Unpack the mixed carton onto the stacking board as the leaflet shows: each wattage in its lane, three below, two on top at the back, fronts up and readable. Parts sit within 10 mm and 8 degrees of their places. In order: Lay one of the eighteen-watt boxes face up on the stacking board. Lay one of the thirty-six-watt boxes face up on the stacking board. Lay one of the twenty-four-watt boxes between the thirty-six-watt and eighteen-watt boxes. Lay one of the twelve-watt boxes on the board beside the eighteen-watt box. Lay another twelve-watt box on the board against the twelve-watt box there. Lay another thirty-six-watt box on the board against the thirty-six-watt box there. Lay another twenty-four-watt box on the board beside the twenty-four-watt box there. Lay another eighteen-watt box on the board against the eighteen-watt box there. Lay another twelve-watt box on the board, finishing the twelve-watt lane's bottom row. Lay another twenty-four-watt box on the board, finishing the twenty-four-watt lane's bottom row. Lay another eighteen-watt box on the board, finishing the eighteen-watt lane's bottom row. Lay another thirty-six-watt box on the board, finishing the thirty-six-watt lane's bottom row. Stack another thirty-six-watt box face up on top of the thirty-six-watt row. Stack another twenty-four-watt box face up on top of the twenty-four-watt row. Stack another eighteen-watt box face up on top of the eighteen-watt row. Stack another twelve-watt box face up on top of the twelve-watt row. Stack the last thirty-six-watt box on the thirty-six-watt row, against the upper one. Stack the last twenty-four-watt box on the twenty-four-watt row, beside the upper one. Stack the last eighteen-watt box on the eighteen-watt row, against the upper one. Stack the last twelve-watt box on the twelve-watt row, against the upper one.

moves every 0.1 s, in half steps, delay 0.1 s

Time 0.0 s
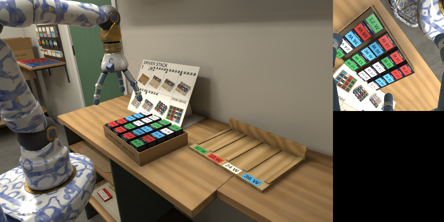C522 R454561443500600500411500546142t500418647i571541647m429541647e394494388

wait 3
Re500488500
R500502500e501478502
Re501474502
Re501472502
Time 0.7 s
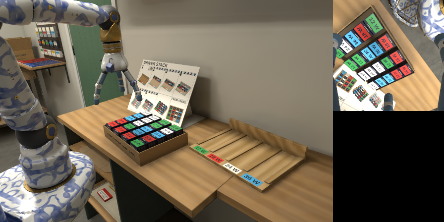C522 R454561443500600500411500546142t500418647i571541647m429541647e394492388

Re501466504
Re502462506
Re502460508
Re502458508
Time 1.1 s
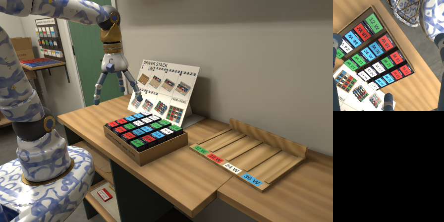C522 R454561443500600500411500546142t500418647i571541647m429541647e394485389

Re504456509
Re505456511
Re504456514
Re504456515
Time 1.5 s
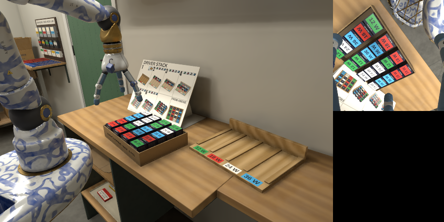C522 R454561443500600500411500546142t500418647i571541647m429541647e395475392

Re507456517
Re507456519
Re505458519
R500498500e505464517
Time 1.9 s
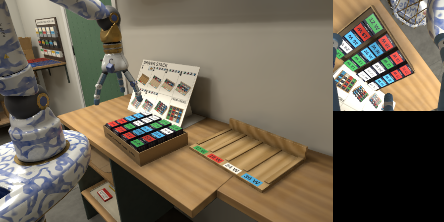C522 R454561443500600500411500546142t500418647i571541647m429541647e397465396

Re504470515
Re503476512
Re503482510
R500498500
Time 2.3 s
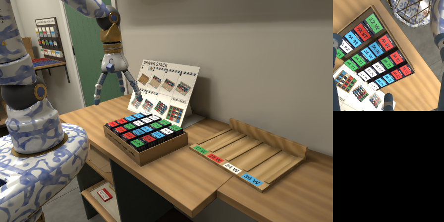C522 R454561443500600500411500545142t500418647i571541647m429541647e398458399

hold
hold
hold
hold
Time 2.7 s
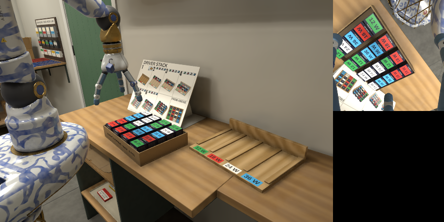C522 R454561443500600500411500545142t500418647i571541647m429541647e398457400

hold
B500499501
B499498502
B499497502
B499496503
B499495504
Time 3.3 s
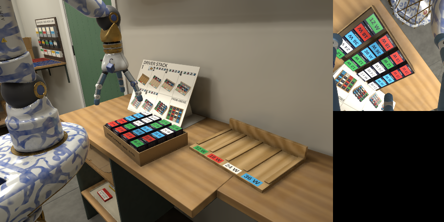C522 R454561443500600500411500545142t500418647i571541647m429541647e398457399

B499494504
B499494505
B498493506
B498492506
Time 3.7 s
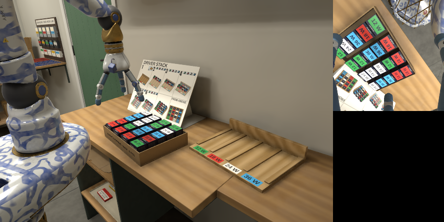C522 R455561442500600500410500544142t500418647i571541647m429541647e400457398

B498491506
B498491507
B498491508
B498490508
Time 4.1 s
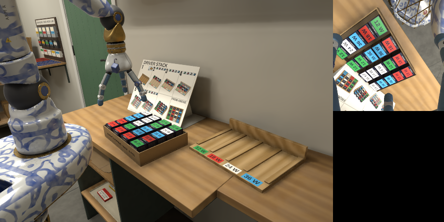C522 R457561441500600500409500542142t500418647i571541647m429541647e403457396

B498490508
B497490508
B497490508
B497489508
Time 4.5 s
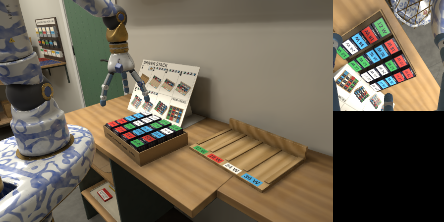C522 R460561440500600500408500540142t500418647i571541647m429541647e407457393

B498489508
B498490508
B498490508
B498490508
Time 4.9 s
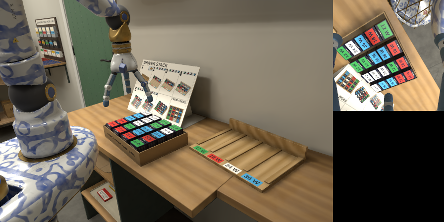C522 R462561439500600500407500538142t500418647i571541647m429541647e410457391

B498491507
B498492507
B498492506
B498492506
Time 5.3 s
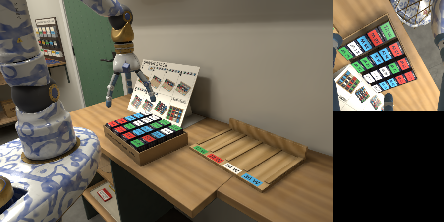C522 R464561438500600500407500536142t500418647i571541647m429541647e414457389

B498493505
B498494505
B499495504
B499495504
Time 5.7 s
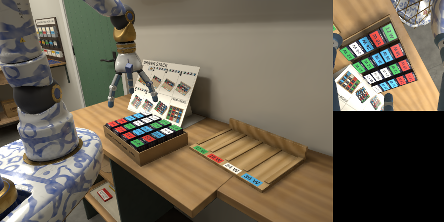C522 R466561437500600500406500534142t500418647i571541647m429541647e416457387

B499496503
B499497502
hold
hold
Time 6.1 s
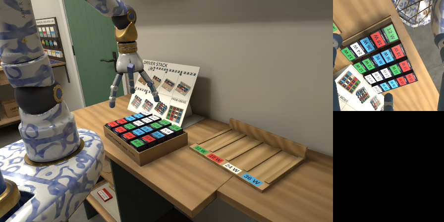C522 R467561437500600500406500533142t500418647i571541647m429541647e418457386

hold
hold
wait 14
R496502518502508499500t500502500i499499500m501499500
R491506537504516501500t500507500i494497500m506497500
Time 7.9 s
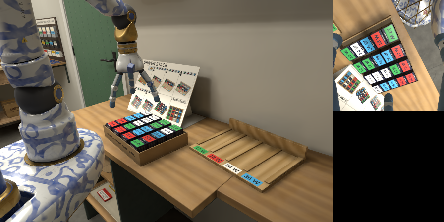C522 R467561437500600500406500534142t500418647i571541647m429541647e418457386

R487510559507526502500t500512500i490494500m510494500
R483512575509532502500t500511500i490495500m510495500
R475514577510536499500t500508499i491495499m509495499
R470514574510538499500t500506500i491495500m509495500
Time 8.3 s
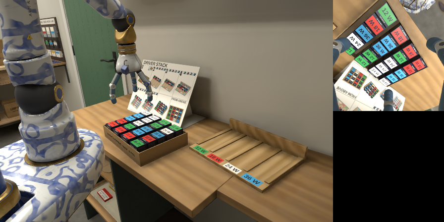C522 R464563451500600505415498552122t500431647i560535647m440535647e418457395

R465514565512538499500t500505500i491494500m509494500
R460516558512538499500t500506500i490494500m510494500
R453514548512538497500t500507500i490494500m510494500
R446514539510538497500t500508500i490494500m510494500
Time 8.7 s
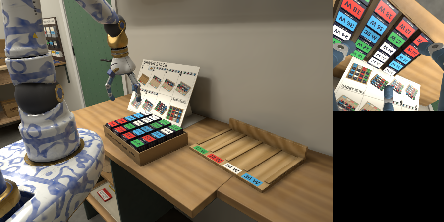C522 R456566465504599512433494574099t500439647i548528647m452528647e417457402

R440514530510536497500t500508500i490494500m510494500
R433514522509536496500t500508500i496498500m504498500
R427514513509538496500t500508500i496498500m504498500
R423514506511538495500t500509500
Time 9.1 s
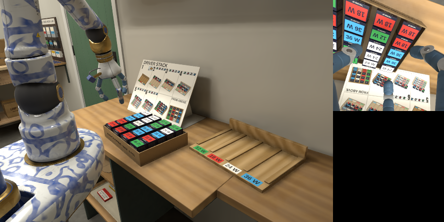C522 R443569472512598516456491589078t500449647i539522647m461522647e416457402

R419514499509538494500t500502499i496498499m504498499
R420512494507536494500t500509499i485491497m515491497
R434510495505530497500t500504500i499500500m501500500
R453508494504522499500t500509499i493496498m507496498
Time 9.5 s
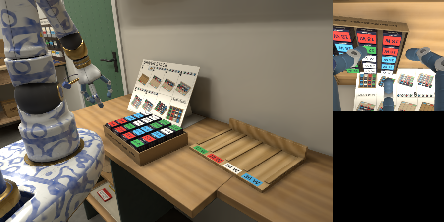C522 R426572472522596518480487597059t500457646i530517645m470517645e413457401

R476504496502512499500t500499500i507504501m493504501
R493502498
Rt500497501
hold
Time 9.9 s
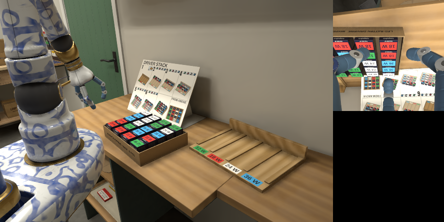C522 R422573471524596517487485598065t500459646i535520646m465520646e412457402

R501500504
R504506515
R510516528
R514530544
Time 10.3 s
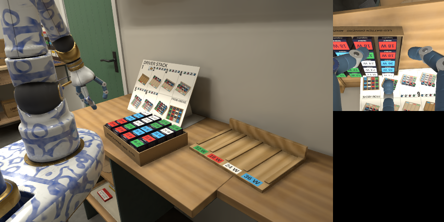C522 R422574473524596517487485598068t500458647i536521646m464521646e412457404

R517540549
R521548534
R523552510
R521552486
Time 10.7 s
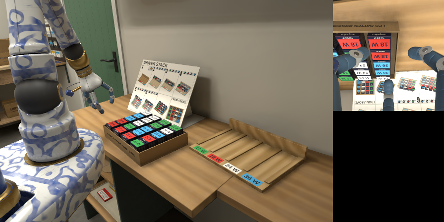C522 R427584481524596517487486598068t500458647i536521646m464521646e410460418

R519548476
R516542483501498502500
R514534498
R509520504
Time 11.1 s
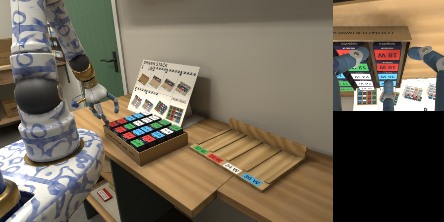C522 R430594478523596517486486598068t500458647i536521646m464521646e409463427

hold
hold
hold
R508516508501498498500
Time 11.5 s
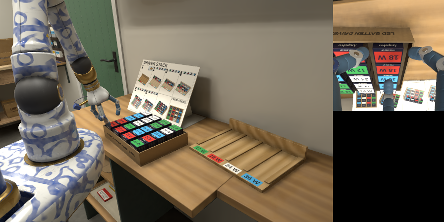C522 R431595478523596517486485598068t500458647i536521646m464521646e408464430

R516532512
R514534513
R511528510
R507516504
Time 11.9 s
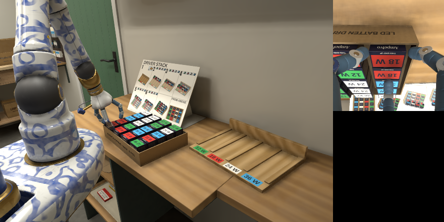C522 R434601481523596518485485598068t500458647i536521646m464521646e406467437

R502506501500498500500
hold
hold
Rt500503500i498499500m502499500
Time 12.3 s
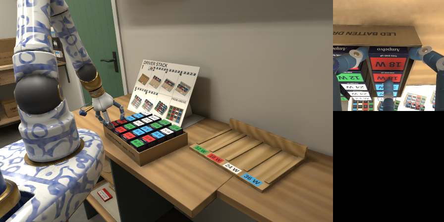C522 R434603481523596518484485598067t500458647i536521646m464521646e405469439

Rt500505500i496498500m507496500
Rt500505500m504498500
Rt500500499i501500500m504498500
Rt500499500i501500500m504497500
hold
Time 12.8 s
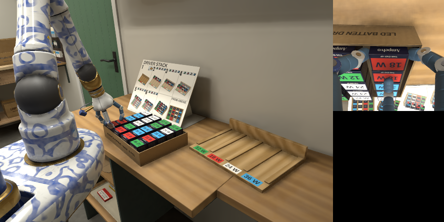C522 R434603481523596518484485598062t500460646i535521646m468519647e405469439

Rt500501500i499499500m501499500
Rt500504499i496498499m503498499
R500496500
R500480500i497497499m503498499
R500458500i497497500
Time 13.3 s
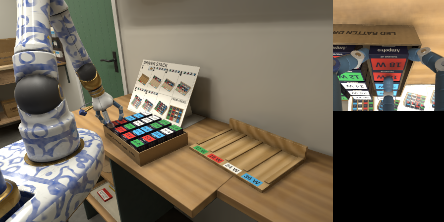C522 R434602481523595518484485598058t500461646i533520646m471517646e405469439

R499432498
R501416498
R507414496
R521424494
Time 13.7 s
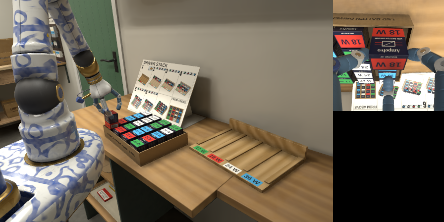C522 R435587481523595519484485598057t500461646i533520647m472516646e412462425

R554450484497502503500
R582476474495502505500
R600494470495502505500
R603502467495500505500
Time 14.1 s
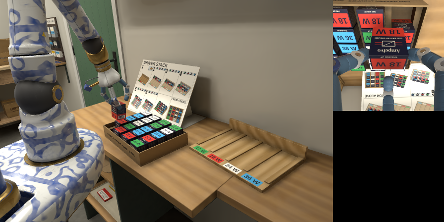C522 R448578476521596516486487598057t500461646i533520647m472516646e416458413

R605506466495500505500
R605506466495502505500
R605506466495502505500
R605506466495500503500
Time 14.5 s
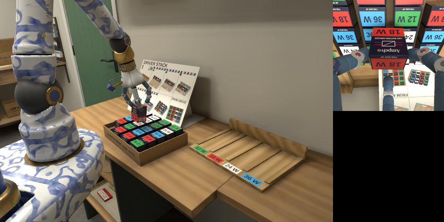C522 R470579468516598513488489599057t500461646i533520647m472516646e423460415

R605506466495500503500
R603506467495500505500
R605506466495502505500
R605508466495502503500
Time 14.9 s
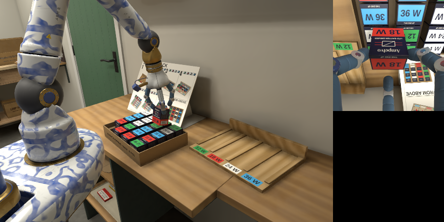C522 R493580460511599509489492599057t500461646i533520647m472516646e434463420

R603508467497500503500i498496499e559530522
R603506467497502505500
R605506466495502505500
R605506466495502503500
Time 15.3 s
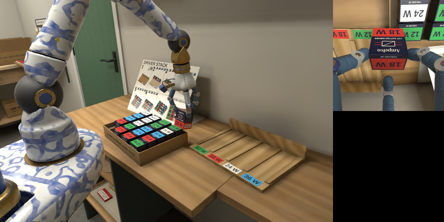C522 R515582452507600506490495599057t500461646i533520646m472516646e448470424

R603506467497502503500
R603506467497502505500
R602506465497500505500
R597506468497500503500
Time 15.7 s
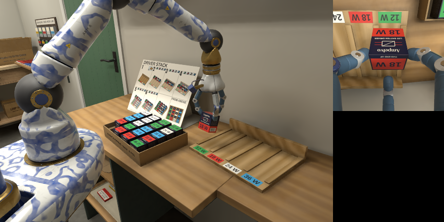C522 R537583444502600502491498600057t500461646i533520646m472516646e464481425

R578504475496502501500
R556504483498502501500
R528502490
hold
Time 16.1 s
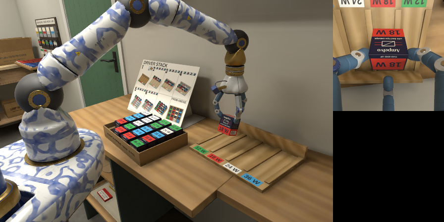C522 R552584439500600500492500600057t500461646i533520646m472516646e477494423

hold
hold
R499516496497498505500
R497536490494498510500
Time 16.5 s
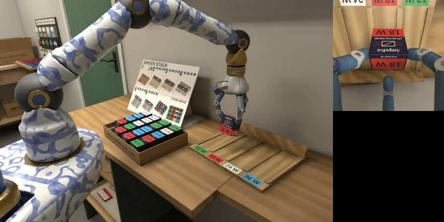C522 R553585439500600500492500600057t500461646i533520646m472516646e477494423

R497552488493498512500
R494558487493498512500
R498554492492500510500
R504542501495500505500
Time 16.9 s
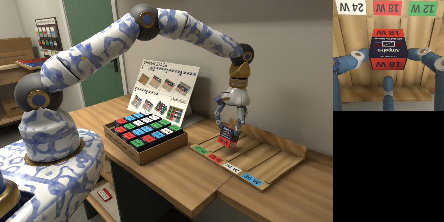C522 R552596436491599495490504599057t500461646i533520646m472516646e482503424

R510524506501500498500
R515506509510500489500
R515498510512500484500
R513498511512500484500
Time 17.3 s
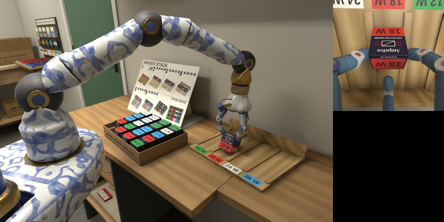C522 R554600437494600498490502599057t500461646i533520646m472516646e484507424

R516498512512502482500
R516502512512502482500
R516502512512500484500
R515502510512500484500
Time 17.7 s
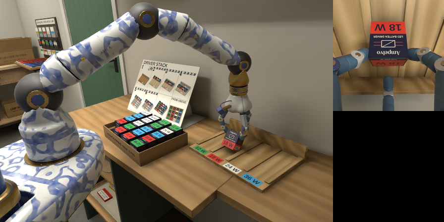C522 R558600440507600506490494599057t500461646i533519646m472516646e482502423

R515502510512502482500
R515502510512502482500
R515502510512502484500
R515502510512500484500
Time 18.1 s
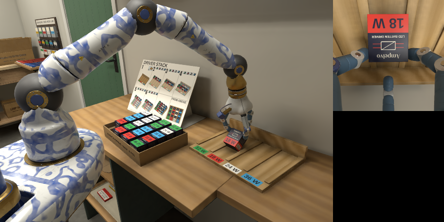C522 R562601443519597515490487599057t500461646i533519646m472516646e481499420

R515506510512500484500
R513510511511502487500
R515514510509502487500
R518516512507502488500
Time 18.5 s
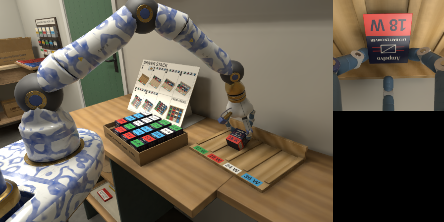C522 R565602445529593522489480597057t500461646i533519646m472516646e482497417

R521514515504500493500
R523508517503500497500
R525502518
R525500518
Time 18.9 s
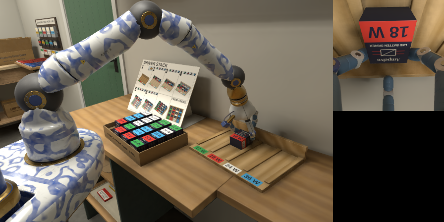C522 R570605449534591525488478597057t500461646i533519646m472516646e484501416

R525504518
R521506515
R511504510
hold
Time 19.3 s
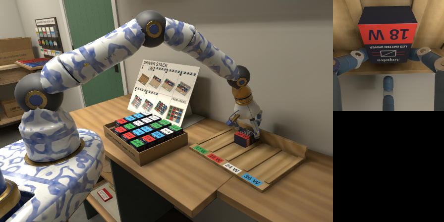C522 R575606452534591525488478597057t500461646i533519646m472516646e486507419

hold
Rt500502500i498498500
Rt500501500i499499500
Rt500499500i501500500
Rt500498500i501500500m499501500
Rt500498500i502501500m498501500
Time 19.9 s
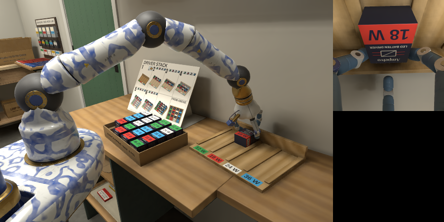C522 R575606452534591525488478597058t500460646i534520646m472516646e486507419

Rt500498500i502501500m497502500
hold
R500500500m494503500
R500496500t500501500m495503501
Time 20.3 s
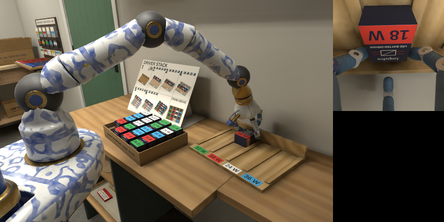C522 R575606452534591525488478597063t500458646i536521646m469517646e486507419

R500480500498500501500t500501500
R498464499497500503500
R493456498492500510500m499501500
R488456495488500518500
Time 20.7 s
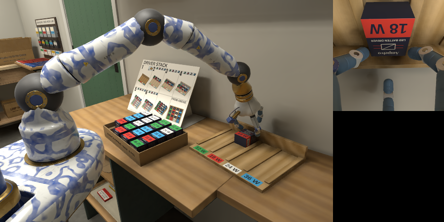C522 R575602452533591524489479597067t500459646i536521646m465520647e485505419

R486456493483500523500t500499500
R481456492481500524500
R475462498483500521500
R464470505486500518500
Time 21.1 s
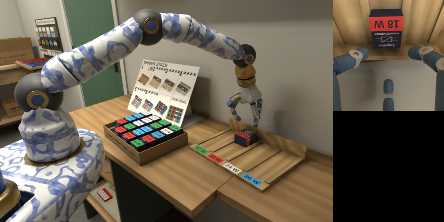C522 R571592450519597514491488599068t500458646i536521646m464521647e484506423

R441482518490498511500e470466529
R417492530
R403496538500498500500
R401500539501498498500
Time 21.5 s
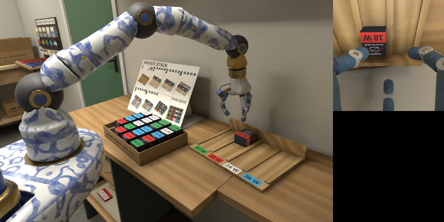C522 R559588454511599507491494599068t500458646i536521646m464521647e478499429

R401502541501500498500
R400502543501500498500
R399502541503498497500
R399502541
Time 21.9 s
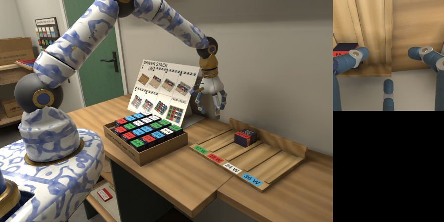C522 R535589465514598509490492599068t500458646i536521646m464521647e461482433

R399502541502498499500
R401502541501498498500
R401502539501500498500
R399502541503500497500
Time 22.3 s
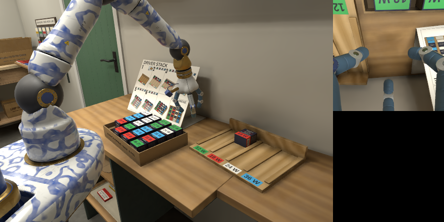C522 R516589473516598511489490599068t500458646i536521646m464521647e451476434

R401502541503498497500
R401502541501498498500
R401502541501498498500
R401502541501498498500e434490517
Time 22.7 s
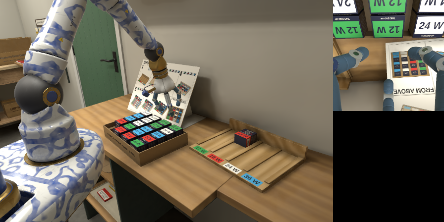C522 R494590482519597514488488599068t500458646i536521646m464521647e438472437

R401506539503500497500
R403508538503500497500
R408514537501498498500
R416520533501498498500
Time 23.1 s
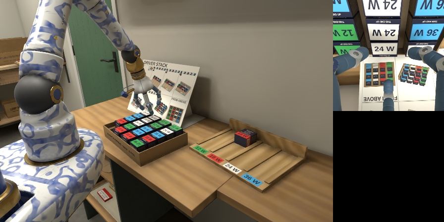C522 R473591491522596516487487598068t500458646i536521646m464521647e424470440

R432522524501498498500
R453518517
R477510508502500499500
R493504504
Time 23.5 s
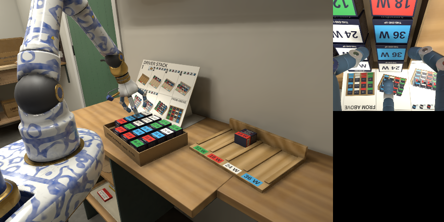C522 R458595497523596517486486598068t500458646i536521646m464521647e414472445

hold
hold
R507514502
R510528506500498500500
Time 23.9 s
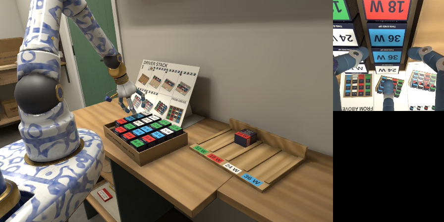C522 R457596498524596518486485598068t500458646i536521646m464521647e414472445

R512532507
R510530508501498502500
R507518504
hold
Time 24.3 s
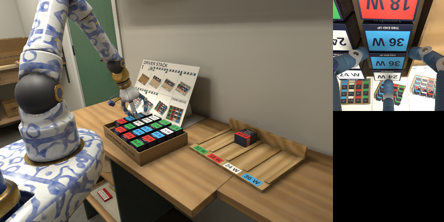C522 R460602499523596518485485598068t500458646i536521646m464521647e417476450

hold
Rt500502500i498499500m502499500
Rt500508500i496498500m504498500
Rt500505500
Rt500499500i501500500m504497500
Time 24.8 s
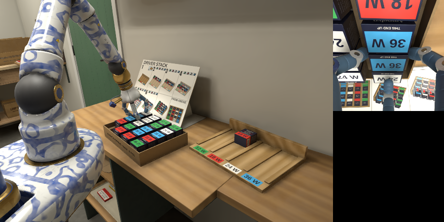C522 R460603500523596518485485598064t500460646i535520646m465520647e418476450

Ri501500500m504497500
Rm504497500
Rm505498500
Rm505498500
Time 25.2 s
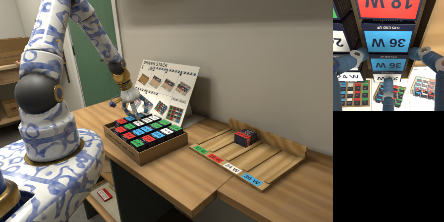C522 R460603500523596518485485598063t500459647i535521646m467519647e418476450

Rt500501500i498499500m502499500
Rt500503500i496497500m504498499
R499498498
R499482498t500503500m505498499
R500460500t500504499i497497499m504498499
R500436500i496497499
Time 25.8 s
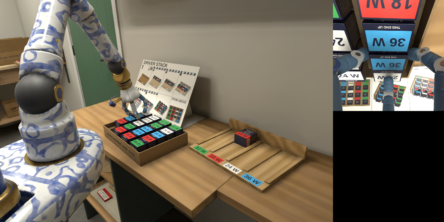C522 R460601500523596518485485598058t500460647i533520647m471517646e418475449

R502418499
R507414496
R515422488498500501500
R536446466497500503500
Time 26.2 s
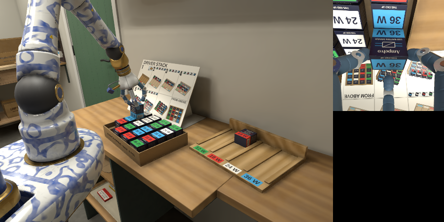C522 R460585499523596518485485598056t500461646i533520647m473516646e415468439

R558470445497500503500
R571490434497502503500
R576502428495502505500
R576506426495500505500
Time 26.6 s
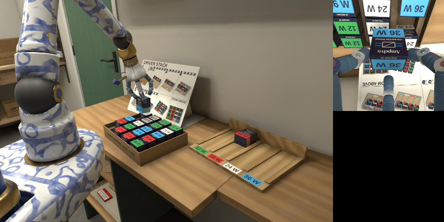C522 R471577488521596516485487598056t500461646i533520647m473516646e420464430

R578504426495502505500e532502487
R576504426495502503500
R576506428495502503500i497495499
R578506428497500505500
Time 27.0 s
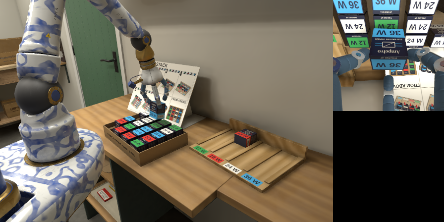C522 R487579472517598513487489599056t500461646i533520647m473516646e428464426

R578506426497500505500
R578504426495502503500
R576504426495502503500
R576506426495502505500
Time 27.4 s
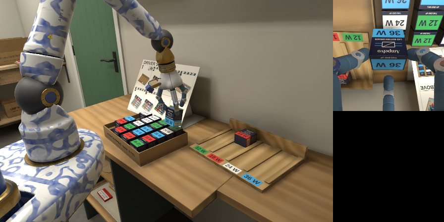C522 R504580455513599510488491599056t500461646i533520647m473516646e438466424

R578506426
R578506428497502503500
R576504426495502503500
R576506426495500505500
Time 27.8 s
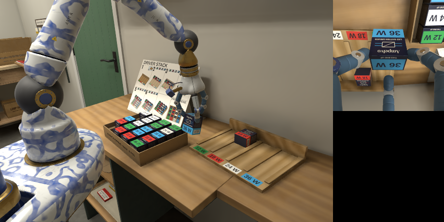C522 R520581439509599507489494599056t500461646i533520647m473516646e450471422

R576506426497500505500
R578506428497502503500
R576504428497502503500e559542489
R576504426497502503500
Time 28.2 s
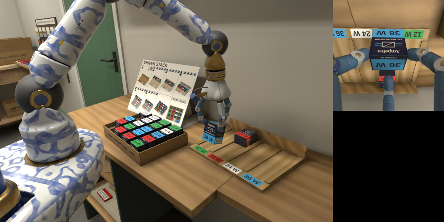C522 R536582422505600504490496599056t500461646i533520647m473516646e464478419

R576506426495500503500
R576506426495500503500
R571506432497502503500
R556504446
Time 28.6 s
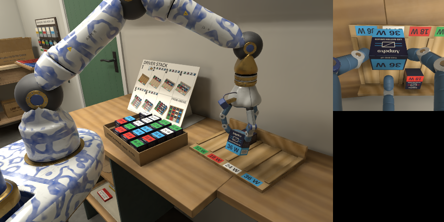C522 R553584406501600501490499600056t500461646i533520647m473516646e477490414

R540502463498500501500
R520500480
hold
hold
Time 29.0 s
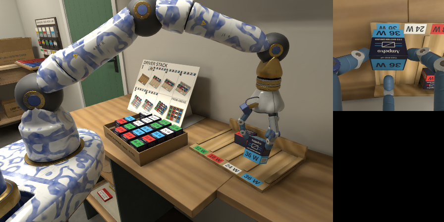C522 R561584397499600500491500600056t500461646i533520647m473516646e484499408

hold
R498516501497500503500
R496536499496500507500
R495552497493500512500
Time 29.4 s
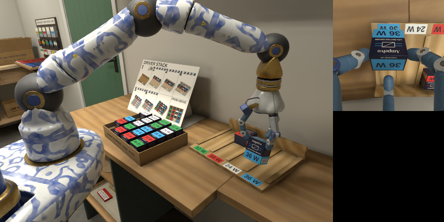C522 R561586397499600499491501600056t500461646i533520647m473516646e485500409

R495560497491500515500
R498554501494498510500
R503540503497498505500
R508522506503500497500
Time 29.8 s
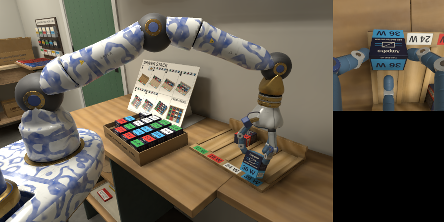C522 R560597396490599494490505599056t500461646i533520647m473516646e490510409

R513508509508502490500
R515500510510502485500
R518500512512500484500
R517500510512500484500
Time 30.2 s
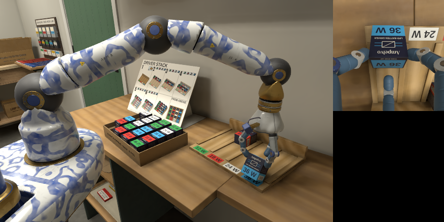C522 R563600398495600498491501600056t500461646i533520647m473516646e490510408

R515500510512502482500
R515500510512502482500
R515500510512500484500
R515500510512500484500
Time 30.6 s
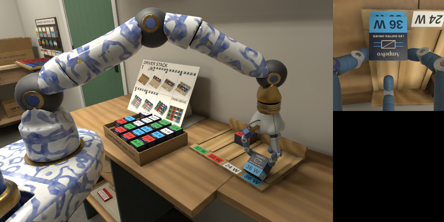C522 R567601401508599507491493599056t500461646i533520647m473516646e488505406

R514500513512502482500
R515500510512502482500
R515500510512500484500
R515504510512500484500
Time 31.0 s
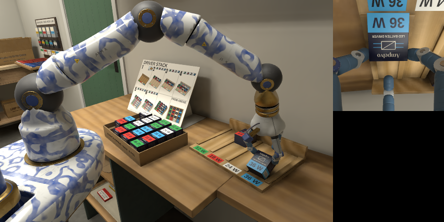C522 R570601403520597516490486599056t500461646i533520647m473516646e487502403

R513508509511502487500e499498488
R513512511509502487500
R516516512509502487500
R521514515506502490500
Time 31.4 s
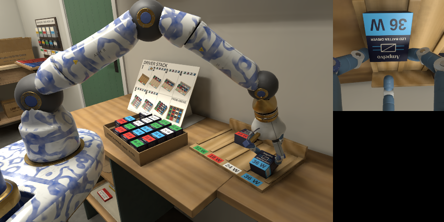C522 R574602406530593523489480597056t500461646i533520647m473516646e487501400

R525510518503500495500
R531506523
R535502524
R536500526
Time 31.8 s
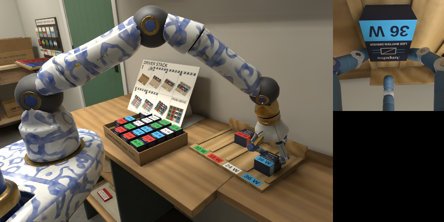C522 R580605409534591525489477597056t500461646i533520647m473516646e489506400

R536500528
R536498526
R536498526
R533502522
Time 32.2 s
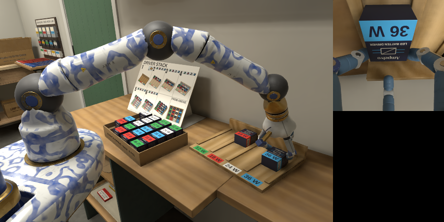C522 R588605415534591525488478597056t500461646i533520647m473516646e492515404

R527506518
R516506512
R505502505
hold
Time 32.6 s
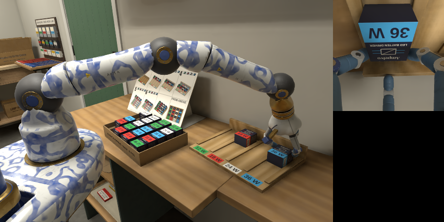C522 R593606419534591525489478597056t500461646i533520647m474515645e494524405

hold
Rt500502500i498498499
Rt500501500i499500500
Rt500499500i501500500m499500500
Rt500498500i502500500m498501500
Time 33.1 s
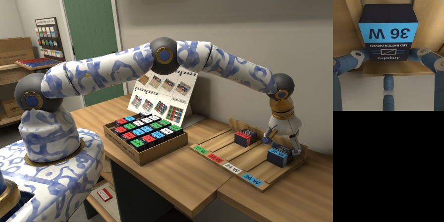C522 R593606419534590525488477597057t500461647i533521647m474515645e494524405

Rt500497500i502501500m497502500
Rt500497500i502501500m497502500
Rt500498500m497502500
Rt500501500i501500500m494503501
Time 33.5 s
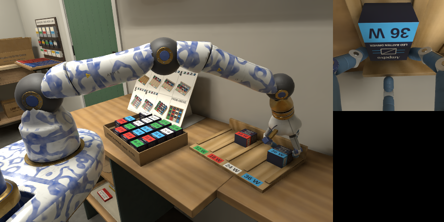C522 R593606419534591525488477597063t500458646i535521647m471517645e494524405

R500488500t500501500m494503501
R498470501501500502500
R485456500496500507500
R466454497488500516500
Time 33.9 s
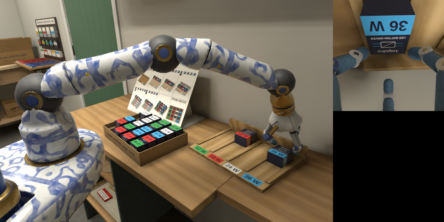C522 R593602419533591525489477597067t500458647i536521647m465520646e494522405

R451454496483500521500m499501500
R443454494480500526500
R437460498480504528500
R435466505484512525500
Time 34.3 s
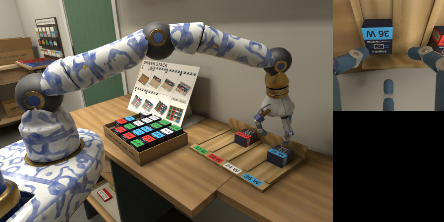C522 R582592418518597513492488599067t500458647i536521647m464521646e491514409

R437476511489522520500
R440490516495530514500
R445500521501534510500
R445500521503536510500e471464532
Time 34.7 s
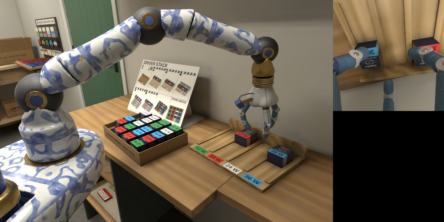C522 R569588421508599506511493599067t500458647i536521647m464521646e486505416

R446500523502536508500
R448502522502536508500
R447502520504536507500
R448502522504536507500
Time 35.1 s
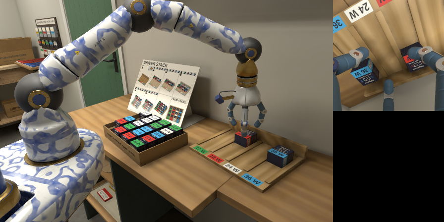C522 R557589426505600507538492592067t500458647i536521647m464521646e479497423

R448500522503536505500
R448500522503536505500
R448500522503534505500
R447502520505534505500
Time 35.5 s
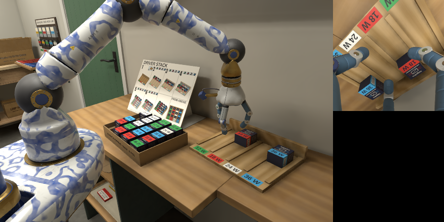C522 R546589431504600509562490578067t500458647i536521647m464521646e472490427

R447502520505536505500
R448500522505536505500
R448500522505536505500
R447502520505536503500
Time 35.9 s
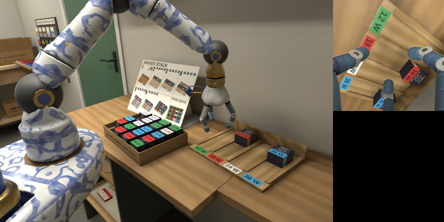C522 R534589436504599512581489558067t500458647i536521647m464521646e464484429

R448502522507536502500
R448502522507534502500
R447500520507534502500e459478511
R447500520506536500500e457480511
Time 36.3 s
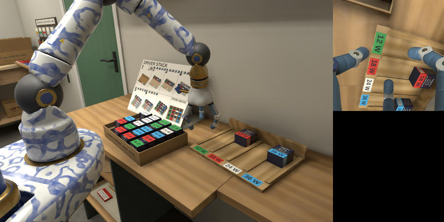C522 R523590441507598516593488533067t500458647i536521647m464521646e456478431

R448502522504536501500e458478505
R448502522504536501500e459480501
R448502522506536500500e459480501
R447502520506534498500
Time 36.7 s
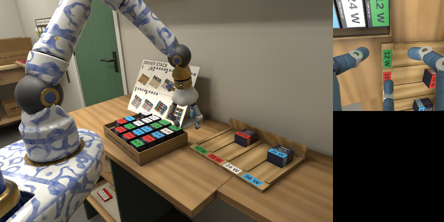C522 R512590446512598518599487506067t500458647i536521647m464521646e447473432

R447502520506534498500
R446504523506536498500
R445510521506534498500
R447518518506532498500
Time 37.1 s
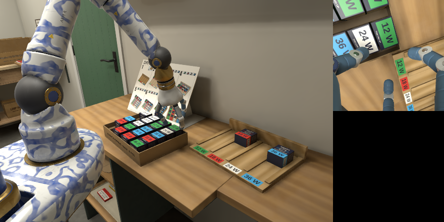C522 R501591451519597518597485479067t500458647i536521647m464521646e438469432

R455520516504528499500
R462520512504522499500
R475514507501514498500
R490506503
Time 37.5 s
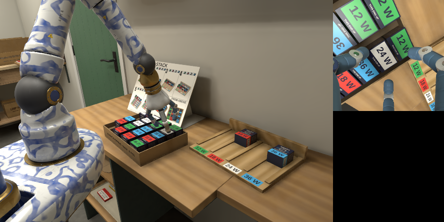C522 R492595454523596518590485460067t500458647i536521647m464521646e433468432

hold
R500500500
hold
R502508499
R503524497501498502500
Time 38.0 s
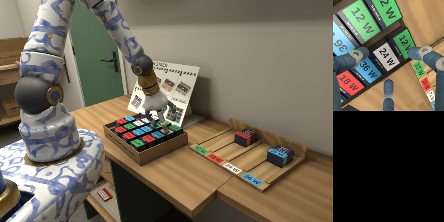C522 R491596454524596517590485459067t500458647i536521647m464521646e432468432

R506534498
R509530502502498501500
R505520503
R502508501
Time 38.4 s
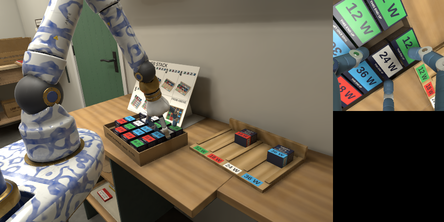C522 R492602454523596518591486460067t500458647i536521647m464521646e440470433

hold
hold
Rm498500501
Rt500505500i496497500m503498501
hold
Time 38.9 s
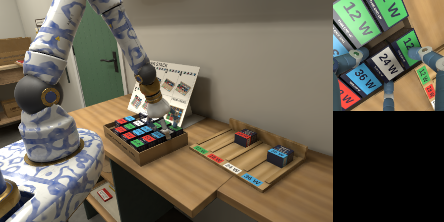C522 R492603454523596518591486460067t500458647i536521647m465521646e442471432

Rt500499500i496497500m504497500
Rt500498500i496497500m499500500
Ri495497500m499500500
hold
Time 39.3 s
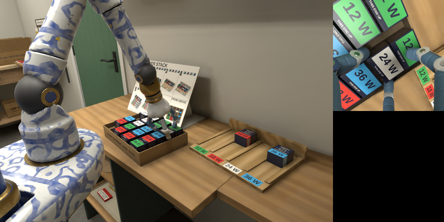C522 R492603454523596518591486460063t500458647i533519647m467520647e442471432

Rt500501500i499499500m501499500
R500502500t500504499i496498499m505497499
R500492500
R500472500
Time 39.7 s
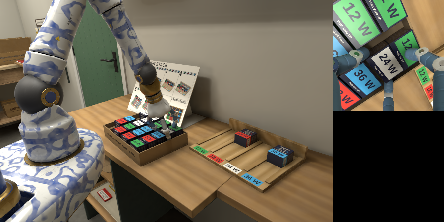C522 R492603454523596519591486460062t500459647i532519647m467519647e442471432

R500448500
R500424500
R504414499
R511418495498500501500
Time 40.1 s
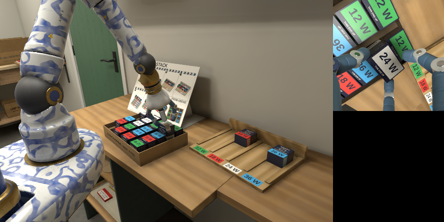C522 R492592454523596519591486461058t500460646i528517646m468520647e431466431

R533436483497500503500e475492492
R562462469493502506500e513510517
R584488459492502508500e549526535
R593504453492502508500i499499500m502496499
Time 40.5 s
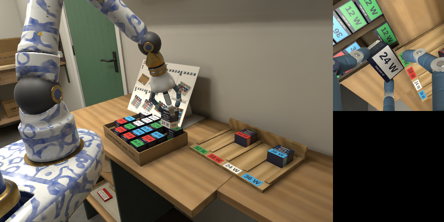C522 R499578450520596517591487460058t500460646i528517646m468520646e426464429

R594510450492502508500
R595512452494502510500
R597512452494502510500
R596512450494502508500
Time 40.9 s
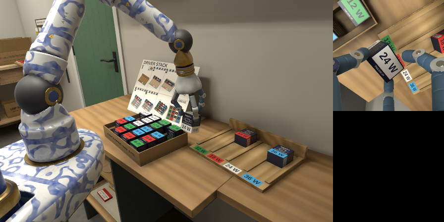C522 R519580439513599511591492460057t500460646i528516646m468519646e443473436

R594512450494502508500
R595512452494502508500
R595512452494502508500
R593510453493500506500
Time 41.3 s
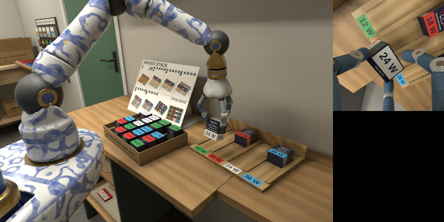C522 R540583428505600505591497459057t500460646i527516646m468519646e463487436

R580508458493500506500
R562506467495502503500
R539504482498502501500
hold
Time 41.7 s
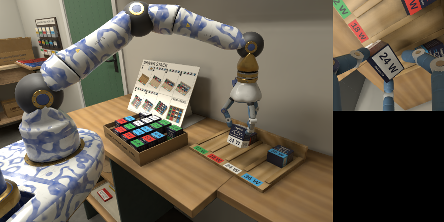C522 R556585418499600500591501458057t500460646i527516646m468519646e479501430

R502498499
hold
hold
R499530498493500506500e513530509
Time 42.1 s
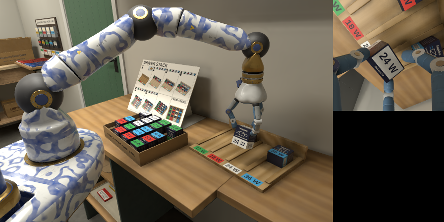C522 R558585417500600500591500458057t500460646i527516646m468519646e480503429

R497560497489502513500e525558510
R502572499487504514500e528568505
R504564501490502509500e525562502
R509538504499500498500
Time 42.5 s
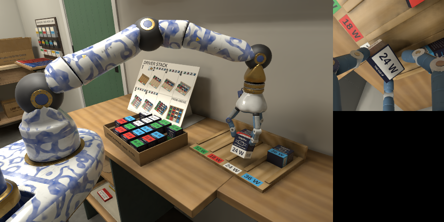C522 R558595417492600494590504456057t500460646i527516646m468519646e484513430

R513512509508500490500
R513500511510500485500
R516502512512500482500
R516502512511500480500
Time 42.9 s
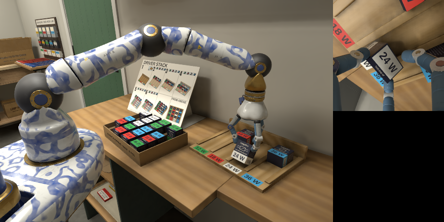C522 R561600419497600497590501456057t500460646i527516646m468519646e485515430

R516500512511500480500
R516500512512500482500
R516500512512498482500
R515500510512498482500
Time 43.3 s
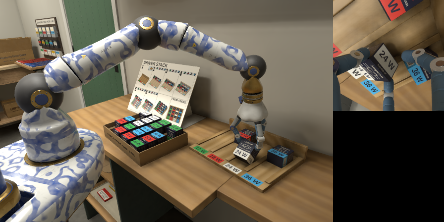C522 R565600422511599505589493456057t500460646i527516646m468519646e483509431

R515500510512500482500
R515502510510500483500
R513502511510500483500
R513506511510498485500
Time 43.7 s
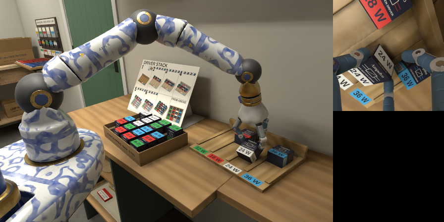C522 R568601424523596513588485456057t500460646i527516646m468519646e481505429

R516510512510498485500
R518514512509498487500
R518516514508498490500
R524512519504500493500
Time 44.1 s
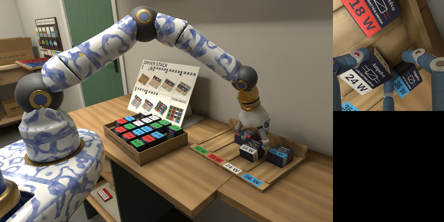C522 R572603427533592520587478456057t500460646i527516646m468519646e482504426

R531504523
R536500526
R538500527
R538500527
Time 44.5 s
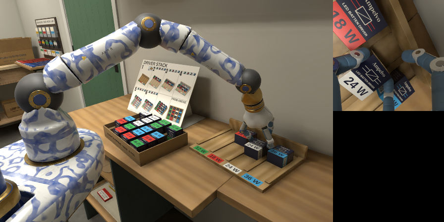C522 R579604432536591522586476455057t500460646i527516646m468519646e484510427

R536500526
R533504524
R528506521
R518504512
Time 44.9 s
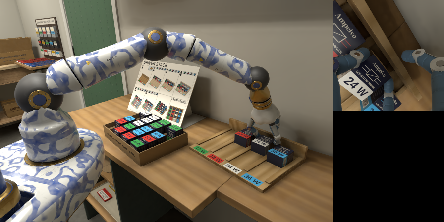C522 R587605437536591522586476455057t500460646i527516646m468519646e488519427

hold
hold
R500500500
Rt500502500m501497500
Rt500501500m500499500
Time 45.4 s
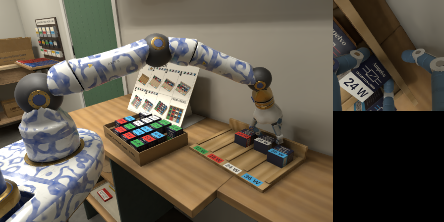C522 R589605439536591522586476455057t500460646i527516646m468519646e489522426

Rt500499500m499500500
Rt500499500i501501500m499501500
Rt500498500i502501500m498501500
Rt500497500i503502500m498501500
Rt500498500
Ri506503500
R500496500t500501500i506503500m499500500
R498478499501498502500t500502500i505503500m499500500
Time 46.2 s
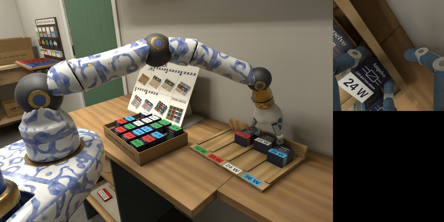C522 R589605439536591522586476455065t500456646i532519646m465521646e489522426

R493460498497498505500
R480454493493500512500
R464456489487500520500
R452456484484500525500
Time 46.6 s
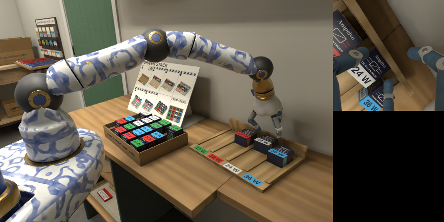C522 R586597438531593519588480457067t500458646i536521646m464521646e488519426

R446458483482502527500
R432464487482508527500
R417474491483514523500e462460545
R402484497485522514500
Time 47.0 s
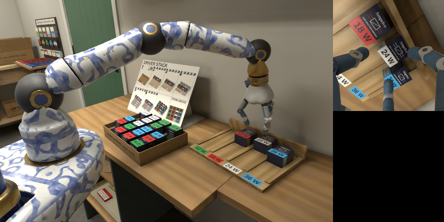C522 R572589434513599507589491455067t500458646i536521646m464521646e485514429

R393496501486528508500
R387502503487532507500
R386502501487532507500
R386502501487532507500
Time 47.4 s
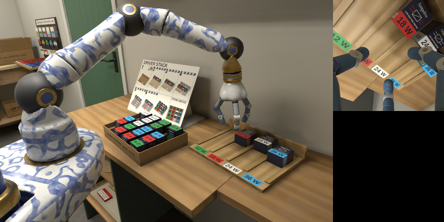C522 R549588434508600496578492438067t500458646i536521646m464521646e470500443

R387504503487532507500e423472545
R387504503490532509500e426480540
R389504502490532509500
R389502502490532509500
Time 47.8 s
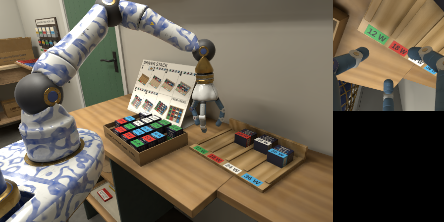C522 R525589435501599488562490422067t500458646i536521646m464521646e453493452

R389502502490532509500
R389504502490534511500
R389504502490534511500
R390506500490532511500e436492515
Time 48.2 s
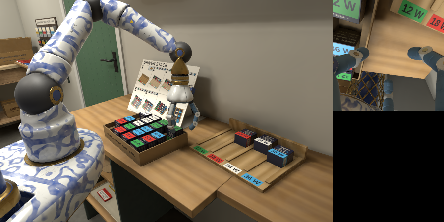C522 R501590436492598483542488410067t500458646i536521646m464521646e438488456

R392508500492530510500e439494512
R397514500494528510500e446494508
R404520498494526510500e456496505
R425522497496520509500e470500506
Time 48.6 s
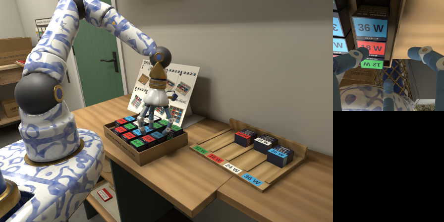C522 R478592436482597482522486404067t500458646i536521646m464521646e424486459

R448518497498514507500
R473510499
hold
R500500500500502500500
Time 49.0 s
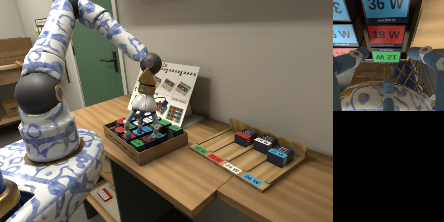C522 R468595436477596482515485402067t500458646i536521646m464521646e419486459

hold
hold
R491516496
R483532492501502502500
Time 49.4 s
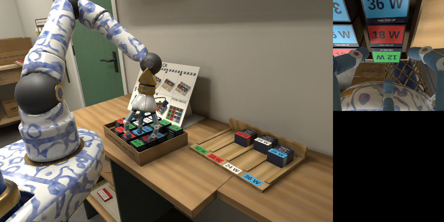C522 R468596436477596482514485402067t500458646i536521646m464521646e419486459

R483536492
R490530492
R495516495
hold
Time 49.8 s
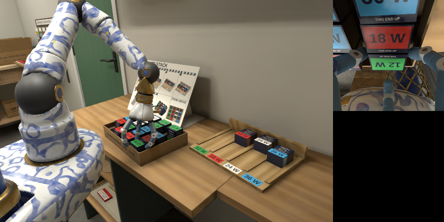C522 R465603434476595483513485402066t500458646i535520646m464521646e422488462

Ri501501501
hold
Rt500502500i499499500m502499500
Rt500508500i496498500m504498500
Rt500504500
Rt500499500i500501500m504498500
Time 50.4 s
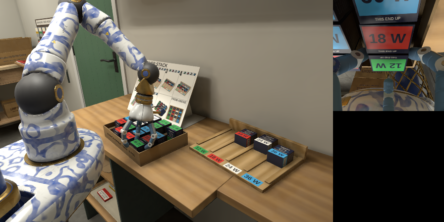C522 R465603434476596483513486402062t500461647i534520647m467519646e422488461

Ri501500500m504498500
Rm504498500
Rt500504499i496497499
Rm501499499
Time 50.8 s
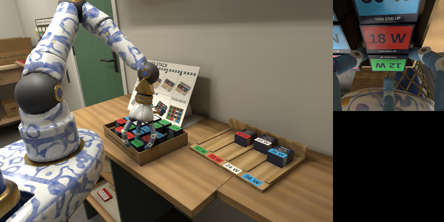C522 R465603434476596483513486402060t500459646i535520647m471517646e422488461

R500496500
R500478500i496497500m501499500
R500456500t500503500
R500432500
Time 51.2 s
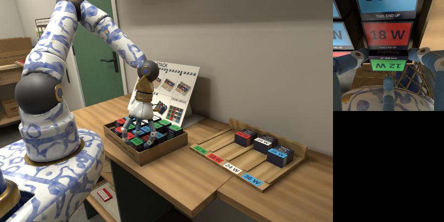C522 R465600434476596483513486402057t500461646i533520647m472516646e421487461

R502414499i497497499e459460463
R504414501500496500500e459464463
R507424502500490500500
R518448506500480500500
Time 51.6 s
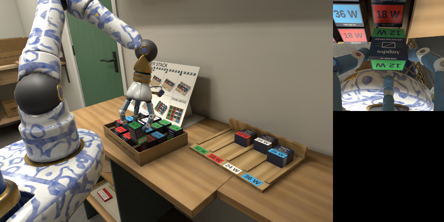C522 R466582435477596483515486402057t500461646i532520647m473516646e413479453

R527474507499472498500
R532492510501466498500
R532500510501462498500i498496499
R534502510503462497500
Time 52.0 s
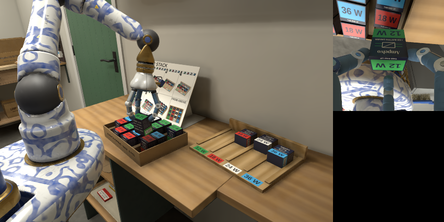C522 R472577436482596479536487408057t500461646i532520647m473516646e412476449

R534504510504462499500
R536504509504462499500
R536502509503462497500
R534502510503462497500
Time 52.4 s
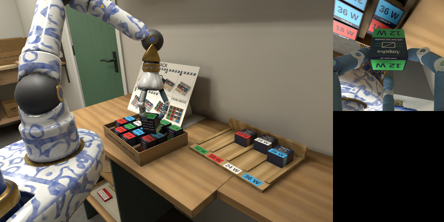C522 R479578438490597477561488421057t500461647i533520646m473516646e416475449

R534502510504462499500
R534502510506462498500
R534502510506462498500
R534502510504462499500
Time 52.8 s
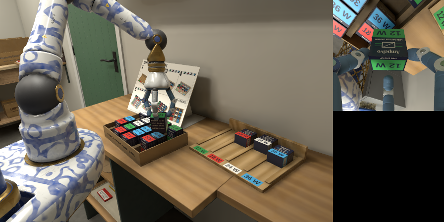C522 R487579440497598479580490442057t500461647i533520646m473516646e419474447

R534504510504462499500
R536504509504462501500
R535502507504462501500
R533502508504462501500
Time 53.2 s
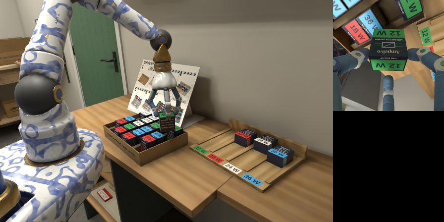C522 R495580442502598481594491467057t500461647i533520646m473516646e424474446

R534502510504462501500
R536502509504462501500
R536502509504462501500
R533502508504462501500
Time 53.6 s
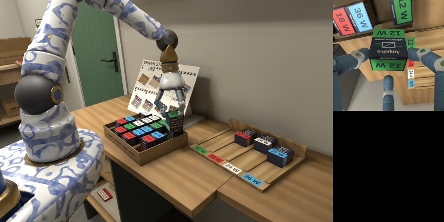C522 R502580444506599485600493495057t500461647i533520646m473516646e430474444

R534502510504462501500
R534502510504462501500
R536502509504462501500
R536504509505462503500
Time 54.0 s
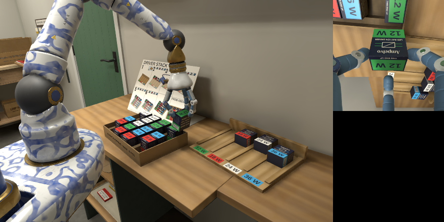C522 R510581446509599490597494524057t500461647i533520646m473516646e436474441

R536504509503462503500
R534502510502462501500e529510499
R534502510502462501500
R534502510503462503500
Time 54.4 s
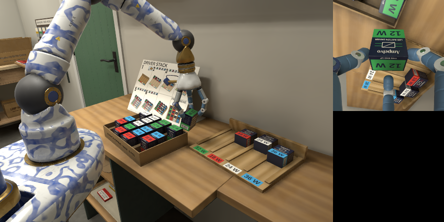C522 R518582448509599494586495550057t500461647i533520646m473516646e443476440

R535502507503462503500
R535502507503462503500
R536502509503462503500
R536504509503464503500
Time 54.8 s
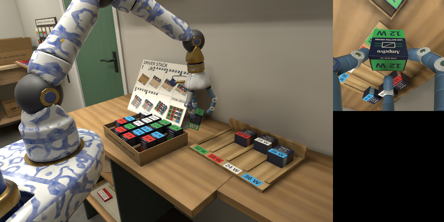C522 R525582450507600498568497573057t500461647i533520646m473516646e451479438

R536504509501464502500
R536502509501462502500
R536502509501462504500
R536502509501462504500
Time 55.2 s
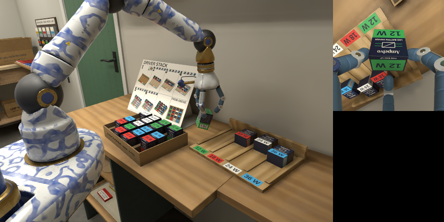C522 R533583452505600500545498589057t500461647i533520646m473516646e458483437

R536502509501462502500
R536502509501462502500
R534504510501462502500
R534504510501462502500
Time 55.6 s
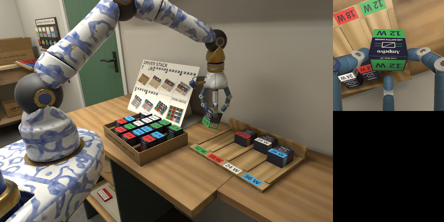C522 R541584454502600501518499598057t500461647i533520646m473516646e466489435

R533502508499464502500
R527502507499472502500
R518502506500480500500
R509500504
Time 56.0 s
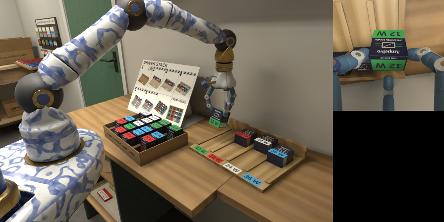C522 R547585456500600500494500600057t500461647i533520646m473516646e473496434

hold
R500500500500500500500
hold
R500502500
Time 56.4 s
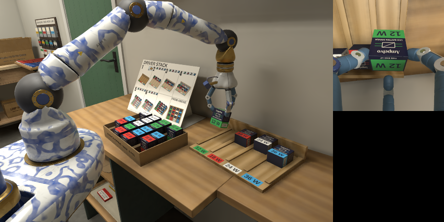C522 R548585456500600500491500600057t500461647i533520646m473516646e474497434

R499516498497500505500
R498534499492498510500
R498552499490498515500
R498560499488498516500
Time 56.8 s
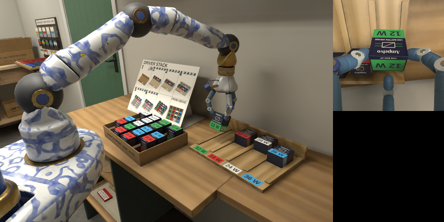C522 R547590456495600496490503599057t500461647i533520646m473516646e476501435

R502554501491498513500
R505542505494500508500
R508522506501500498500
R510506508508500490500
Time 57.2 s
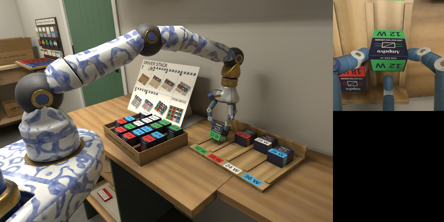C522 R548601456487599490489508599057t500461647i533520646m473516646e482515436

R513498509510500485500
R513500509512500484500
R513500509512500484500
R513500509512500484500
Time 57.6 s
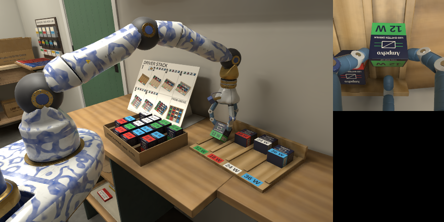C522 R551601458497600498489501599057t500461647i533520646m473516646e480511436

R513500511512500484500
R515498509510500485500e490480501
R513498509510500485500
R513500511512500484500
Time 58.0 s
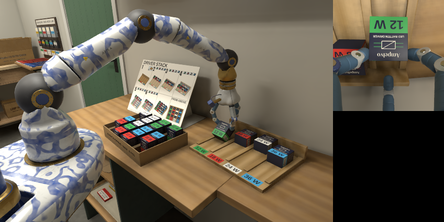C522 R554601460509599506489495599057t500461647i533520646m473516646e478505435

R513500509512500484500
R513500509512500484500
R511502510513502486500
R513502509511502487500
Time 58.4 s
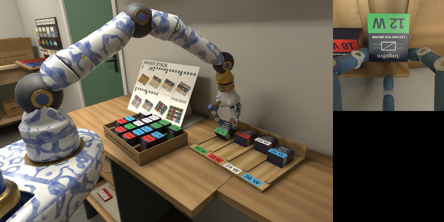C522 R557601463520597515488487598057t500461647i533520646m473516646e477501434

R513506509511500487500
R513508509509500487500
R513512509510500489500
R513514509510500489500
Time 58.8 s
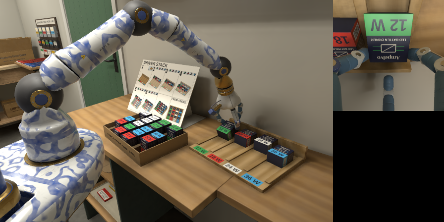C522 R561602465529593522487481597057t500461647i533520646m473516646e477500431

R515516510506500492500
R518514512
R513510509
hold
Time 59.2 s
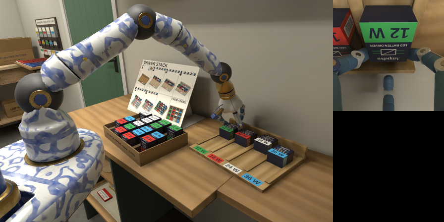C522 R564606467533591525486478597057t500461647i533520646m473516646e479502430

hold
hold
Ri499497500
Rt500501500i500499500
Rt500499500i501500500
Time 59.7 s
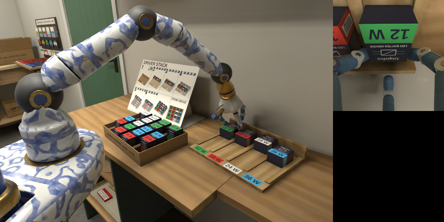C522 R564606468533591525486478597057t500461647i533520646m473516646e479503430

Rt500498500i501501500m499501500
Rt500498500i501501500m498501500
Rt500497500i502501500m497502500
Rm497502500
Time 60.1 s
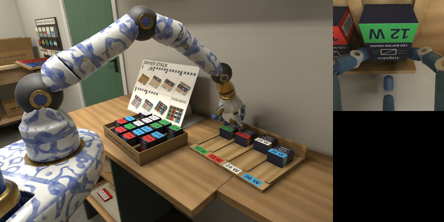C522 R564606468533591525486478597060t500459647i535521647m471517646e479503430

Rt500499500m493504500
R500496500
R500480500t500501500
R498462499499500502500
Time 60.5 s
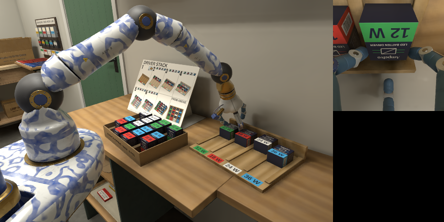C522 R564605468533591525486478597067t500457647i536521647m465520646e479503430

R495456497492500510500
R495456495486500518500
R494458493481500524500
R491458490480500526500
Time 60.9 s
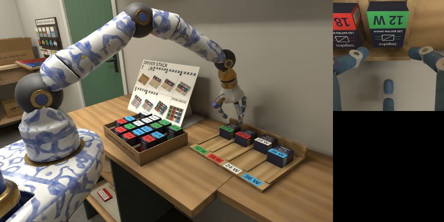C522 R563596466525595519488483598068t500458647i536521647m464521646e477501432

R483460490482508525500
R475468490485516523500
R469484494492524517500
R464496497499532511500
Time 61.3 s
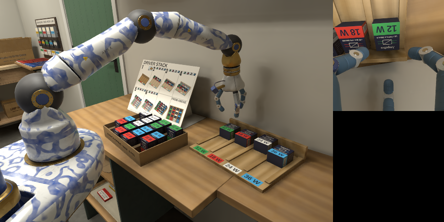C522 R558588464509599507498493600068t500458647i536521647m464521646e478505435

R462500496502536508500
R462500496502536508500
R460502496502536508500
R462502496502538506500e473474513
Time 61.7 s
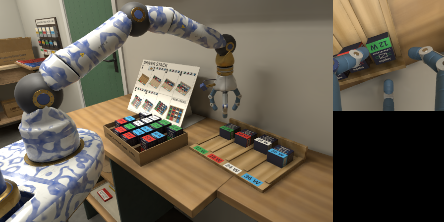C522 R550588463505600506525493597068t500458647i536521647m464521646e474500437

R462500496503536505500
R462500496503536505500
R462500496503536505500
R460500496503536505500
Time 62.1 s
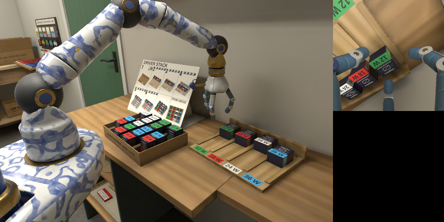C522 R542589463503600508551491585068t500458647i536521647m464521646e468494438

R460502496503536505500
R462500496505536505500
R462500496505536505500
R460502496505536505500
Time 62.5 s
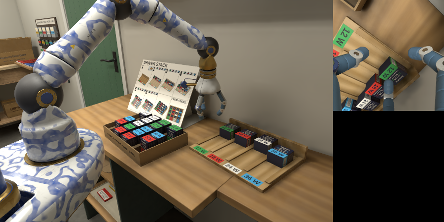C522 R533589462503599512573490568068t500458647i536521647m464521646e462488439

R462502496505536503500
R462500496505536503500
R462500496505536503500
R460500496505536503500
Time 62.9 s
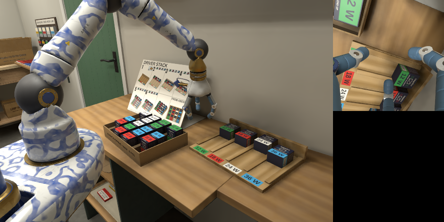C522 R524589461505599515589489545068t500458647i536521647m464521646e456483438

R460500496506536500500
R462502496506536500500
R462502496506536500500
R462502496504536501500
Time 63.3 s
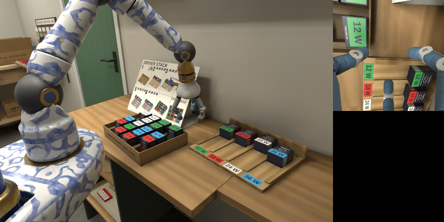C522 R516590461509598518598488518068t500458647i536521647m464521646e450477437

R459500494504536501500e463482501
R460500496506536498500
R462502496506536498500
R462506496506536498500
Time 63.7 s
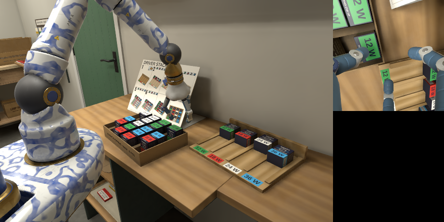C522 R507590460515597519599487490068t500458647i536521647m464521646e442473436

R462514496503534497500
R464520497503532497500
R470522497504526499500
R479518497502518499500
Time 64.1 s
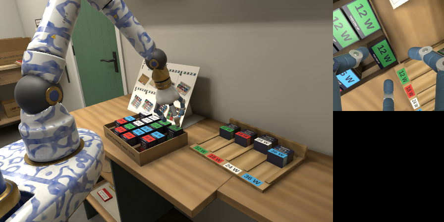C522 R500593460521596518593486466068t500458647i536521647m464521646e436470436

R489510497500510500500
R496504499
R500502500500500500500
R500500500
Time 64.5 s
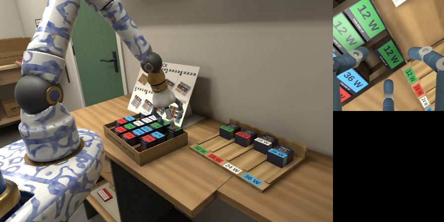C522 R498595459523596517590486460068t500458647i536521647m464521646e435470436

R502502499
R511516501501496498500
R518532504501494498500
R516534506
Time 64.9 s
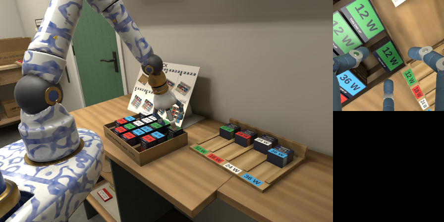C522 R499598459523595518591485461068t500458647i536521647m464521646e438471436

R510530508500498500500
R505516505
hold
Rm498501501
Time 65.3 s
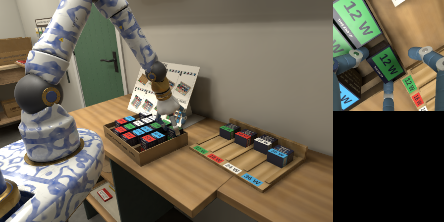C522 R501603460523596518591485462067t500458647i536521647m466520646e444475438

hold
Rt500503500i498498500m501500501
Rt500505500i493496500m503498501
Rt500501500i496497500m504498501
Rt500499500i496497500m501500500
Rt500501500i499499500m501499500
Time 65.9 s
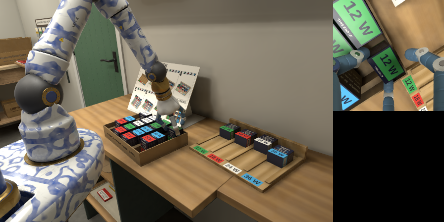C522 R501603460523596518591485462061t500459647i532518647m467519647e444475438

Rt500505499i497498499m504498499
R500496500m504497499
R500482500
R502462499m504497499
R499438498i499500500
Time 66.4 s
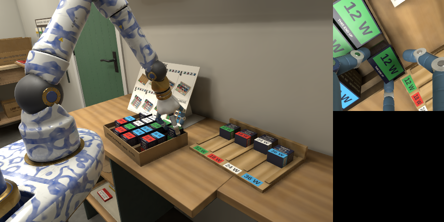C522 R501601461523595519591485462058t500460646i529516646m468519647e443474437

R500422500
R506418498
R515426494497500503500
R540450485492502508500
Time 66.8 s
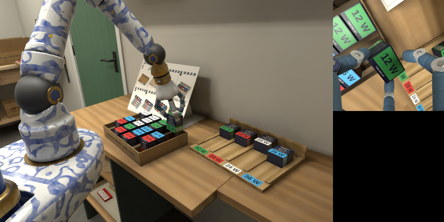C522 R501586460523595519591485462057t500460646i528516646m468520647e432468434

R567476478489504513500
R587500471488504516500
R595514467486504518500e581564549
R595520467486504518500e588574543
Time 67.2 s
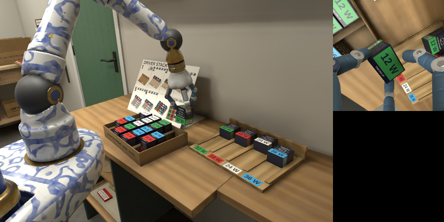C522 R514579455515598512592491461057t500460646i528516646m468520647e438473439

R589520468488504516500
R569516473491504513500
R547510481494502508500
R525504491497500503500m502495499
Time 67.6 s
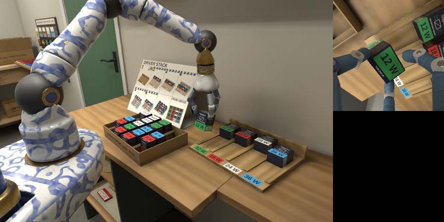C522 R532584448502600502591499459057t500460646i528516646m468520647e456488445

hold
hold
hold
hold
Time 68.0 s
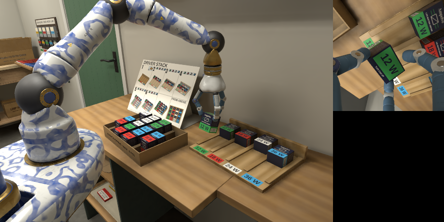C522 R535584446500600500591500459057t500460646i528516646m468519647e459490445

hold
R501498502
hold
hold
hold
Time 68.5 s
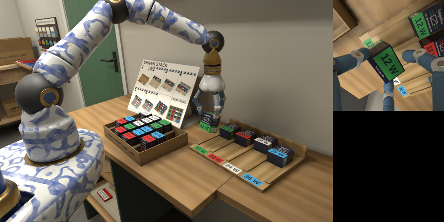C522 R535584447501600500591500459057t500460646i528516646m468519647e459490445

R499516498495500505500
R498536499491500513500
R498552499488498518500
R496558499487498520500
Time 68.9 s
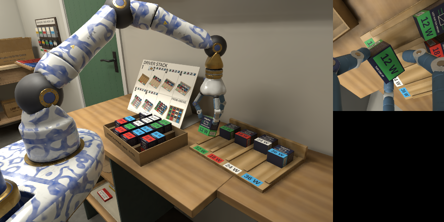C522 R535589447494600496591504459057t500460646i528516646m468519647e462494446

R500554500488500518500
R505546505493500512500
R510526508502500499500
R515508510508500490500
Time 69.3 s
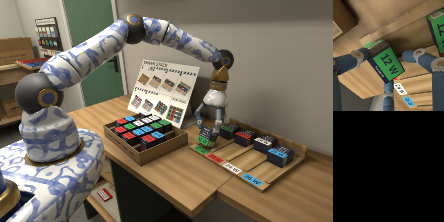C522 R535600447483598489591511459057t500460646i528516646m468519647e470507448

R516498512511500487500
R518500512512500484500
R518500512514500484500
R518500512514502484500
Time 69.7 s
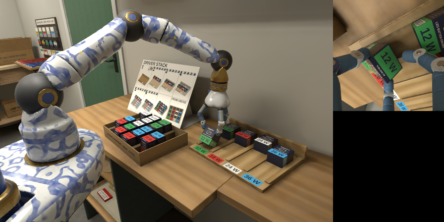C522 R539600450494600497591505460057t500460646i528516646m468519647e469505447

R518502512512502484500
R518502512512500482500
R518500512512500482500t500503500m504497499
R516500512512502484500
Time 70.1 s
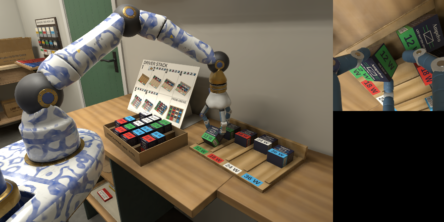C522 R543601452506600506591497459057t500460646i528516646m468519647e467501446

R518502512512502484500
R518506512510500485500
R516510512511500487500
R518512512510502489500
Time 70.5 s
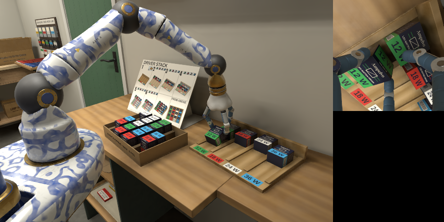C522 R547602455517597515590490458057t500460647i528516646m468520647e467498444

R520514513506502492500
R523512517505502495500
R521510517
R521508515e507524511
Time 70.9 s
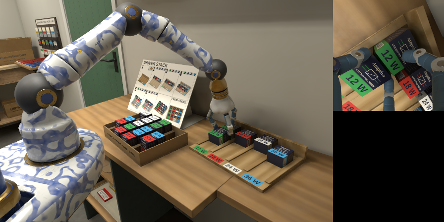C522 R552605459522596519589488456057t500460647i528516646m468520647e469500443

hold
R503502503
hold
hold
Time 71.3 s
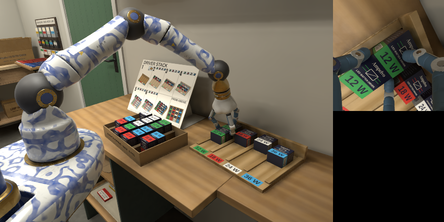C522 R554606460522596519589488456057t500460647i528516646m468520646e470503444

Rt500502500m501498500
Rt500499500m500500501
Ri501501500m499500500
Rt500498500i502501500m499501500
Rt500498500i503502500m498501499
Rt500497500i503502500m497501500
Rt500498500i504502500
Rt500501500i505503501
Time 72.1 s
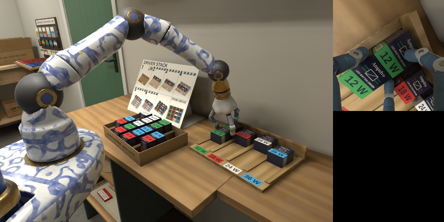C522 R554606460522596519589488456064t500457647i531518646m465521647e470503444

R500488500497500503500m499500500
R502468501492498508500
R501446502488500516500
R498428501483502521500i501500500
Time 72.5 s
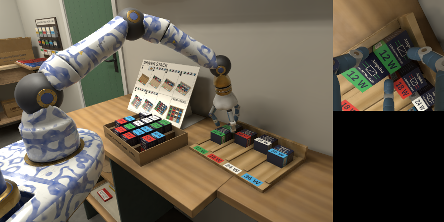C522 R554601460518597515590490457067t500458647i535521647m464521647e470504445

R476432496480508520500
R444454490481520515500
R418476489484530510500
R404494488485536506500
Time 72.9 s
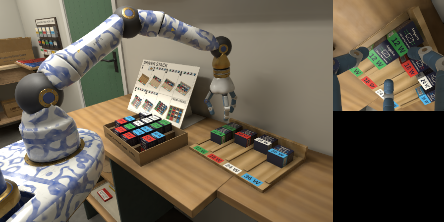C522 R543589458506600500584495446068t500458647i536521647m464521647e463500449

R398502490485538506500
R395504495487538506500e425476536
R396504499487538507500e426484534
R397504502487538507500
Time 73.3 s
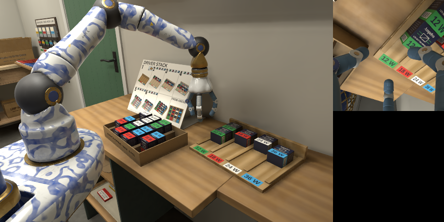C522 R524589457502600492568492428068t500458647i536521647m464521647e451494455

R398504506488538509500
R399504510488538509500
R401506516488538509500
R402506520490538511500
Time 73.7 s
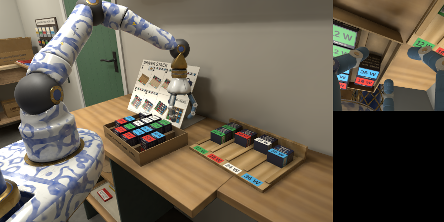C522 R502590459493599484546489412068t500458647i536521647m464521647e436491460

R404512519490536511500e448504516
R407518514493534512500e455508516
R420522509492530510500e466506511
R439522506496524507500e477504508
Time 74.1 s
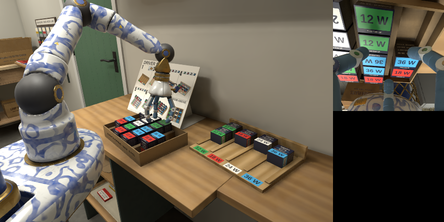C522 R482593463481597482522486403068t500458647i536521647m464521647e424491463

R461516502498516507500
R482508501
hold
hold
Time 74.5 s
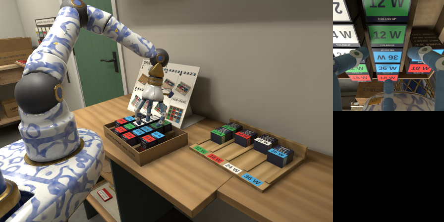C522 R474596464476596482513485402068t500458647i536521647m464521647e421492465

hold
R493514496
R485528491
R485530491
R490526494
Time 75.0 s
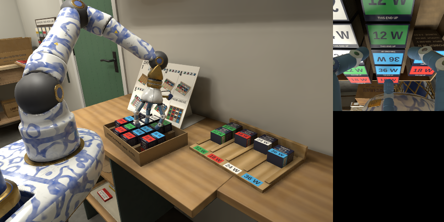C522 R473599463476596482513485402068t500458647i536521647m464521647e421493465

R495514497
hold
Ri500502500
Ri500503500
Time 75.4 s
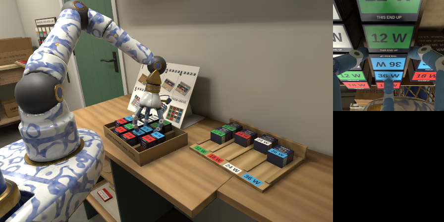C522 R472602462476596482514485402067t500458647i536519646m464521647e421494466

Rt500503500i497501500m502498500
R499500498t500506500i495499500m504497500
Rm504497500
Rt500500499i500501500m505497500
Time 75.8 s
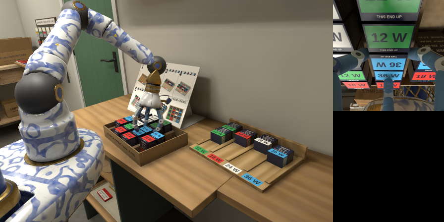C522 R472602462476596482514485402062t500461647i534520647m466519647e421494466

Rm505497500
Rt500504499i497498499m502499499
R500498500t500506499i496498499m502499499
R500480500
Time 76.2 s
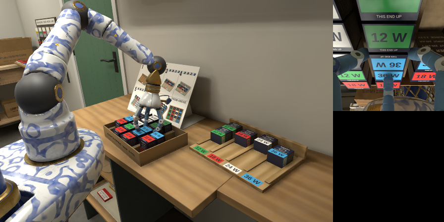C522 R472602462476596482514485402059t500461646i534520646m471517646e421494466

R500456500
R499430498i497496500
R500414500500498500500t500503500
R503412497500496500500
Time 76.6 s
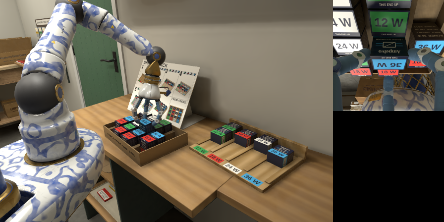C522 R471591462477596483514486402057t500463646i534521647m471516646e419489462

R509422494500490500500
R519448487499480498500e495480481
R528474482501472498500e504492491
R535492476501466498500
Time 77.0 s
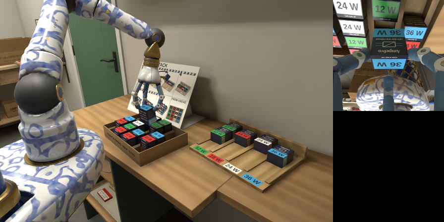C522 R474577460480596481524486404057t500462647i534521647m471516646e416481455

R538500471501462498500
R536504472504462499500
R537504474504462499500
R538504473503462497500
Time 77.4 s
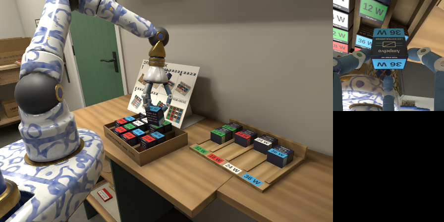C522 R483577454486597478549488414057t500462647i534521647m471516646e419479453

R538502473503462497500
R536502472503462497500
R536502472504462499500
R537502474504462499500
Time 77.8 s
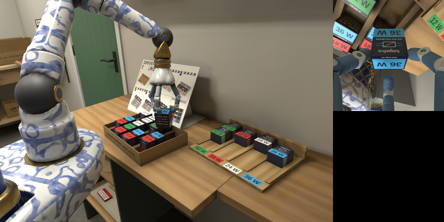C522 R491578448494597478572489431057t500462647i534521647m471516646e424477450

R538504473504462499500
R538502471504462499500
R536502472504462499500
R536502472504462499500
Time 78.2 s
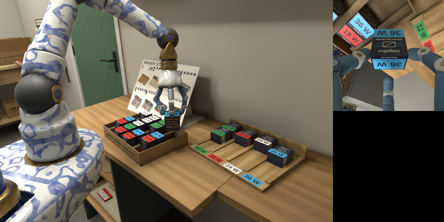C522 R499578442500598480589490455057t500462647i534521647m471516646e429475446

R538502473504462499500
R538502473504462499500
R538502471504464501500
R538502471504464501500
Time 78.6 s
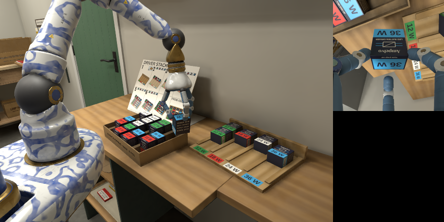C522 R507579436506598483598491482057t500462647i534521647m471516646e435473441

R538502471504462501500
R536502472502462501500
R538502471502462501500
R538502473502462501500
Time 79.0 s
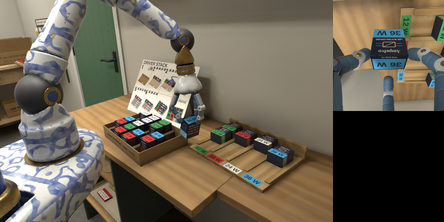C522 R515580429508599488599493509057t500462647i534521647m471516646e442472435

R538502473504462501500
R538502471504462501500
R538502471502462501500
R538502471501462504500
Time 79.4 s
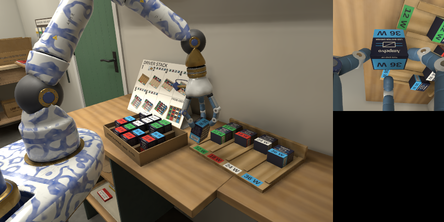C522 R524581423510599493593494537057t500462647i534521647m471516646e449473429

R538502473503462503500
R538504473502462501500
R538502471502462501500
R538502471501462502500
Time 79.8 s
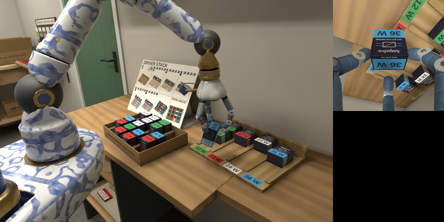C522 R532581417509600496578495562057t500462647i534521647m471516646e457475424

R540502471501462504500
R540502473501462504500
R538504473501462502500
R537504474501462502500
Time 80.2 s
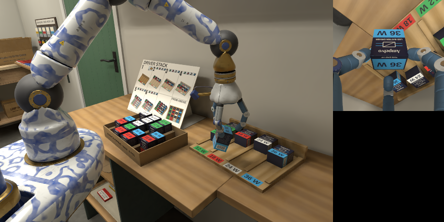C522 R541582411506600499557497582057t500462647i534521647m472516646e465479418

R538502471501462502500
R540502471501462502500
R538502473501462502500e534530481
R538504473501462502500
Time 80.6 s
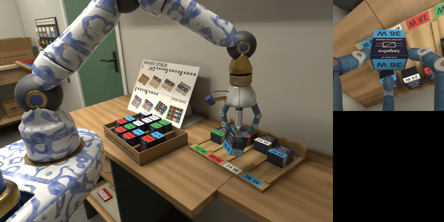C522 R549583405504600501531498595057t500462647i534521647m472516646e472484412

R538504473499464502500
R538502471499464502500
R535502474499464502500
R527502478498472501500
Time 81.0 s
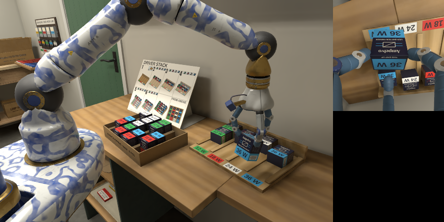C522 R557583399501600501504499600057t500462647i534521647m471516646e480491408

R521502486500480500500
R511500493500490500500
hold
hold
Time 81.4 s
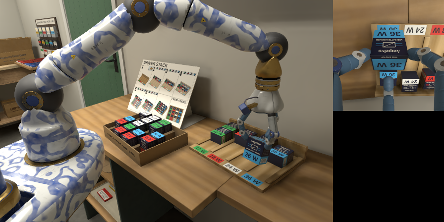C522 R560584396500600500491500600057t500462647i534521647m471516646e483496404

R498516499497500503500
R497536495492500510500
R495552495490500515500
R495558495490500515500
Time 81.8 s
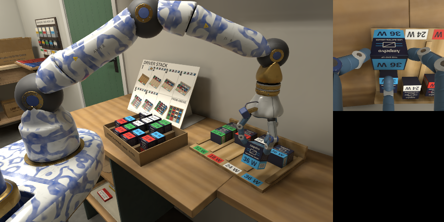C522 R560589395495600497491503600057t500462647i534521647m471516646e485500405

R499552498490500511500
R505542503495500505500
R510524508501500498500
R516508512508500490500
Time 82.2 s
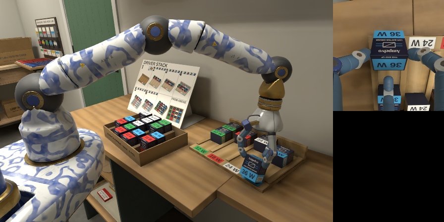C522 R560600395488599492491507599057t500462647i534521647m472516646e490510407

R518500514510500485500
R521502515512500484500
R521502515512500484500
R521500515512500482500
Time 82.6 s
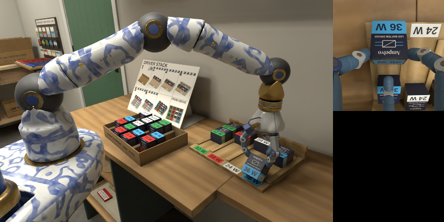C522 R564600398498600499491500600057t500462647i534521647m472516646e490509405

R521500515512502482500
R521502515512502482500
R521502515512500482500
R518502514512500484500
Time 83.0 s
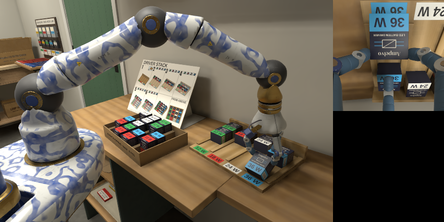C522 R569601402511599508491493599057t500462647i534521647m472516646e488505403

R518508512511500487500
R518512514509500487500
R521516515507500488500
R523516517506500490500
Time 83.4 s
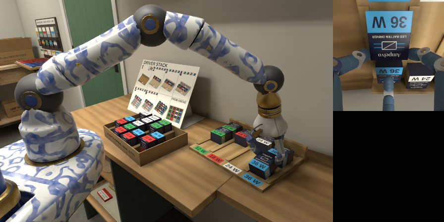C522 R574603405521597515490487599057t500462647i534521647m472516646e488504401

R524512519
R525504518
R525500518
R524500519
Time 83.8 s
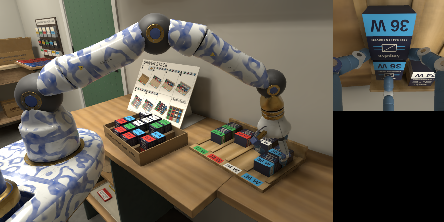C522 R579605409524596517489486598057t500462647i534521647m472516646e490509401

R524500519
R525500518
R525504516
R520506513
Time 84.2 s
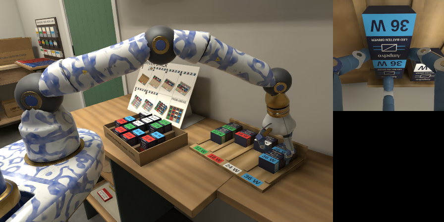C522 R585605413524596516489486598057t500462647i534520647m472516646e493516403

R510504508
hold
hold
Ri497497499
Rt500501500i499499500
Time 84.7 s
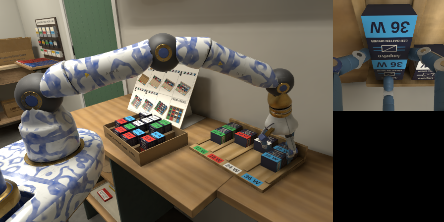C522 R587606414524596517489486598057t500462647i534521647m472516646e494521404

Rt500499500i501500500m499500500
Rt500498500i501501500m499501500
R501500502t500498500i502501500m498501500
Rt500498500i502501500m497502500
R500500500t500497500i503501500m497502500
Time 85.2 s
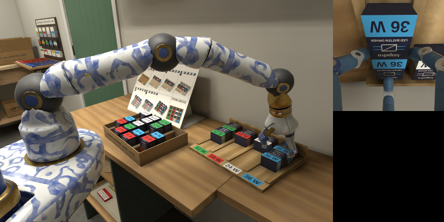C522 R587606414524596517489486598061t500460647i535522647m470517646e494521404

Rt500498500i501500500m495503500
Ri500499500
Rm496502501
R500496500
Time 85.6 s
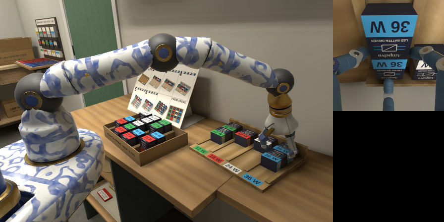C522 R587606414524596517489486598067t500458647i537522647m465520646e494521404

R498478499501500502500m499501500
R491456498497500505500
R470440497491500513500
R451436501485500521500
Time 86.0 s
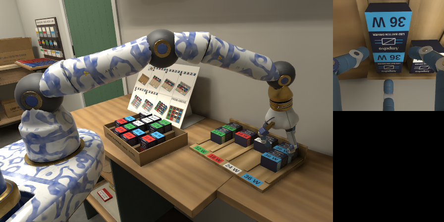C522 R585599414522596515490487599068t500458647i537521647m464521646e493519404

R432442510483500523500
R424456524486500518500
R417474545e452420546
R411490561499498502500e442418546
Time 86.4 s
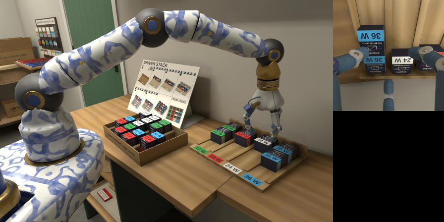C522 R571588417509599505491495600068t500458647i537521647m464521646e488506410

R408500568502498499500e440426541
R411502569502498499500
R411502569501498498500
R411502569503498497500
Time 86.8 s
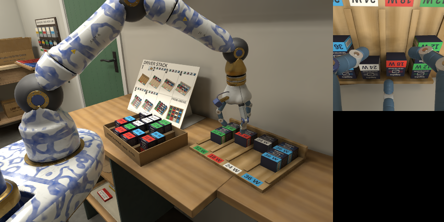C522 R552588432511599507490494599068t500458647i537521647m464521646e475490419

R411500569
R413500569504500499500
R413502571503500497500
R413502569503498497500
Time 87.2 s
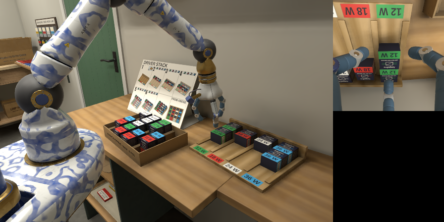C522 R533589448514599510489492599068t500458647i537521647m464521646e463479424

R413502569501498498500
R415502568501498498500
R415502568503500497500
R413502569503500497500
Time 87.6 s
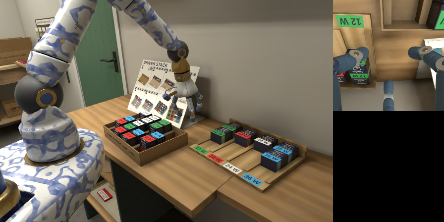C522 R514589463516598511488491599068t500458647i537521647m464521646e451474429

R413502569503498497500
R413502569503498497500
R412502567503498497500e442494530
R412502567503498497500
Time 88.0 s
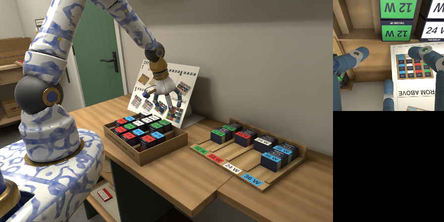C522 R496590479519597514487488598068t500458647i537521647m464521646e439471435

R415504568503500497500
R416508566503500497500
R419514561501498498500
R424520555501498498500
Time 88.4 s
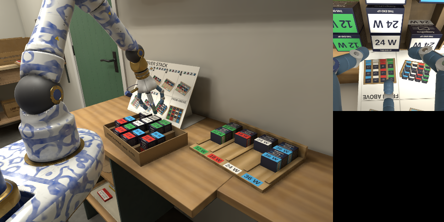C522 R477591494522596516486486598068t500458647i537521647m464521646e427471442

R439522545503500497500
R457518532
R477510516
hold
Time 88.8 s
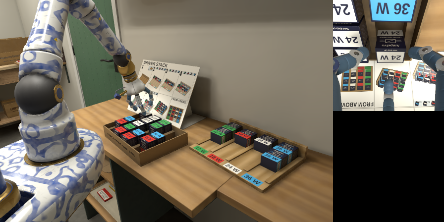C522 R465595503523596518485486598068t500458647i537521647m464521646e418475448

hold
R499500498500498500500
R500502500
R510514506
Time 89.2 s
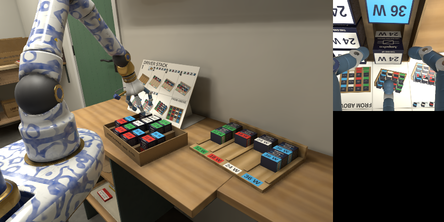C522 R465596503523596518485485598068t500458647i537521647m464521646e418475448

R518530512
R516534512
R511528510
R505516503
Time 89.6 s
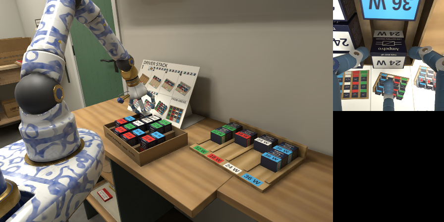C522 R468601505523596518485486598068t500458647i537521647m464521646e421479452

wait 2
Rt500499500
Rt500503500i497498500m502499501
Rt500505500i495497500m507496501
Rt500505500m504497500
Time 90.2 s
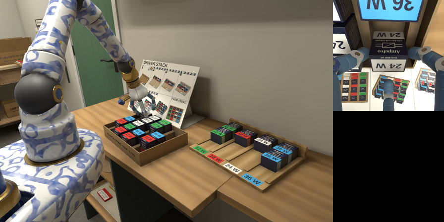C522 R468603505523596518485486598065t500460647i535520647m465521647e422480454

Rt500500499i500500499m505497500
Rt500503499i497497499m503498499
Rt500504499i495496499m503498499
R500496500
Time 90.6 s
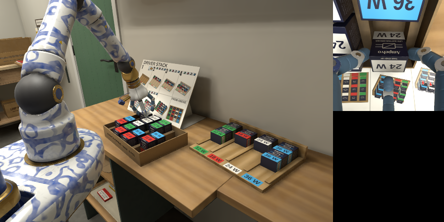C522 R469603505523596518485486598059t500462646i534520647m471517647e422480454

R500478500
R500458500i497496499
R500434500
R500416500
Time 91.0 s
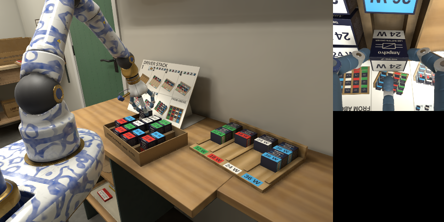C522 R469597505523596518485485598057t500462646i533520647m472516646e421478451

R507412494
R518422483498500501500
R542448462497502503500
R564476444495502505500
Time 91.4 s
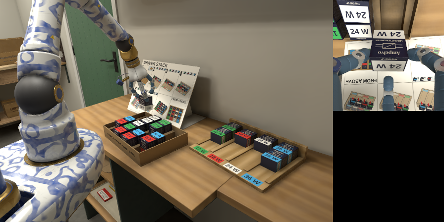C522 R471579503523596518485486598057t500462646i533520647m472516646e418470441

R577494432496500507500e538494480
R580504427495500505500e542498485
R582506427495502505500e546502486
R582506427495502505500
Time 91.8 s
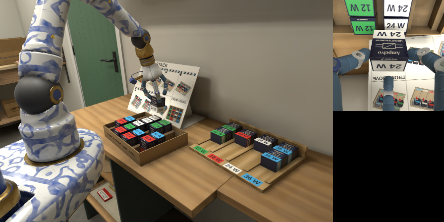C522 R487578487518597514486488598057t500462646i533520647m472516646e426468435

R582506427495500505500
R582506427495502505500
R582506427495502505500
R580506427495502505500
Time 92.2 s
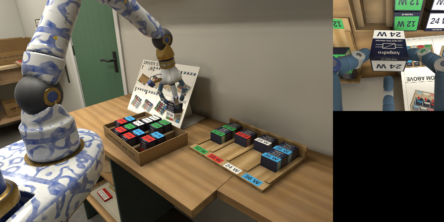C522 R505580471514598511488491599057t500462646i533520647m472516646e437469432

R580506427495500503500
R582506427495500503500
R582506427495502505500
R582506427495502505500
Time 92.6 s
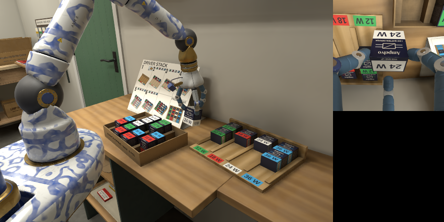C522 R522581454510599507488494599057t500462646i533520647m472516646e449473430

R580506427495502505500i498495499
R580508427495500505500
R582508427495500505500
R582506427497502503500e562550484
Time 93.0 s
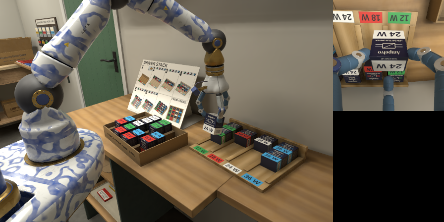C522 R539583438505600504489497599057t500462646i534520647m472516646e463481426

R578506428497502503500
R573506433495500503500
R560506445497500503500
R544504462499502502500
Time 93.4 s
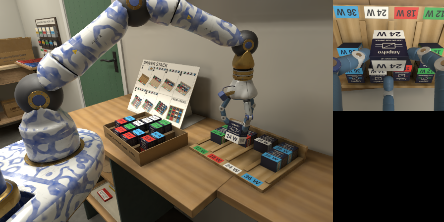C522 R555584422501600500490500599057t500462646i534520647m472516646e477493421

R522500480
hold
hold
hold
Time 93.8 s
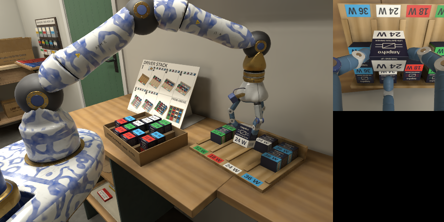C522 R559584418500600500491500600057t500462646i534520647m472516646e482498418

R499518498495500505500
R497538497490500511500
R497552497490500515500
R497558495488498518500
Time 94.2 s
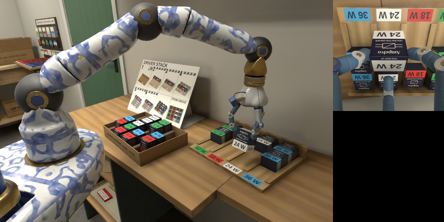C522 R559590418495600496491504599057t500462646i534520647m472516646e484502419

R499554498490498515500
R505544503494500508500
R510524508501502498500
R513508509508502490500
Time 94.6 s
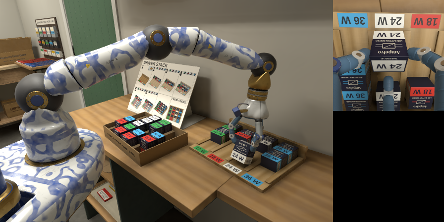C522 R559600418486598490490509599057t500462646i534520647m472516646e489516419

R516500512510500485500
R518500514510500485500
R518502514510500485500
R518502512512500484500i496497500
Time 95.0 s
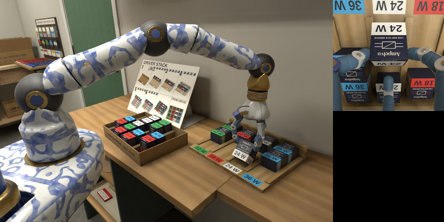C522 R563601420496600497491503600057t500462646i534520647m472516646e489513419

R516500512512500484500
R518498512512500484500
R518500514512500482500
R518502514510500483500
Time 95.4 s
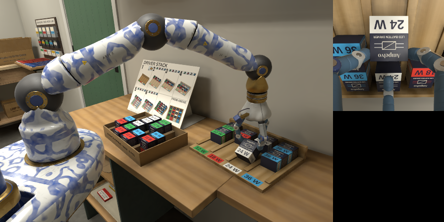C522 R567601423508600506490495599057t500462647i534520647m472516646e487509418

R516502512510500485500
R516506512511500487500
R515510510509500487500
R516514512509500487500
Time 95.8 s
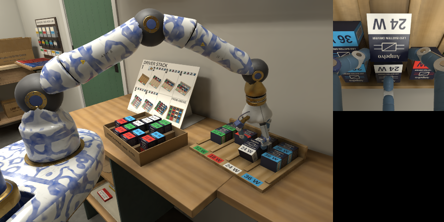C522 R571602426518597513489489599057t500462647i534520647m472516646e486506416

R518516514506500490500
R518516514503502495500
R510512508501502498500
R502504501
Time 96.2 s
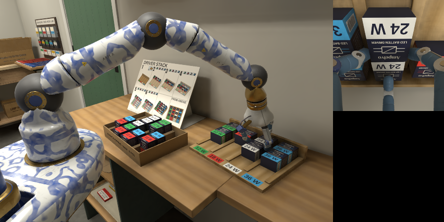C522 R575606429524596516489486598057t500462647i534520647m472516646e488508415

hold
Ri496495499
R500500500t500502500i497496499
Rt500501500i499499500
R500500500t500499500i501500500
Rt500499500i502501500m499501500
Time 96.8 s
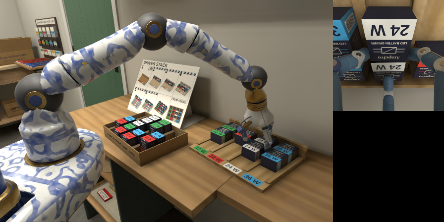C522 R575606429524596517489486598059t500461647i534521647m472516646e488509415

Rt500498500i502501500m498501500
Rt500498500i502501500m497502500
Rt500497500i503501500m497502500
Rt500499500i501500500m494503500
Rt500499500
hold
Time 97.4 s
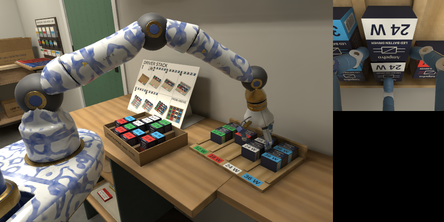C522 R575606429524596517489486598066t500458647i537522647m466519646e488509415

R500496500
R500478500
R498460501499500502500m499501501
R494446500493500512500
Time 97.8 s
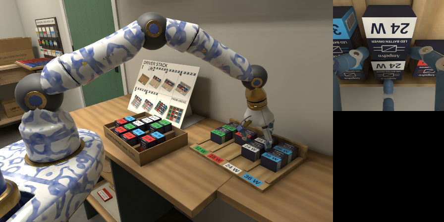C522 R575604429524596517489486598068t500458647i537522647m464520646e487508415

R490440501487500520500i500499499
R482444503485498521500
R471454508486498518500
R445470519491500513500e473466532
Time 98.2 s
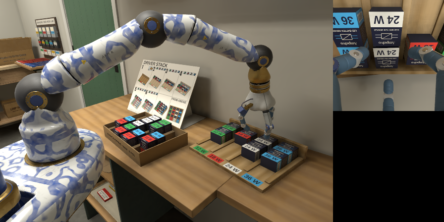C522 R573592429513599509490492599068t500458647i537521647m463521647e486507418

R421486531
R404494538500500500500
R401498539501498498500
R401502539501498498500
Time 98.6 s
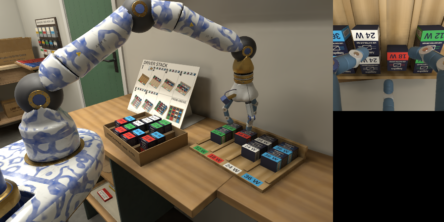C522 R557588435509599506491495599068t500458647i537521646m463521647e477495424

R401502539501500498500
R401502539501500498500
R399502539501500498500
R399502539502500499500
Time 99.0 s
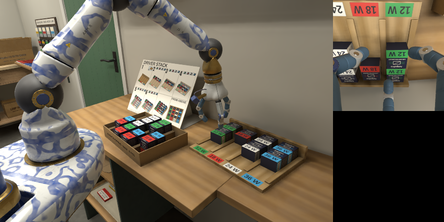C522 R533589445513599508490493599068t500458647i537521646m463521647e459478428

R401502539504500499500
R403502538503498497500e438468508
R401502539501498498500
R401502539501500498500
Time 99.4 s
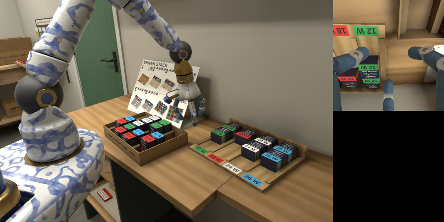C522 R515589453515598510489491599068t500458647i537521646m463521647e448472429

R401502539501500498500
R401502539501500498500
R403502538503500497500
R403502538
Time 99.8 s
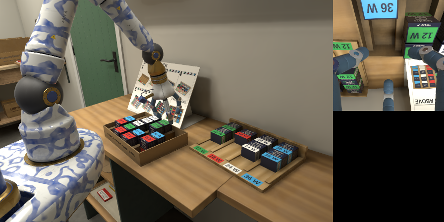C522 R493590462518598512489490599068t500458647i537521646m463521647e435467429

R400502537501498498500
R400502537501498498500
R403502538503500497500
R403504538503500497500
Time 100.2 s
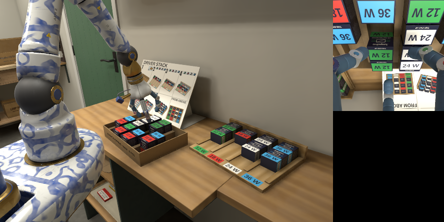C522 R472590471520597514488489599068t500458647i537521646m463521647e422464430

R403508538503500497500
R408514535
R416520533501498498500
R434522526
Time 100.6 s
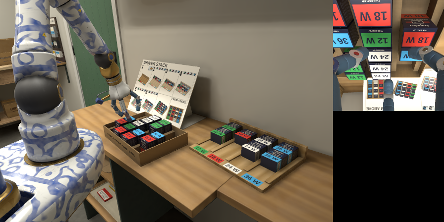C522 R451592479523596516488487598068t500458647i537521646m463521647e408465433

R453518519502500499500
R475510509
hold
hold
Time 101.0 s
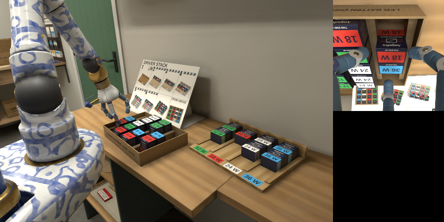C522 R441596484524596517487486598068t500458647i537521646m463521647e400468436

hold
R504514509
R508528516502498501500
R510532516
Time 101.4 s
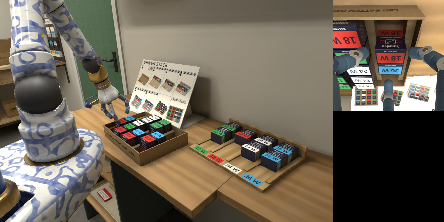C522 R441597484524596517487486598068t500458647i537521646m463521647e401469438

R508526508
R505516503
hold
R500500500
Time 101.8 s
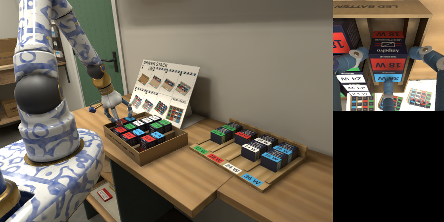C522 R443603487523596518487485598068t500458647i536521646m463521647e404472444

hold
Rt500503500i498499501m503498500
Rt500505500i493497501m505497500
Rt500505500i496498501
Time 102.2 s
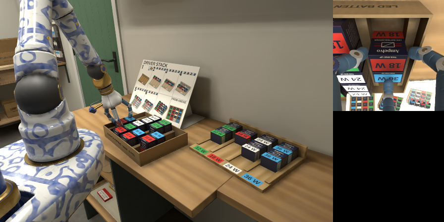C522 R442603487523596518487485598066t500459647i535520647m464520647e405472444

Rt500500499i500500499m505497500
Ri501500499m505497499
Rm505497500
Rt500502500i497498500m503498499
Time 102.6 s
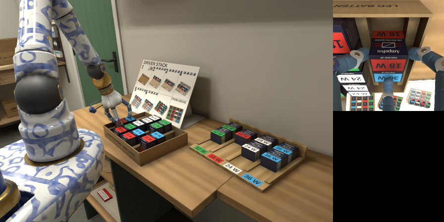C522 R443603487523596518487485598063t500460646i535520647m468519647e405472444

Rt500503500i495497499m504498499
R500498500t500503500
R500480500t500503500
R500456500
R500430500e477470444
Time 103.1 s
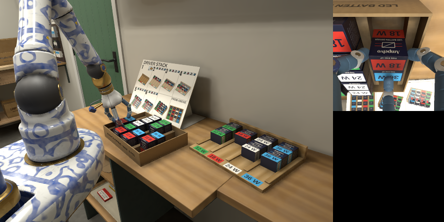C522 R443601487523596518487485598058t500461646i533520646m471517646e404471442

R502412499e479466429
R509412496
R526424487498502501500
R555452473497502503500
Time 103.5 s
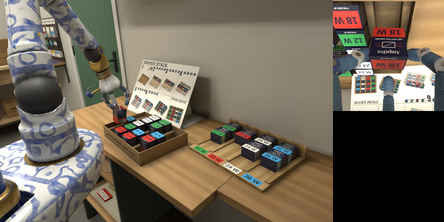C522 R443584486523596518486484598058t500461647i533520646m472517646e402464428

R583478462495500505500i498496500
R597496454495500505500
R601504451495500505500
R601506451493500506500
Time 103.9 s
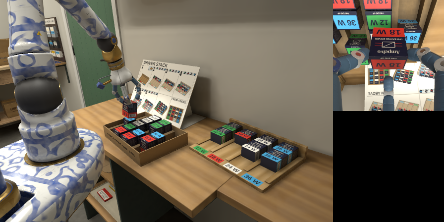C522 R459578478519597516487487598058t500461647i533520647m472517646e411461422

R601508451493502506500
R601508451495502505500
R601508451495500505500
R601508451495500505500e554522531
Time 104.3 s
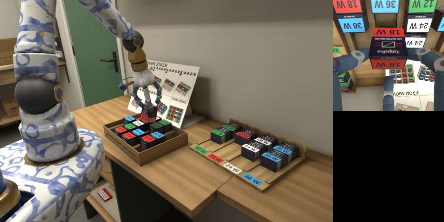C522 R480579467514598512489490599058t500461647i533520647m472517646e421463426

R601508451495500505500
R601506451495500503500
R600506449495502503500
R600508449495502505500
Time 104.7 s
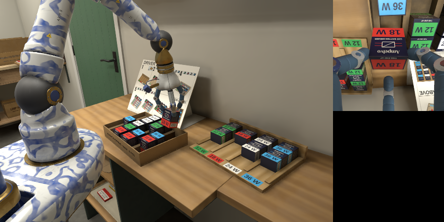C522 R502581455510599508489493599058t500461647i533520647m472517646e435468432

R599508451495500505500
R601508451495500505500
R599506451495500505500e576552507
R599506451497502505500e575556503
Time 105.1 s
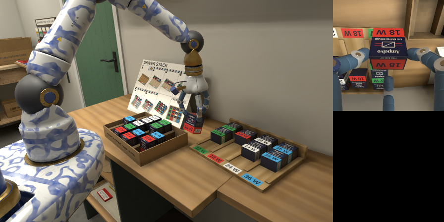C522 R523583444504600504490496599058t500461647i533520647m472517646e452477434

R593508455497502503500
R575506462497500503500
R552504472
R525502485498500501500
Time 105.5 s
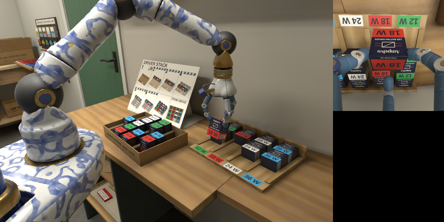C522 R542584434500600501490499600058t500461647i533520647m472517646e468489433

R507500496
hold
hold
R499530498497500505500
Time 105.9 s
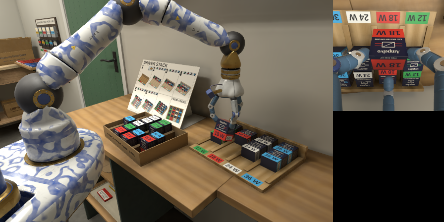C522 R546585432499600500490500600058t500461647i533520647m472517646e470492432

R498560499492500510500
R502572499491500513500
R505564503494500508500
R510540508502500499500
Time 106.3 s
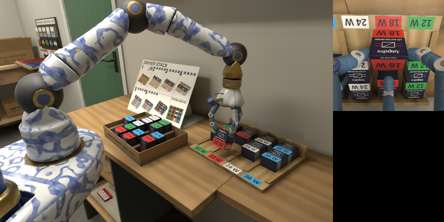C522 R546595431493600496490503599058t500461647i533520647m472517646e475500434

R516514512508500490500
R520502513510500485500
R521502515510500485500
R523502515512500484500
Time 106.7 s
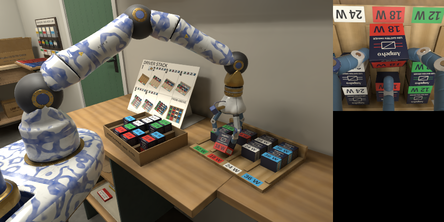C522 R549600434498600499490500599058t500461647i533520647m472517646e477502434

R523502515512500484500
R521500515512502484500
R521502515512502484500
R521504515510500485500
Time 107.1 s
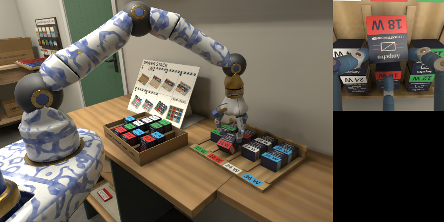C522 R554601437509599508490493599058t500461647i533520647m472517646e477500432

R521506515510500485500
R518512514511502487500e503502497
R519514516510502489500e506508498
R521514517506500492500
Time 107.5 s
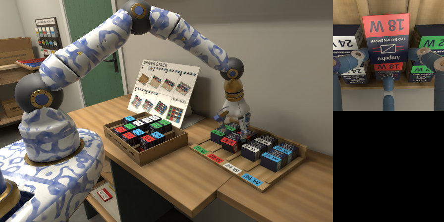C522 R559602441520597516490486599058t500461647i533520647m472517646e477499430

R523514517503500495500
R523510515
R518508514
R510504508
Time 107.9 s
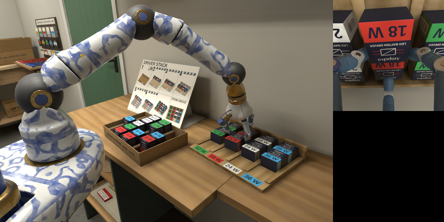C522 R564605444523596518489484598058t500461647i534520647m472517646e479503431

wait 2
Ri498497500
Rt500501500i499499500
Rt500499500i501500500m499500500
R500500500t500498500i501501500m499501500
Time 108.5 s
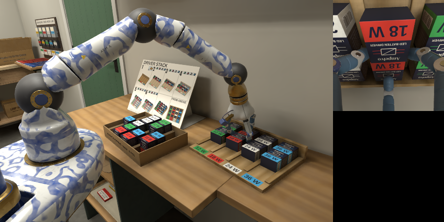C522 R565606445524595518489484598058t500461647i534520647m472517646e480505431

Rt500498500i502501500m498501500
Rt500497500i503501500m497502500
Ri503501500
Rt500499500i503502500
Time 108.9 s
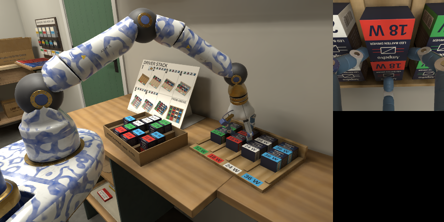C522 R565606445524595518489484598062t500458647i535521647m470518646e480505431

R500496500t500501500
R501480502495500505500t500501500i503502500
R501458502490500511500
R501436502486500518500i500499500m496502500
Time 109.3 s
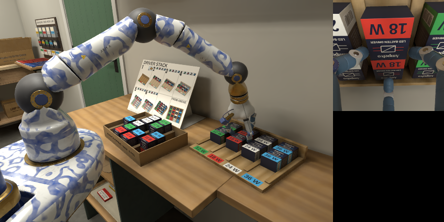C522 R565604445522596517489485598066t500458647i537522647m468519646e480505431

R494424502483496521500i499499500
R467438507487490520500i498499500
R435460513492482517500
R413480515495476514500
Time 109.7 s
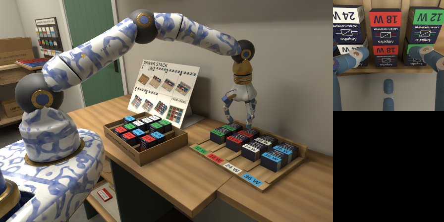C522 R562590446508599508488494599068t500458647i537522647m465520646e479505433

R399494518497472511500e447442520
R394502522499470511500e443444519
R390502523501470510500e445448512
R392504520499472511500
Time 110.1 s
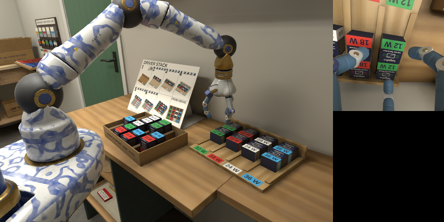C522 R542588450499600506469494595068t500458647i537521647m464520646e468493437

R391504518499470511500
R392502520499470511500
R392502520497470511500
R392504520496470509500
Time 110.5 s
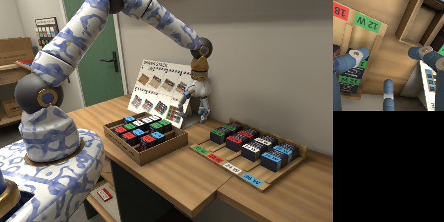C522 R518589455491600505450491586068t500458647i537521647m464520646e457482437

R392504520496470509500
R392502520496470509500e452476505
R394502520494472510500e452480506
R394502520494472510500e455482504
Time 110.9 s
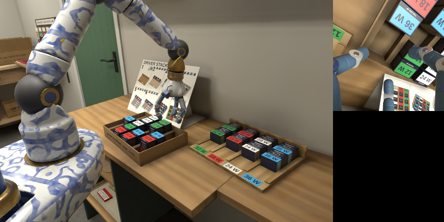C522 R495590459485599500433490573068t500458647i537521647m464520646e446476437

R394502520494470510500e457482501
R394506520494472510500e459486502
R395508519494472508500e462490506
R402514520496474507500e466496511
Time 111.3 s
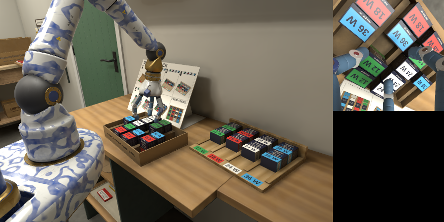C522 R472591464480598492419488558068t500458647i537521647m464520646e436472438

R411520517496476507500
R429522513495480505500
R449518509497486503500
R474510505499494502500
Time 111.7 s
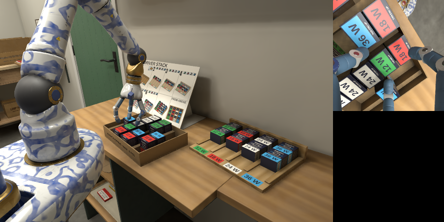C522 R453594468478596484411486543068t500458647i537521647m464520646e430472441

hold
hold
hold
R493514496500498500500
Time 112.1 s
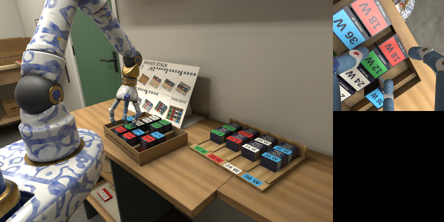C522 R449596468477596483410486541068t500458647i537521647m464520646e429472442

R485530491501496502500
R485534490
R490528492500498500500
R495516495
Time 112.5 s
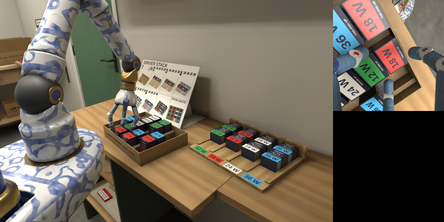C522 R447601467477596482409485539068t500458647i537521647m464520646e430474444

hold
hold
R500498500
Rt500503500i497498500m502499501
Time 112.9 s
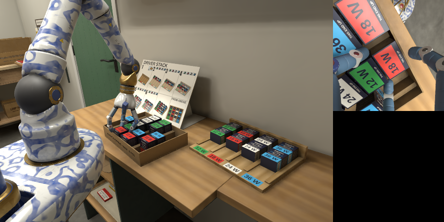C522 R446603466477596482409485539068t500458647i537521647m464520646e430475445

Rt500505500i495497500m504498501
Rt500505500
Rt500500499i495497500m501500500
Rt500501499i498498499m501499499
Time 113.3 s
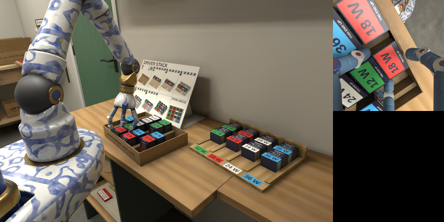C522 R446603466477596482409485539061t500461647i532519647m466520647e430475445

Rt500504499i496498499m504497499
R500496500
R500480500
R500458500m503496499
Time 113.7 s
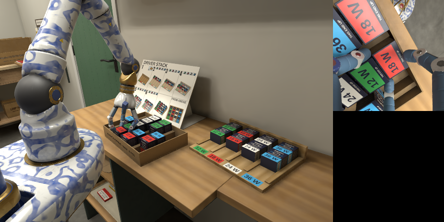C522 R446602466477596482409485539058t500461646i528517646m467520647e430474445

R500434500
R502416499
R507414496
R520424489501500498500
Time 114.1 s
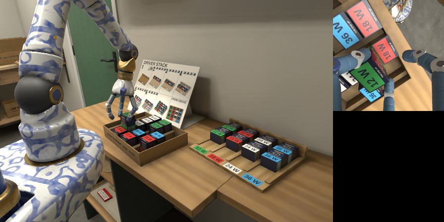C522 R446587466477596483409485539057t500461646i528517646m467520647e426468436

R550450477504500493500
R578478465508502490500
R593498459510502489500
R595508454509502487500
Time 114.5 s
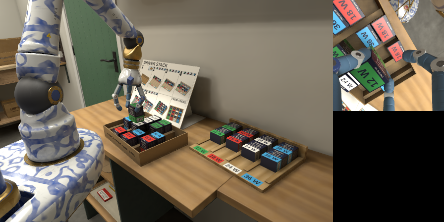C522 R459578461483598487409489539057t500461646i528517646m467520647e426463426

R597512454510502485500e519502495
R597512454510502485500
R597512454510502485500
R599512453510502483500
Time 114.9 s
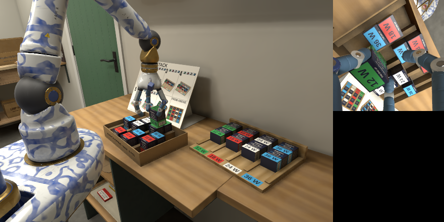C522 R480581450492600495408494540057t500461646i528517646m467520647e431464424

R597512454510502483500
R596512456510502485500
R596512456510502485500
R592512457510502485500
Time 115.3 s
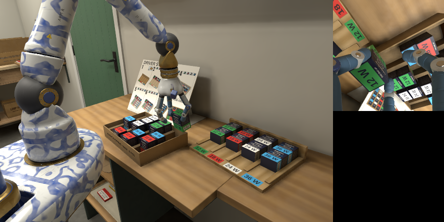C522 R501583440503600503409501541057t500461646i528517646m467520647e440466423

R574508466509500487500
R552506478506500490500
R526504489
R510500497501500496500
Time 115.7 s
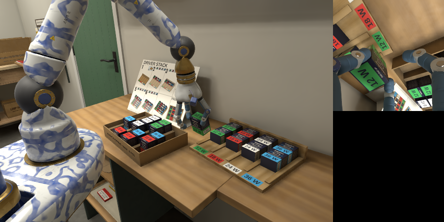C522 R515585433510599508409506541057t500461646i528517646m467520647e448469420

R500498500
hold
R500500500
R502504501496500507500
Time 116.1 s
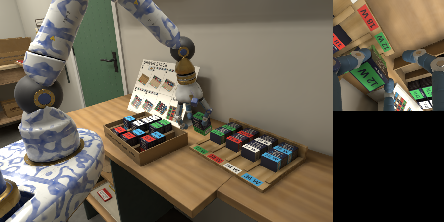C522 R516585433511599508409507541057t500461646i528517646m467520647e449469420

R502506501490500515500
R503510503483500523500e527532540
R501512504482500527500e535540547
R503514503480498528500
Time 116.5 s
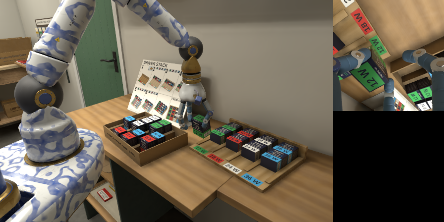C522 R516587433498600499409499541057t500461646i528517646m467520647e452473425

R502514501480498528500
R502514501480498528500m502495499
R503512503482500527500
R503514503482500525500
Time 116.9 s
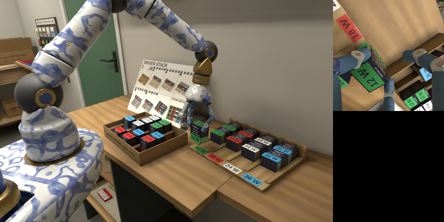C522 R516589433477596485410485541057t500461646i528517646m467520647e461483433

R502514501480498526500
R502514501480498528500
R504516501480500528500
R505518503483500523500
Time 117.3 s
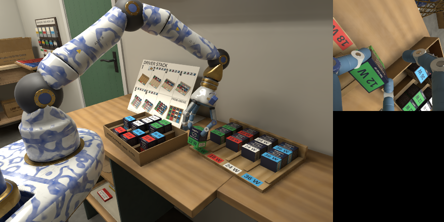C522 R516592433458586472414473544057t500461646i528517646m467519647e471496438

R503520503487498520500
R505520503488498518500
R507518502491500513500
R510512508499500502500
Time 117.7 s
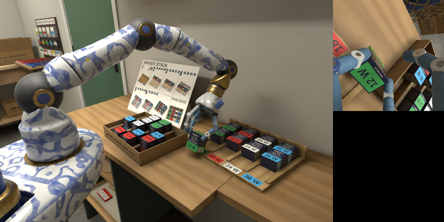C522 R517596434447576463418465546057t500461646i528517646m467519647e478511440

R513506511506502492500
R516506512511502487500
R518508514513502486500
R518508514513502486500
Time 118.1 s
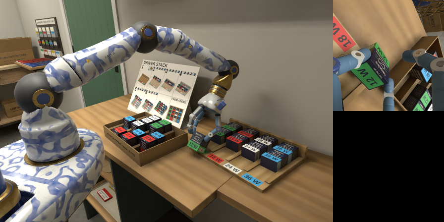C522 R520598436451580467417468546057t500461646i528517646m467519646e479514440

R518506514512502484500
R516506514512502484500
R518506514512500484500
R518506514512502484500
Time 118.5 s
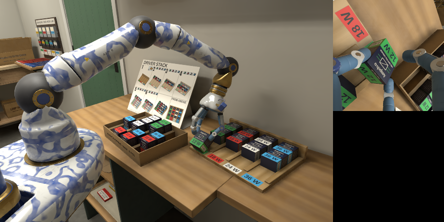C522 R524600440460588475414473544057t500461646i528517646m467519646e478510439

R518506514510502485500
R518508512509502485500
R518514512509502487500
R518520514509502487500
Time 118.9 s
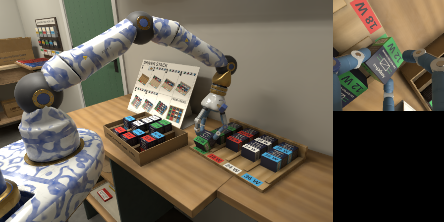C522 R529602442469593482412480544057t500461646i528517646m467519646e477506438

R521522515508502490500
R518518514504502493500
R516514512
R510508508
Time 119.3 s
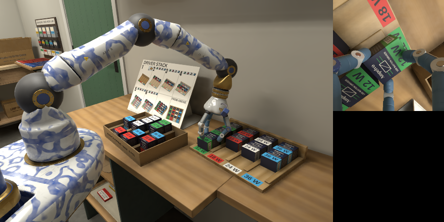C522 R533606445475596486412483544057t500461646i528517646m467519646e478508438

hold
R501502502
hold
Rm502497500
Rt500501500m501499500
Rt500499500i501500500m499500500
Rt500498500i501501500m499500500
Rt500498500i502501500m498501500
Rt500498500i503502500m497501500
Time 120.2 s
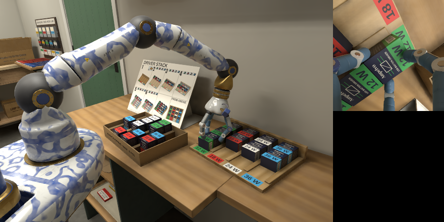C522 R534606446475596486412483544060t500460646i529517646m467521647e479510438

Rt500498500
Ri503502501m499500500
R500496500t500501500
R500480500t500501500e495494505
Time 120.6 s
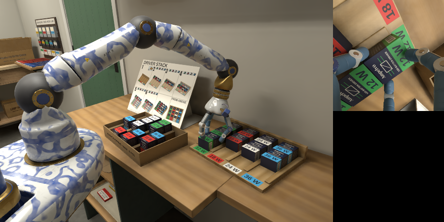C522 R534607446475596486412483544065t500458646i532519646m464522646e479510438

R500462500i504502500
R495444503
R486436510m499499500
R463450531
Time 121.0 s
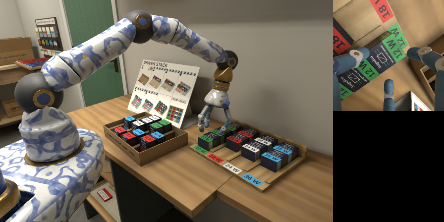C522 R533597447475596487412483544067t500459647i535521647m464522646e477506438

R439470551498498501500
R428486563
R422494566498498501500t500499500
R420498565498498501500e449478534
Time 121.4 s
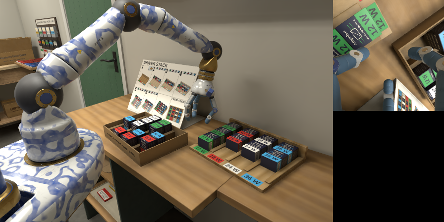C522 R520592458476596486411484543067t500459647i536521647m464521646e468497442

R420496565e449480532
R422496566498498501500
R422498566
R422500566
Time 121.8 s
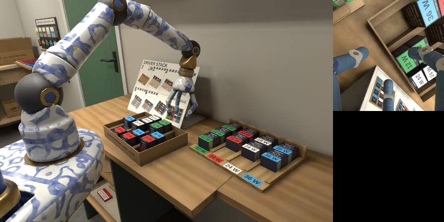C522 R503591473476596484411485542068t500458646i536521647m464521646e457492449

R424504564498498501500
R427512561
R434518555
R449520542e473510524
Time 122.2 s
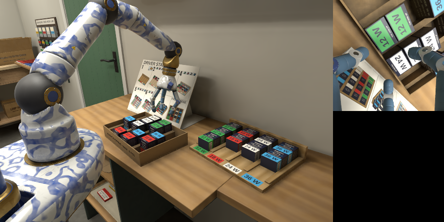C522 R487593487477596483410486541068t500458646i536521647m464521646e448491454

R463516531500498500500
R480510518
hold
hold
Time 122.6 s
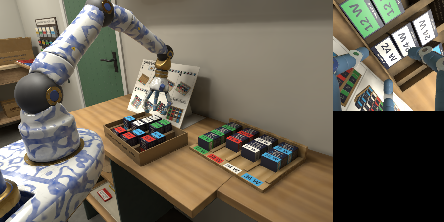C522 R481596493477596482410486541068t500458646i536521647m464521646e444493458

hold
R494514491
R487530483500498500500
R488532485
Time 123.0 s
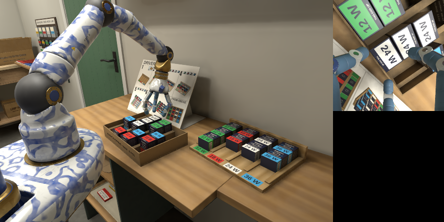C522 R480598491477596483410485540068t500458646i536521647m464521646e444493458

R491526490
R495516495
hold
hold
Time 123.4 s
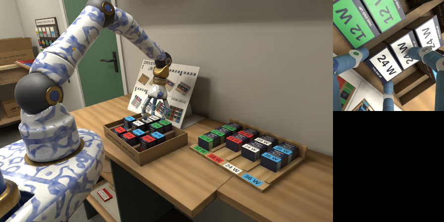C522 R478603490477596482409485540068t500458646i536521647m464521646e444493458

R500500500
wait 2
Rt500505500i496497500m504498500
Rt500510500
Rt500505500i496497500m504498500
Rt500498500i496498500m499500500
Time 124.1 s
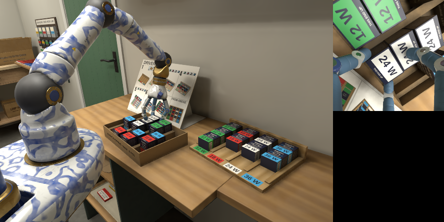C522 R478603490477596482409486540062t500462647i533519647m465520647e444493458

Ri496498500
Ri495498500
Rt500505499i497498499m504498499
hold
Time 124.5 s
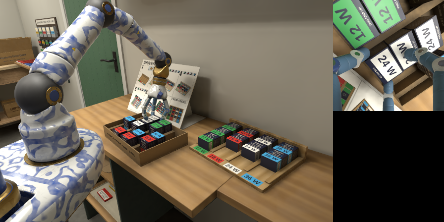C522 R478603490477596482409485540062t500459647i531518647m465520647e444493458

R500490500
R500470500
R500444500t500502500m503497500
R500422500
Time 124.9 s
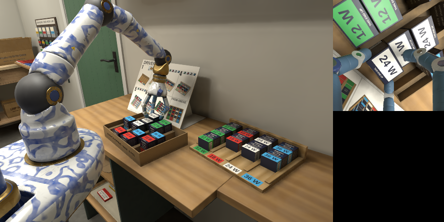C522 R478598490477596482409486540058t500462646i529517646m466521646e443492457

R502414499501502502500
R505416495500504500500
R509434487500512500500
R515458479500522500500e495482483
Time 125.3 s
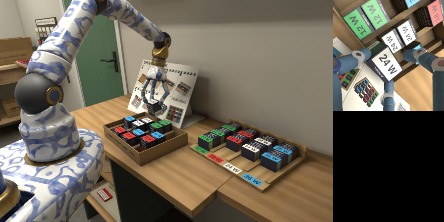C522 R479581489477596484410486542058t500461647i529516646m466520647e440484451

R524482473500530500500
R527496470499534498500
R529502468501536496500
R528502466501536496500
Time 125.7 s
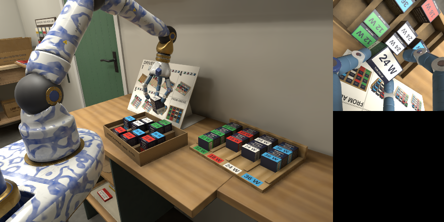C522 R484577483475596490422486561058t500461647i529516646m466520647e440480447

R528502466499538498500
R531502467499538498500
R529502468501536496500
R528502466501536496500
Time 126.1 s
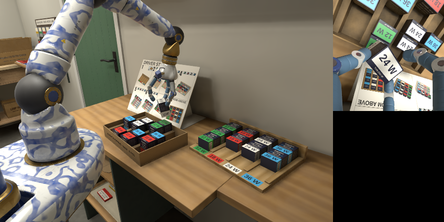C522 R490578476475597497442488581058t500461647i529516646m466520647e442478444

R526502466499538496500
R528504466499538496500
R529502468499536496500
R528502466499536496500t500503499m502496499
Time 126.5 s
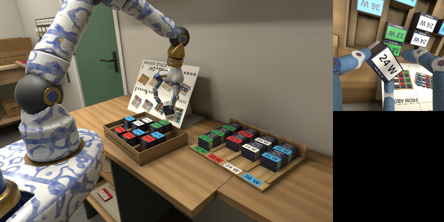C522 R496579469478598504467489594058t500461647i529516646m466520647e444477441

R529502468499538496500e501498498
R527502468497538497500
R527502468497536497500
R528502466499536496500
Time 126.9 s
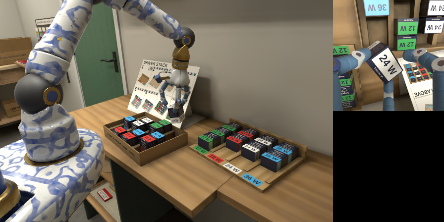C522 R502579462482598508494491599058t500462646i529516646m466520647e445476439

R528502466497538497500
R527504468497538497500
R527504468497536497500
R526502466497536497500
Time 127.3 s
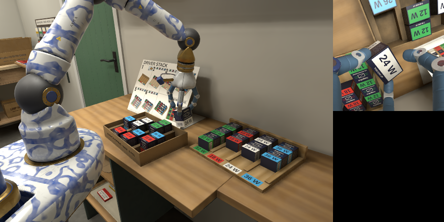C522 R508580454488599511522492597058t500462646i529516646m466520647e446476438

R529502468497538497500
R527504468498538499500
R529502468498536499500
R529502468496536499500
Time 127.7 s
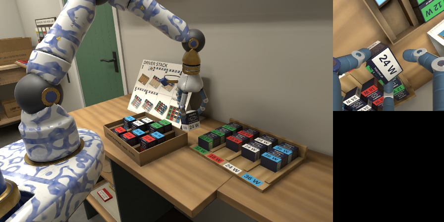C522 R514581447492599512548493587058t500462646i529516646m466520647e448477437

R527502468495538497500e508512508
R527504468495538497500e508512508
R527502468498536499500e512512507
R528502466498536499500
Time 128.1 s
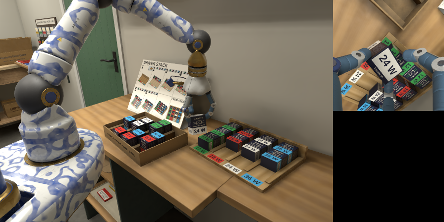C522 R520582440497599511571495570058t500462646i529516646m466520647e451479438

R529504468496538499500
R529502468496538499500
R527502468496536499500
R527502468496536499500
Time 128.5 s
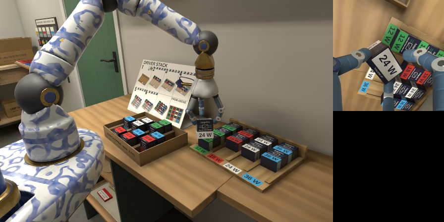C522 R526582432500600509588496548058t500462646i529516646m466520647e454482439

R527504468496538501500
R529504468496538501500
R529502468496536499500
R527502468496536501500
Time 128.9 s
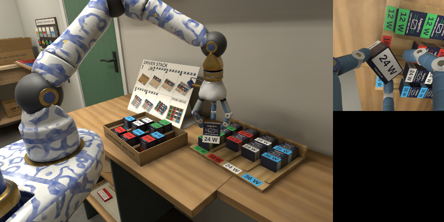C522 R532583425501600506598497522058t500462646i529516646m466520647e459486440

R529502468496538501500
R531504467498538501500
R527504468498536501500e527528501
R527502468496536501500
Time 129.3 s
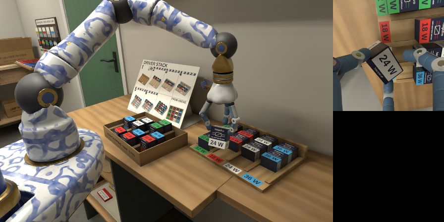C522 R538584418502600503600499493058t500462646i529516646m466520647e464490440

R527502470496536501500
R529502468497536503500
R523502471499532502500
R517502479498524501500
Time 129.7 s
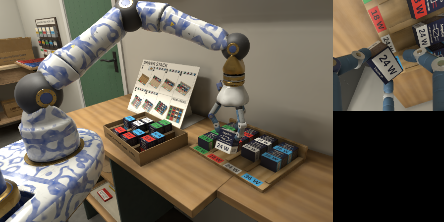C522 R544584411500600500594500467058t500462646i529516646m466520647e470497439

R511502487500514500500
R505500495500506500500
hold
hold
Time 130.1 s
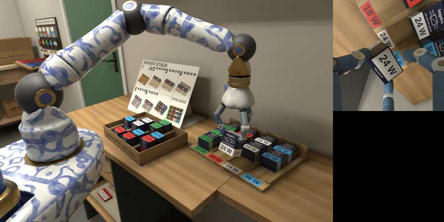C522 R546585409500600500591500458058t500462646i529516646m466520647e473499437

hold
R498530499495498505500
R493562498490498511500
R496574501490498511500
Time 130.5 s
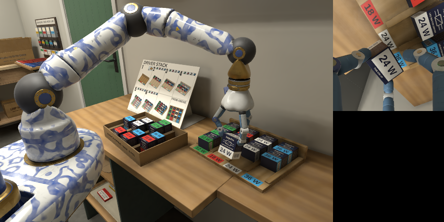C522 R545589408497600498591502459058t500462646i529516646m466520647e474501438

R501564504491498506500e520552513
R510540508499500498500
R518514514508500490500
R520500513510500485500
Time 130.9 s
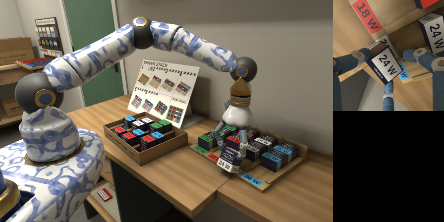C522 R547600410495600495591503459058t500461646i529516646m466519646e478510440

R521502515510500485500
R521502515512498484500
R521502515512498484500
R521502515512500484500
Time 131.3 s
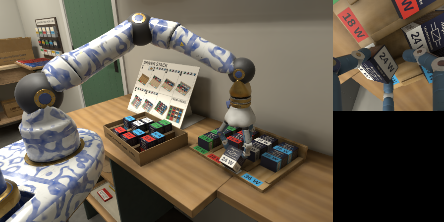C522 R551601413506600503592496460058t500461646i529516646m466519646e477507438

R521502517512500484500
R521504515513500486500
R521506515511500487500
R521514515511500487500
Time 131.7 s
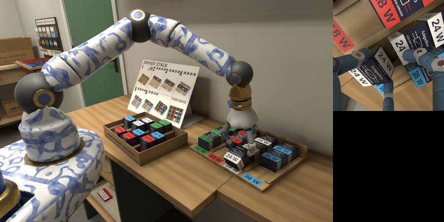C522 R556602417517598512591490459058t500461646i529516646m466520646e477505436

R521518515510500489500
R520520513506500492500
R516518512
R510510508
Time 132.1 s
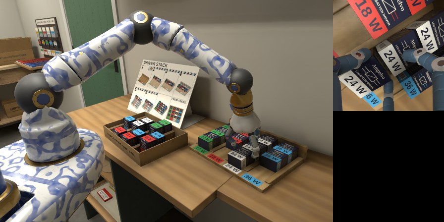C522 R561606420523596517590486459058t500461646i529516646m466520646e479506434

R503502503502500499500
R500500500
hold
hold
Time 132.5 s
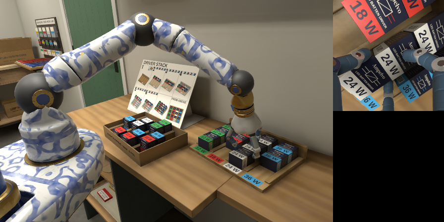C522 R562606421523596518590486459058t500461646i529516646m466519646e480507434

hold
hold
R500502500
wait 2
Rt500502500m502498500
Rt500501500m501499500
Rt500499500m499500500
Rt500499500i501501500m499501500
Rt500498500i502501500m498501500
Rt500497500i503502500m498501500
Rt500498500i503502500
Ri503502500
R500496500t500501500
R500480500495500505500i503502501
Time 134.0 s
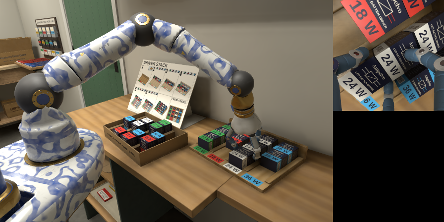C522 R562607421523596518590486459065t500458647i532518646m464521646e480507434

R500458500490500511500t500501500i503502501
R501436502486500518500t500499500e495504512
R495426503485500521500t500499500e497506511
R471438508484508519500
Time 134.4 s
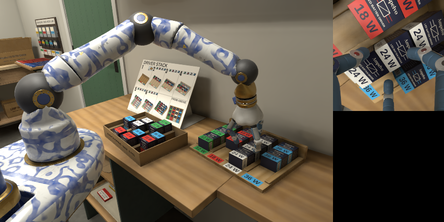C522 R562598421516598512591490459067t500459647i535520647m464521646e479507436

R444456515485516514500
R418478520488522509500
R405494523489526505500
R397502523491528504500e419470561
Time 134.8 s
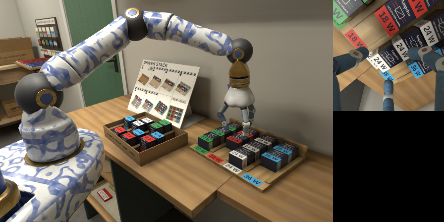C522 R551589423506600501587495451068t500458647i536520647m463521646e471503443

R395504524491528504500
R395504524489528505500
R395502524489528505500
R396502521491528504500e418490540
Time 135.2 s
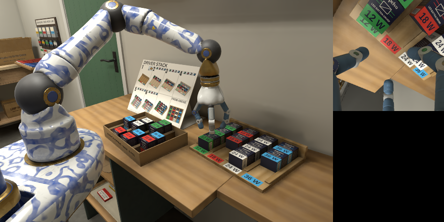C522 R528589428504600493575493434068t500458647i536520647m463521646e453496455

R396504521491528506500
R397504523491528506500
R397504523491530506500
R395504524492530508500e419502521
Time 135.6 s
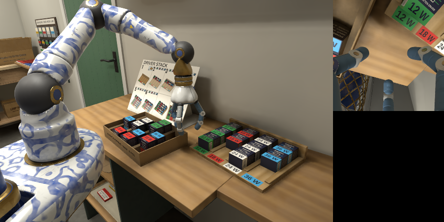C522 R506589433499599487560490421068t500458647i536520647m463521646e435494462

R396502521492528508500e420506519
R396502521492528508500e421504513
R396504521494528508500e423502506
R398508523494528510500e426504503
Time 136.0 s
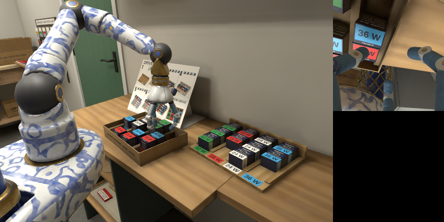C522 R484590439491598483542488410068t500458647i536520647m463521646e417494466

R400510522494528510500e430506500
R406516521494526508500e435508497
R413520517496524507500e445508496
R431520514498518507500e460508496
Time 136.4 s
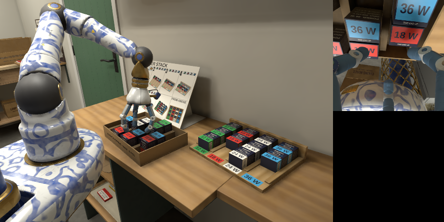C522 R462592444482597482524486404068t500458647i536520647m463521646e401495466

R453518508498512507500e475506498
R474510505499508504500e490504501
hold
hold
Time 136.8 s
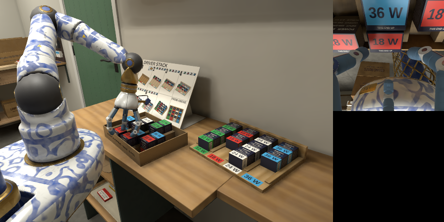C522 R451596446477596482514485402068t500458647i536520647m463521646e394496466

hold
R495514497
R490528494500498500500
R488532493
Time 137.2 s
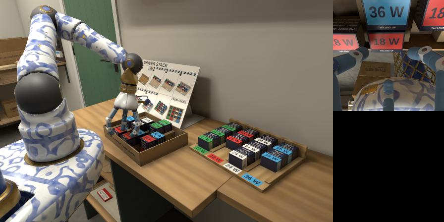C522 R450597446477596483514486402068t500458647i536520647m463521646e395497466

R490530492500498500500
R493518496
hold
hold
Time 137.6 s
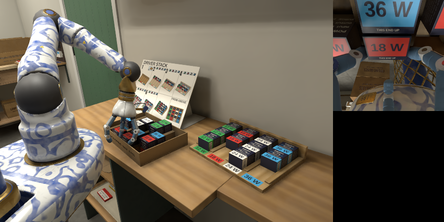C522 R448603445477596482515485402068t500458646i536520647m463521646e395499467

hold
Rt500505500i496498500m505497500
Rt500510500m509495500
Rt500505500i496498500m504498500
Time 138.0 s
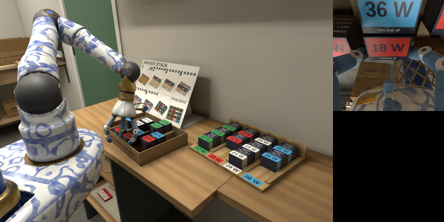C522 R448603445477596482515486402064t500460647i535520647m466520647e395499467

Rt500499500i500499500m504497500
Rt500503499i497497499m502499499
R499500498t500505499i496497499
R499490498t500505499
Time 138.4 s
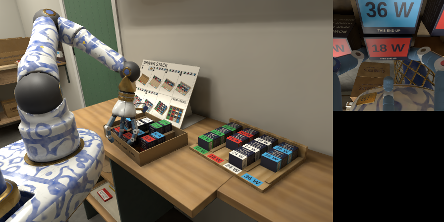C522 R448603445477596482515486402059t500460647i534520647m471517646e395499467

R499472498
R500450500
R500428500e475468469
R504418499e475466467
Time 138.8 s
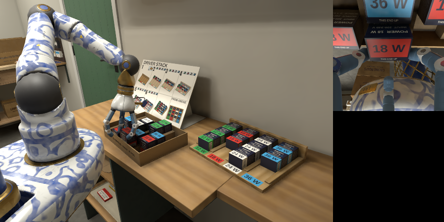C522 R448595445477596482515486402058t500462647i533520647m472517646e393495465

R510416497500500500500e481466468
R528432490501500498500
R557458483504500493500
R582482474508500490500
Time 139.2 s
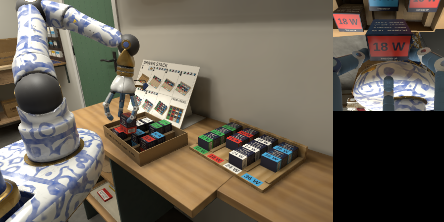C522 R453579443479596484515487402057t500462647i533521647m472517646e390488458

R593500469510502489500
R597508468509502487500
R600510470509502487500
R600510470509500485500e584502505
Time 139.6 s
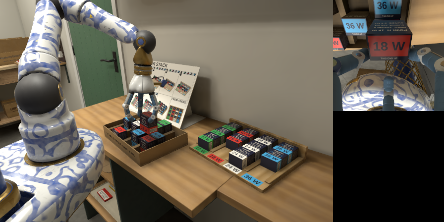C522 R473579437486599491513492401057t500462647i533521647m472517646e406485459

R599512468510500485500e583506501
R597512468510502485500
R599510468510502485500
R599510468510502485500i498495499
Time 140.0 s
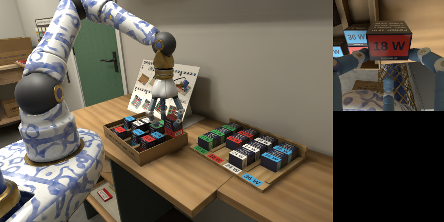C522 R494582430496600498511498401057t500462647i533521647m472517646e425486459

R599510468509502485500
R597510468509500485500e579516479
R596512471510500485500e577520478
R582510474509502487500
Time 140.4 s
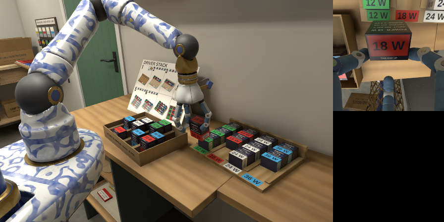C522 R515584422505600504511504401058t500462647i534520647m472517646e443488454

R563508479506502490500
R539504490504500493500
R515502496
hold
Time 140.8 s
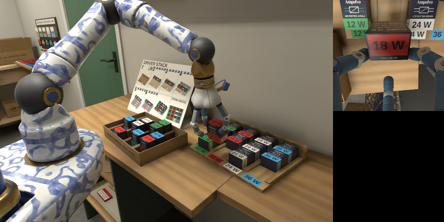C522 R527585419511599508510507401058t500462647i534520647m472517646e454491450

hold
hold
R500504500495502505500
R502508501490502515500
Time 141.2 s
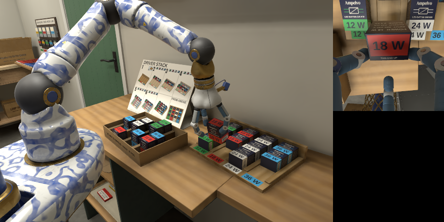C522 R527585419511599508510507401058t500462647i534520647m472517646e454491450

R503512503483502523500
R503514503482502525500
R501516504480500526500
R502516501480500526500i496497499
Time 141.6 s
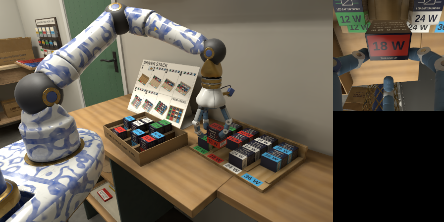C522 R527588419494600496508496400058t500462647i534520647m472517646e459499452

R502516501480502526500
R502516501480502526500
R501516502480502528500
R501516502482502527500
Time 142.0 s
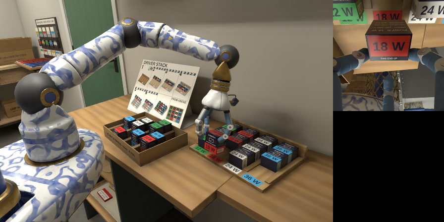C522 R527591419474594481510483402057t500462647i533520646m472517646e466510453

R502518501483502523500
R505522503485502521500
R505522505488502518500
R507520504491500515500
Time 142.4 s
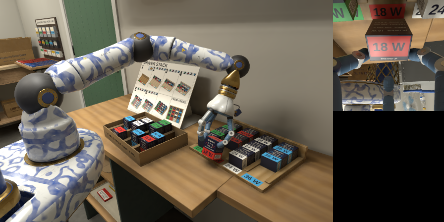C522 R527595419457585470512472405057t500462647i533520646m472517646e474522450

R513514509499500502500
R521508515506500490500
R524506519510500485500
R526508520510498483500i498495500
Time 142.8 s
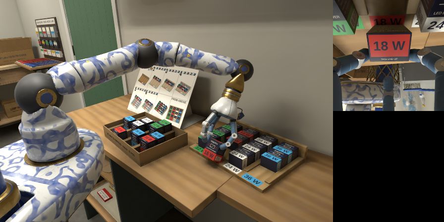C522 R531598421458585470512472405057t500463646i533521646m472517646e478527447

R526510522510498483500e494498508
R526510520510498483500
R525510518510498483500
R525512518510498485500
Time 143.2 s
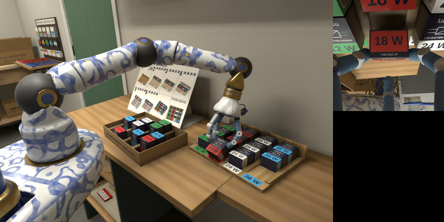C522 R537600426469592476510478403057t500462646i533521647m472517646e477526448

R525518518509498487500
R525522516507498488500
R523524515
R518522512503498495500
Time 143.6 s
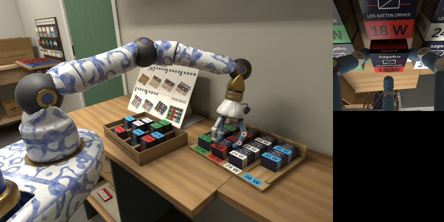C522 R543604430478596481510482402057t500462646i534521647m472517646e477526448

R510512508
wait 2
R501504502t500502500i499496499
Rt500501500i500499500
Rt500499500i501500500m499500500
Rt500499500i502500500m499501500
Rt500498500i503501500m498501500
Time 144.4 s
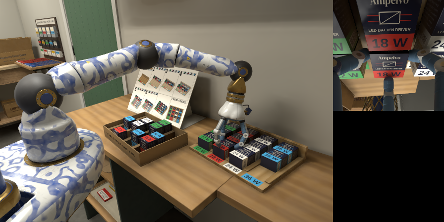C522 R544606431479596481510483402058t500461647i532522647m471517645e478528447

Rt500497500i504501500m497501500
Rt500497500m497502501
Ri505501501m497502501
Ri506502501m497502501
R500502500501500502500i507502501
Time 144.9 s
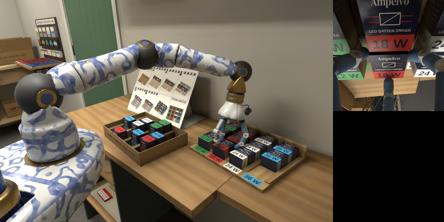C522 R545606431480596481510483402063t500458647i532522646m468519645e478528448

R500498500
R499480498i507502500m500499500
R498458499m501499500
R488438503500496500500i502501500m499500500
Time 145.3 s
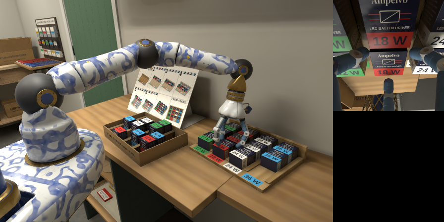C522 R545604431479596481510483402068t500458647i538524647m466520646e478527447

R475432509501490498500i498498500m498501500
R446450516503480495500e432440549
R417474524505470495500i498497500e405436562
R400488529506464492500m499501501e389432558
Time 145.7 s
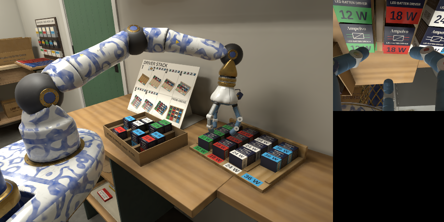C522 R536592434484597481521485403068t500458647i538523647m465520646e470516453

R396494528506462492500i499499500e388436544
R396498528507462494500e390438529
R398498529507462496500e396440515
R398498529507462496500e399440502
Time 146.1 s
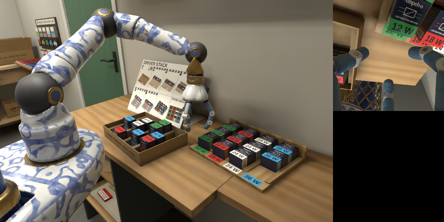C522 R515591441495599484546488412068t500458647i537521647m464521647e446502463

R398498529509462496500e402440489
R398498527510462497500
R399498527510462497500
R402498528510462497500
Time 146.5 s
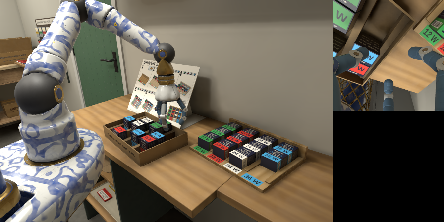C522 R493591447502600491569492428068t500458647i537521647m464521647e424488461

R402502528508464500500
R405512525509466502500e446462459
R413522523509468502500e461472463
R430526518508472500500e478480473
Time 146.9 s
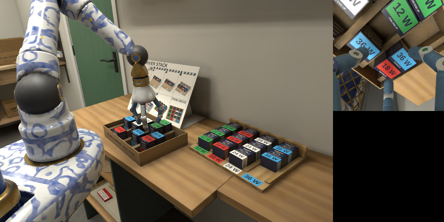C522 R472593454505600499586495449068t500458647i537521647m464521647e409477451

R450524513506480500500e492486484
R473514507502490501500e500494492
hold
hold
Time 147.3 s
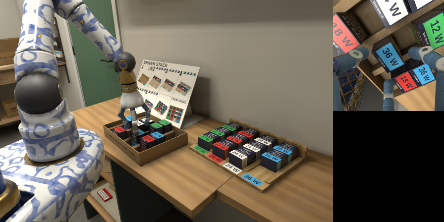C522 R463597456505600503592497460068t500458647i537521647m464521647e406474447

hold
R505514503501498502500
R509528504501496502500
R511530501
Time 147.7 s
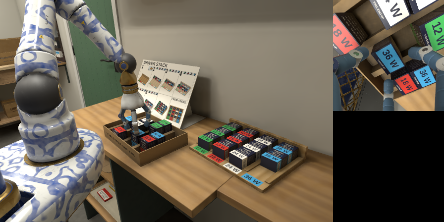C522 R464599457504600503592498461068t500458647i537521647m464521647e407475448

R504526501
R500514500
Rm498501500
Rm498502500
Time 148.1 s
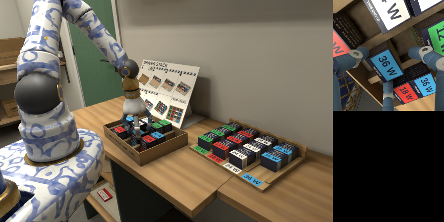C522 R464603457504600503592498461067t500458647i537521647m465519646e411477451

Rm497503500
Rt500503500i497498500m499502500
Rt500508500i492496500m500501500
Rt500505500i495497500
Rt500499500i495497500
Rt500502499i498499499m502499500
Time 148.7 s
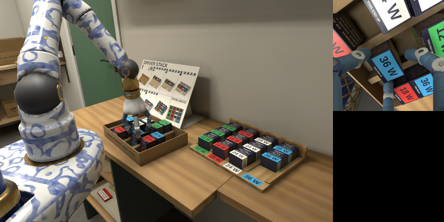C522 R464603457504600503592498461060t500461647i531518647m466520646e411477451

Rt500504499i498498499m503499500
R502498499m502499500
R502482499
R500460500i499500500
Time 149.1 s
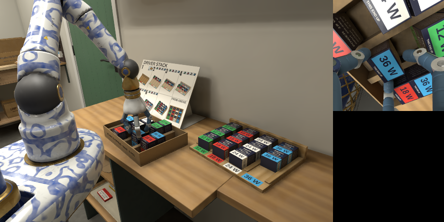C522 R465603457504600503592497461058t500461647i529516646m466520646e411477451

R500434500
R502418499e460468451
R507416494e464472451
R515422488e478476456
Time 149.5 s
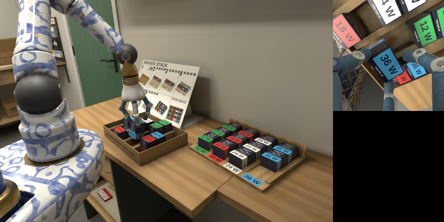C522 R465588457504600504592498461058t500462647i528516646m466521646e405471443

R542446470e510484477
R566472453e543494497
R582492443499502502500m502496500e563502510
R585502438e575510517
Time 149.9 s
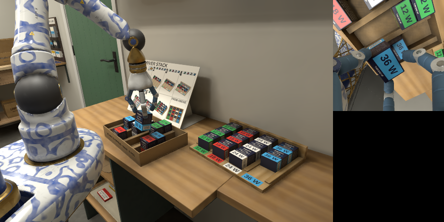C522 R475578449503600504592498461058t500462647i528516646m466521647e406467437

R587506438
R587508438
R587508438498500501500
R587506438498502501500
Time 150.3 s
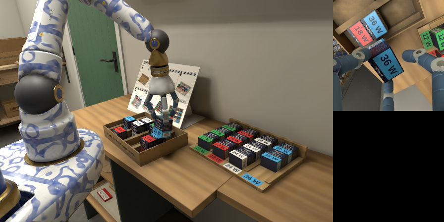C522 R494580435502600503592499461058t500462647i528516646m465520647e424470440

R587506438
R586506436
R586506436498502501500e582538497
R586506436e581542495
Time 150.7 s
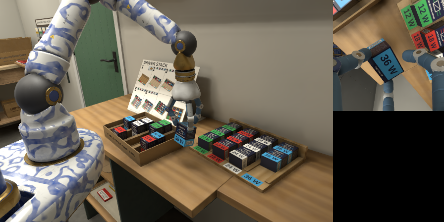C522 R512581421501600502592500460058t500462647i528516646m465520647e442476440

R585508438e581542485
R585508436e580542475
R586506436
R587506438500502500500
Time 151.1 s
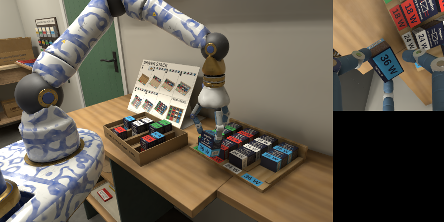C522 R531583407500600501591501459058t500462647i528516646m465520647e461485437

R583506439
R580506442t500502500m503498499
R562504455499500498500
R543504468
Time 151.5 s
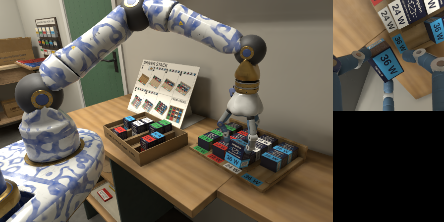C522 R548584393499600501591502459058t500462647i528516646m466520647e477496427

R523502484
hold
hold
hold
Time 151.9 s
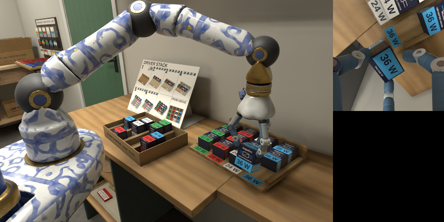C522 R552585390499600501591501459058t500462647i528516646m466520647e481500423

hold
R500514500493500506500
R498530501489500513500
R499544502484500519500
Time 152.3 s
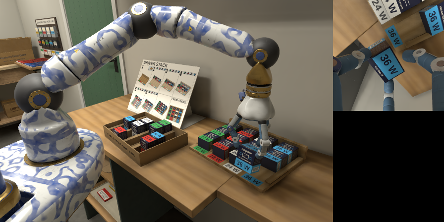C522 R552587390496600498591502459058t500462647i528516646m466520647e482501423

R499550502482498519500
R503552503486498516500
R505546505491498513500e523560500
R510526508499500502500
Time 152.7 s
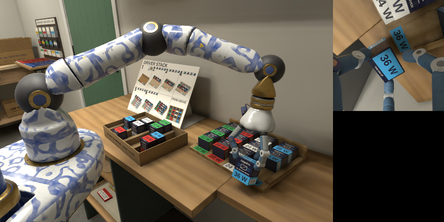C522 R552598390483598487591510459058t500462647i528516646m466520647e487514424

R516508512506500490500
R518498512510500485500
R516500514512500484500
R516500514512500484500
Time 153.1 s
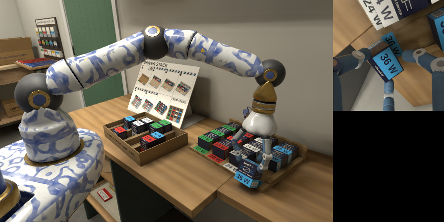C522 R555600393489599491591506459058t500462647i528516646m466520647e488516424

R518498512512500484500
R518500512514500484500
R518500512512500484500
R516500512512500484500
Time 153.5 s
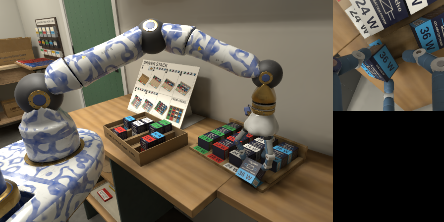C522 R560600396501600501591499460058t500462647i528516646m466520647e487512423

R516500512512500484500
R518502512512500484500
R518504512513500486500
R515506510511500487500
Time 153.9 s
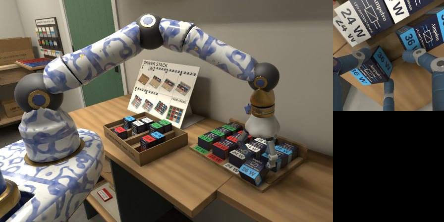C522 R564601399512599509591493459058t500462647i528516646m466520647e486509422

R515510510509500487500
R516516512510502489500
R520518513510502489500
R523514515
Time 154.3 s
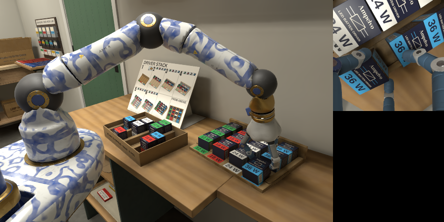C522 R567604401521596516590488458058t500462647i528516646m466520647e486508420

R523508517
R521506517
R518506514
R512504507
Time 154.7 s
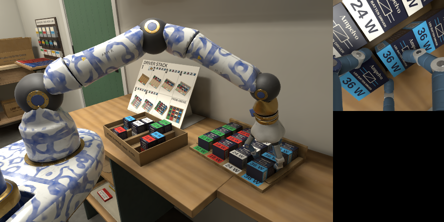C522 R572606405523596518590487458058t500462647i528516646m466520647e488512419

hold
hold
Rm501496500
R500500500
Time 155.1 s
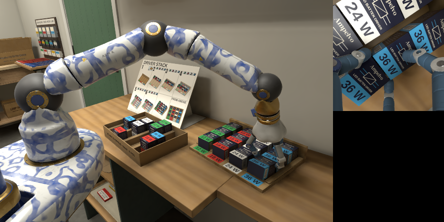C522 R573606405523596518590486458057t500462647i528516646m467520646e489513419

R500496500
R500492500
R502494501
hold
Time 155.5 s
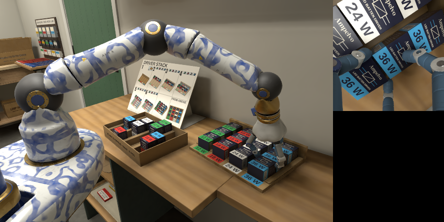C522 R574605405523596518590486458058t500461647i528516646m465519647e488513419

hold
R500504500
hold
R500502500
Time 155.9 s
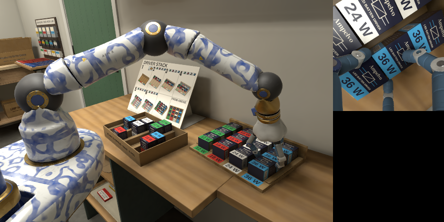C522 R574605406523596518590486458058t500461647i528516646m465519647e489513419

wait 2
Rt500501500m502499500
R500500500t500501500m500500501
Rt500499500i501501500m499500500
Rt500498500i502501500m498501500
Rt500497500i503502500m498501499
R500500500t500497500i503502500m497501500
Rt500498500i506503500m499501500
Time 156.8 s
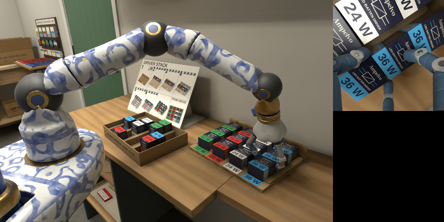C522 R574606406523596518590486458063t500459647i530518646m463521647e489513419

Rm501500500
R500488500499500502500
R500470500494500508500
R501448502488500516500t500501500
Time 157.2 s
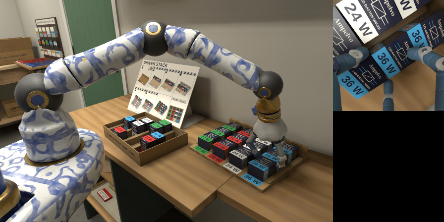C522 R574604406522596517590487458068t500457647i535520646m463521647e489513419

R500428506483498521500
R485430514482492519500
R462450527483482515500e481484536
R442472540486472508500
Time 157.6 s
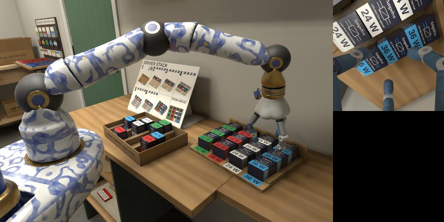C522 R571590407508599506593494463067t500458647i536520646m464521647e488513420

R428490548490466503500
R422500550492464500500
R421502552491464498500
R421502554491464498500
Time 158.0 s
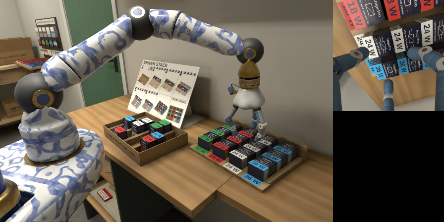C522 R556588417507600500599494487067t500458647i536520646m464521647e478503433

R421502552491462498500
R420502550491462498500e432460539
R420502550493464498500e430462533
R421502552493464498500
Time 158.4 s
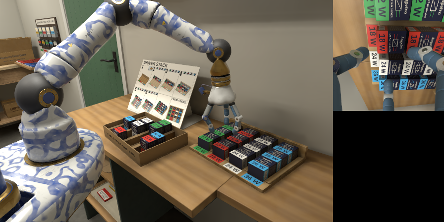C522 R540589429510599496598491515067t500458647i536520646m464521647e463492443

R422502550493464498500
R422502550493464496500
R422500550495464495500
R422500550495464495500
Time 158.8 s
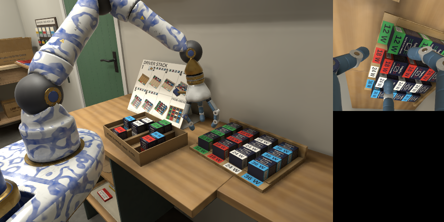C522 R523589440515599494590489542067t500458647i536520646m464521647e448483447

R422502550495464495500
R422502550495464495500e434476501
R424502549497464495500e435478498
R424502549496464493500e440478491
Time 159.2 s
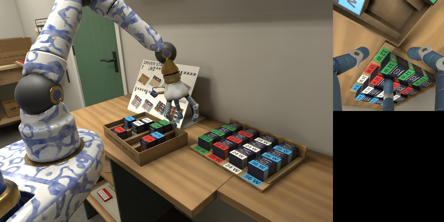C522 R506590451521598495575487565067t500458647i536520646m464521647e433477446

R422502548496464493500e443478488
R422500548498464494500e445482488
R424500549498464494500e447484487
R424502549498464492500
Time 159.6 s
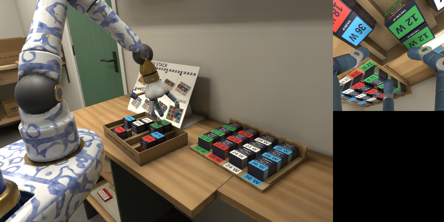C522 R490590462527596500553485583067t500458647i536520646m464521647e420472444

R422502550500464492500
R422502548500464494500
R424502547500464494500
R425502547502464493500
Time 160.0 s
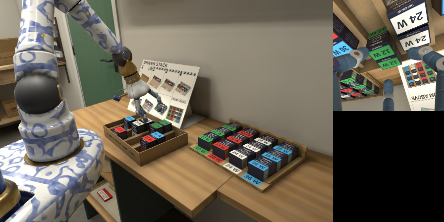C522 R471590475532594508524483596067t500458647i536520646m464521647e406470441

R424504547502466493500
R427508546502466493500
R429516544503466495500
R439520537503470495500
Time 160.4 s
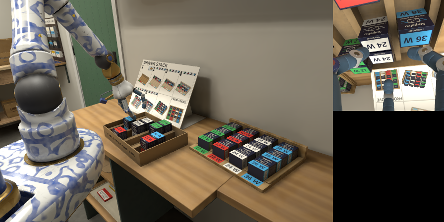C522 R457592485534593517501482598067t500458647i536520646m464521647e400470440

R454518529503478497500
R470514518502486499500
R487506507502494499500
hold
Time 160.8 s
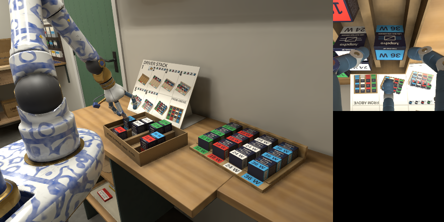C522 R448595490533592523486480597067t500458647i536520646m464521647e397471441

hold
hold
hold
R505514505
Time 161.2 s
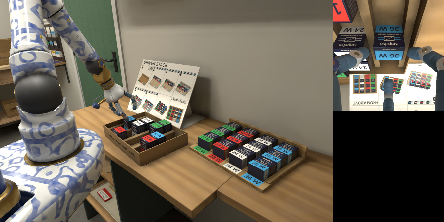C522 R448595490533591524486480597067t500458647i536520646m464521647e397471441

R511528510
R511532511
R510528508
R505516505
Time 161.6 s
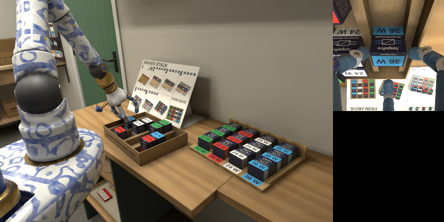C522 R450601492533591523486480597067t500458647i536520646m464521647e399474446

hold
hold
Ri501501501
hold
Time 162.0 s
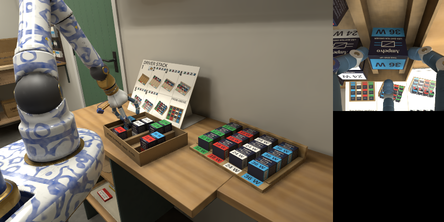C522 R451602493533591524486480597067t500458647i535520646m464521647e401475448

Rt500504500i498499501m503498500
Rt500506500i496498500m505497500
Rt500506500i495498500
Rt500500499i499500500m505497500
Rm505497499
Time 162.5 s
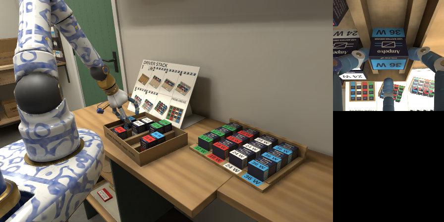C522 R451602493533591524486480597061t500461647i534520647m467519647e401475448

Rt500505499i496497499m503498499
R500496500
R500480500
R500458500
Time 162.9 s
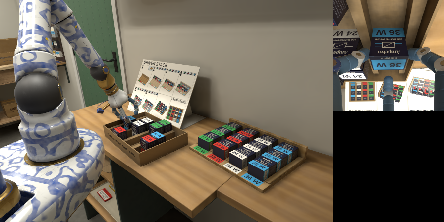C522 R451602493533591524486480597057t500462647i534520647m471516646e401475448

R500432500
R502416499i497496499
R509414494e481468437
R519422487499500502500e497472441
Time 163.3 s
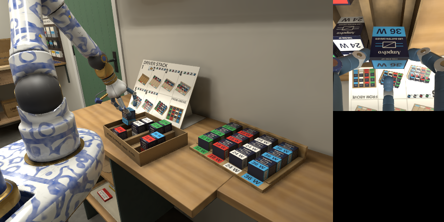C522 R451589493533591524486480597057t500463647i533521647m471516646e397469437

R546444469497500503500
R572468450495500505500
R584486441495500505500
R587496438493502506500
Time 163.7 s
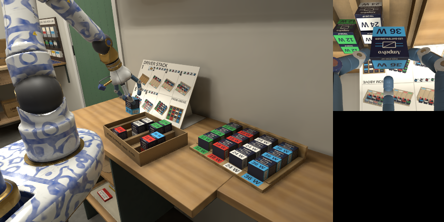C522 R460576486530593522486481597057t500463647i534521647m472516646e402463426

R589500437493502506500
R589500437495500505500
R588500435496500507500
R588500435494500508500
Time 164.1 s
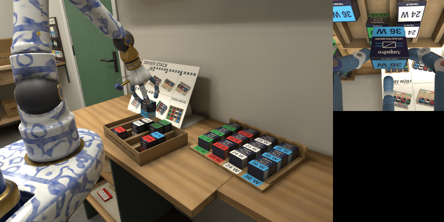C522 R478576472525595519488484598057t500463647i534521647m472516646e415461423

R591500437493500506500
R591498437495502505500e547514521
R588498435495502505500
R588500435493500506500
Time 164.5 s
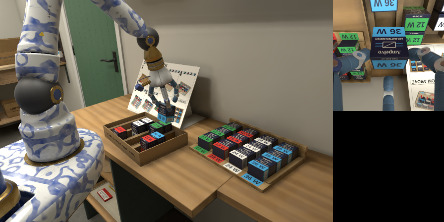C522 R497576457520597515489487599057t500463647i534521647m472516646e427463425

R588500435493500506500
R589500437495500505500
R589500437495500505500
R588500435495502505500
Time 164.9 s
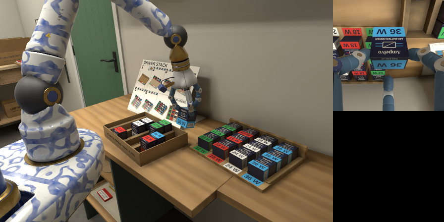C522 R516576442515598511489491599057t500463647i534521647m472516646e440468429

R588500435495502505500
R588500435495500505500e575548503
R589500437493500506500
R589500437493500506500
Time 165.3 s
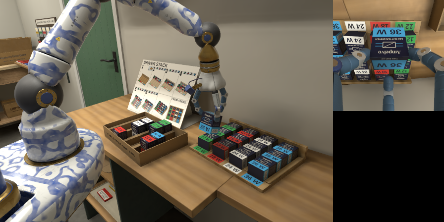C522 R535576428509599507490494599057t500463647i534521647m472516646e457477429

R588500435495500505500
R588500435497500505500
R587500438495500505500
R584498441495500505500
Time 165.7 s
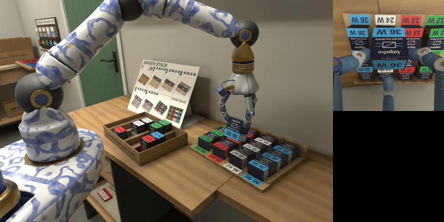C522 R554576413503600503490497599057t500463647i534521647m472516646e474491424

R566498453497500503500
R547500467498500501500
R525498483
hold
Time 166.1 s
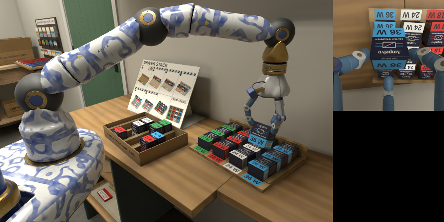C522 R568576403499600500490500600057t500463647i534521647m471516646e488507413

hold
hold
R497528497499502502500
R494554493495502505500
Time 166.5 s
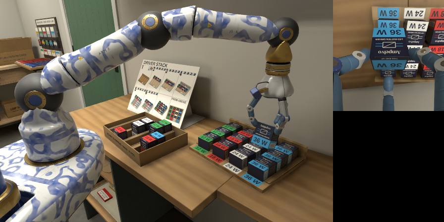C522 R569576402500600500490500600057t500463647i534521647m471516646e488508412

R497564495496502507500
R502556501
R508536506501500498500
R513512511506500490500e496496509
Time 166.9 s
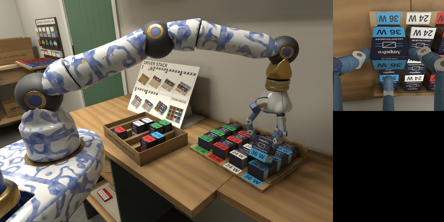C522 R568589401496600498492502600057t500463647i534521647m471516646e491514412

R516500512510500485500e490482511
R518502512512500482500
R518502512512500482500
R516500512512500484500
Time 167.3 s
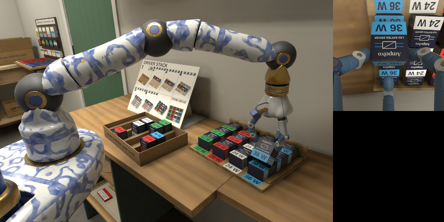C522 R572590404505600504491497600057t500463647i533521647m471516646e490512413

R516502512512500484500
R518500512510500483500
R516500514510500483500
R516500514512502484500
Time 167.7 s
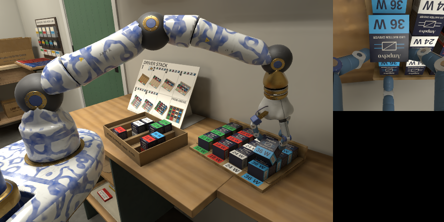C522 R576591406517598512490490599057t500463647i533521647m471516646e488508413

R518504512510502485500
R517506510510500485500
R515510510511500487500
R515512510509500487500
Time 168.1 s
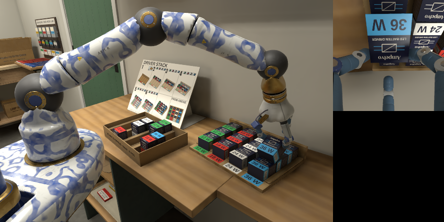C522 R580592410528594520489483598057t500463647i533521647m471516646e487505412

R518514514506500490500
R523512517
R525508516501500498500
R523504517
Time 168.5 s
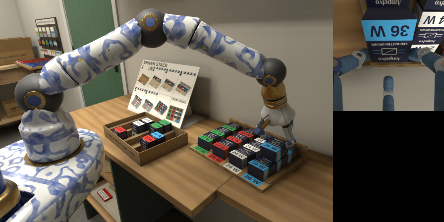C522 R584594412534591524488479597057t500463647i533521647m471516646e488507411

R524498519
R524498519
R523504517
R520506513
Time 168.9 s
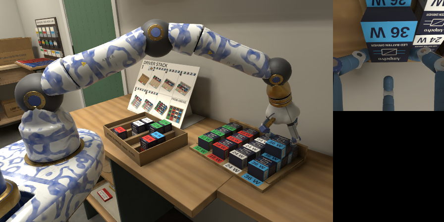C522 R590595416534591524488479597057t500463647i533521647m471516646e491514411

R512504507
hold
hold
hold
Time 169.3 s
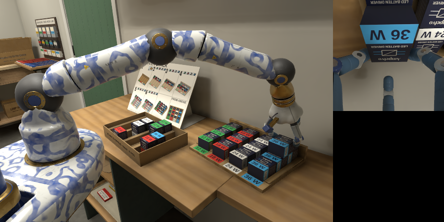C522 R592596418535591524488479597057t500463647i533521647m471516646e492518410

R501500502t500502500i498498500
Rt500501500i499500500
Rt500499500i501500500m499501500
Rt500498500i502501500m498501500
Rt500497500i502501500m497502500
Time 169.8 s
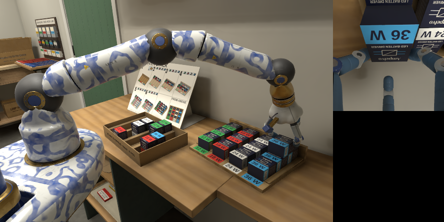C522 R593596418535591524488479597058t500462647i534522647m471516646e492518410

Rt500497500i503501500m497502500
Rt500497500m495503500
Ri501499500
Rm496502501
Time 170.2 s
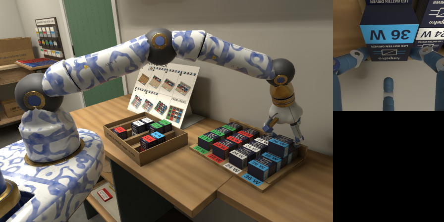C522 R593596418535591524488479597065t500458647i537522647m468519646e492518410

Ri499499500
R498488499t500500499m499501500
R496470499
R485460500496500507500
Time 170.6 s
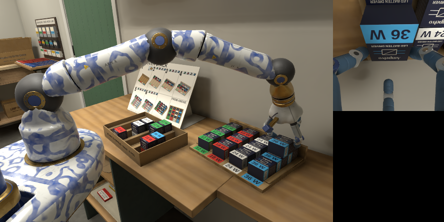C522 R592595418535591524488479597068t500457647i537521647m464521647e492517410

R468464498490500515500
R455466495483500521500
R447468495480500526500
R440472501482500525500
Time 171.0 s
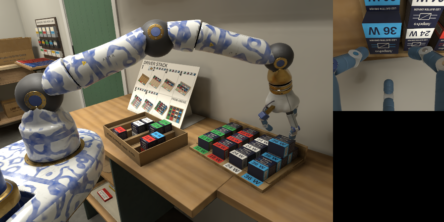C522 R586587417526595518490485598068t500458646i536521647m464521646e490512413

R434480509485500523500
R425486522490500515500e463452549
R414498541e444432560
R405504554501500502500e430424556
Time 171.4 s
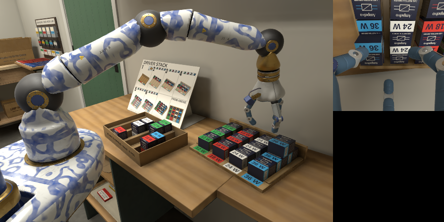C522 R572582419512599508492493599068t500458646i536521647m464521646e485505421

R403508557502500499500e427430546
R405508556501500498500e427438538
R405508556501498498500e428444532
R405508556501498498500
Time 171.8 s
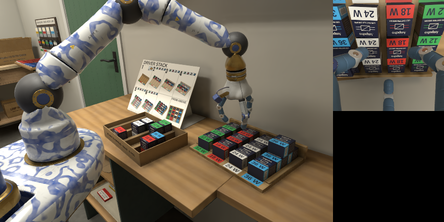C522 R552584432513599509492492599068t500457646i536521647m464521646e469489431

R405508556501500498500
R406508558502500499500
R406508558502500499500
R407508556501500498500
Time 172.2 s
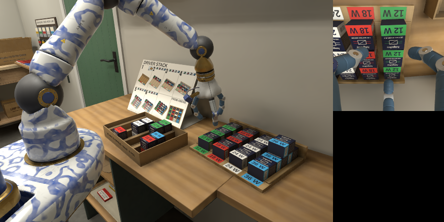C522 R532586445516598511491491599068t500457646i536521647m464521646e454479435

R407506556503500497500
R407506556503500497500e436478509
R407508556501500498500
R406510558501500498500
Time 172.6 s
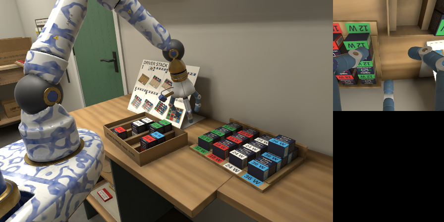C522 R512587457519597513490489599068t500458646i536521647m464521646e440472437

R407508556503498497500
R409508555
R409512555501500498500
R410516553501500498500
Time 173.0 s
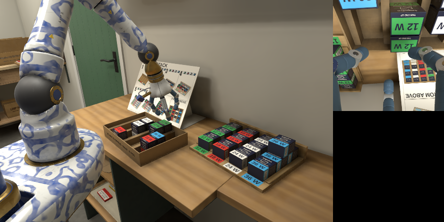C522 R492589470521597515490487599068t500458646i536521647m464521646e427470438

R415520547503500497500e445506519
R427522538
R444520529502500499500
R465516517
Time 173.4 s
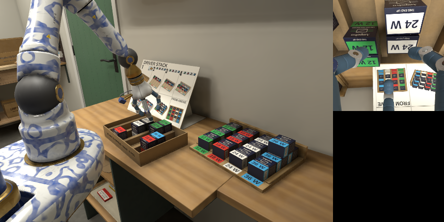C522 R474594481524596516489486598068t500458646i536521647m464521646e415471442

R486506508
hold
hold
hold
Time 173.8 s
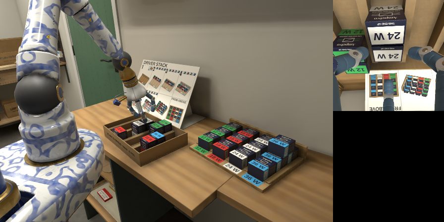C522 R469596483524596517490485598068t500458646i536521647m464521646e413472444

R502516501500496500500
R507532504500494500500
R512534505
R509528504
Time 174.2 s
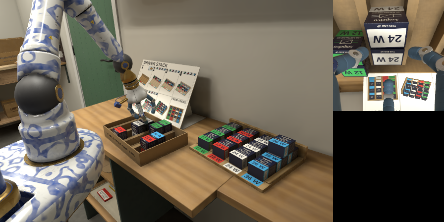C522 R470599484523596517487486598068t500458646i536521647m464521646e417473446

R502516501
hold
Rt500500501
hold
Rt500502500i497498499m502499500
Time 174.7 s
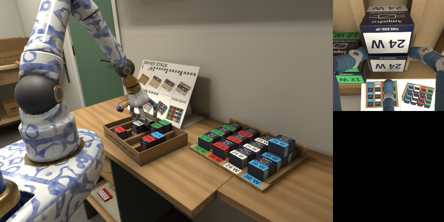C522 R471603484523596517487486598068t500458647i536521647m464521646e420475448

Rt500505500i495497500m504497500
Rt500505500
Rt500500499i500499500m504497500
Rt500499500i501500500m504498500
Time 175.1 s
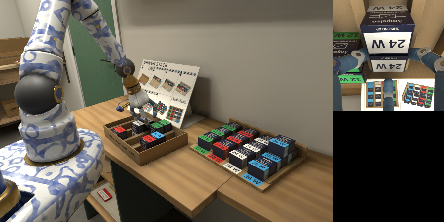C522 R471603484523596517487485598061t500461647i534520647m467519646e420475447

Rm504498500
Rt500504500i496497499
hold
R500496500t500504499i495497499m501500499
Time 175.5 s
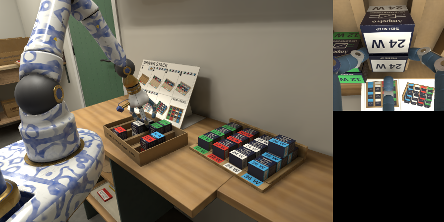C522 R471603484523596517487485598058t500461647i534520647m471516646e420475447

R500480500m501500499
R500458500i496496499
R500432500
R502414499499498498500
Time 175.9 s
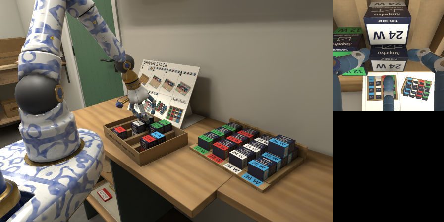C522 R471597484523596517487485598057t500461646i533520647m473516646e417473445

R502408499
R509412496500500500500e469474452
R532432479499502502500
R558456460497502505500
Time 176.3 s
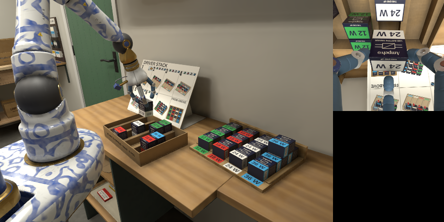C522 R472578483523596518486485598057t500461646i532520647m473516645e409466435

R577478447495500505500
R585494438493500506500
R586502436493500506500
R588504435495502505500
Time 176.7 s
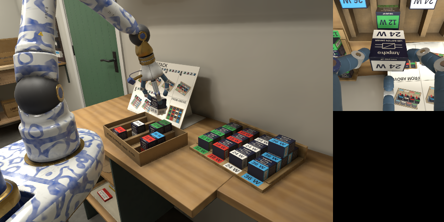C522 R489574471519597514487488598057t500461646i532520647m473516645e417465431

R590502435495502505500e558518522
R588502435495500505500i498495499e560524523
R589502437495500505500
R588502435493502506500
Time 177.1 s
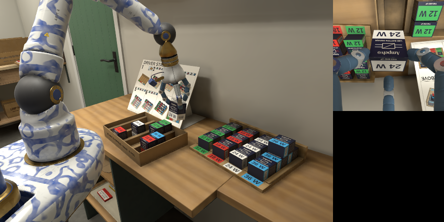C522 R507575456514598511488491599057t500461646i533520647m473516645e430468435

R588502435493502506500
R589504437495500505500
R588504435495500505500
R588502435495502505500e578546498
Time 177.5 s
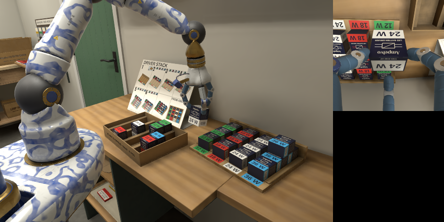C522 R526575442509599506489495599057t500461646i533519647m473516645e446475437

R588502435495502505500e579552494
R586502436495500505500e580554483
R586502436495500505500e580556473
R581502439497502505500e576558467
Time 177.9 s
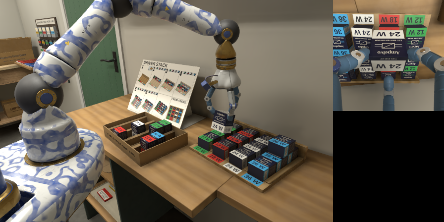C522 R545576427503600502490498599057t500461646i533519647m473516645e464486434

R566502453497500503500
R545502467498500501500
R523500484
R507498494
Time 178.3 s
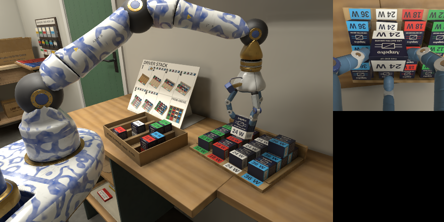C522 R557576417500600500490500600057t500461646i533519647m473516645e477497428

hold
R500500500
R500502500498500501500
R499514498495500505500
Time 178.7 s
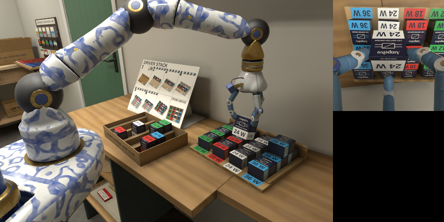C522 R558576417501600500490500600057t500461646i533519647m473516645e478498427

R498530499492500510500
R498544499490500515500
R496550499488500518500
R498548501491500515500
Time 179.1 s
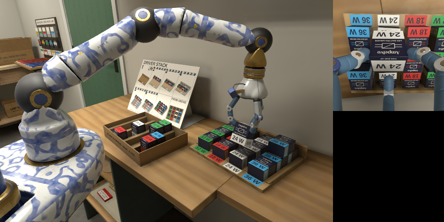C522 R557584417491599494490505599057t500461646i533519647m473516645e482504427

R505540503496500507500
R508522506502500499500
R511506510508500490500
R513500509510500485500
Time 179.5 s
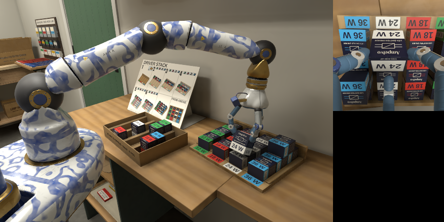C522 R558590418488599492490506599057t500461646i533519646m473516645e486513427

R513500511512500484500
R515500510512500482500
R515500510512500482500
R513500511512500484500
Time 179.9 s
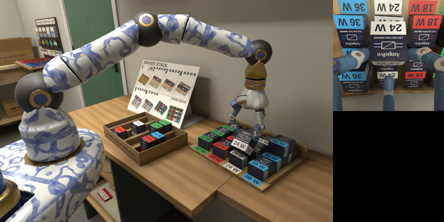C522 R562591420500600501490499600057t500461646i533519646m473516645e483507427

R515500510512502484500
R513500509512502482500
R513498509512500482500i496497500e488482503
R513500511512500484500e490486501
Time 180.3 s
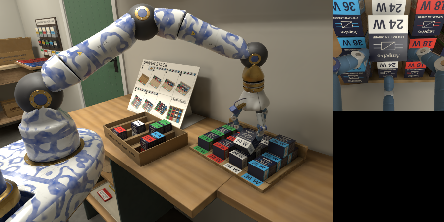C522 R565591422513599510490492599057t500461646i533519646m473516645e481502426

R513500511510500485500e492484494
R513502509510500485500
R513504509512500484500
R513508509510500485500
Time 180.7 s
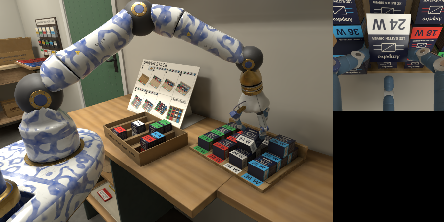C522 R568591425524595518489485598057t500461646i533520647m473516645e479499426

R513510509509502487500
R515512510508502490500
R520514513506500490500
R526510520504500493500
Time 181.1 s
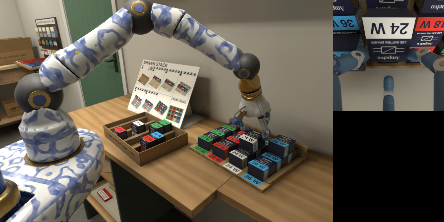C522 R572594427532592523488480597057t500461646i533520647m473516645e480498423

R529504523
R533502524i497495499
R536500526
R536498526500500500500
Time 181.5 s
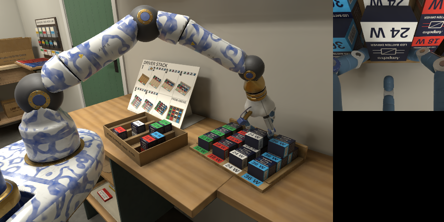C522 R579595432534591524487479597057t500461646i533520647m473516645e483504424

R536498526
R531504523
R526508520
R516504512
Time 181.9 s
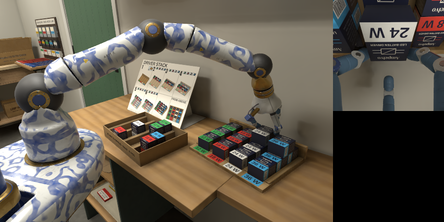C522 R586595437534591524487479597057t500461646i533519647m473516645e487512424

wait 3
Rt500502500i498498499
Rt500500501i499500500
Rt500499500i501500500m499501500
Rt500498500i502501500m498501500
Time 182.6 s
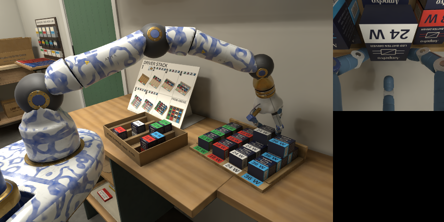C522 R587595438534591524487479597059t500460647i534520647m472517646e488515424

Rt500498499i502501500m497502500
Rt500497500i503501500m497502500
Rt500498500m495502500
Rt500501500m495503501
R500488500t500501500m495502501
R498470499499500502500
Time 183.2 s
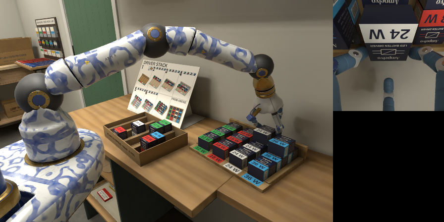C522 R587595438534591524487479597066t500457647i536521647m467519646e488515424

R487460497496500507500
R471462493490500515500
R460466488483500521500
R453468486480500526500
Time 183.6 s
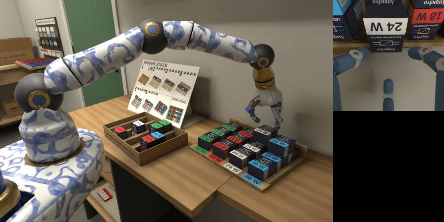C522 R584588438529593521488482598068t500458647i537521647m464520647e486512425

R444472490480500526500
R433480497483498523500
R417488506488498516500e456454545
R401498516494500510500e434432555
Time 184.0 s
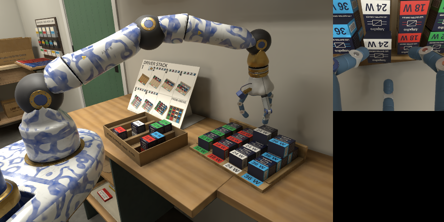C522 R572583436512599508490493599068t500458647i537521647m464521647e483509428

R390504523497500505500e422424550
R386508524e419428538
R386508524497498503500e419438530
R387508526
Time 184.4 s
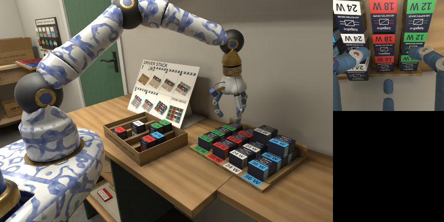C522 R549583440509599506490495599068t500458647i537521647m464521647e467493439

R387508526
R386508524
R388508523497498505500
R389508525e429466504
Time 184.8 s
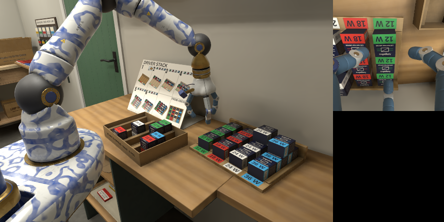C522 R525585446508599506490495599068t500458647i537521647m464521647e450481441

R389508525e426468501
R389508525499500502500
R388508523
R388508523497498503500
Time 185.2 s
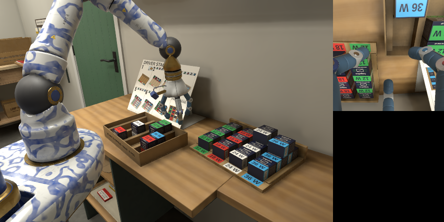C522 R501587452507600505489496599068t500458647i537521647m464521647e434473440

R389508525
R391508525e440482485
R392508522499500502500e442484484
R392510522e446488483
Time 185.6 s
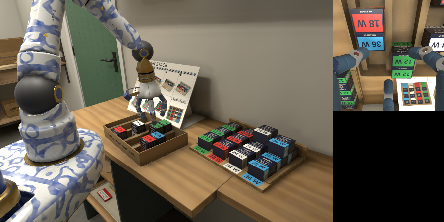C522 R477589457506600504488497599068t500458647i537521647m464521647e420467436

R396516521499498502500e453494488
R402524520e460500496
R417528516
R437526511
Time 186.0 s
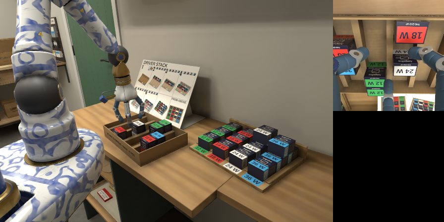C522 R455592463505600503488498599068t500458647i537521647m464521647e409466434

R460518506499500504500
R482506503
hold
hold
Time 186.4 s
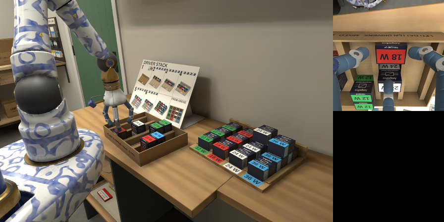C522 R445597464504600502488498599068t500458647i537521647m464521647e406466435

hold
R502518506502500499500
R500534508
R502536508
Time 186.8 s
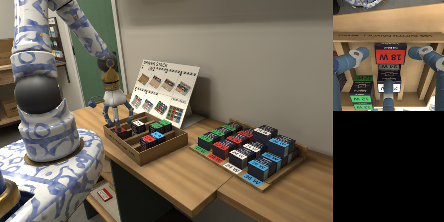C522 R445598465504600503488497599068t500458647i537521647m464521647e407467437

R503530503
R502516499
R500504500
hold
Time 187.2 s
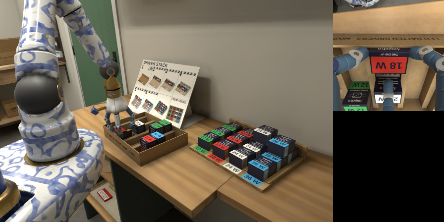C522 R445604466504600503488497599068t500458647i537522647m464521647e410470442

Ri500499500
Rt500503500i497498500m502499500
Rt500505500i495497500m504498500
Rt500505500m504498500
Rt500500499i500499500m504498500
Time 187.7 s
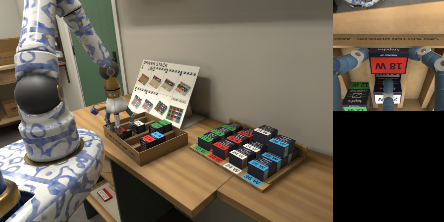C522 R445604466504600503488497599062t500461647i534520647m466519647e410470442

Rt500499500m504498500
Rm504498500
Rt500504500i495497499
Rm501499499
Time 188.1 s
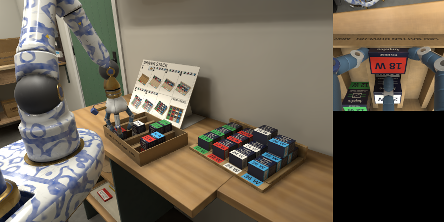C522 R445604466504600503488497599060t500460647i535520647m471517647e410470442

R500496500t500504499i495497499m501499499
R500480500t500504499
R500460500
R500436500
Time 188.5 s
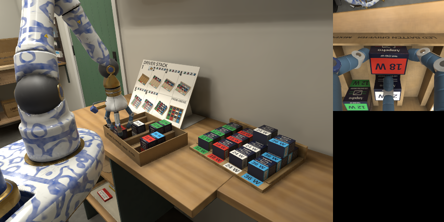C522 R445601466504600503488497599057t500462646i533521647m472516646e409469441

R500418500499500498500e468468428
R500408500e480466416
R504410499e502468413
R527426491e521476430
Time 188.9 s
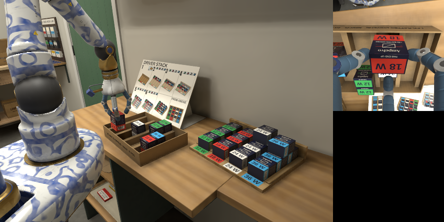C522 R445581466504600504488497599057t500462646i533521647m472516646e405461421

R551446482e529486455
R576470476498502501500i497495499e523498494
R593490469e516508529
R601500467498500501500e519514549
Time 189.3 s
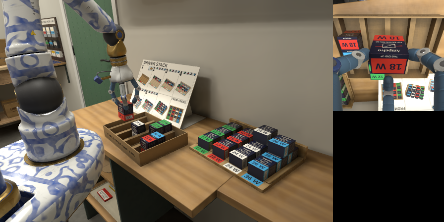C522 R458574461504600503488497599057t500462646i533520647m472516646e409459415

R600502465e527518557
R600504465498502501500
R601504467
R600504465500500500500
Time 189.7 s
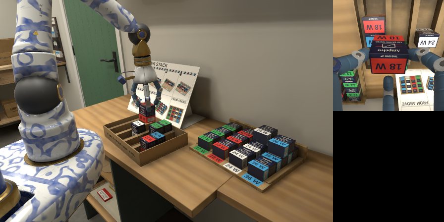C522 R479574453502600502489498599057t500462646i533520647m472516646e415462427

R600502465500500500500
R602502465500502500500e566532538
R602502465e569536535
R600504465
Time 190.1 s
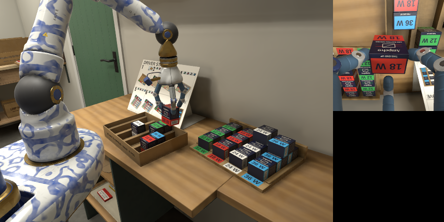C522 R501575445501600502489499599057t500462646i533520647m472516646e429469436

R600502463500500500500
R600502463498502501500
R600502465
R597502468e576548498
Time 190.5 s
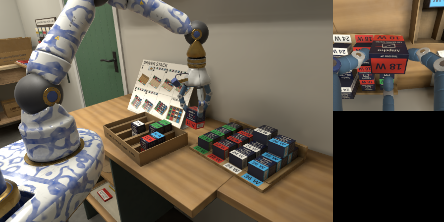C522 R523576437500600500490500599057t500462646i533520647m472516646e447477440

R593502467e573550493
R574502474
R551502482500502500500
R525500491
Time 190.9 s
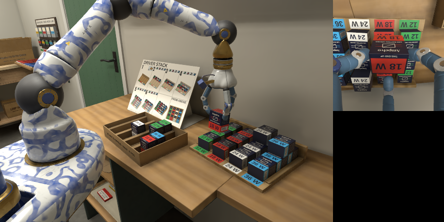C522 R541576430500600500490500600057t500462646i533520647m472516646e462488438

hold
hold
R500498500
R500500500
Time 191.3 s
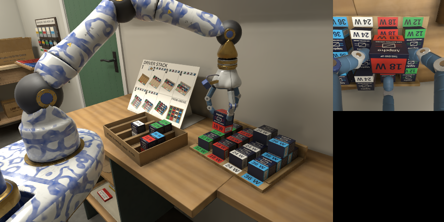C522 R543576430500600500491500600057t500462646i533520647m472516646e465490437

R501510502495498505500
R501520502490498515500
R504532501485498521500
R504538501482498525500
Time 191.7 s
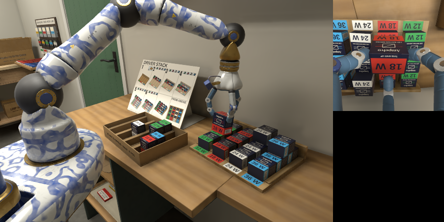C522 R543579430493600495490504599057t500462646i533520647m472516646e468494438

R502540501482498525500
R502540501482498525500
R505538503485500523500
R507536504490500515500
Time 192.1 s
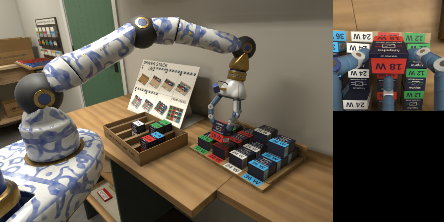C522 R543588430474595482486515598057t500462646i533520647m472516646e478510438

R508522506499500502500
R508506508508500492500
R508498508510500485500
R510496508512500484500
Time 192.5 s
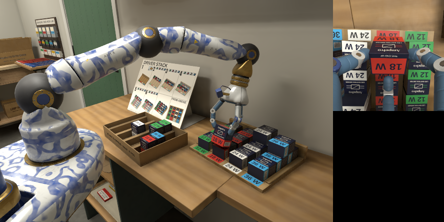C522 R545592431474595482487515598057t500462646i533520647m472516646e482517437

R510496508512500484500
R512498507512500482500
R510498508512500482500e482470509
R510498508512502484500e483474507
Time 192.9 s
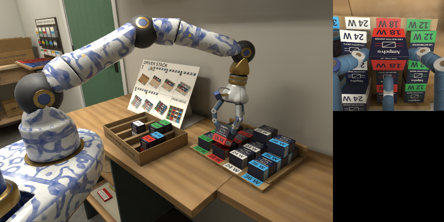C522 R548591433486598491488508599057t500462646i533520647m472516646e478509438

R510500508512502484500e484474502
R510500508512500484500e484474500
R510498508512500484500
R510498506512500482500
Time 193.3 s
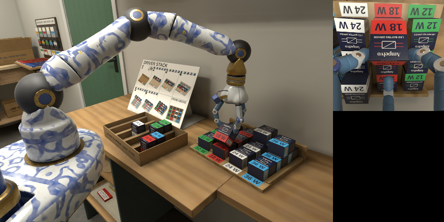C522 R550591435497600500489500599057t500462646i533520647m472516646e475504439

R508498506512502482500
R508498506512502484500
R510498508512500484500
R510500508512500484500
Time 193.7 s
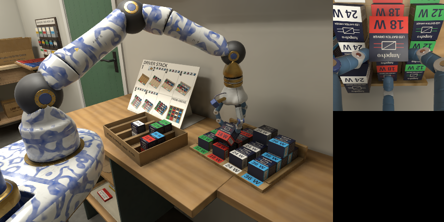C522 R553591437509599509489492599057t500462646i533520647m472516646e472498438

R510498506512500484500
R508500506512502484500
R508502506510502485500
R508506508509500487500
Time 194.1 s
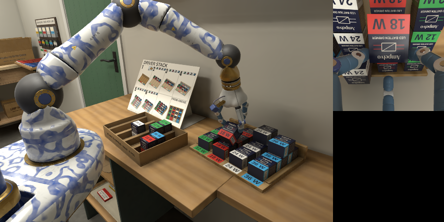C522 R555591438521596517489485598057t500462646i533520647m472516646e470493435

R510506508510500489500
R510508506509500487500
R510510508509502487500
R513512509510502489500
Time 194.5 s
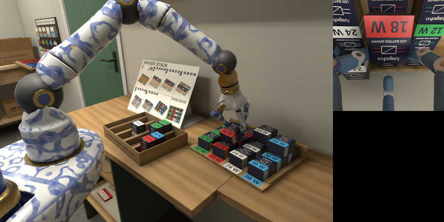C522 R557593440530592523487480597057t500462646i533520647m472516646e470491432

R520510513
R526506520501500498500
R532502527
R536502526
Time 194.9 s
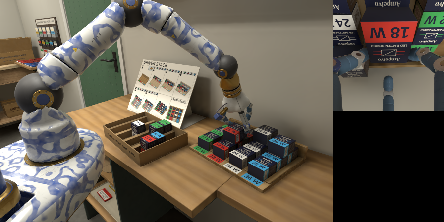C522 R562595444534591526487477596057t500462646i533520647m472516646e472493431

R536500526
R536498528
R534498528
R534500526
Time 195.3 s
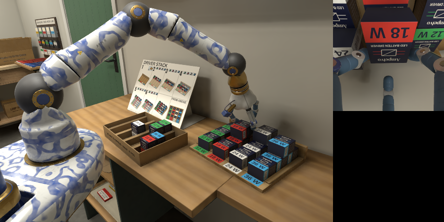C522 R570595449534591526487478597057t500462646i533520647m472516646e476500434

R533504522
R527506518
R515504510
hold
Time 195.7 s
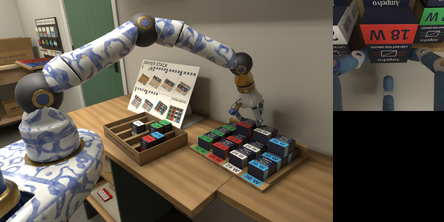C522 R577596454534591526487478597057t500462646i533520647m472516646e480508435

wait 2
Rt500502499i498496499
Rt500501500i499499500
Rt500499500i500501500
Rt500499500i501501500m499501500
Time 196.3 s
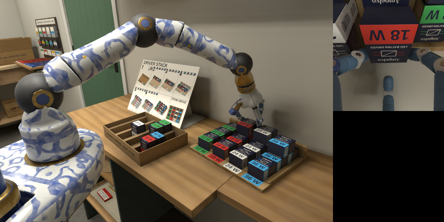C522 R577596454534590526487477596057t500461646i533520647m472516646e480509435

Rt500498500i502501500m498501500
Rt500498500i503501500m497502500
Rt500497500m497502500
Rt500499500m494503501
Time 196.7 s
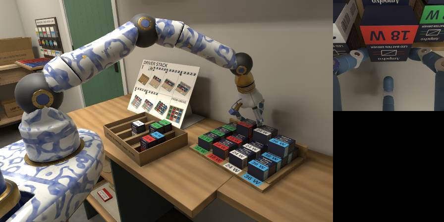C522 R577596454534590526487477596062t500459646i535521647m470517646e480509435

R500496500i501500500m495503501e496502507
R500480500i500499500
R498464499499500502500
R490460494494500510500m499501500
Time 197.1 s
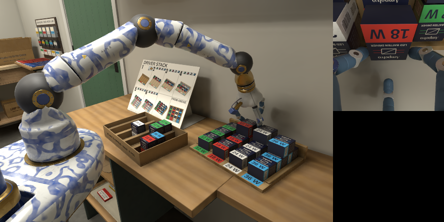C522 R577594454534590526487477596067t500458646i536522647m465520647e479508436

R485464490488500516500
R479468489483500521500
R474470486479500524500
R468474488481500524500
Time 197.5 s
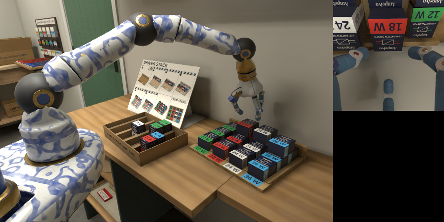C522 R573586452524595519489484598068t500458646i536521647m464521647e479508436

R459482494486500518500
R438492508492498510500
R416502520497498503500
R402508528499498498500e417432547
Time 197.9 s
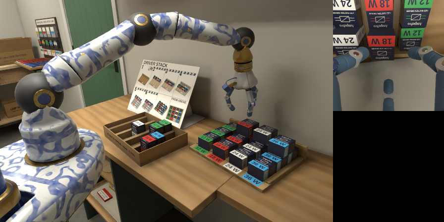C522 R564582451512599509490492599068t500458646i536521647m464521647e476506439

R396512530501498496500e413436540
R396514530503500495500e416440526
R397514531503500497500
R397514531503498497500
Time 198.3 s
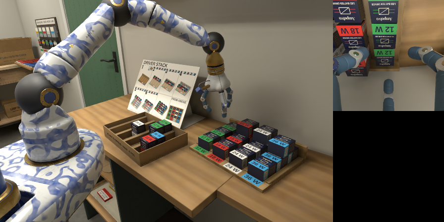C522 R542585458515598511489491599068t500458646i536521647m464521647e458491447

R396514530503498495500
R396512530503498495500
R399514531503500497500e432468499
R400516530503500497500
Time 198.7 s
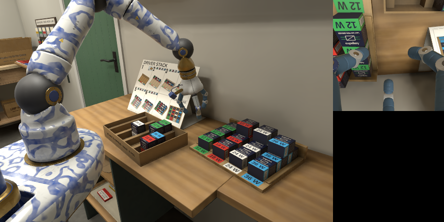C522 R520588465519597514487488598068t500458646i536521647m464521647e442480446

R402516528501498496500
R405520525501498496500
R412526521503498497500
R431524514
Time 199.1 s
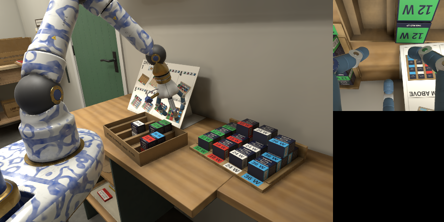C522 R499592472523596516486487598068t500458646i536521647m464521647e429474445

R451518509502500499500
R474510505
R492502502
hold
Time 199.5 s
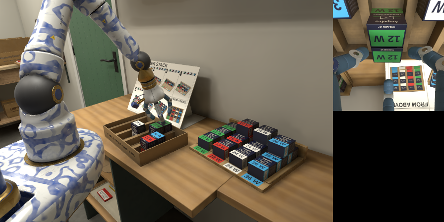C522 R487596474524595518486485598068t500458646i536521647m464521647e425473443

hold
R509516502e510512516
R516532504e525522524
R516536506e530522519
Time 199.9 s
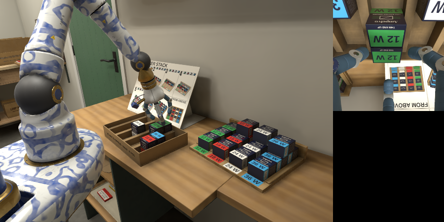C522 R488597475524595518486485598068t500458646i536521647m464521647e426473445

R512528507e526518512
R505514505500500500500e516510506
hold
R499500498
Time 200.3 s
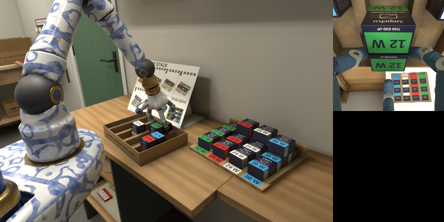C522 R491603476524596518486486598068t500458646i536521647m464521647e431477448

hold
R500500500
Rt500503500i497498500m502498500
Rt500508500i495497500m504497500
Rt500505500
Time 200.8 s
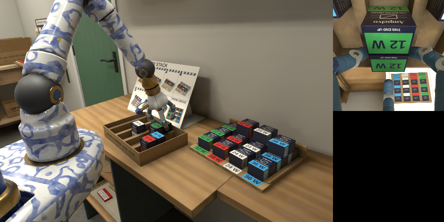C522 R491603476524596518486485598067t500459647i536521647m464521647e431477448

Rt500499500i499499500m505498500
Ri500499499m505498500
Rt500503500i497498499m502499500
R500496500t500506499i496497499m502499499
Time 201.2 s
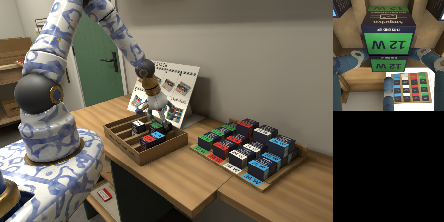C522 R491603476524596518486485598061t500460647i534520647m470518647e431477448

R500480500
R500458500i496496499
R500434500
R500418500
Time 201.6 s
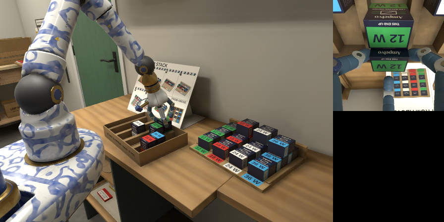C522 R491599476523596518486485598057t500463647i533521647m472516646e428475447

R502410499
R510412497498500501500e459478471
R535430491497502503500e489492490
R562454484494502508500e523508508
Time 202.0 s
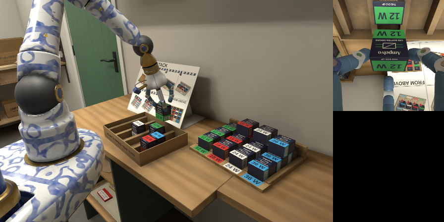C522 R491580475523596518486485598057t500463647i533521647m472516646e418469440

R585478476492500510500e555524527
R598496470490500511500e574538536
R603504467491502513500e586546535
R605506466491502513500e591552530
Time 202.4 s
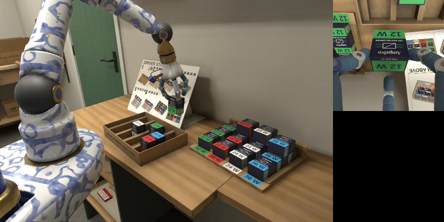C522 R508574470516598512488490599057t500463647i533521647m472516646e428474444

R603506467492500510500e594558521
R603506469492500510500
R601506469492502510500
R596504471492502510500
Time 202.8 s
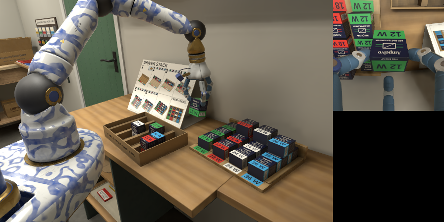C522 R530575462507600505489496599057t500463647i533521647m472516646e449486449

R576502476496500507500
R553502482497500505500
R528500490
hold
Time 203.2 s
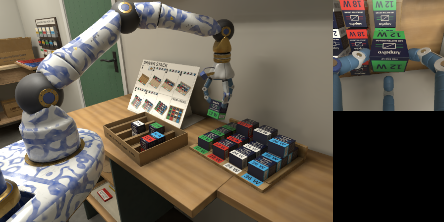C522 R546576456499600500490500600057t500463647i533521647m472516646e467499445

hold
hold
R499516498497500505500
R498532499492500510500
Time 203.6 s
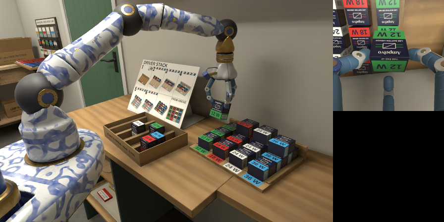C522 R547576456500600500490500600057t500463647i533521647m472516646e468500445

R499544498490500515500
R499550496488500516500
R501550498489500513500
R505540503494498510500
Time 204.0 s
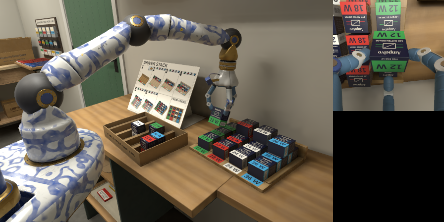C522 R547585455490599493490506599057t500463647i533521647m472516646e474510445

R508522506502498499500
R512508507508500490500
R511498510511502487500e483480513
R513498509512502484500
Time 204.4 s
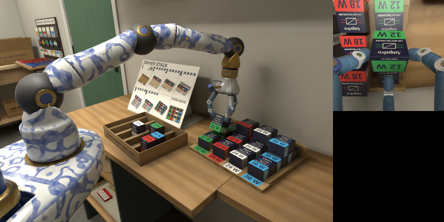C522 R548591456489599492489506599057t500463646i533521647m472516646e476515444

R513500511512500484500
R513500509510500485500
R513500509510500485500
R513500509512500484500
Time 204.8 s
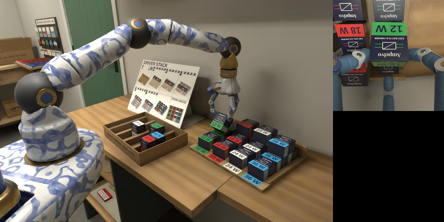C522 R551591458500600501490499599057t500463646i533521647m472516646e473510446

R513500509512500484500
R513500509512500484500
R511500510512502484500
R511500510510502483500
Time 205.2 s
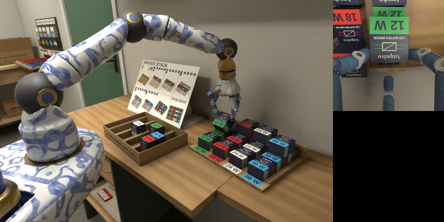C522 R555591461512599510489491599057t500463646i533521647m472516646e470505446

R513498509510500483500i497495499
R513500509510500485500
R512504507511500487500
R510508508511500487500
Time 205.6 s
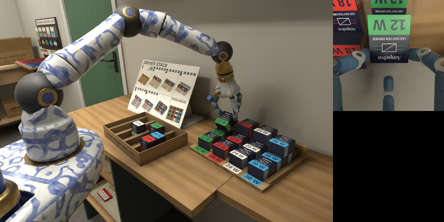C522 R558591463523596517488485598057t500463646i533520647m472517646e467501446

R511510510509502487500
R513510509508502490500
R515516510506500492500
R516518512505500495500
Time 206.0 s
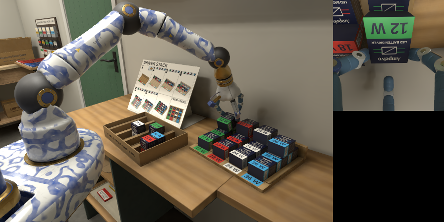C522 R561593465532592523488480597057t500462646i534520647m472517646e468499444

R510510508
hold
R500500500
hold
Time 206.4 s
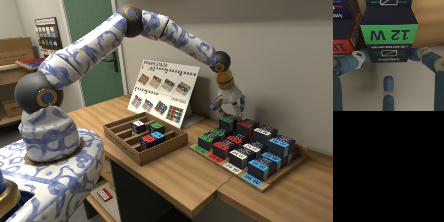C522 R563595466534591525487478597057t500462646i534520647m472517646e469501444

Rt500502500i498497500
Rt500501500i499499500
Rt500499500i501500500
Rt500499500i501501500m499501500
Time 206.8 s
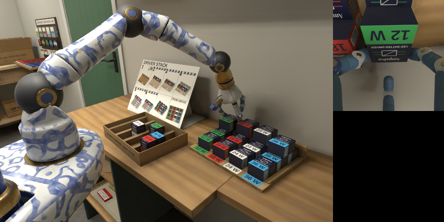C522 R563595467534591525487478597058t500462647i534521647m472516646e469501444

Rt500498500i502501500m498501500
Rt500498500i502501500m497502500
Rt500497500i502501500m497502500
Ri501500500
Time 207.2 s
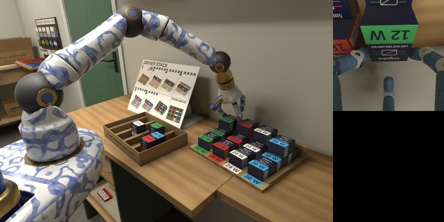C522 R563595467534591525487478597062t500460647i536522647m470518646e469501444

hold
Ri499500500
R500496500
R500480500i500499500m496502501
R500462500497500503500
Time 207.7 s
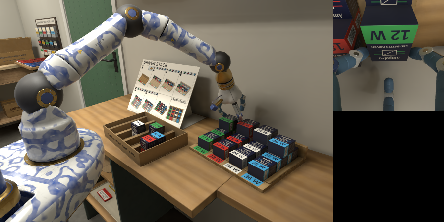C522 R563595467534591525487478597065t500458647i536522647m468519646e469501444

R498460499492500510500
R497466497488500518500
R497468497483500523500
R494470493479500524500m499500500
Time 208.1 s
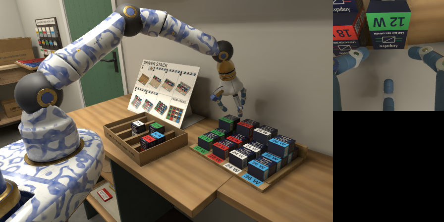C522 R562588466528594521488482598068t500458647i537521647m465521647e469501445

R483476490481498522500
R468484488486498518500
R440496485e463470518
R412506480e431438527
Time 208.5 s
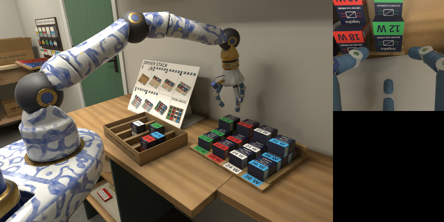C522 R558582464512599508490493599068t500458647i537521647m464521647e471505445

R395510478500498500500
R390514475
R390516473500496500500
R388516474499496498500
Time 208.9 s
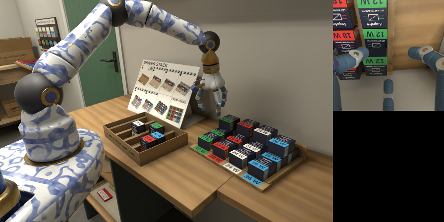C522 R537585459511599509489493599068t500458647i537521647m464521647e455491449

R388516474e429444484
R390516473500498500500e433450481
R392516475500498500500
R394518474499498498500
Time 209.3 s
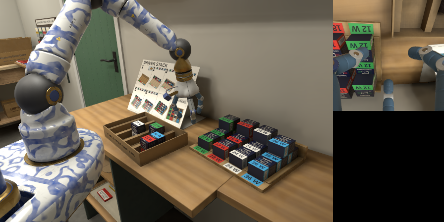C522 R513588454513599510487492599068t500458647i537521647m464521647e440478444

R398524475499496498500
R407528475
R426526480
R447522487
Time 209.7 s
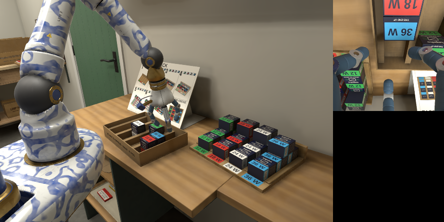C522 R491593449515598510485492599068t500458647i537521647m464521647e430469436

R473514493
R493504496500500500500
hold
hold
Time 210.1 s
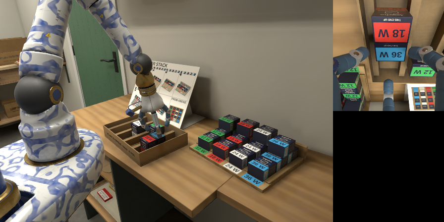C522 R484596447515598510485492599068t500458647i537521647m464521647e429468434

R497516503501498502500
R495532505
R499536504e527518516
R501528502501500502500e524516514
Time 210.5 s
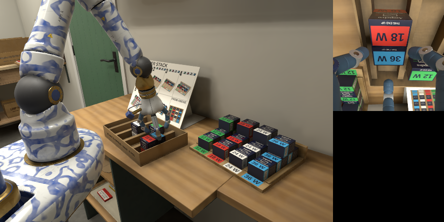C522 R484600448514598511484492598068t500458647i537521647m464521647e432469435

R500514500e516508506
R500504500e506502500
Re501500498
hold
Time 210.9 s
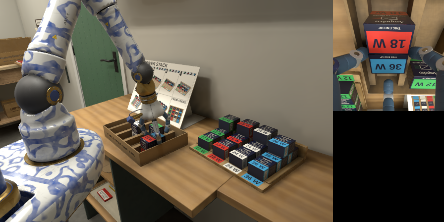C522 R483604448513599511484491598067t500459647i537521647m464521647e435471437

Rt500503500i497498500m503499500
Rt500505500i495497500m505498500
Rt500505500m505497500
Rt500499500i499500500m504497500
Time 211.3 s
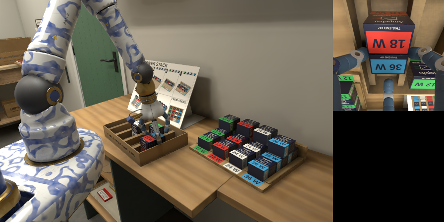C522 R484604448513599511484491598063t500460647i535520647m466520647e436471437

Rt500499500m505497500
Rt500504499i496497499m503498499
R502496499
R502480499i495496499
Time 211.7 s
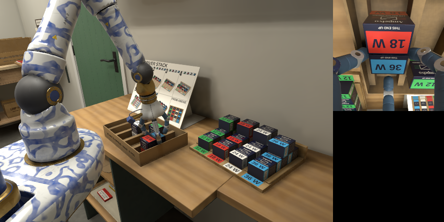C522 R484604448513599511484491598059t500461647i534520647m471517647e436471437

R500460500
R498438501i496496499
R500418500e437470465
R502410499e438468454
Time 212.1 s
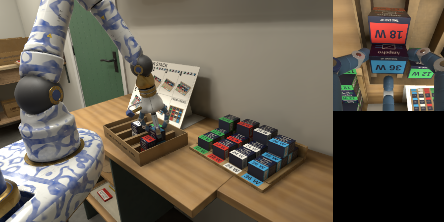C522 R484596448513599511484491598057t500462647i533520647m472516646e429467434

R505410497e453472446
R525426483
R548448471499500502500
R569472457497502503500
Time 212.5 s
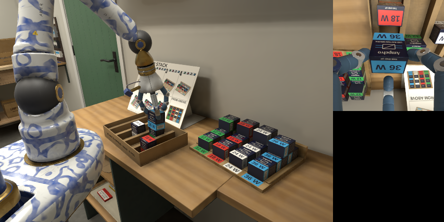C522 R486577447513599511484491598057t500462647i533520647m472516646e419461423

R583492447495502503500
R588502443495502503500
R588504443497502505500e573534541
R588504442497502505500
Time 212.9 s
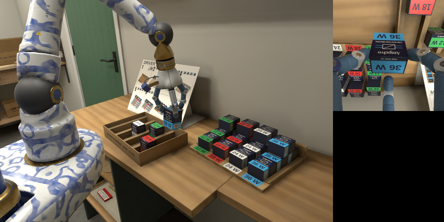C522 R502574436510599508486493599057t500462647i533520647m472516646e429465428

R588504442497502503500
R590504441497502503500
R590504441497502503500
R588504442497502503500e581548499
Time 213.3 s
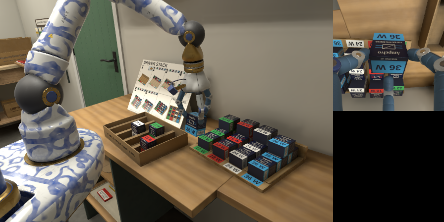C522 R521575422506600506487495599057t500462647i533520647m472516646e447473432

R588504442496502501500e579552494
R588504442496502501500e578554481
R586504442497502503500e579558471
R587504444497502503500e575560464
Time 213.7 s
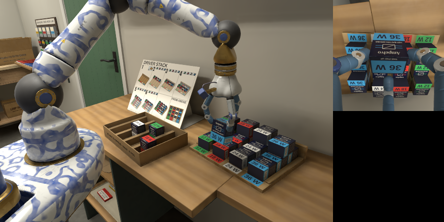C522 R540576409502600503489498599057t500462647i533520647m472516646e465485430

R581502447e572562458
R565502456498502501500e553552459
R546500469
R523500486
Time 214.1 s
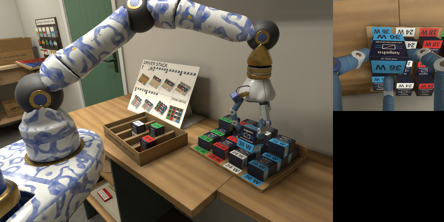C522 R556577398499600501490499599057t500462647i533520647m472516646e480498421

R507500496
Ri497495499
hold
R498500501499500502500
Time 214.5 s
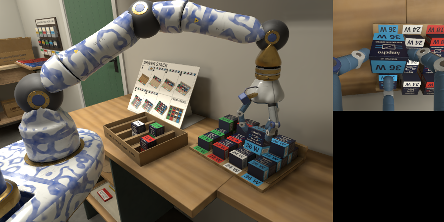C522 R560577395500600500490500600057t500462647i533520647m472516646e483501419

R498514499494498510500
R497528497490498515500
R498540499485498523500
R498546499482496527500
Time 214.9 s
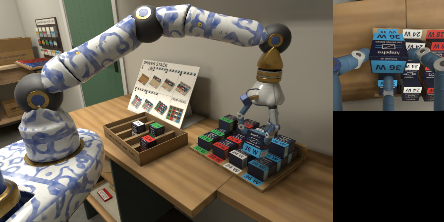C522 R559580395494600496489503599057t500462647i533520647m472516646e485505419

R502550499483496523500
R505546503490498517500
R508526506499498504500
R510508508506500492500
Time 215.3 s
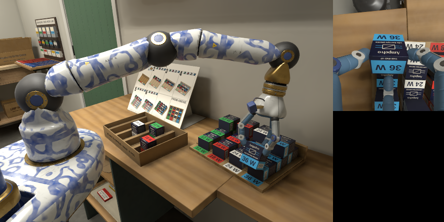C522 R559590395477596485486512598057t500462647i533520647m472516646e493522414

R513498511511502487500
R516498512512502484500
R517500510514502484500
R513498511514502484500
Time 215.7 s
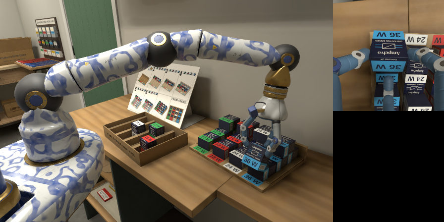C522 R562591397484598492487506599057t500462647i533520647m472516646e492519415

R515498510512500484500
R515500510512500484500
R515500510512502484500
R515498510512502484500
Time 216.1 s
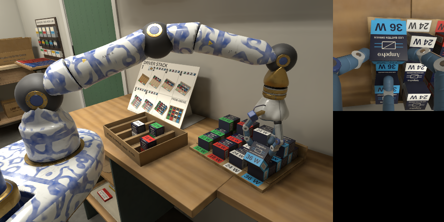C522 R566591400496600501488498599057t500462647i533520647m472516646e490514415

R513500511512502484500e491482506
R513500511512502484500
R515502510512502484500
R515502509510502485500
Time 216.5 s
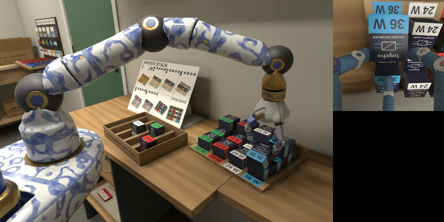C522 R569592402508599510489490599057t500462647i533520647m472516646e488509416

R513506509509502487500
R513510511510502489500
R518512512508502490500
R521512515506502492500
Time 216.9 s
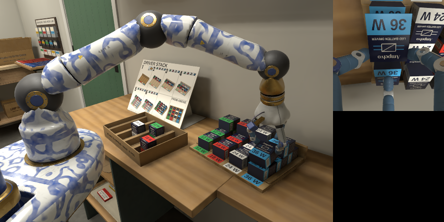C522 R572593405517597518489484598057t500462647i533520647m472516646e487507415

R523508517503502495500
R525504516
R524500519
R524500519
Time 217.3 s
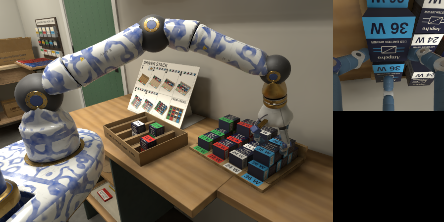C522 R578595408521596520489482598057t500462647i533520647m472516646e489511415

R523500517
R525500516
R525502516
R521506515
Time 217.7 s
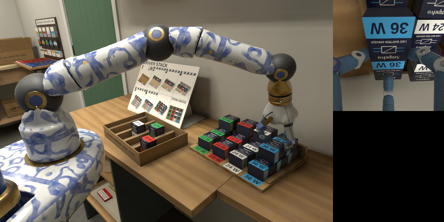C522 R583595412521596519489482598057t500462647i533520647m472516646e491517413

R511504510
hold
R500500500502500499500
hold
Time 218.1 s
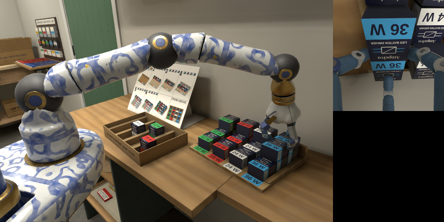C522 R586596414521596519489482598057t500462647i533520647m472516646e493521412

Rt500503500i498497499
Rt500501500i499499500
Rt500499500i501500500
Rt500498500i501500500m499501500
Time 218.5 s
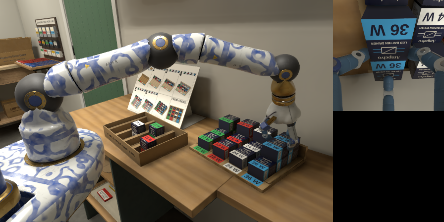C522 R586596414521596520489482598057t500461647i533520647m472516646e493521412

Rt500498500i502501500m498501500
Rt500497500i502501500m497502500
Ri502501500m497502500
Rt500499500m494503500
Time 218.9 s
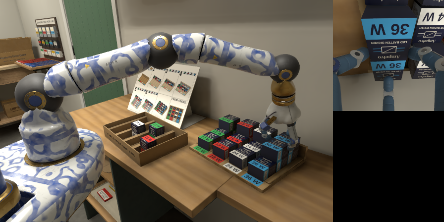C522 R586596414521596520489482598062t500459647i535521647m470517646e493521412

R500496500i501500500
R498478501498500501500m496502501
R491460498497500503500
R471450499490500511500
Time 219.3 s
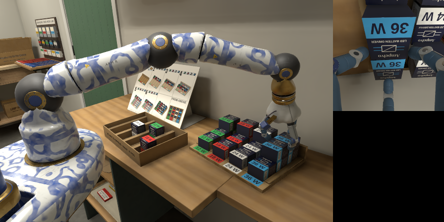C522 R586594414521596520489482598067t500458647i536522647m465520646e493520412

R450452499482500519500
R435460505480500520500
R425470514484500517500e462450560
R411484532
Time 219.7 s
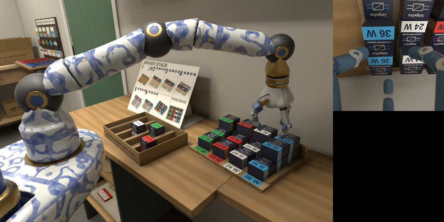C522 R576584414511599510491491599068t500458647i536522647m464521647e489512417

R403498546497498503500
R396504552499498498500
R396508552501498498500
R396508554501498498500e420440540
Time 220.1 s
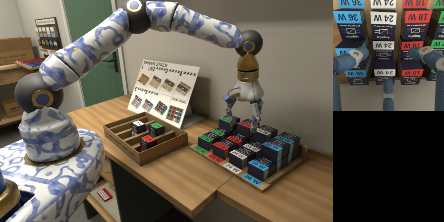C522 R556583423509599507491494599068t500458647i536522647m464521647e474496432

R398508554501498498500e420446534
R398508554503498497500e421450523
R398508552503498497500
R398508552501498498500
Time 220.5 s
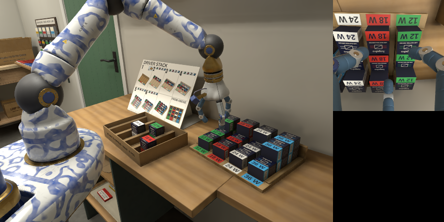C522 R534585435513599510489492599068t500458647i536522647m464521647e456483439

R398508554501498498500
R400508553503498497500e428466501
R400508551503498497500
R400508551
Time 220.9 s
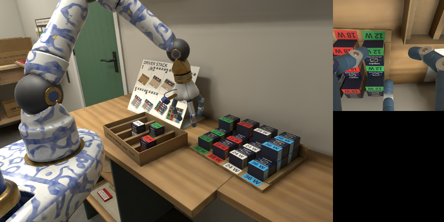C522 R513587447516598512487490599068t500458647i536522647m464521647e440474439

R402508553501498498500
R402508553503498497500
R400508551503498497500e437484490
R400510551503498497500e437490496
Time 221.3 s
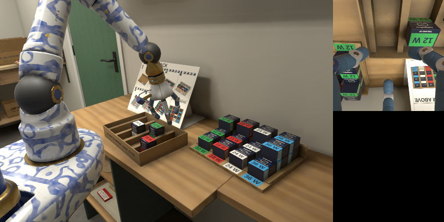C522 R491589459519597514486488598068t500458647i536522647m464521647e426468437

R402512551503498497500
R407518547503500497500
R416522541503500497500
R432522532501498498500
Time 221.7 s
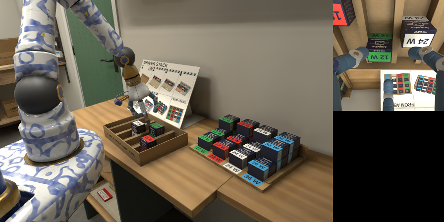C522 R470592470521596517485486598068t500458647i536522647m464521647e413467436

R450518523
R473510513502500499500
hold
hold
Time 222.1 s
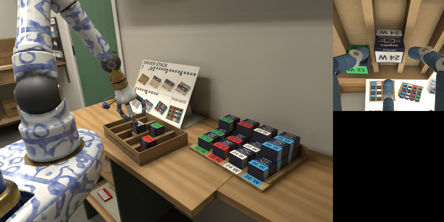C522 R459595476523596518484486598068t500458647i536522647m464521647e407468438

hold
R508518506
R513534511501502502500
R515536510
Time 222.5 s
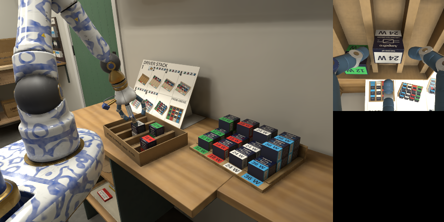C522 R460597476523596518484485598068t500458647i536522647m464521647e409469439

R510528508500502500500
R505514503
hold
hold
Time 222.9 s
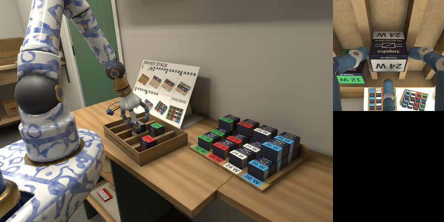C522 R462603478523596517486486598068t500458647i536522647m464521647e416472444

hold
hold
R500500500t500505500i495497500m505498500
hold
Rt500505500i495497500m505497500
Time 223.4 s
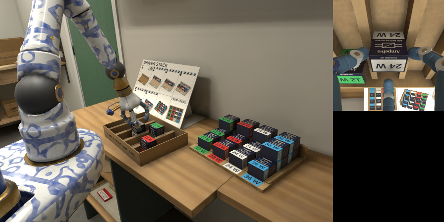C522 R462603478523596518486485598064t500460647i535520647m466520647e416471444

Rt500500499i500499500m505497500
Rt500502499i497497499m502498499
Rt500504499i496496498m502499499
R500488500i496497499
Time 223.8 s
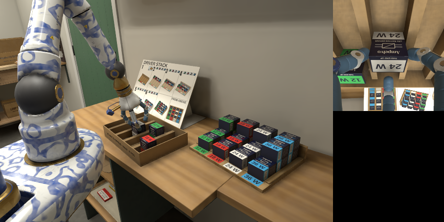C522 R462603478523596518486485598059t500461646i533520647m471517646e416471444

R500468500e456494491
R500444500e436488478
R501420502i497496499e432480460
R504408499e439478448
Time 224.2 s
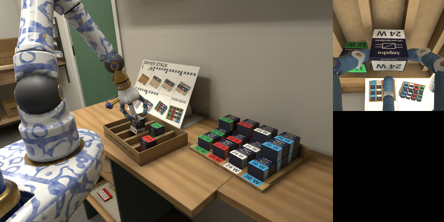C522 R462594478523596518486485598057t500462646i533521647m471517646e408470441

R505406497e452478444
R524422488498500501500
R552446472497500503500
R579470456495500505500
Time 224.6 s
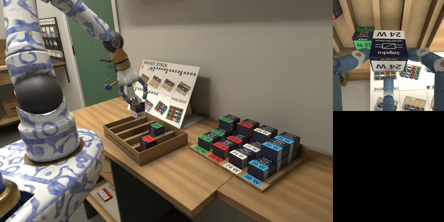C522 R465576476522596518485485598057t500462646i533521647m471517646e399465430

R591490447495502505500
R597500443493502506500e559510528
R597504443493500506500e559516536
R597504445495500505500e565520535
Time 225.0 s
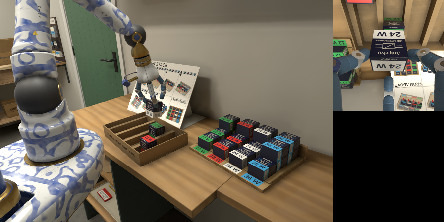C522 R485574464517598513487489599057t500462646i533521647m471517646e411464431

R597502443495502505500e571522533
R596502441495502505500e574526530
R597504443495502505500
R597504443495502505500
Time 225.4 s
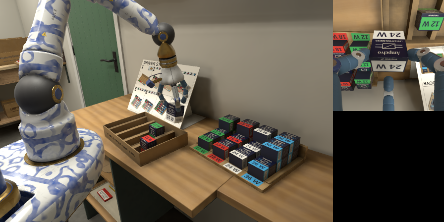C522 R505575451512599510488492599057t500462646i533521647m471517646e427469438

R597502443495500505500
R596502441495500505500e586546510
R596504441495502505500
R597504443495502505500
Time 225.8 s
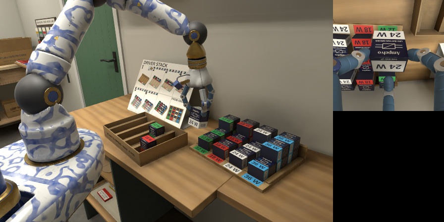C522 R526575438507600506489495599057t500462646i533521647m471517646e446478441

R596502441495502505500
R594502442495500503500i498495499
R595504444495500503500e585566469
R582502451497502503500e576564467
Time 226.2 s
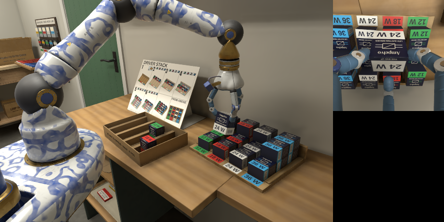C522 R547576425502600502489499599057t500462646i533520647m471517646e465490437

R563502465499502502500
R538500478
R516500492
R504498499
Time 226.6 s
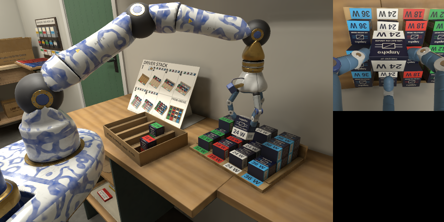C522 R558577418499600500490500600058t500462646i533520647m471517646e479502430

hold
hold
R498514501495500505500
R498530499490500511500
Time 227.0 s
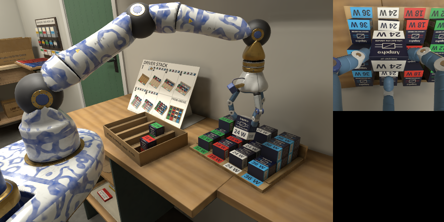C522 R558577417499600500490500600058t500462646i533520647m471517646e479501430

R499544496488500516500
R497550497488500516500
R500548500491500513500
R505540505494500510500
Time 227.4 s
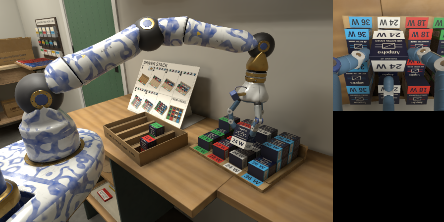C522 R557587417488599491490508599058t500462646i533520647m471517646e484511429

R510524508500500500500
R515508510508500490500
R516500512512500484500
R518502514512500484500
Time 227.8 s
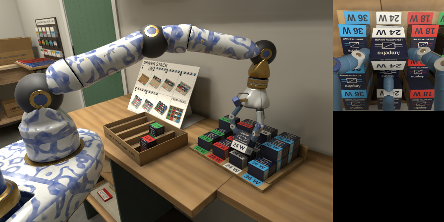C522 R560591419490599493490506599058t500462646i534520646m471517646e486516428

R518502514512500482500
R518500514512500482500
R518500514512500484500i496497500
R520500513512502484500
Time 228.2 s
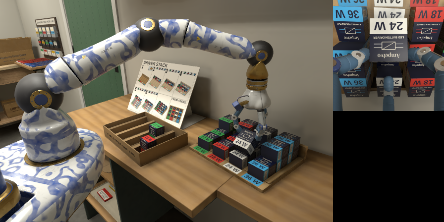C522 R564591422503600502490498600058t500462646i534520647m471517646e484511429

R518502512510502483500e490486509
R516500514510500483500
R516504514510500485500
R518508512511500487500
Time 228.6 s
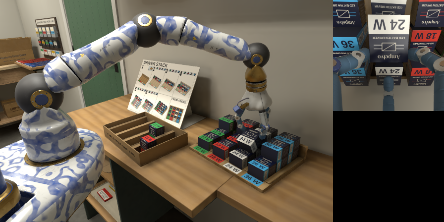C522 R569591425515598510490492599058t500462646i533520647m471517646e482508430

R518514512511500487500
R518516512509500487500
R520516513
R518514514
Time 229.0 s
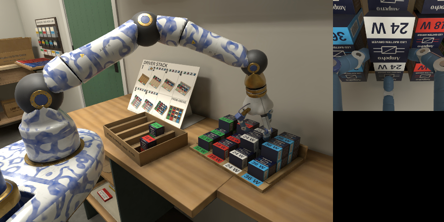C522 R573595428523596516489486598058t500462646i533520647m471517646e482507429

R511508510
hold
R500500500
hold
Rt500502500i498497499
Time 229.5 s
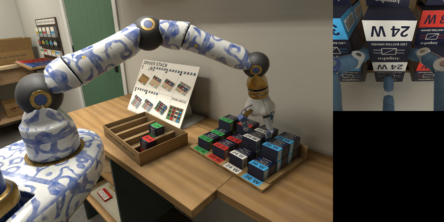C522 R575596429523596517489486598059t500461647i534521647m471517646e484510429

Rt500501500i499499500
Rt500499500i501500500
Rt500499500i501501500m499501500
Rt500498500i502501500m498501500
Rt500497500i502501500m497502500
Rt500497500i503501500m497502500
Rt500499500i502500500m495503500
R500496500
R500480500
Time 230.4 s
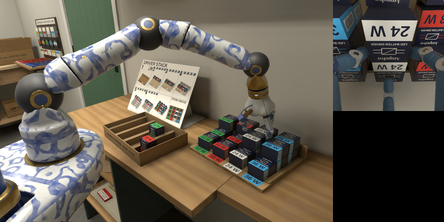C522 R575596429523596517489486598066t500458647i536522647m467520646e484510429

R498462501499500502500
R494452500492500510500m499500501
R489454499488500518500
R481462499485500521500i500499499m499500500
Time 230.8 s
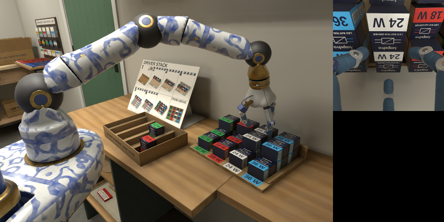C522 R574588429518597513490489599068t500458647i536522647m464521647e483508428

R467468500484500519500
R441480505489498513500
R416494510494498508500e445444550
R400504512e429434554
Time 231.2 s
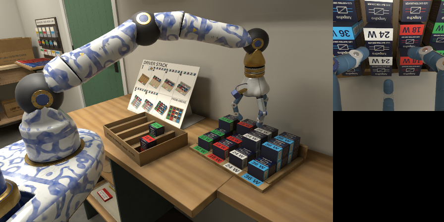C522 R564583430507600505490496599068t500458647i536521646m464521646e481507431

R394510514499498502500e424434543
R390512513e424438533
R390510513e424442524
R390510513499498502500e426446518
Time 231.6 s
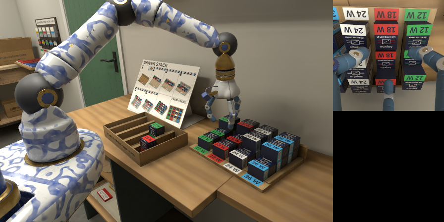C522 R541585433506600504489497599068t500458647i536521646m464521646e465492440

R392512512
R392512512
R392510512499498502500
R392510512e429464498
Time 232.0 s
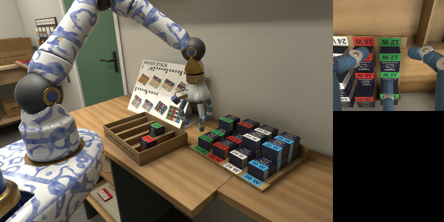C522 R518587436506600504488497599068t500458647i536521646m464521646e449481442

R392512514497498503500e431468496
R394514514e435468488
R397516511e442472484
R403522509e451478486
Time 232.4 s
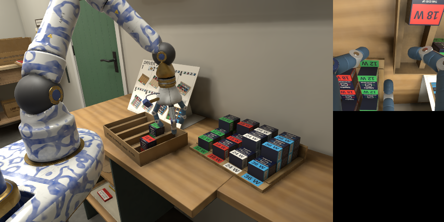C522 R492590439505600503487498599068t500458647i536521646m464521646e431471439

R411528509499498502500e462486489
R430526508e475492492
R450520505e485496498
R474512503
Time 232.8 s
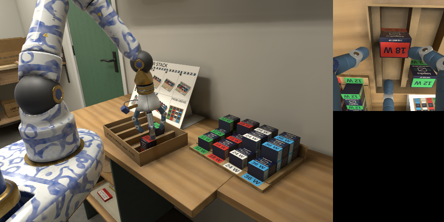C522 R478595441505600503486498599068t500458647i536521646m464521646e425469438

hold
hold
hold
R500514500
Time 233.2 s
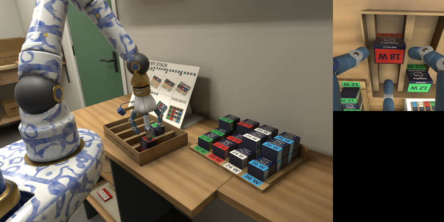C522 R476597442504600503486498599068t500458647i536521646m464521646e424469438

R501530502502502499500
R501536502502504501500
R500532500
R498518501
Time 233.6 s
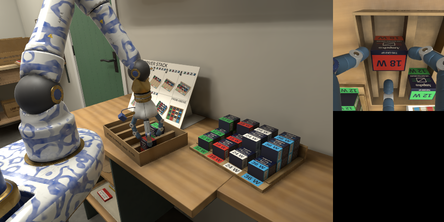C522 R476603442504600503488497599068t500458647i536521646m464521646e429471440

R500506500
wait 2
Rt500502500i498499500m502499500
Rt500505500i493496500m507496500
Ri495497500m504498500
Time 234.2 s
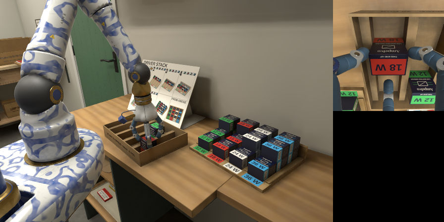C522 R475604442504600503488497599066t500460646i536521646m464521646e431472441

Rt500499500i501500500m504498500
Rm504498500
Rt500504499i496497499
R500496500
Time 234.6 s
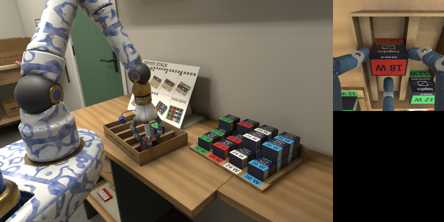C522 R476604442504600504488497599061t500460647i535521647m469518646e431472441

R500480500
R500460500t500503500
R500438500e449474470
R500420500e441468456
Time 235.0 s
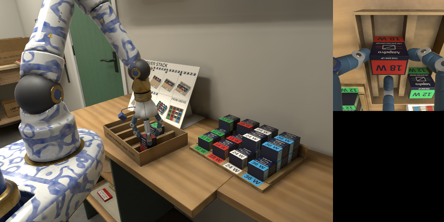C522 R476600442504600504488497599057t500462646i533521646m472516646e428470439

R500410500e443464443
R504410499e455468438
R526424497
R550444493
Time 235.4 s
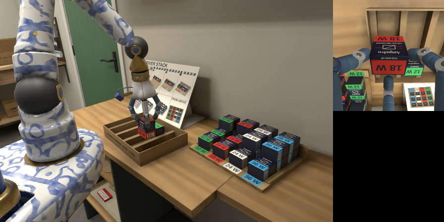C522 R476582442504600504488496599057t500462647i533521646m472516646e416463427

R577470488498502501500
R595492483i498496499
R603504483499500502500e573538564
R605506483499500502500
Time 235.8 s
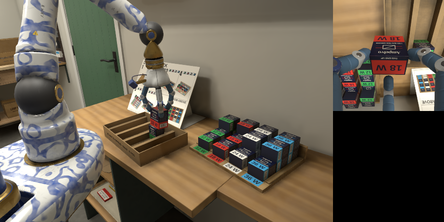C522 R491574439503600503489497599057t500462647i533521646m472516646e422465430

R605506483
R603504481498502501500
R603504481e582550522
R605506483e582554513
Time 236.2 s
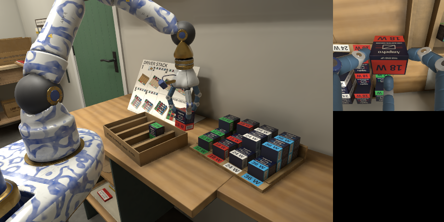C522 R513575434501600501489499599057t500462647i534520646m472516646e441474440

R601506484500500500500e582554503
R595504483500502500500e577552494
R577502486e560542490
R554500492
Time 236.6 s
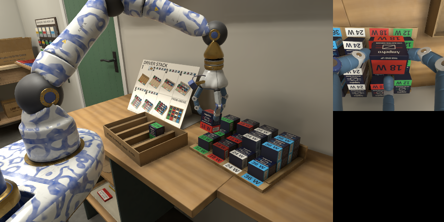C522 R535576430499600500490500600057t500462647i534520646m472516646e459487441

R528498497
hold
R500500500500500500500
hold
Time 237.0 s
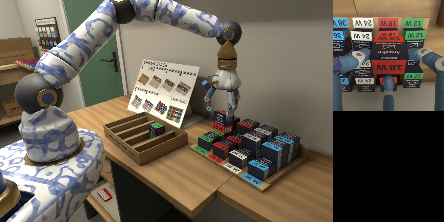C522 R542576429500600501491499600057t500462647i534520646m472516646e465491439

hold
R498510501495500505500
R500520500489500513500
R502530501485500521500
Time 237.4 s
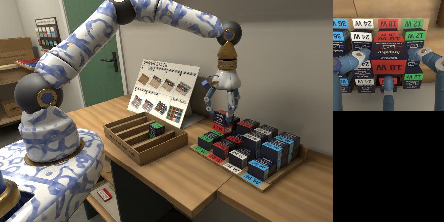C522 R542577429498600499491501600057t500462647i534520646m472516646e466492439

R501536502481500524500
R500538500480500526500
R500538500482500525500
R504538501485500521500
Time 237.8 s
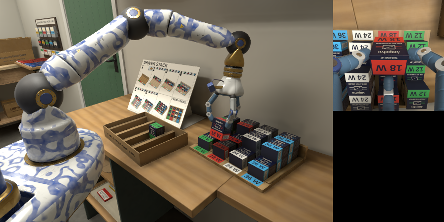C522 R542584429481597486490512599057t500462647i534520646m472516646e474505441

R507534504489498513500
R508522508499500502500
R510506508506500492500
R510498508511500487500
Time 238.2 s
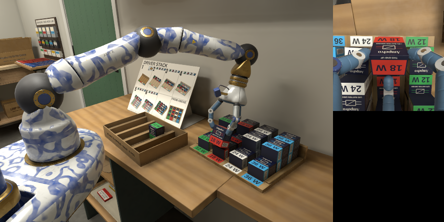C522 R543591429471593479488518598057t500462647i534520646m472516646e481517439

R513498511512500484500
R513500511512500482500
R513500509512500482500
R511500510512500484500e482478509
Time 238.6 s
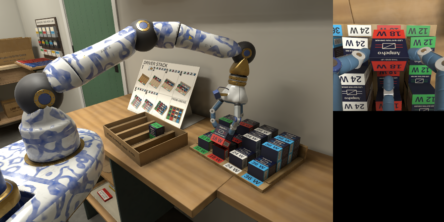C522 R546591432482597486489512599057t500462647i534520646m472516646e478511440

R513500509512500484500
R513498509512500482500
R513498509512500482500
R513498509510500485500
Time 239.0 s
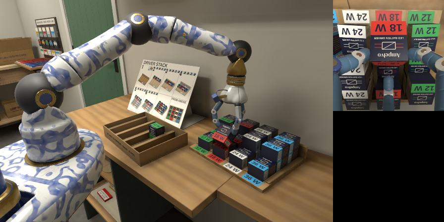C522 R549591434494600495490504599057t500462647i534520646m472516646e475506441

R511500510510500485500
R511500510512500484500
R510498508512500484500
R513500509510500485500
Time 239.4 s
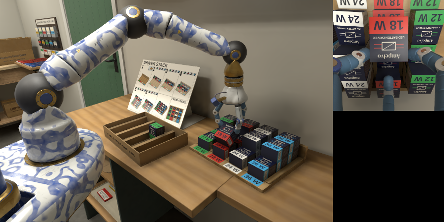C522 R552592436505600504490497599057t500462647i534520646m472516646e472501441

R511504510510500485500
R510504508510500485500
R510506508509500487500
R513510509510500489500
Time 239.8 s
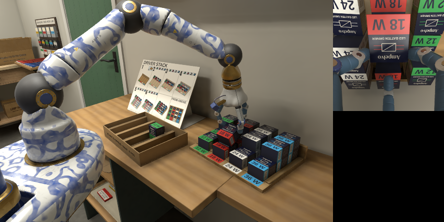C522 R555592438517598512489490599057t500462647i534520646m472516646e470497439

R515514510510500489500
R518512512
R523506515501500498500
R525502518
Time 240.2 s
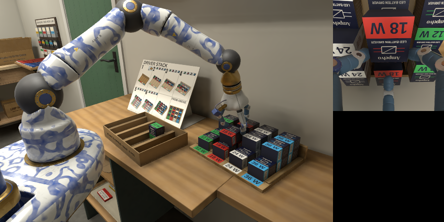C522 R558595440523596517488485598057t500462647i534520646m472516646e471498438

R524500519
R521502517
R520506513
R512504507
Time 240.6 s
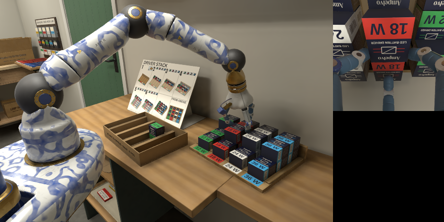C522 R563595444524596517488486598057t500462647i534520646m472516646e474502438

R503502503501500498500
hold
hold
hold
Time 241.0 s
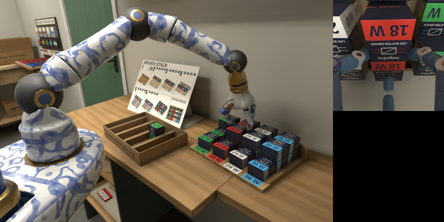C522 R565596445524595517488485598057t500462647i534520646m472516646e475504438

Rt500502499i498498500
Rt500501500i499499500
Rt500499500i501500500
Rt500499500i501500500m499501500
Rt500498500i502501500m498501500
Rt500497500i502501500m497502500
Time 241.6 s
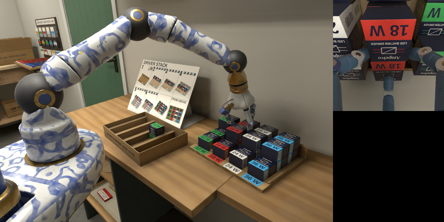C522 R565596445525595517488485598059t500460647i535521646m472516646e475504438

Rt500497500i503502500m497502500
Ri502501500m494503500
R500498500499500502500t500499500i500499500
R500484500496500507500t500501500m496502500
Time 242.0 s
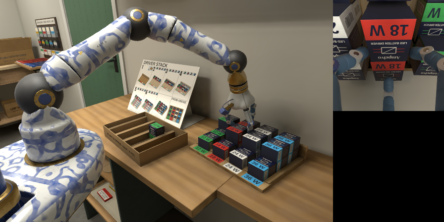C522 R565596445525595517488485598066t500457647i537522646m468519646e475504438

R502468501492500510500t500501500
R501452502488500516500
R497444503485500521500
R475454507488500518500e497506511
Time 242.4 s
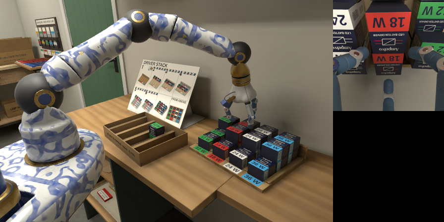C522 R565589445517598512489490599068t500458647i537521646m464521646e476505438

R450472513492500510500
R423488520499498502500
R407504523501498498500
R397510523503500495500
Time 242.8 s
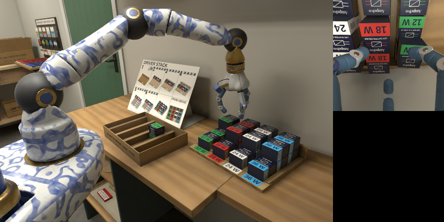C522 R555583448509599506490495599068t500458647i537521646m464521646e470501443

R395512524503500495500
R397512523503498495500e419448513
R399512525503498495500e422454508
R397512525503498495500e425456499
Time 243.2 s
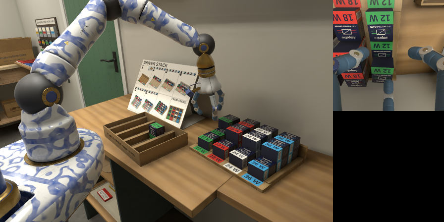C522 R533585454514599509489492599068t500458647i537521646m464521646e452487447

R397512523503500497500e430456492
R398512523505500497500e432460487
R398512523505498495500
R400514522503498495500
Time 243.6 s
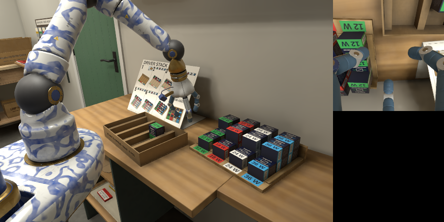C522 R511588459518597513488489599068t500458647i537521646m464521646e436477446

R403516524503500497500
R409522522503500497500
R416524520503498495500
R432522516
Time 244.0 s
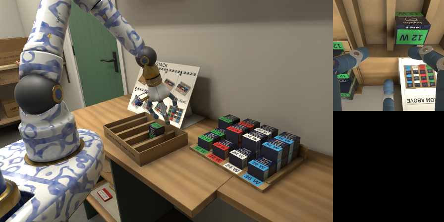C522 R490592465522596516486487598068t500458647i537521646m464521646e424470441

R451518511502500499500e485496498
R474510505
hold
R500500500
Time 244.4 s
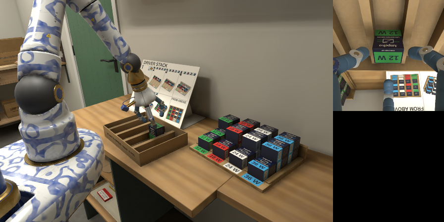C522 R479596468524596517486486598068t500458647i537521646m464521646e421469439

hold
hold
hold
R509516504
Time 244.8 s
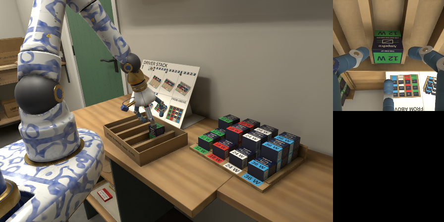C522 R479596468523596518486486598068t500458647i537521646m464521646e421469439

R517530510
R517532510
R510526508
R505516503
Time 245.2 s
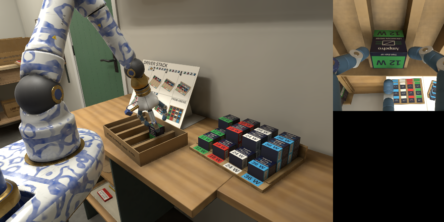C522 R482602469523596517486486598068t500458647i537521646m464521646e428473443

hold
hold
hold
hold
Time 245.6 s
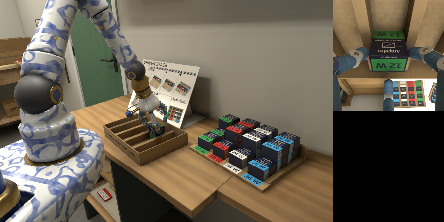C522 R482603470523596517486486598068t500458647i537521646m464521646e429473443

Rt500503499i498499500m502499500
Rt500506499i493496500m504498500
Rt500505500i491495500
Rt500499500i501500500m504498500
Rm504498500
Rm504498500
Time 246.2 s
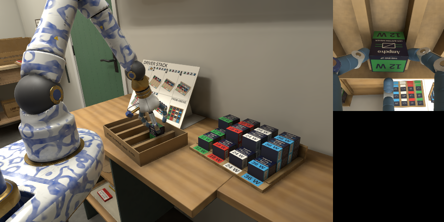C522 R482603470523596517486486598061t500461647i533520647m468519646e429473443

Rt500503500i496498500m502499500
hold
R500496500i495497500
R500480500t500503499i496496499m501499499
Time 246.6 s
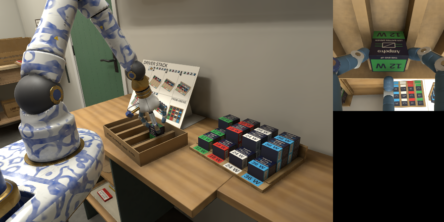C522 R482603470523596517486486598059t500461647i534520647m471517646e429473443

R500462500
R498438501
R500420500t500503500
R502412499e435476465
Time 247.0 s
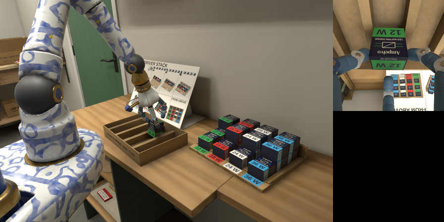C522 R482593470523596518486485598057t500461646i533520647m472516645e418468439

R506412498e448480466
R527428491497502503500
R553450480493502506500
R577476471492502508500
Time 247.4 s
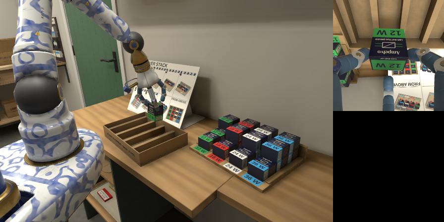C522 R484577468522596517486486598057t500461647i533520647m472516645e412465434

R592494465492500510500
R597502462491500513500e577538548
R599504459491502513500e581546547
R597506462490502511500e586550537
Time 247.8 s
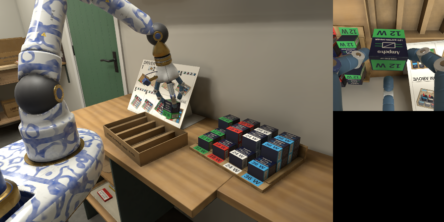C522 R502574461514598511488491599057t500461647i533520647m472516645e425471441

R597506462490502511500i498495499e592552525
R595506460492502510500e591554517
R589504462492502510500e589554508
R571504471494500508500e572546499
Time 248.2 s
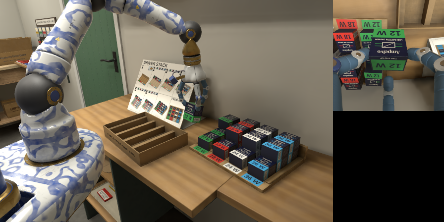C522 R523575452505600503490497599057t500461647i533519647m472516645e444482447

R549502481497500505500e551532497
R524500489
R507500496500500500500
hold
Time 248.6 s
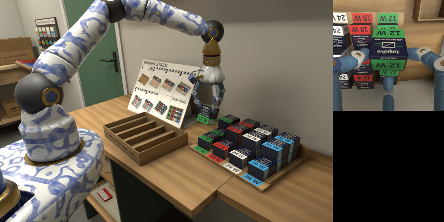C522 R534576446500600500490500600057t500461647i534519647m472516645e456490447

hold
hold
hold
R498528499495500505500
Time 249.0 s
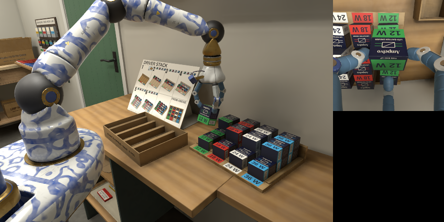C522 R534576446500600500490500600057t500461647i534519647m472516645e456490447

R498556499489500513500
R502566501488500516500
R505558503492500510500
R512534507499502498500
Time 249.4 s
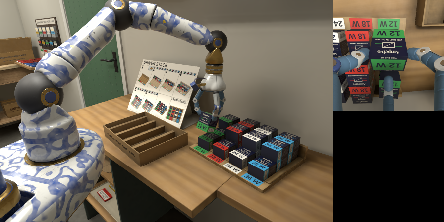C522 R534586446492600494490505599057t500461647i534519647m472516645e461497449

R518512514508500490500
R521502515512500484500
R521502515514500482500
R521502515512500482500e490490501
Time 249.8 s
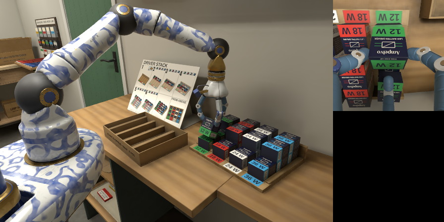C522 R538590449497600498491502600057t500461647i534519647m472516645e463499449

R523502517512500482500
R523502517514500482500
R521502515514500482500
R520506513512500484500
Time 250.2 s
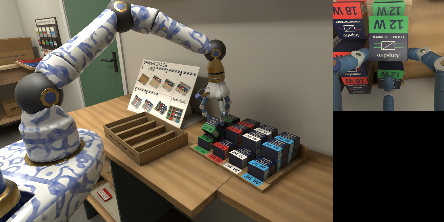C522 R543591453510599507490494599057t500461647i534519646m472516645e461497449

R521510515510500485500
R523516517509500487500
R523518517510500489500
R523514517
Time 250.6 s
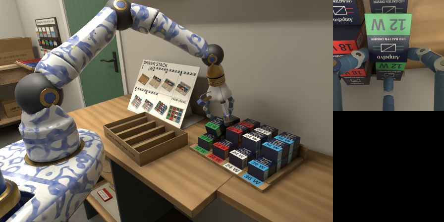C522 R548593456521597514489488599057t500461647i534519646m472516645e462496447

R525506516
R524504519
R521506517501500498500
R513504509
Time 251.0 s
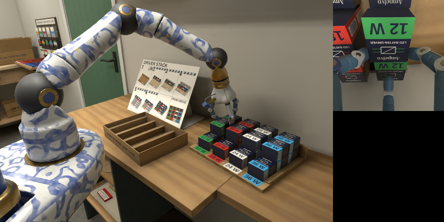C522 R553595460523596517489486598057t500461647i534519646m472516645e465500447

hold
R500500500
hold
Rt500503499i498498499
Rt500501500i499499500
Rt500499500i501500500
Rt500498500i501500500m499501500
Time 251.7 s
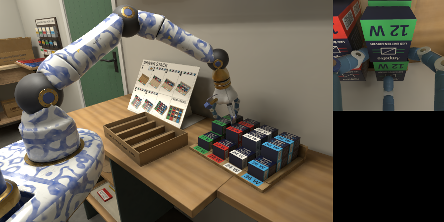C522 R555596461524595517489485598058t500461647i534519647m472516645e466501447

Rt500498500i502501500m498501500
Rt500498500i502501500m497502500
Rt500498500i502501500m497502500
Ri501500500m498501500
R500496500499500502500
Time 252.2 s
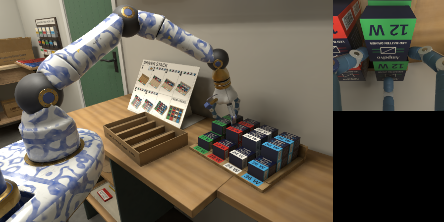C522 R555596461524595517488485598064t500458647i537520647m469518646e466501447

R500478500495500505500
R500454500492500510500m497502500
R488432495490504515500t500501500i499501500m496502501e493494504
R471420485488510518500m496502501e483484505
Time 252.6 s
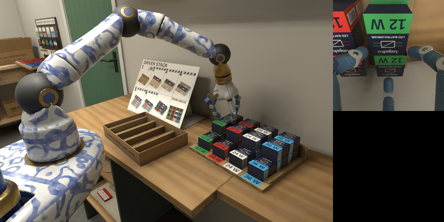C522 R555591461520597514489488599065t500457647i537520647m468518646e466501447

R448430476490518515500
R429446465491524513500
R419456459494528510500m499501500
R416460458496528509500
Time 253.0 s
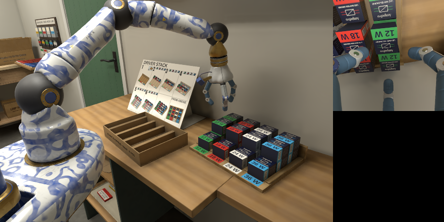C522 R544577456511599506503494600067t500458647i536521647m464520647e458494449

R414462457496528509500
R414462457496528509500e434454495
R414462457496528509500
R419466459497528511500
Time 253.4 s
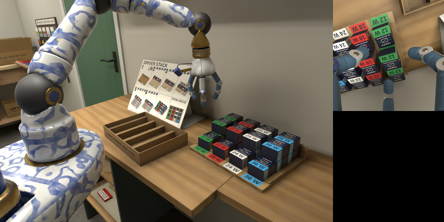C522 R526568447507600502524496597068t500458647i536521647m464521646e444482447

R433472464496524509500
R450480474498518507500
R472490487
hold
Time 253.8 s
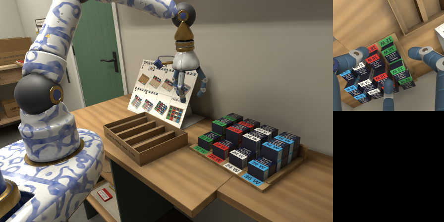C522 R511562439502600501541499591068t500458647i536521647m464521646e433474443

R500500500499500502500
hold
hold
hold
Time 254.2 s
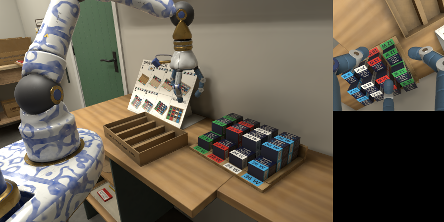C522 R510562439500600500542500591068t500458647i536521647m464521646e432474443

hold
hold
hold
hold
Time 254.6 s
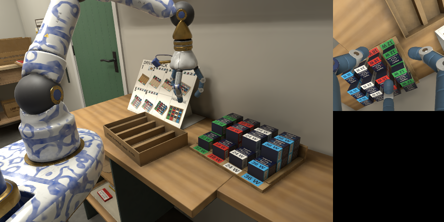C522 R510562439500600500542500591068t500458647i536521647m464521646e432474443

hold
hold
hold
hold
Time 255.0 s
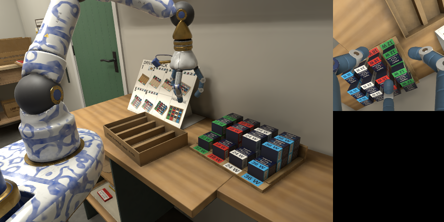C522 R510562439500600500542500591068t500458647i536521647m464521646e432474443

done
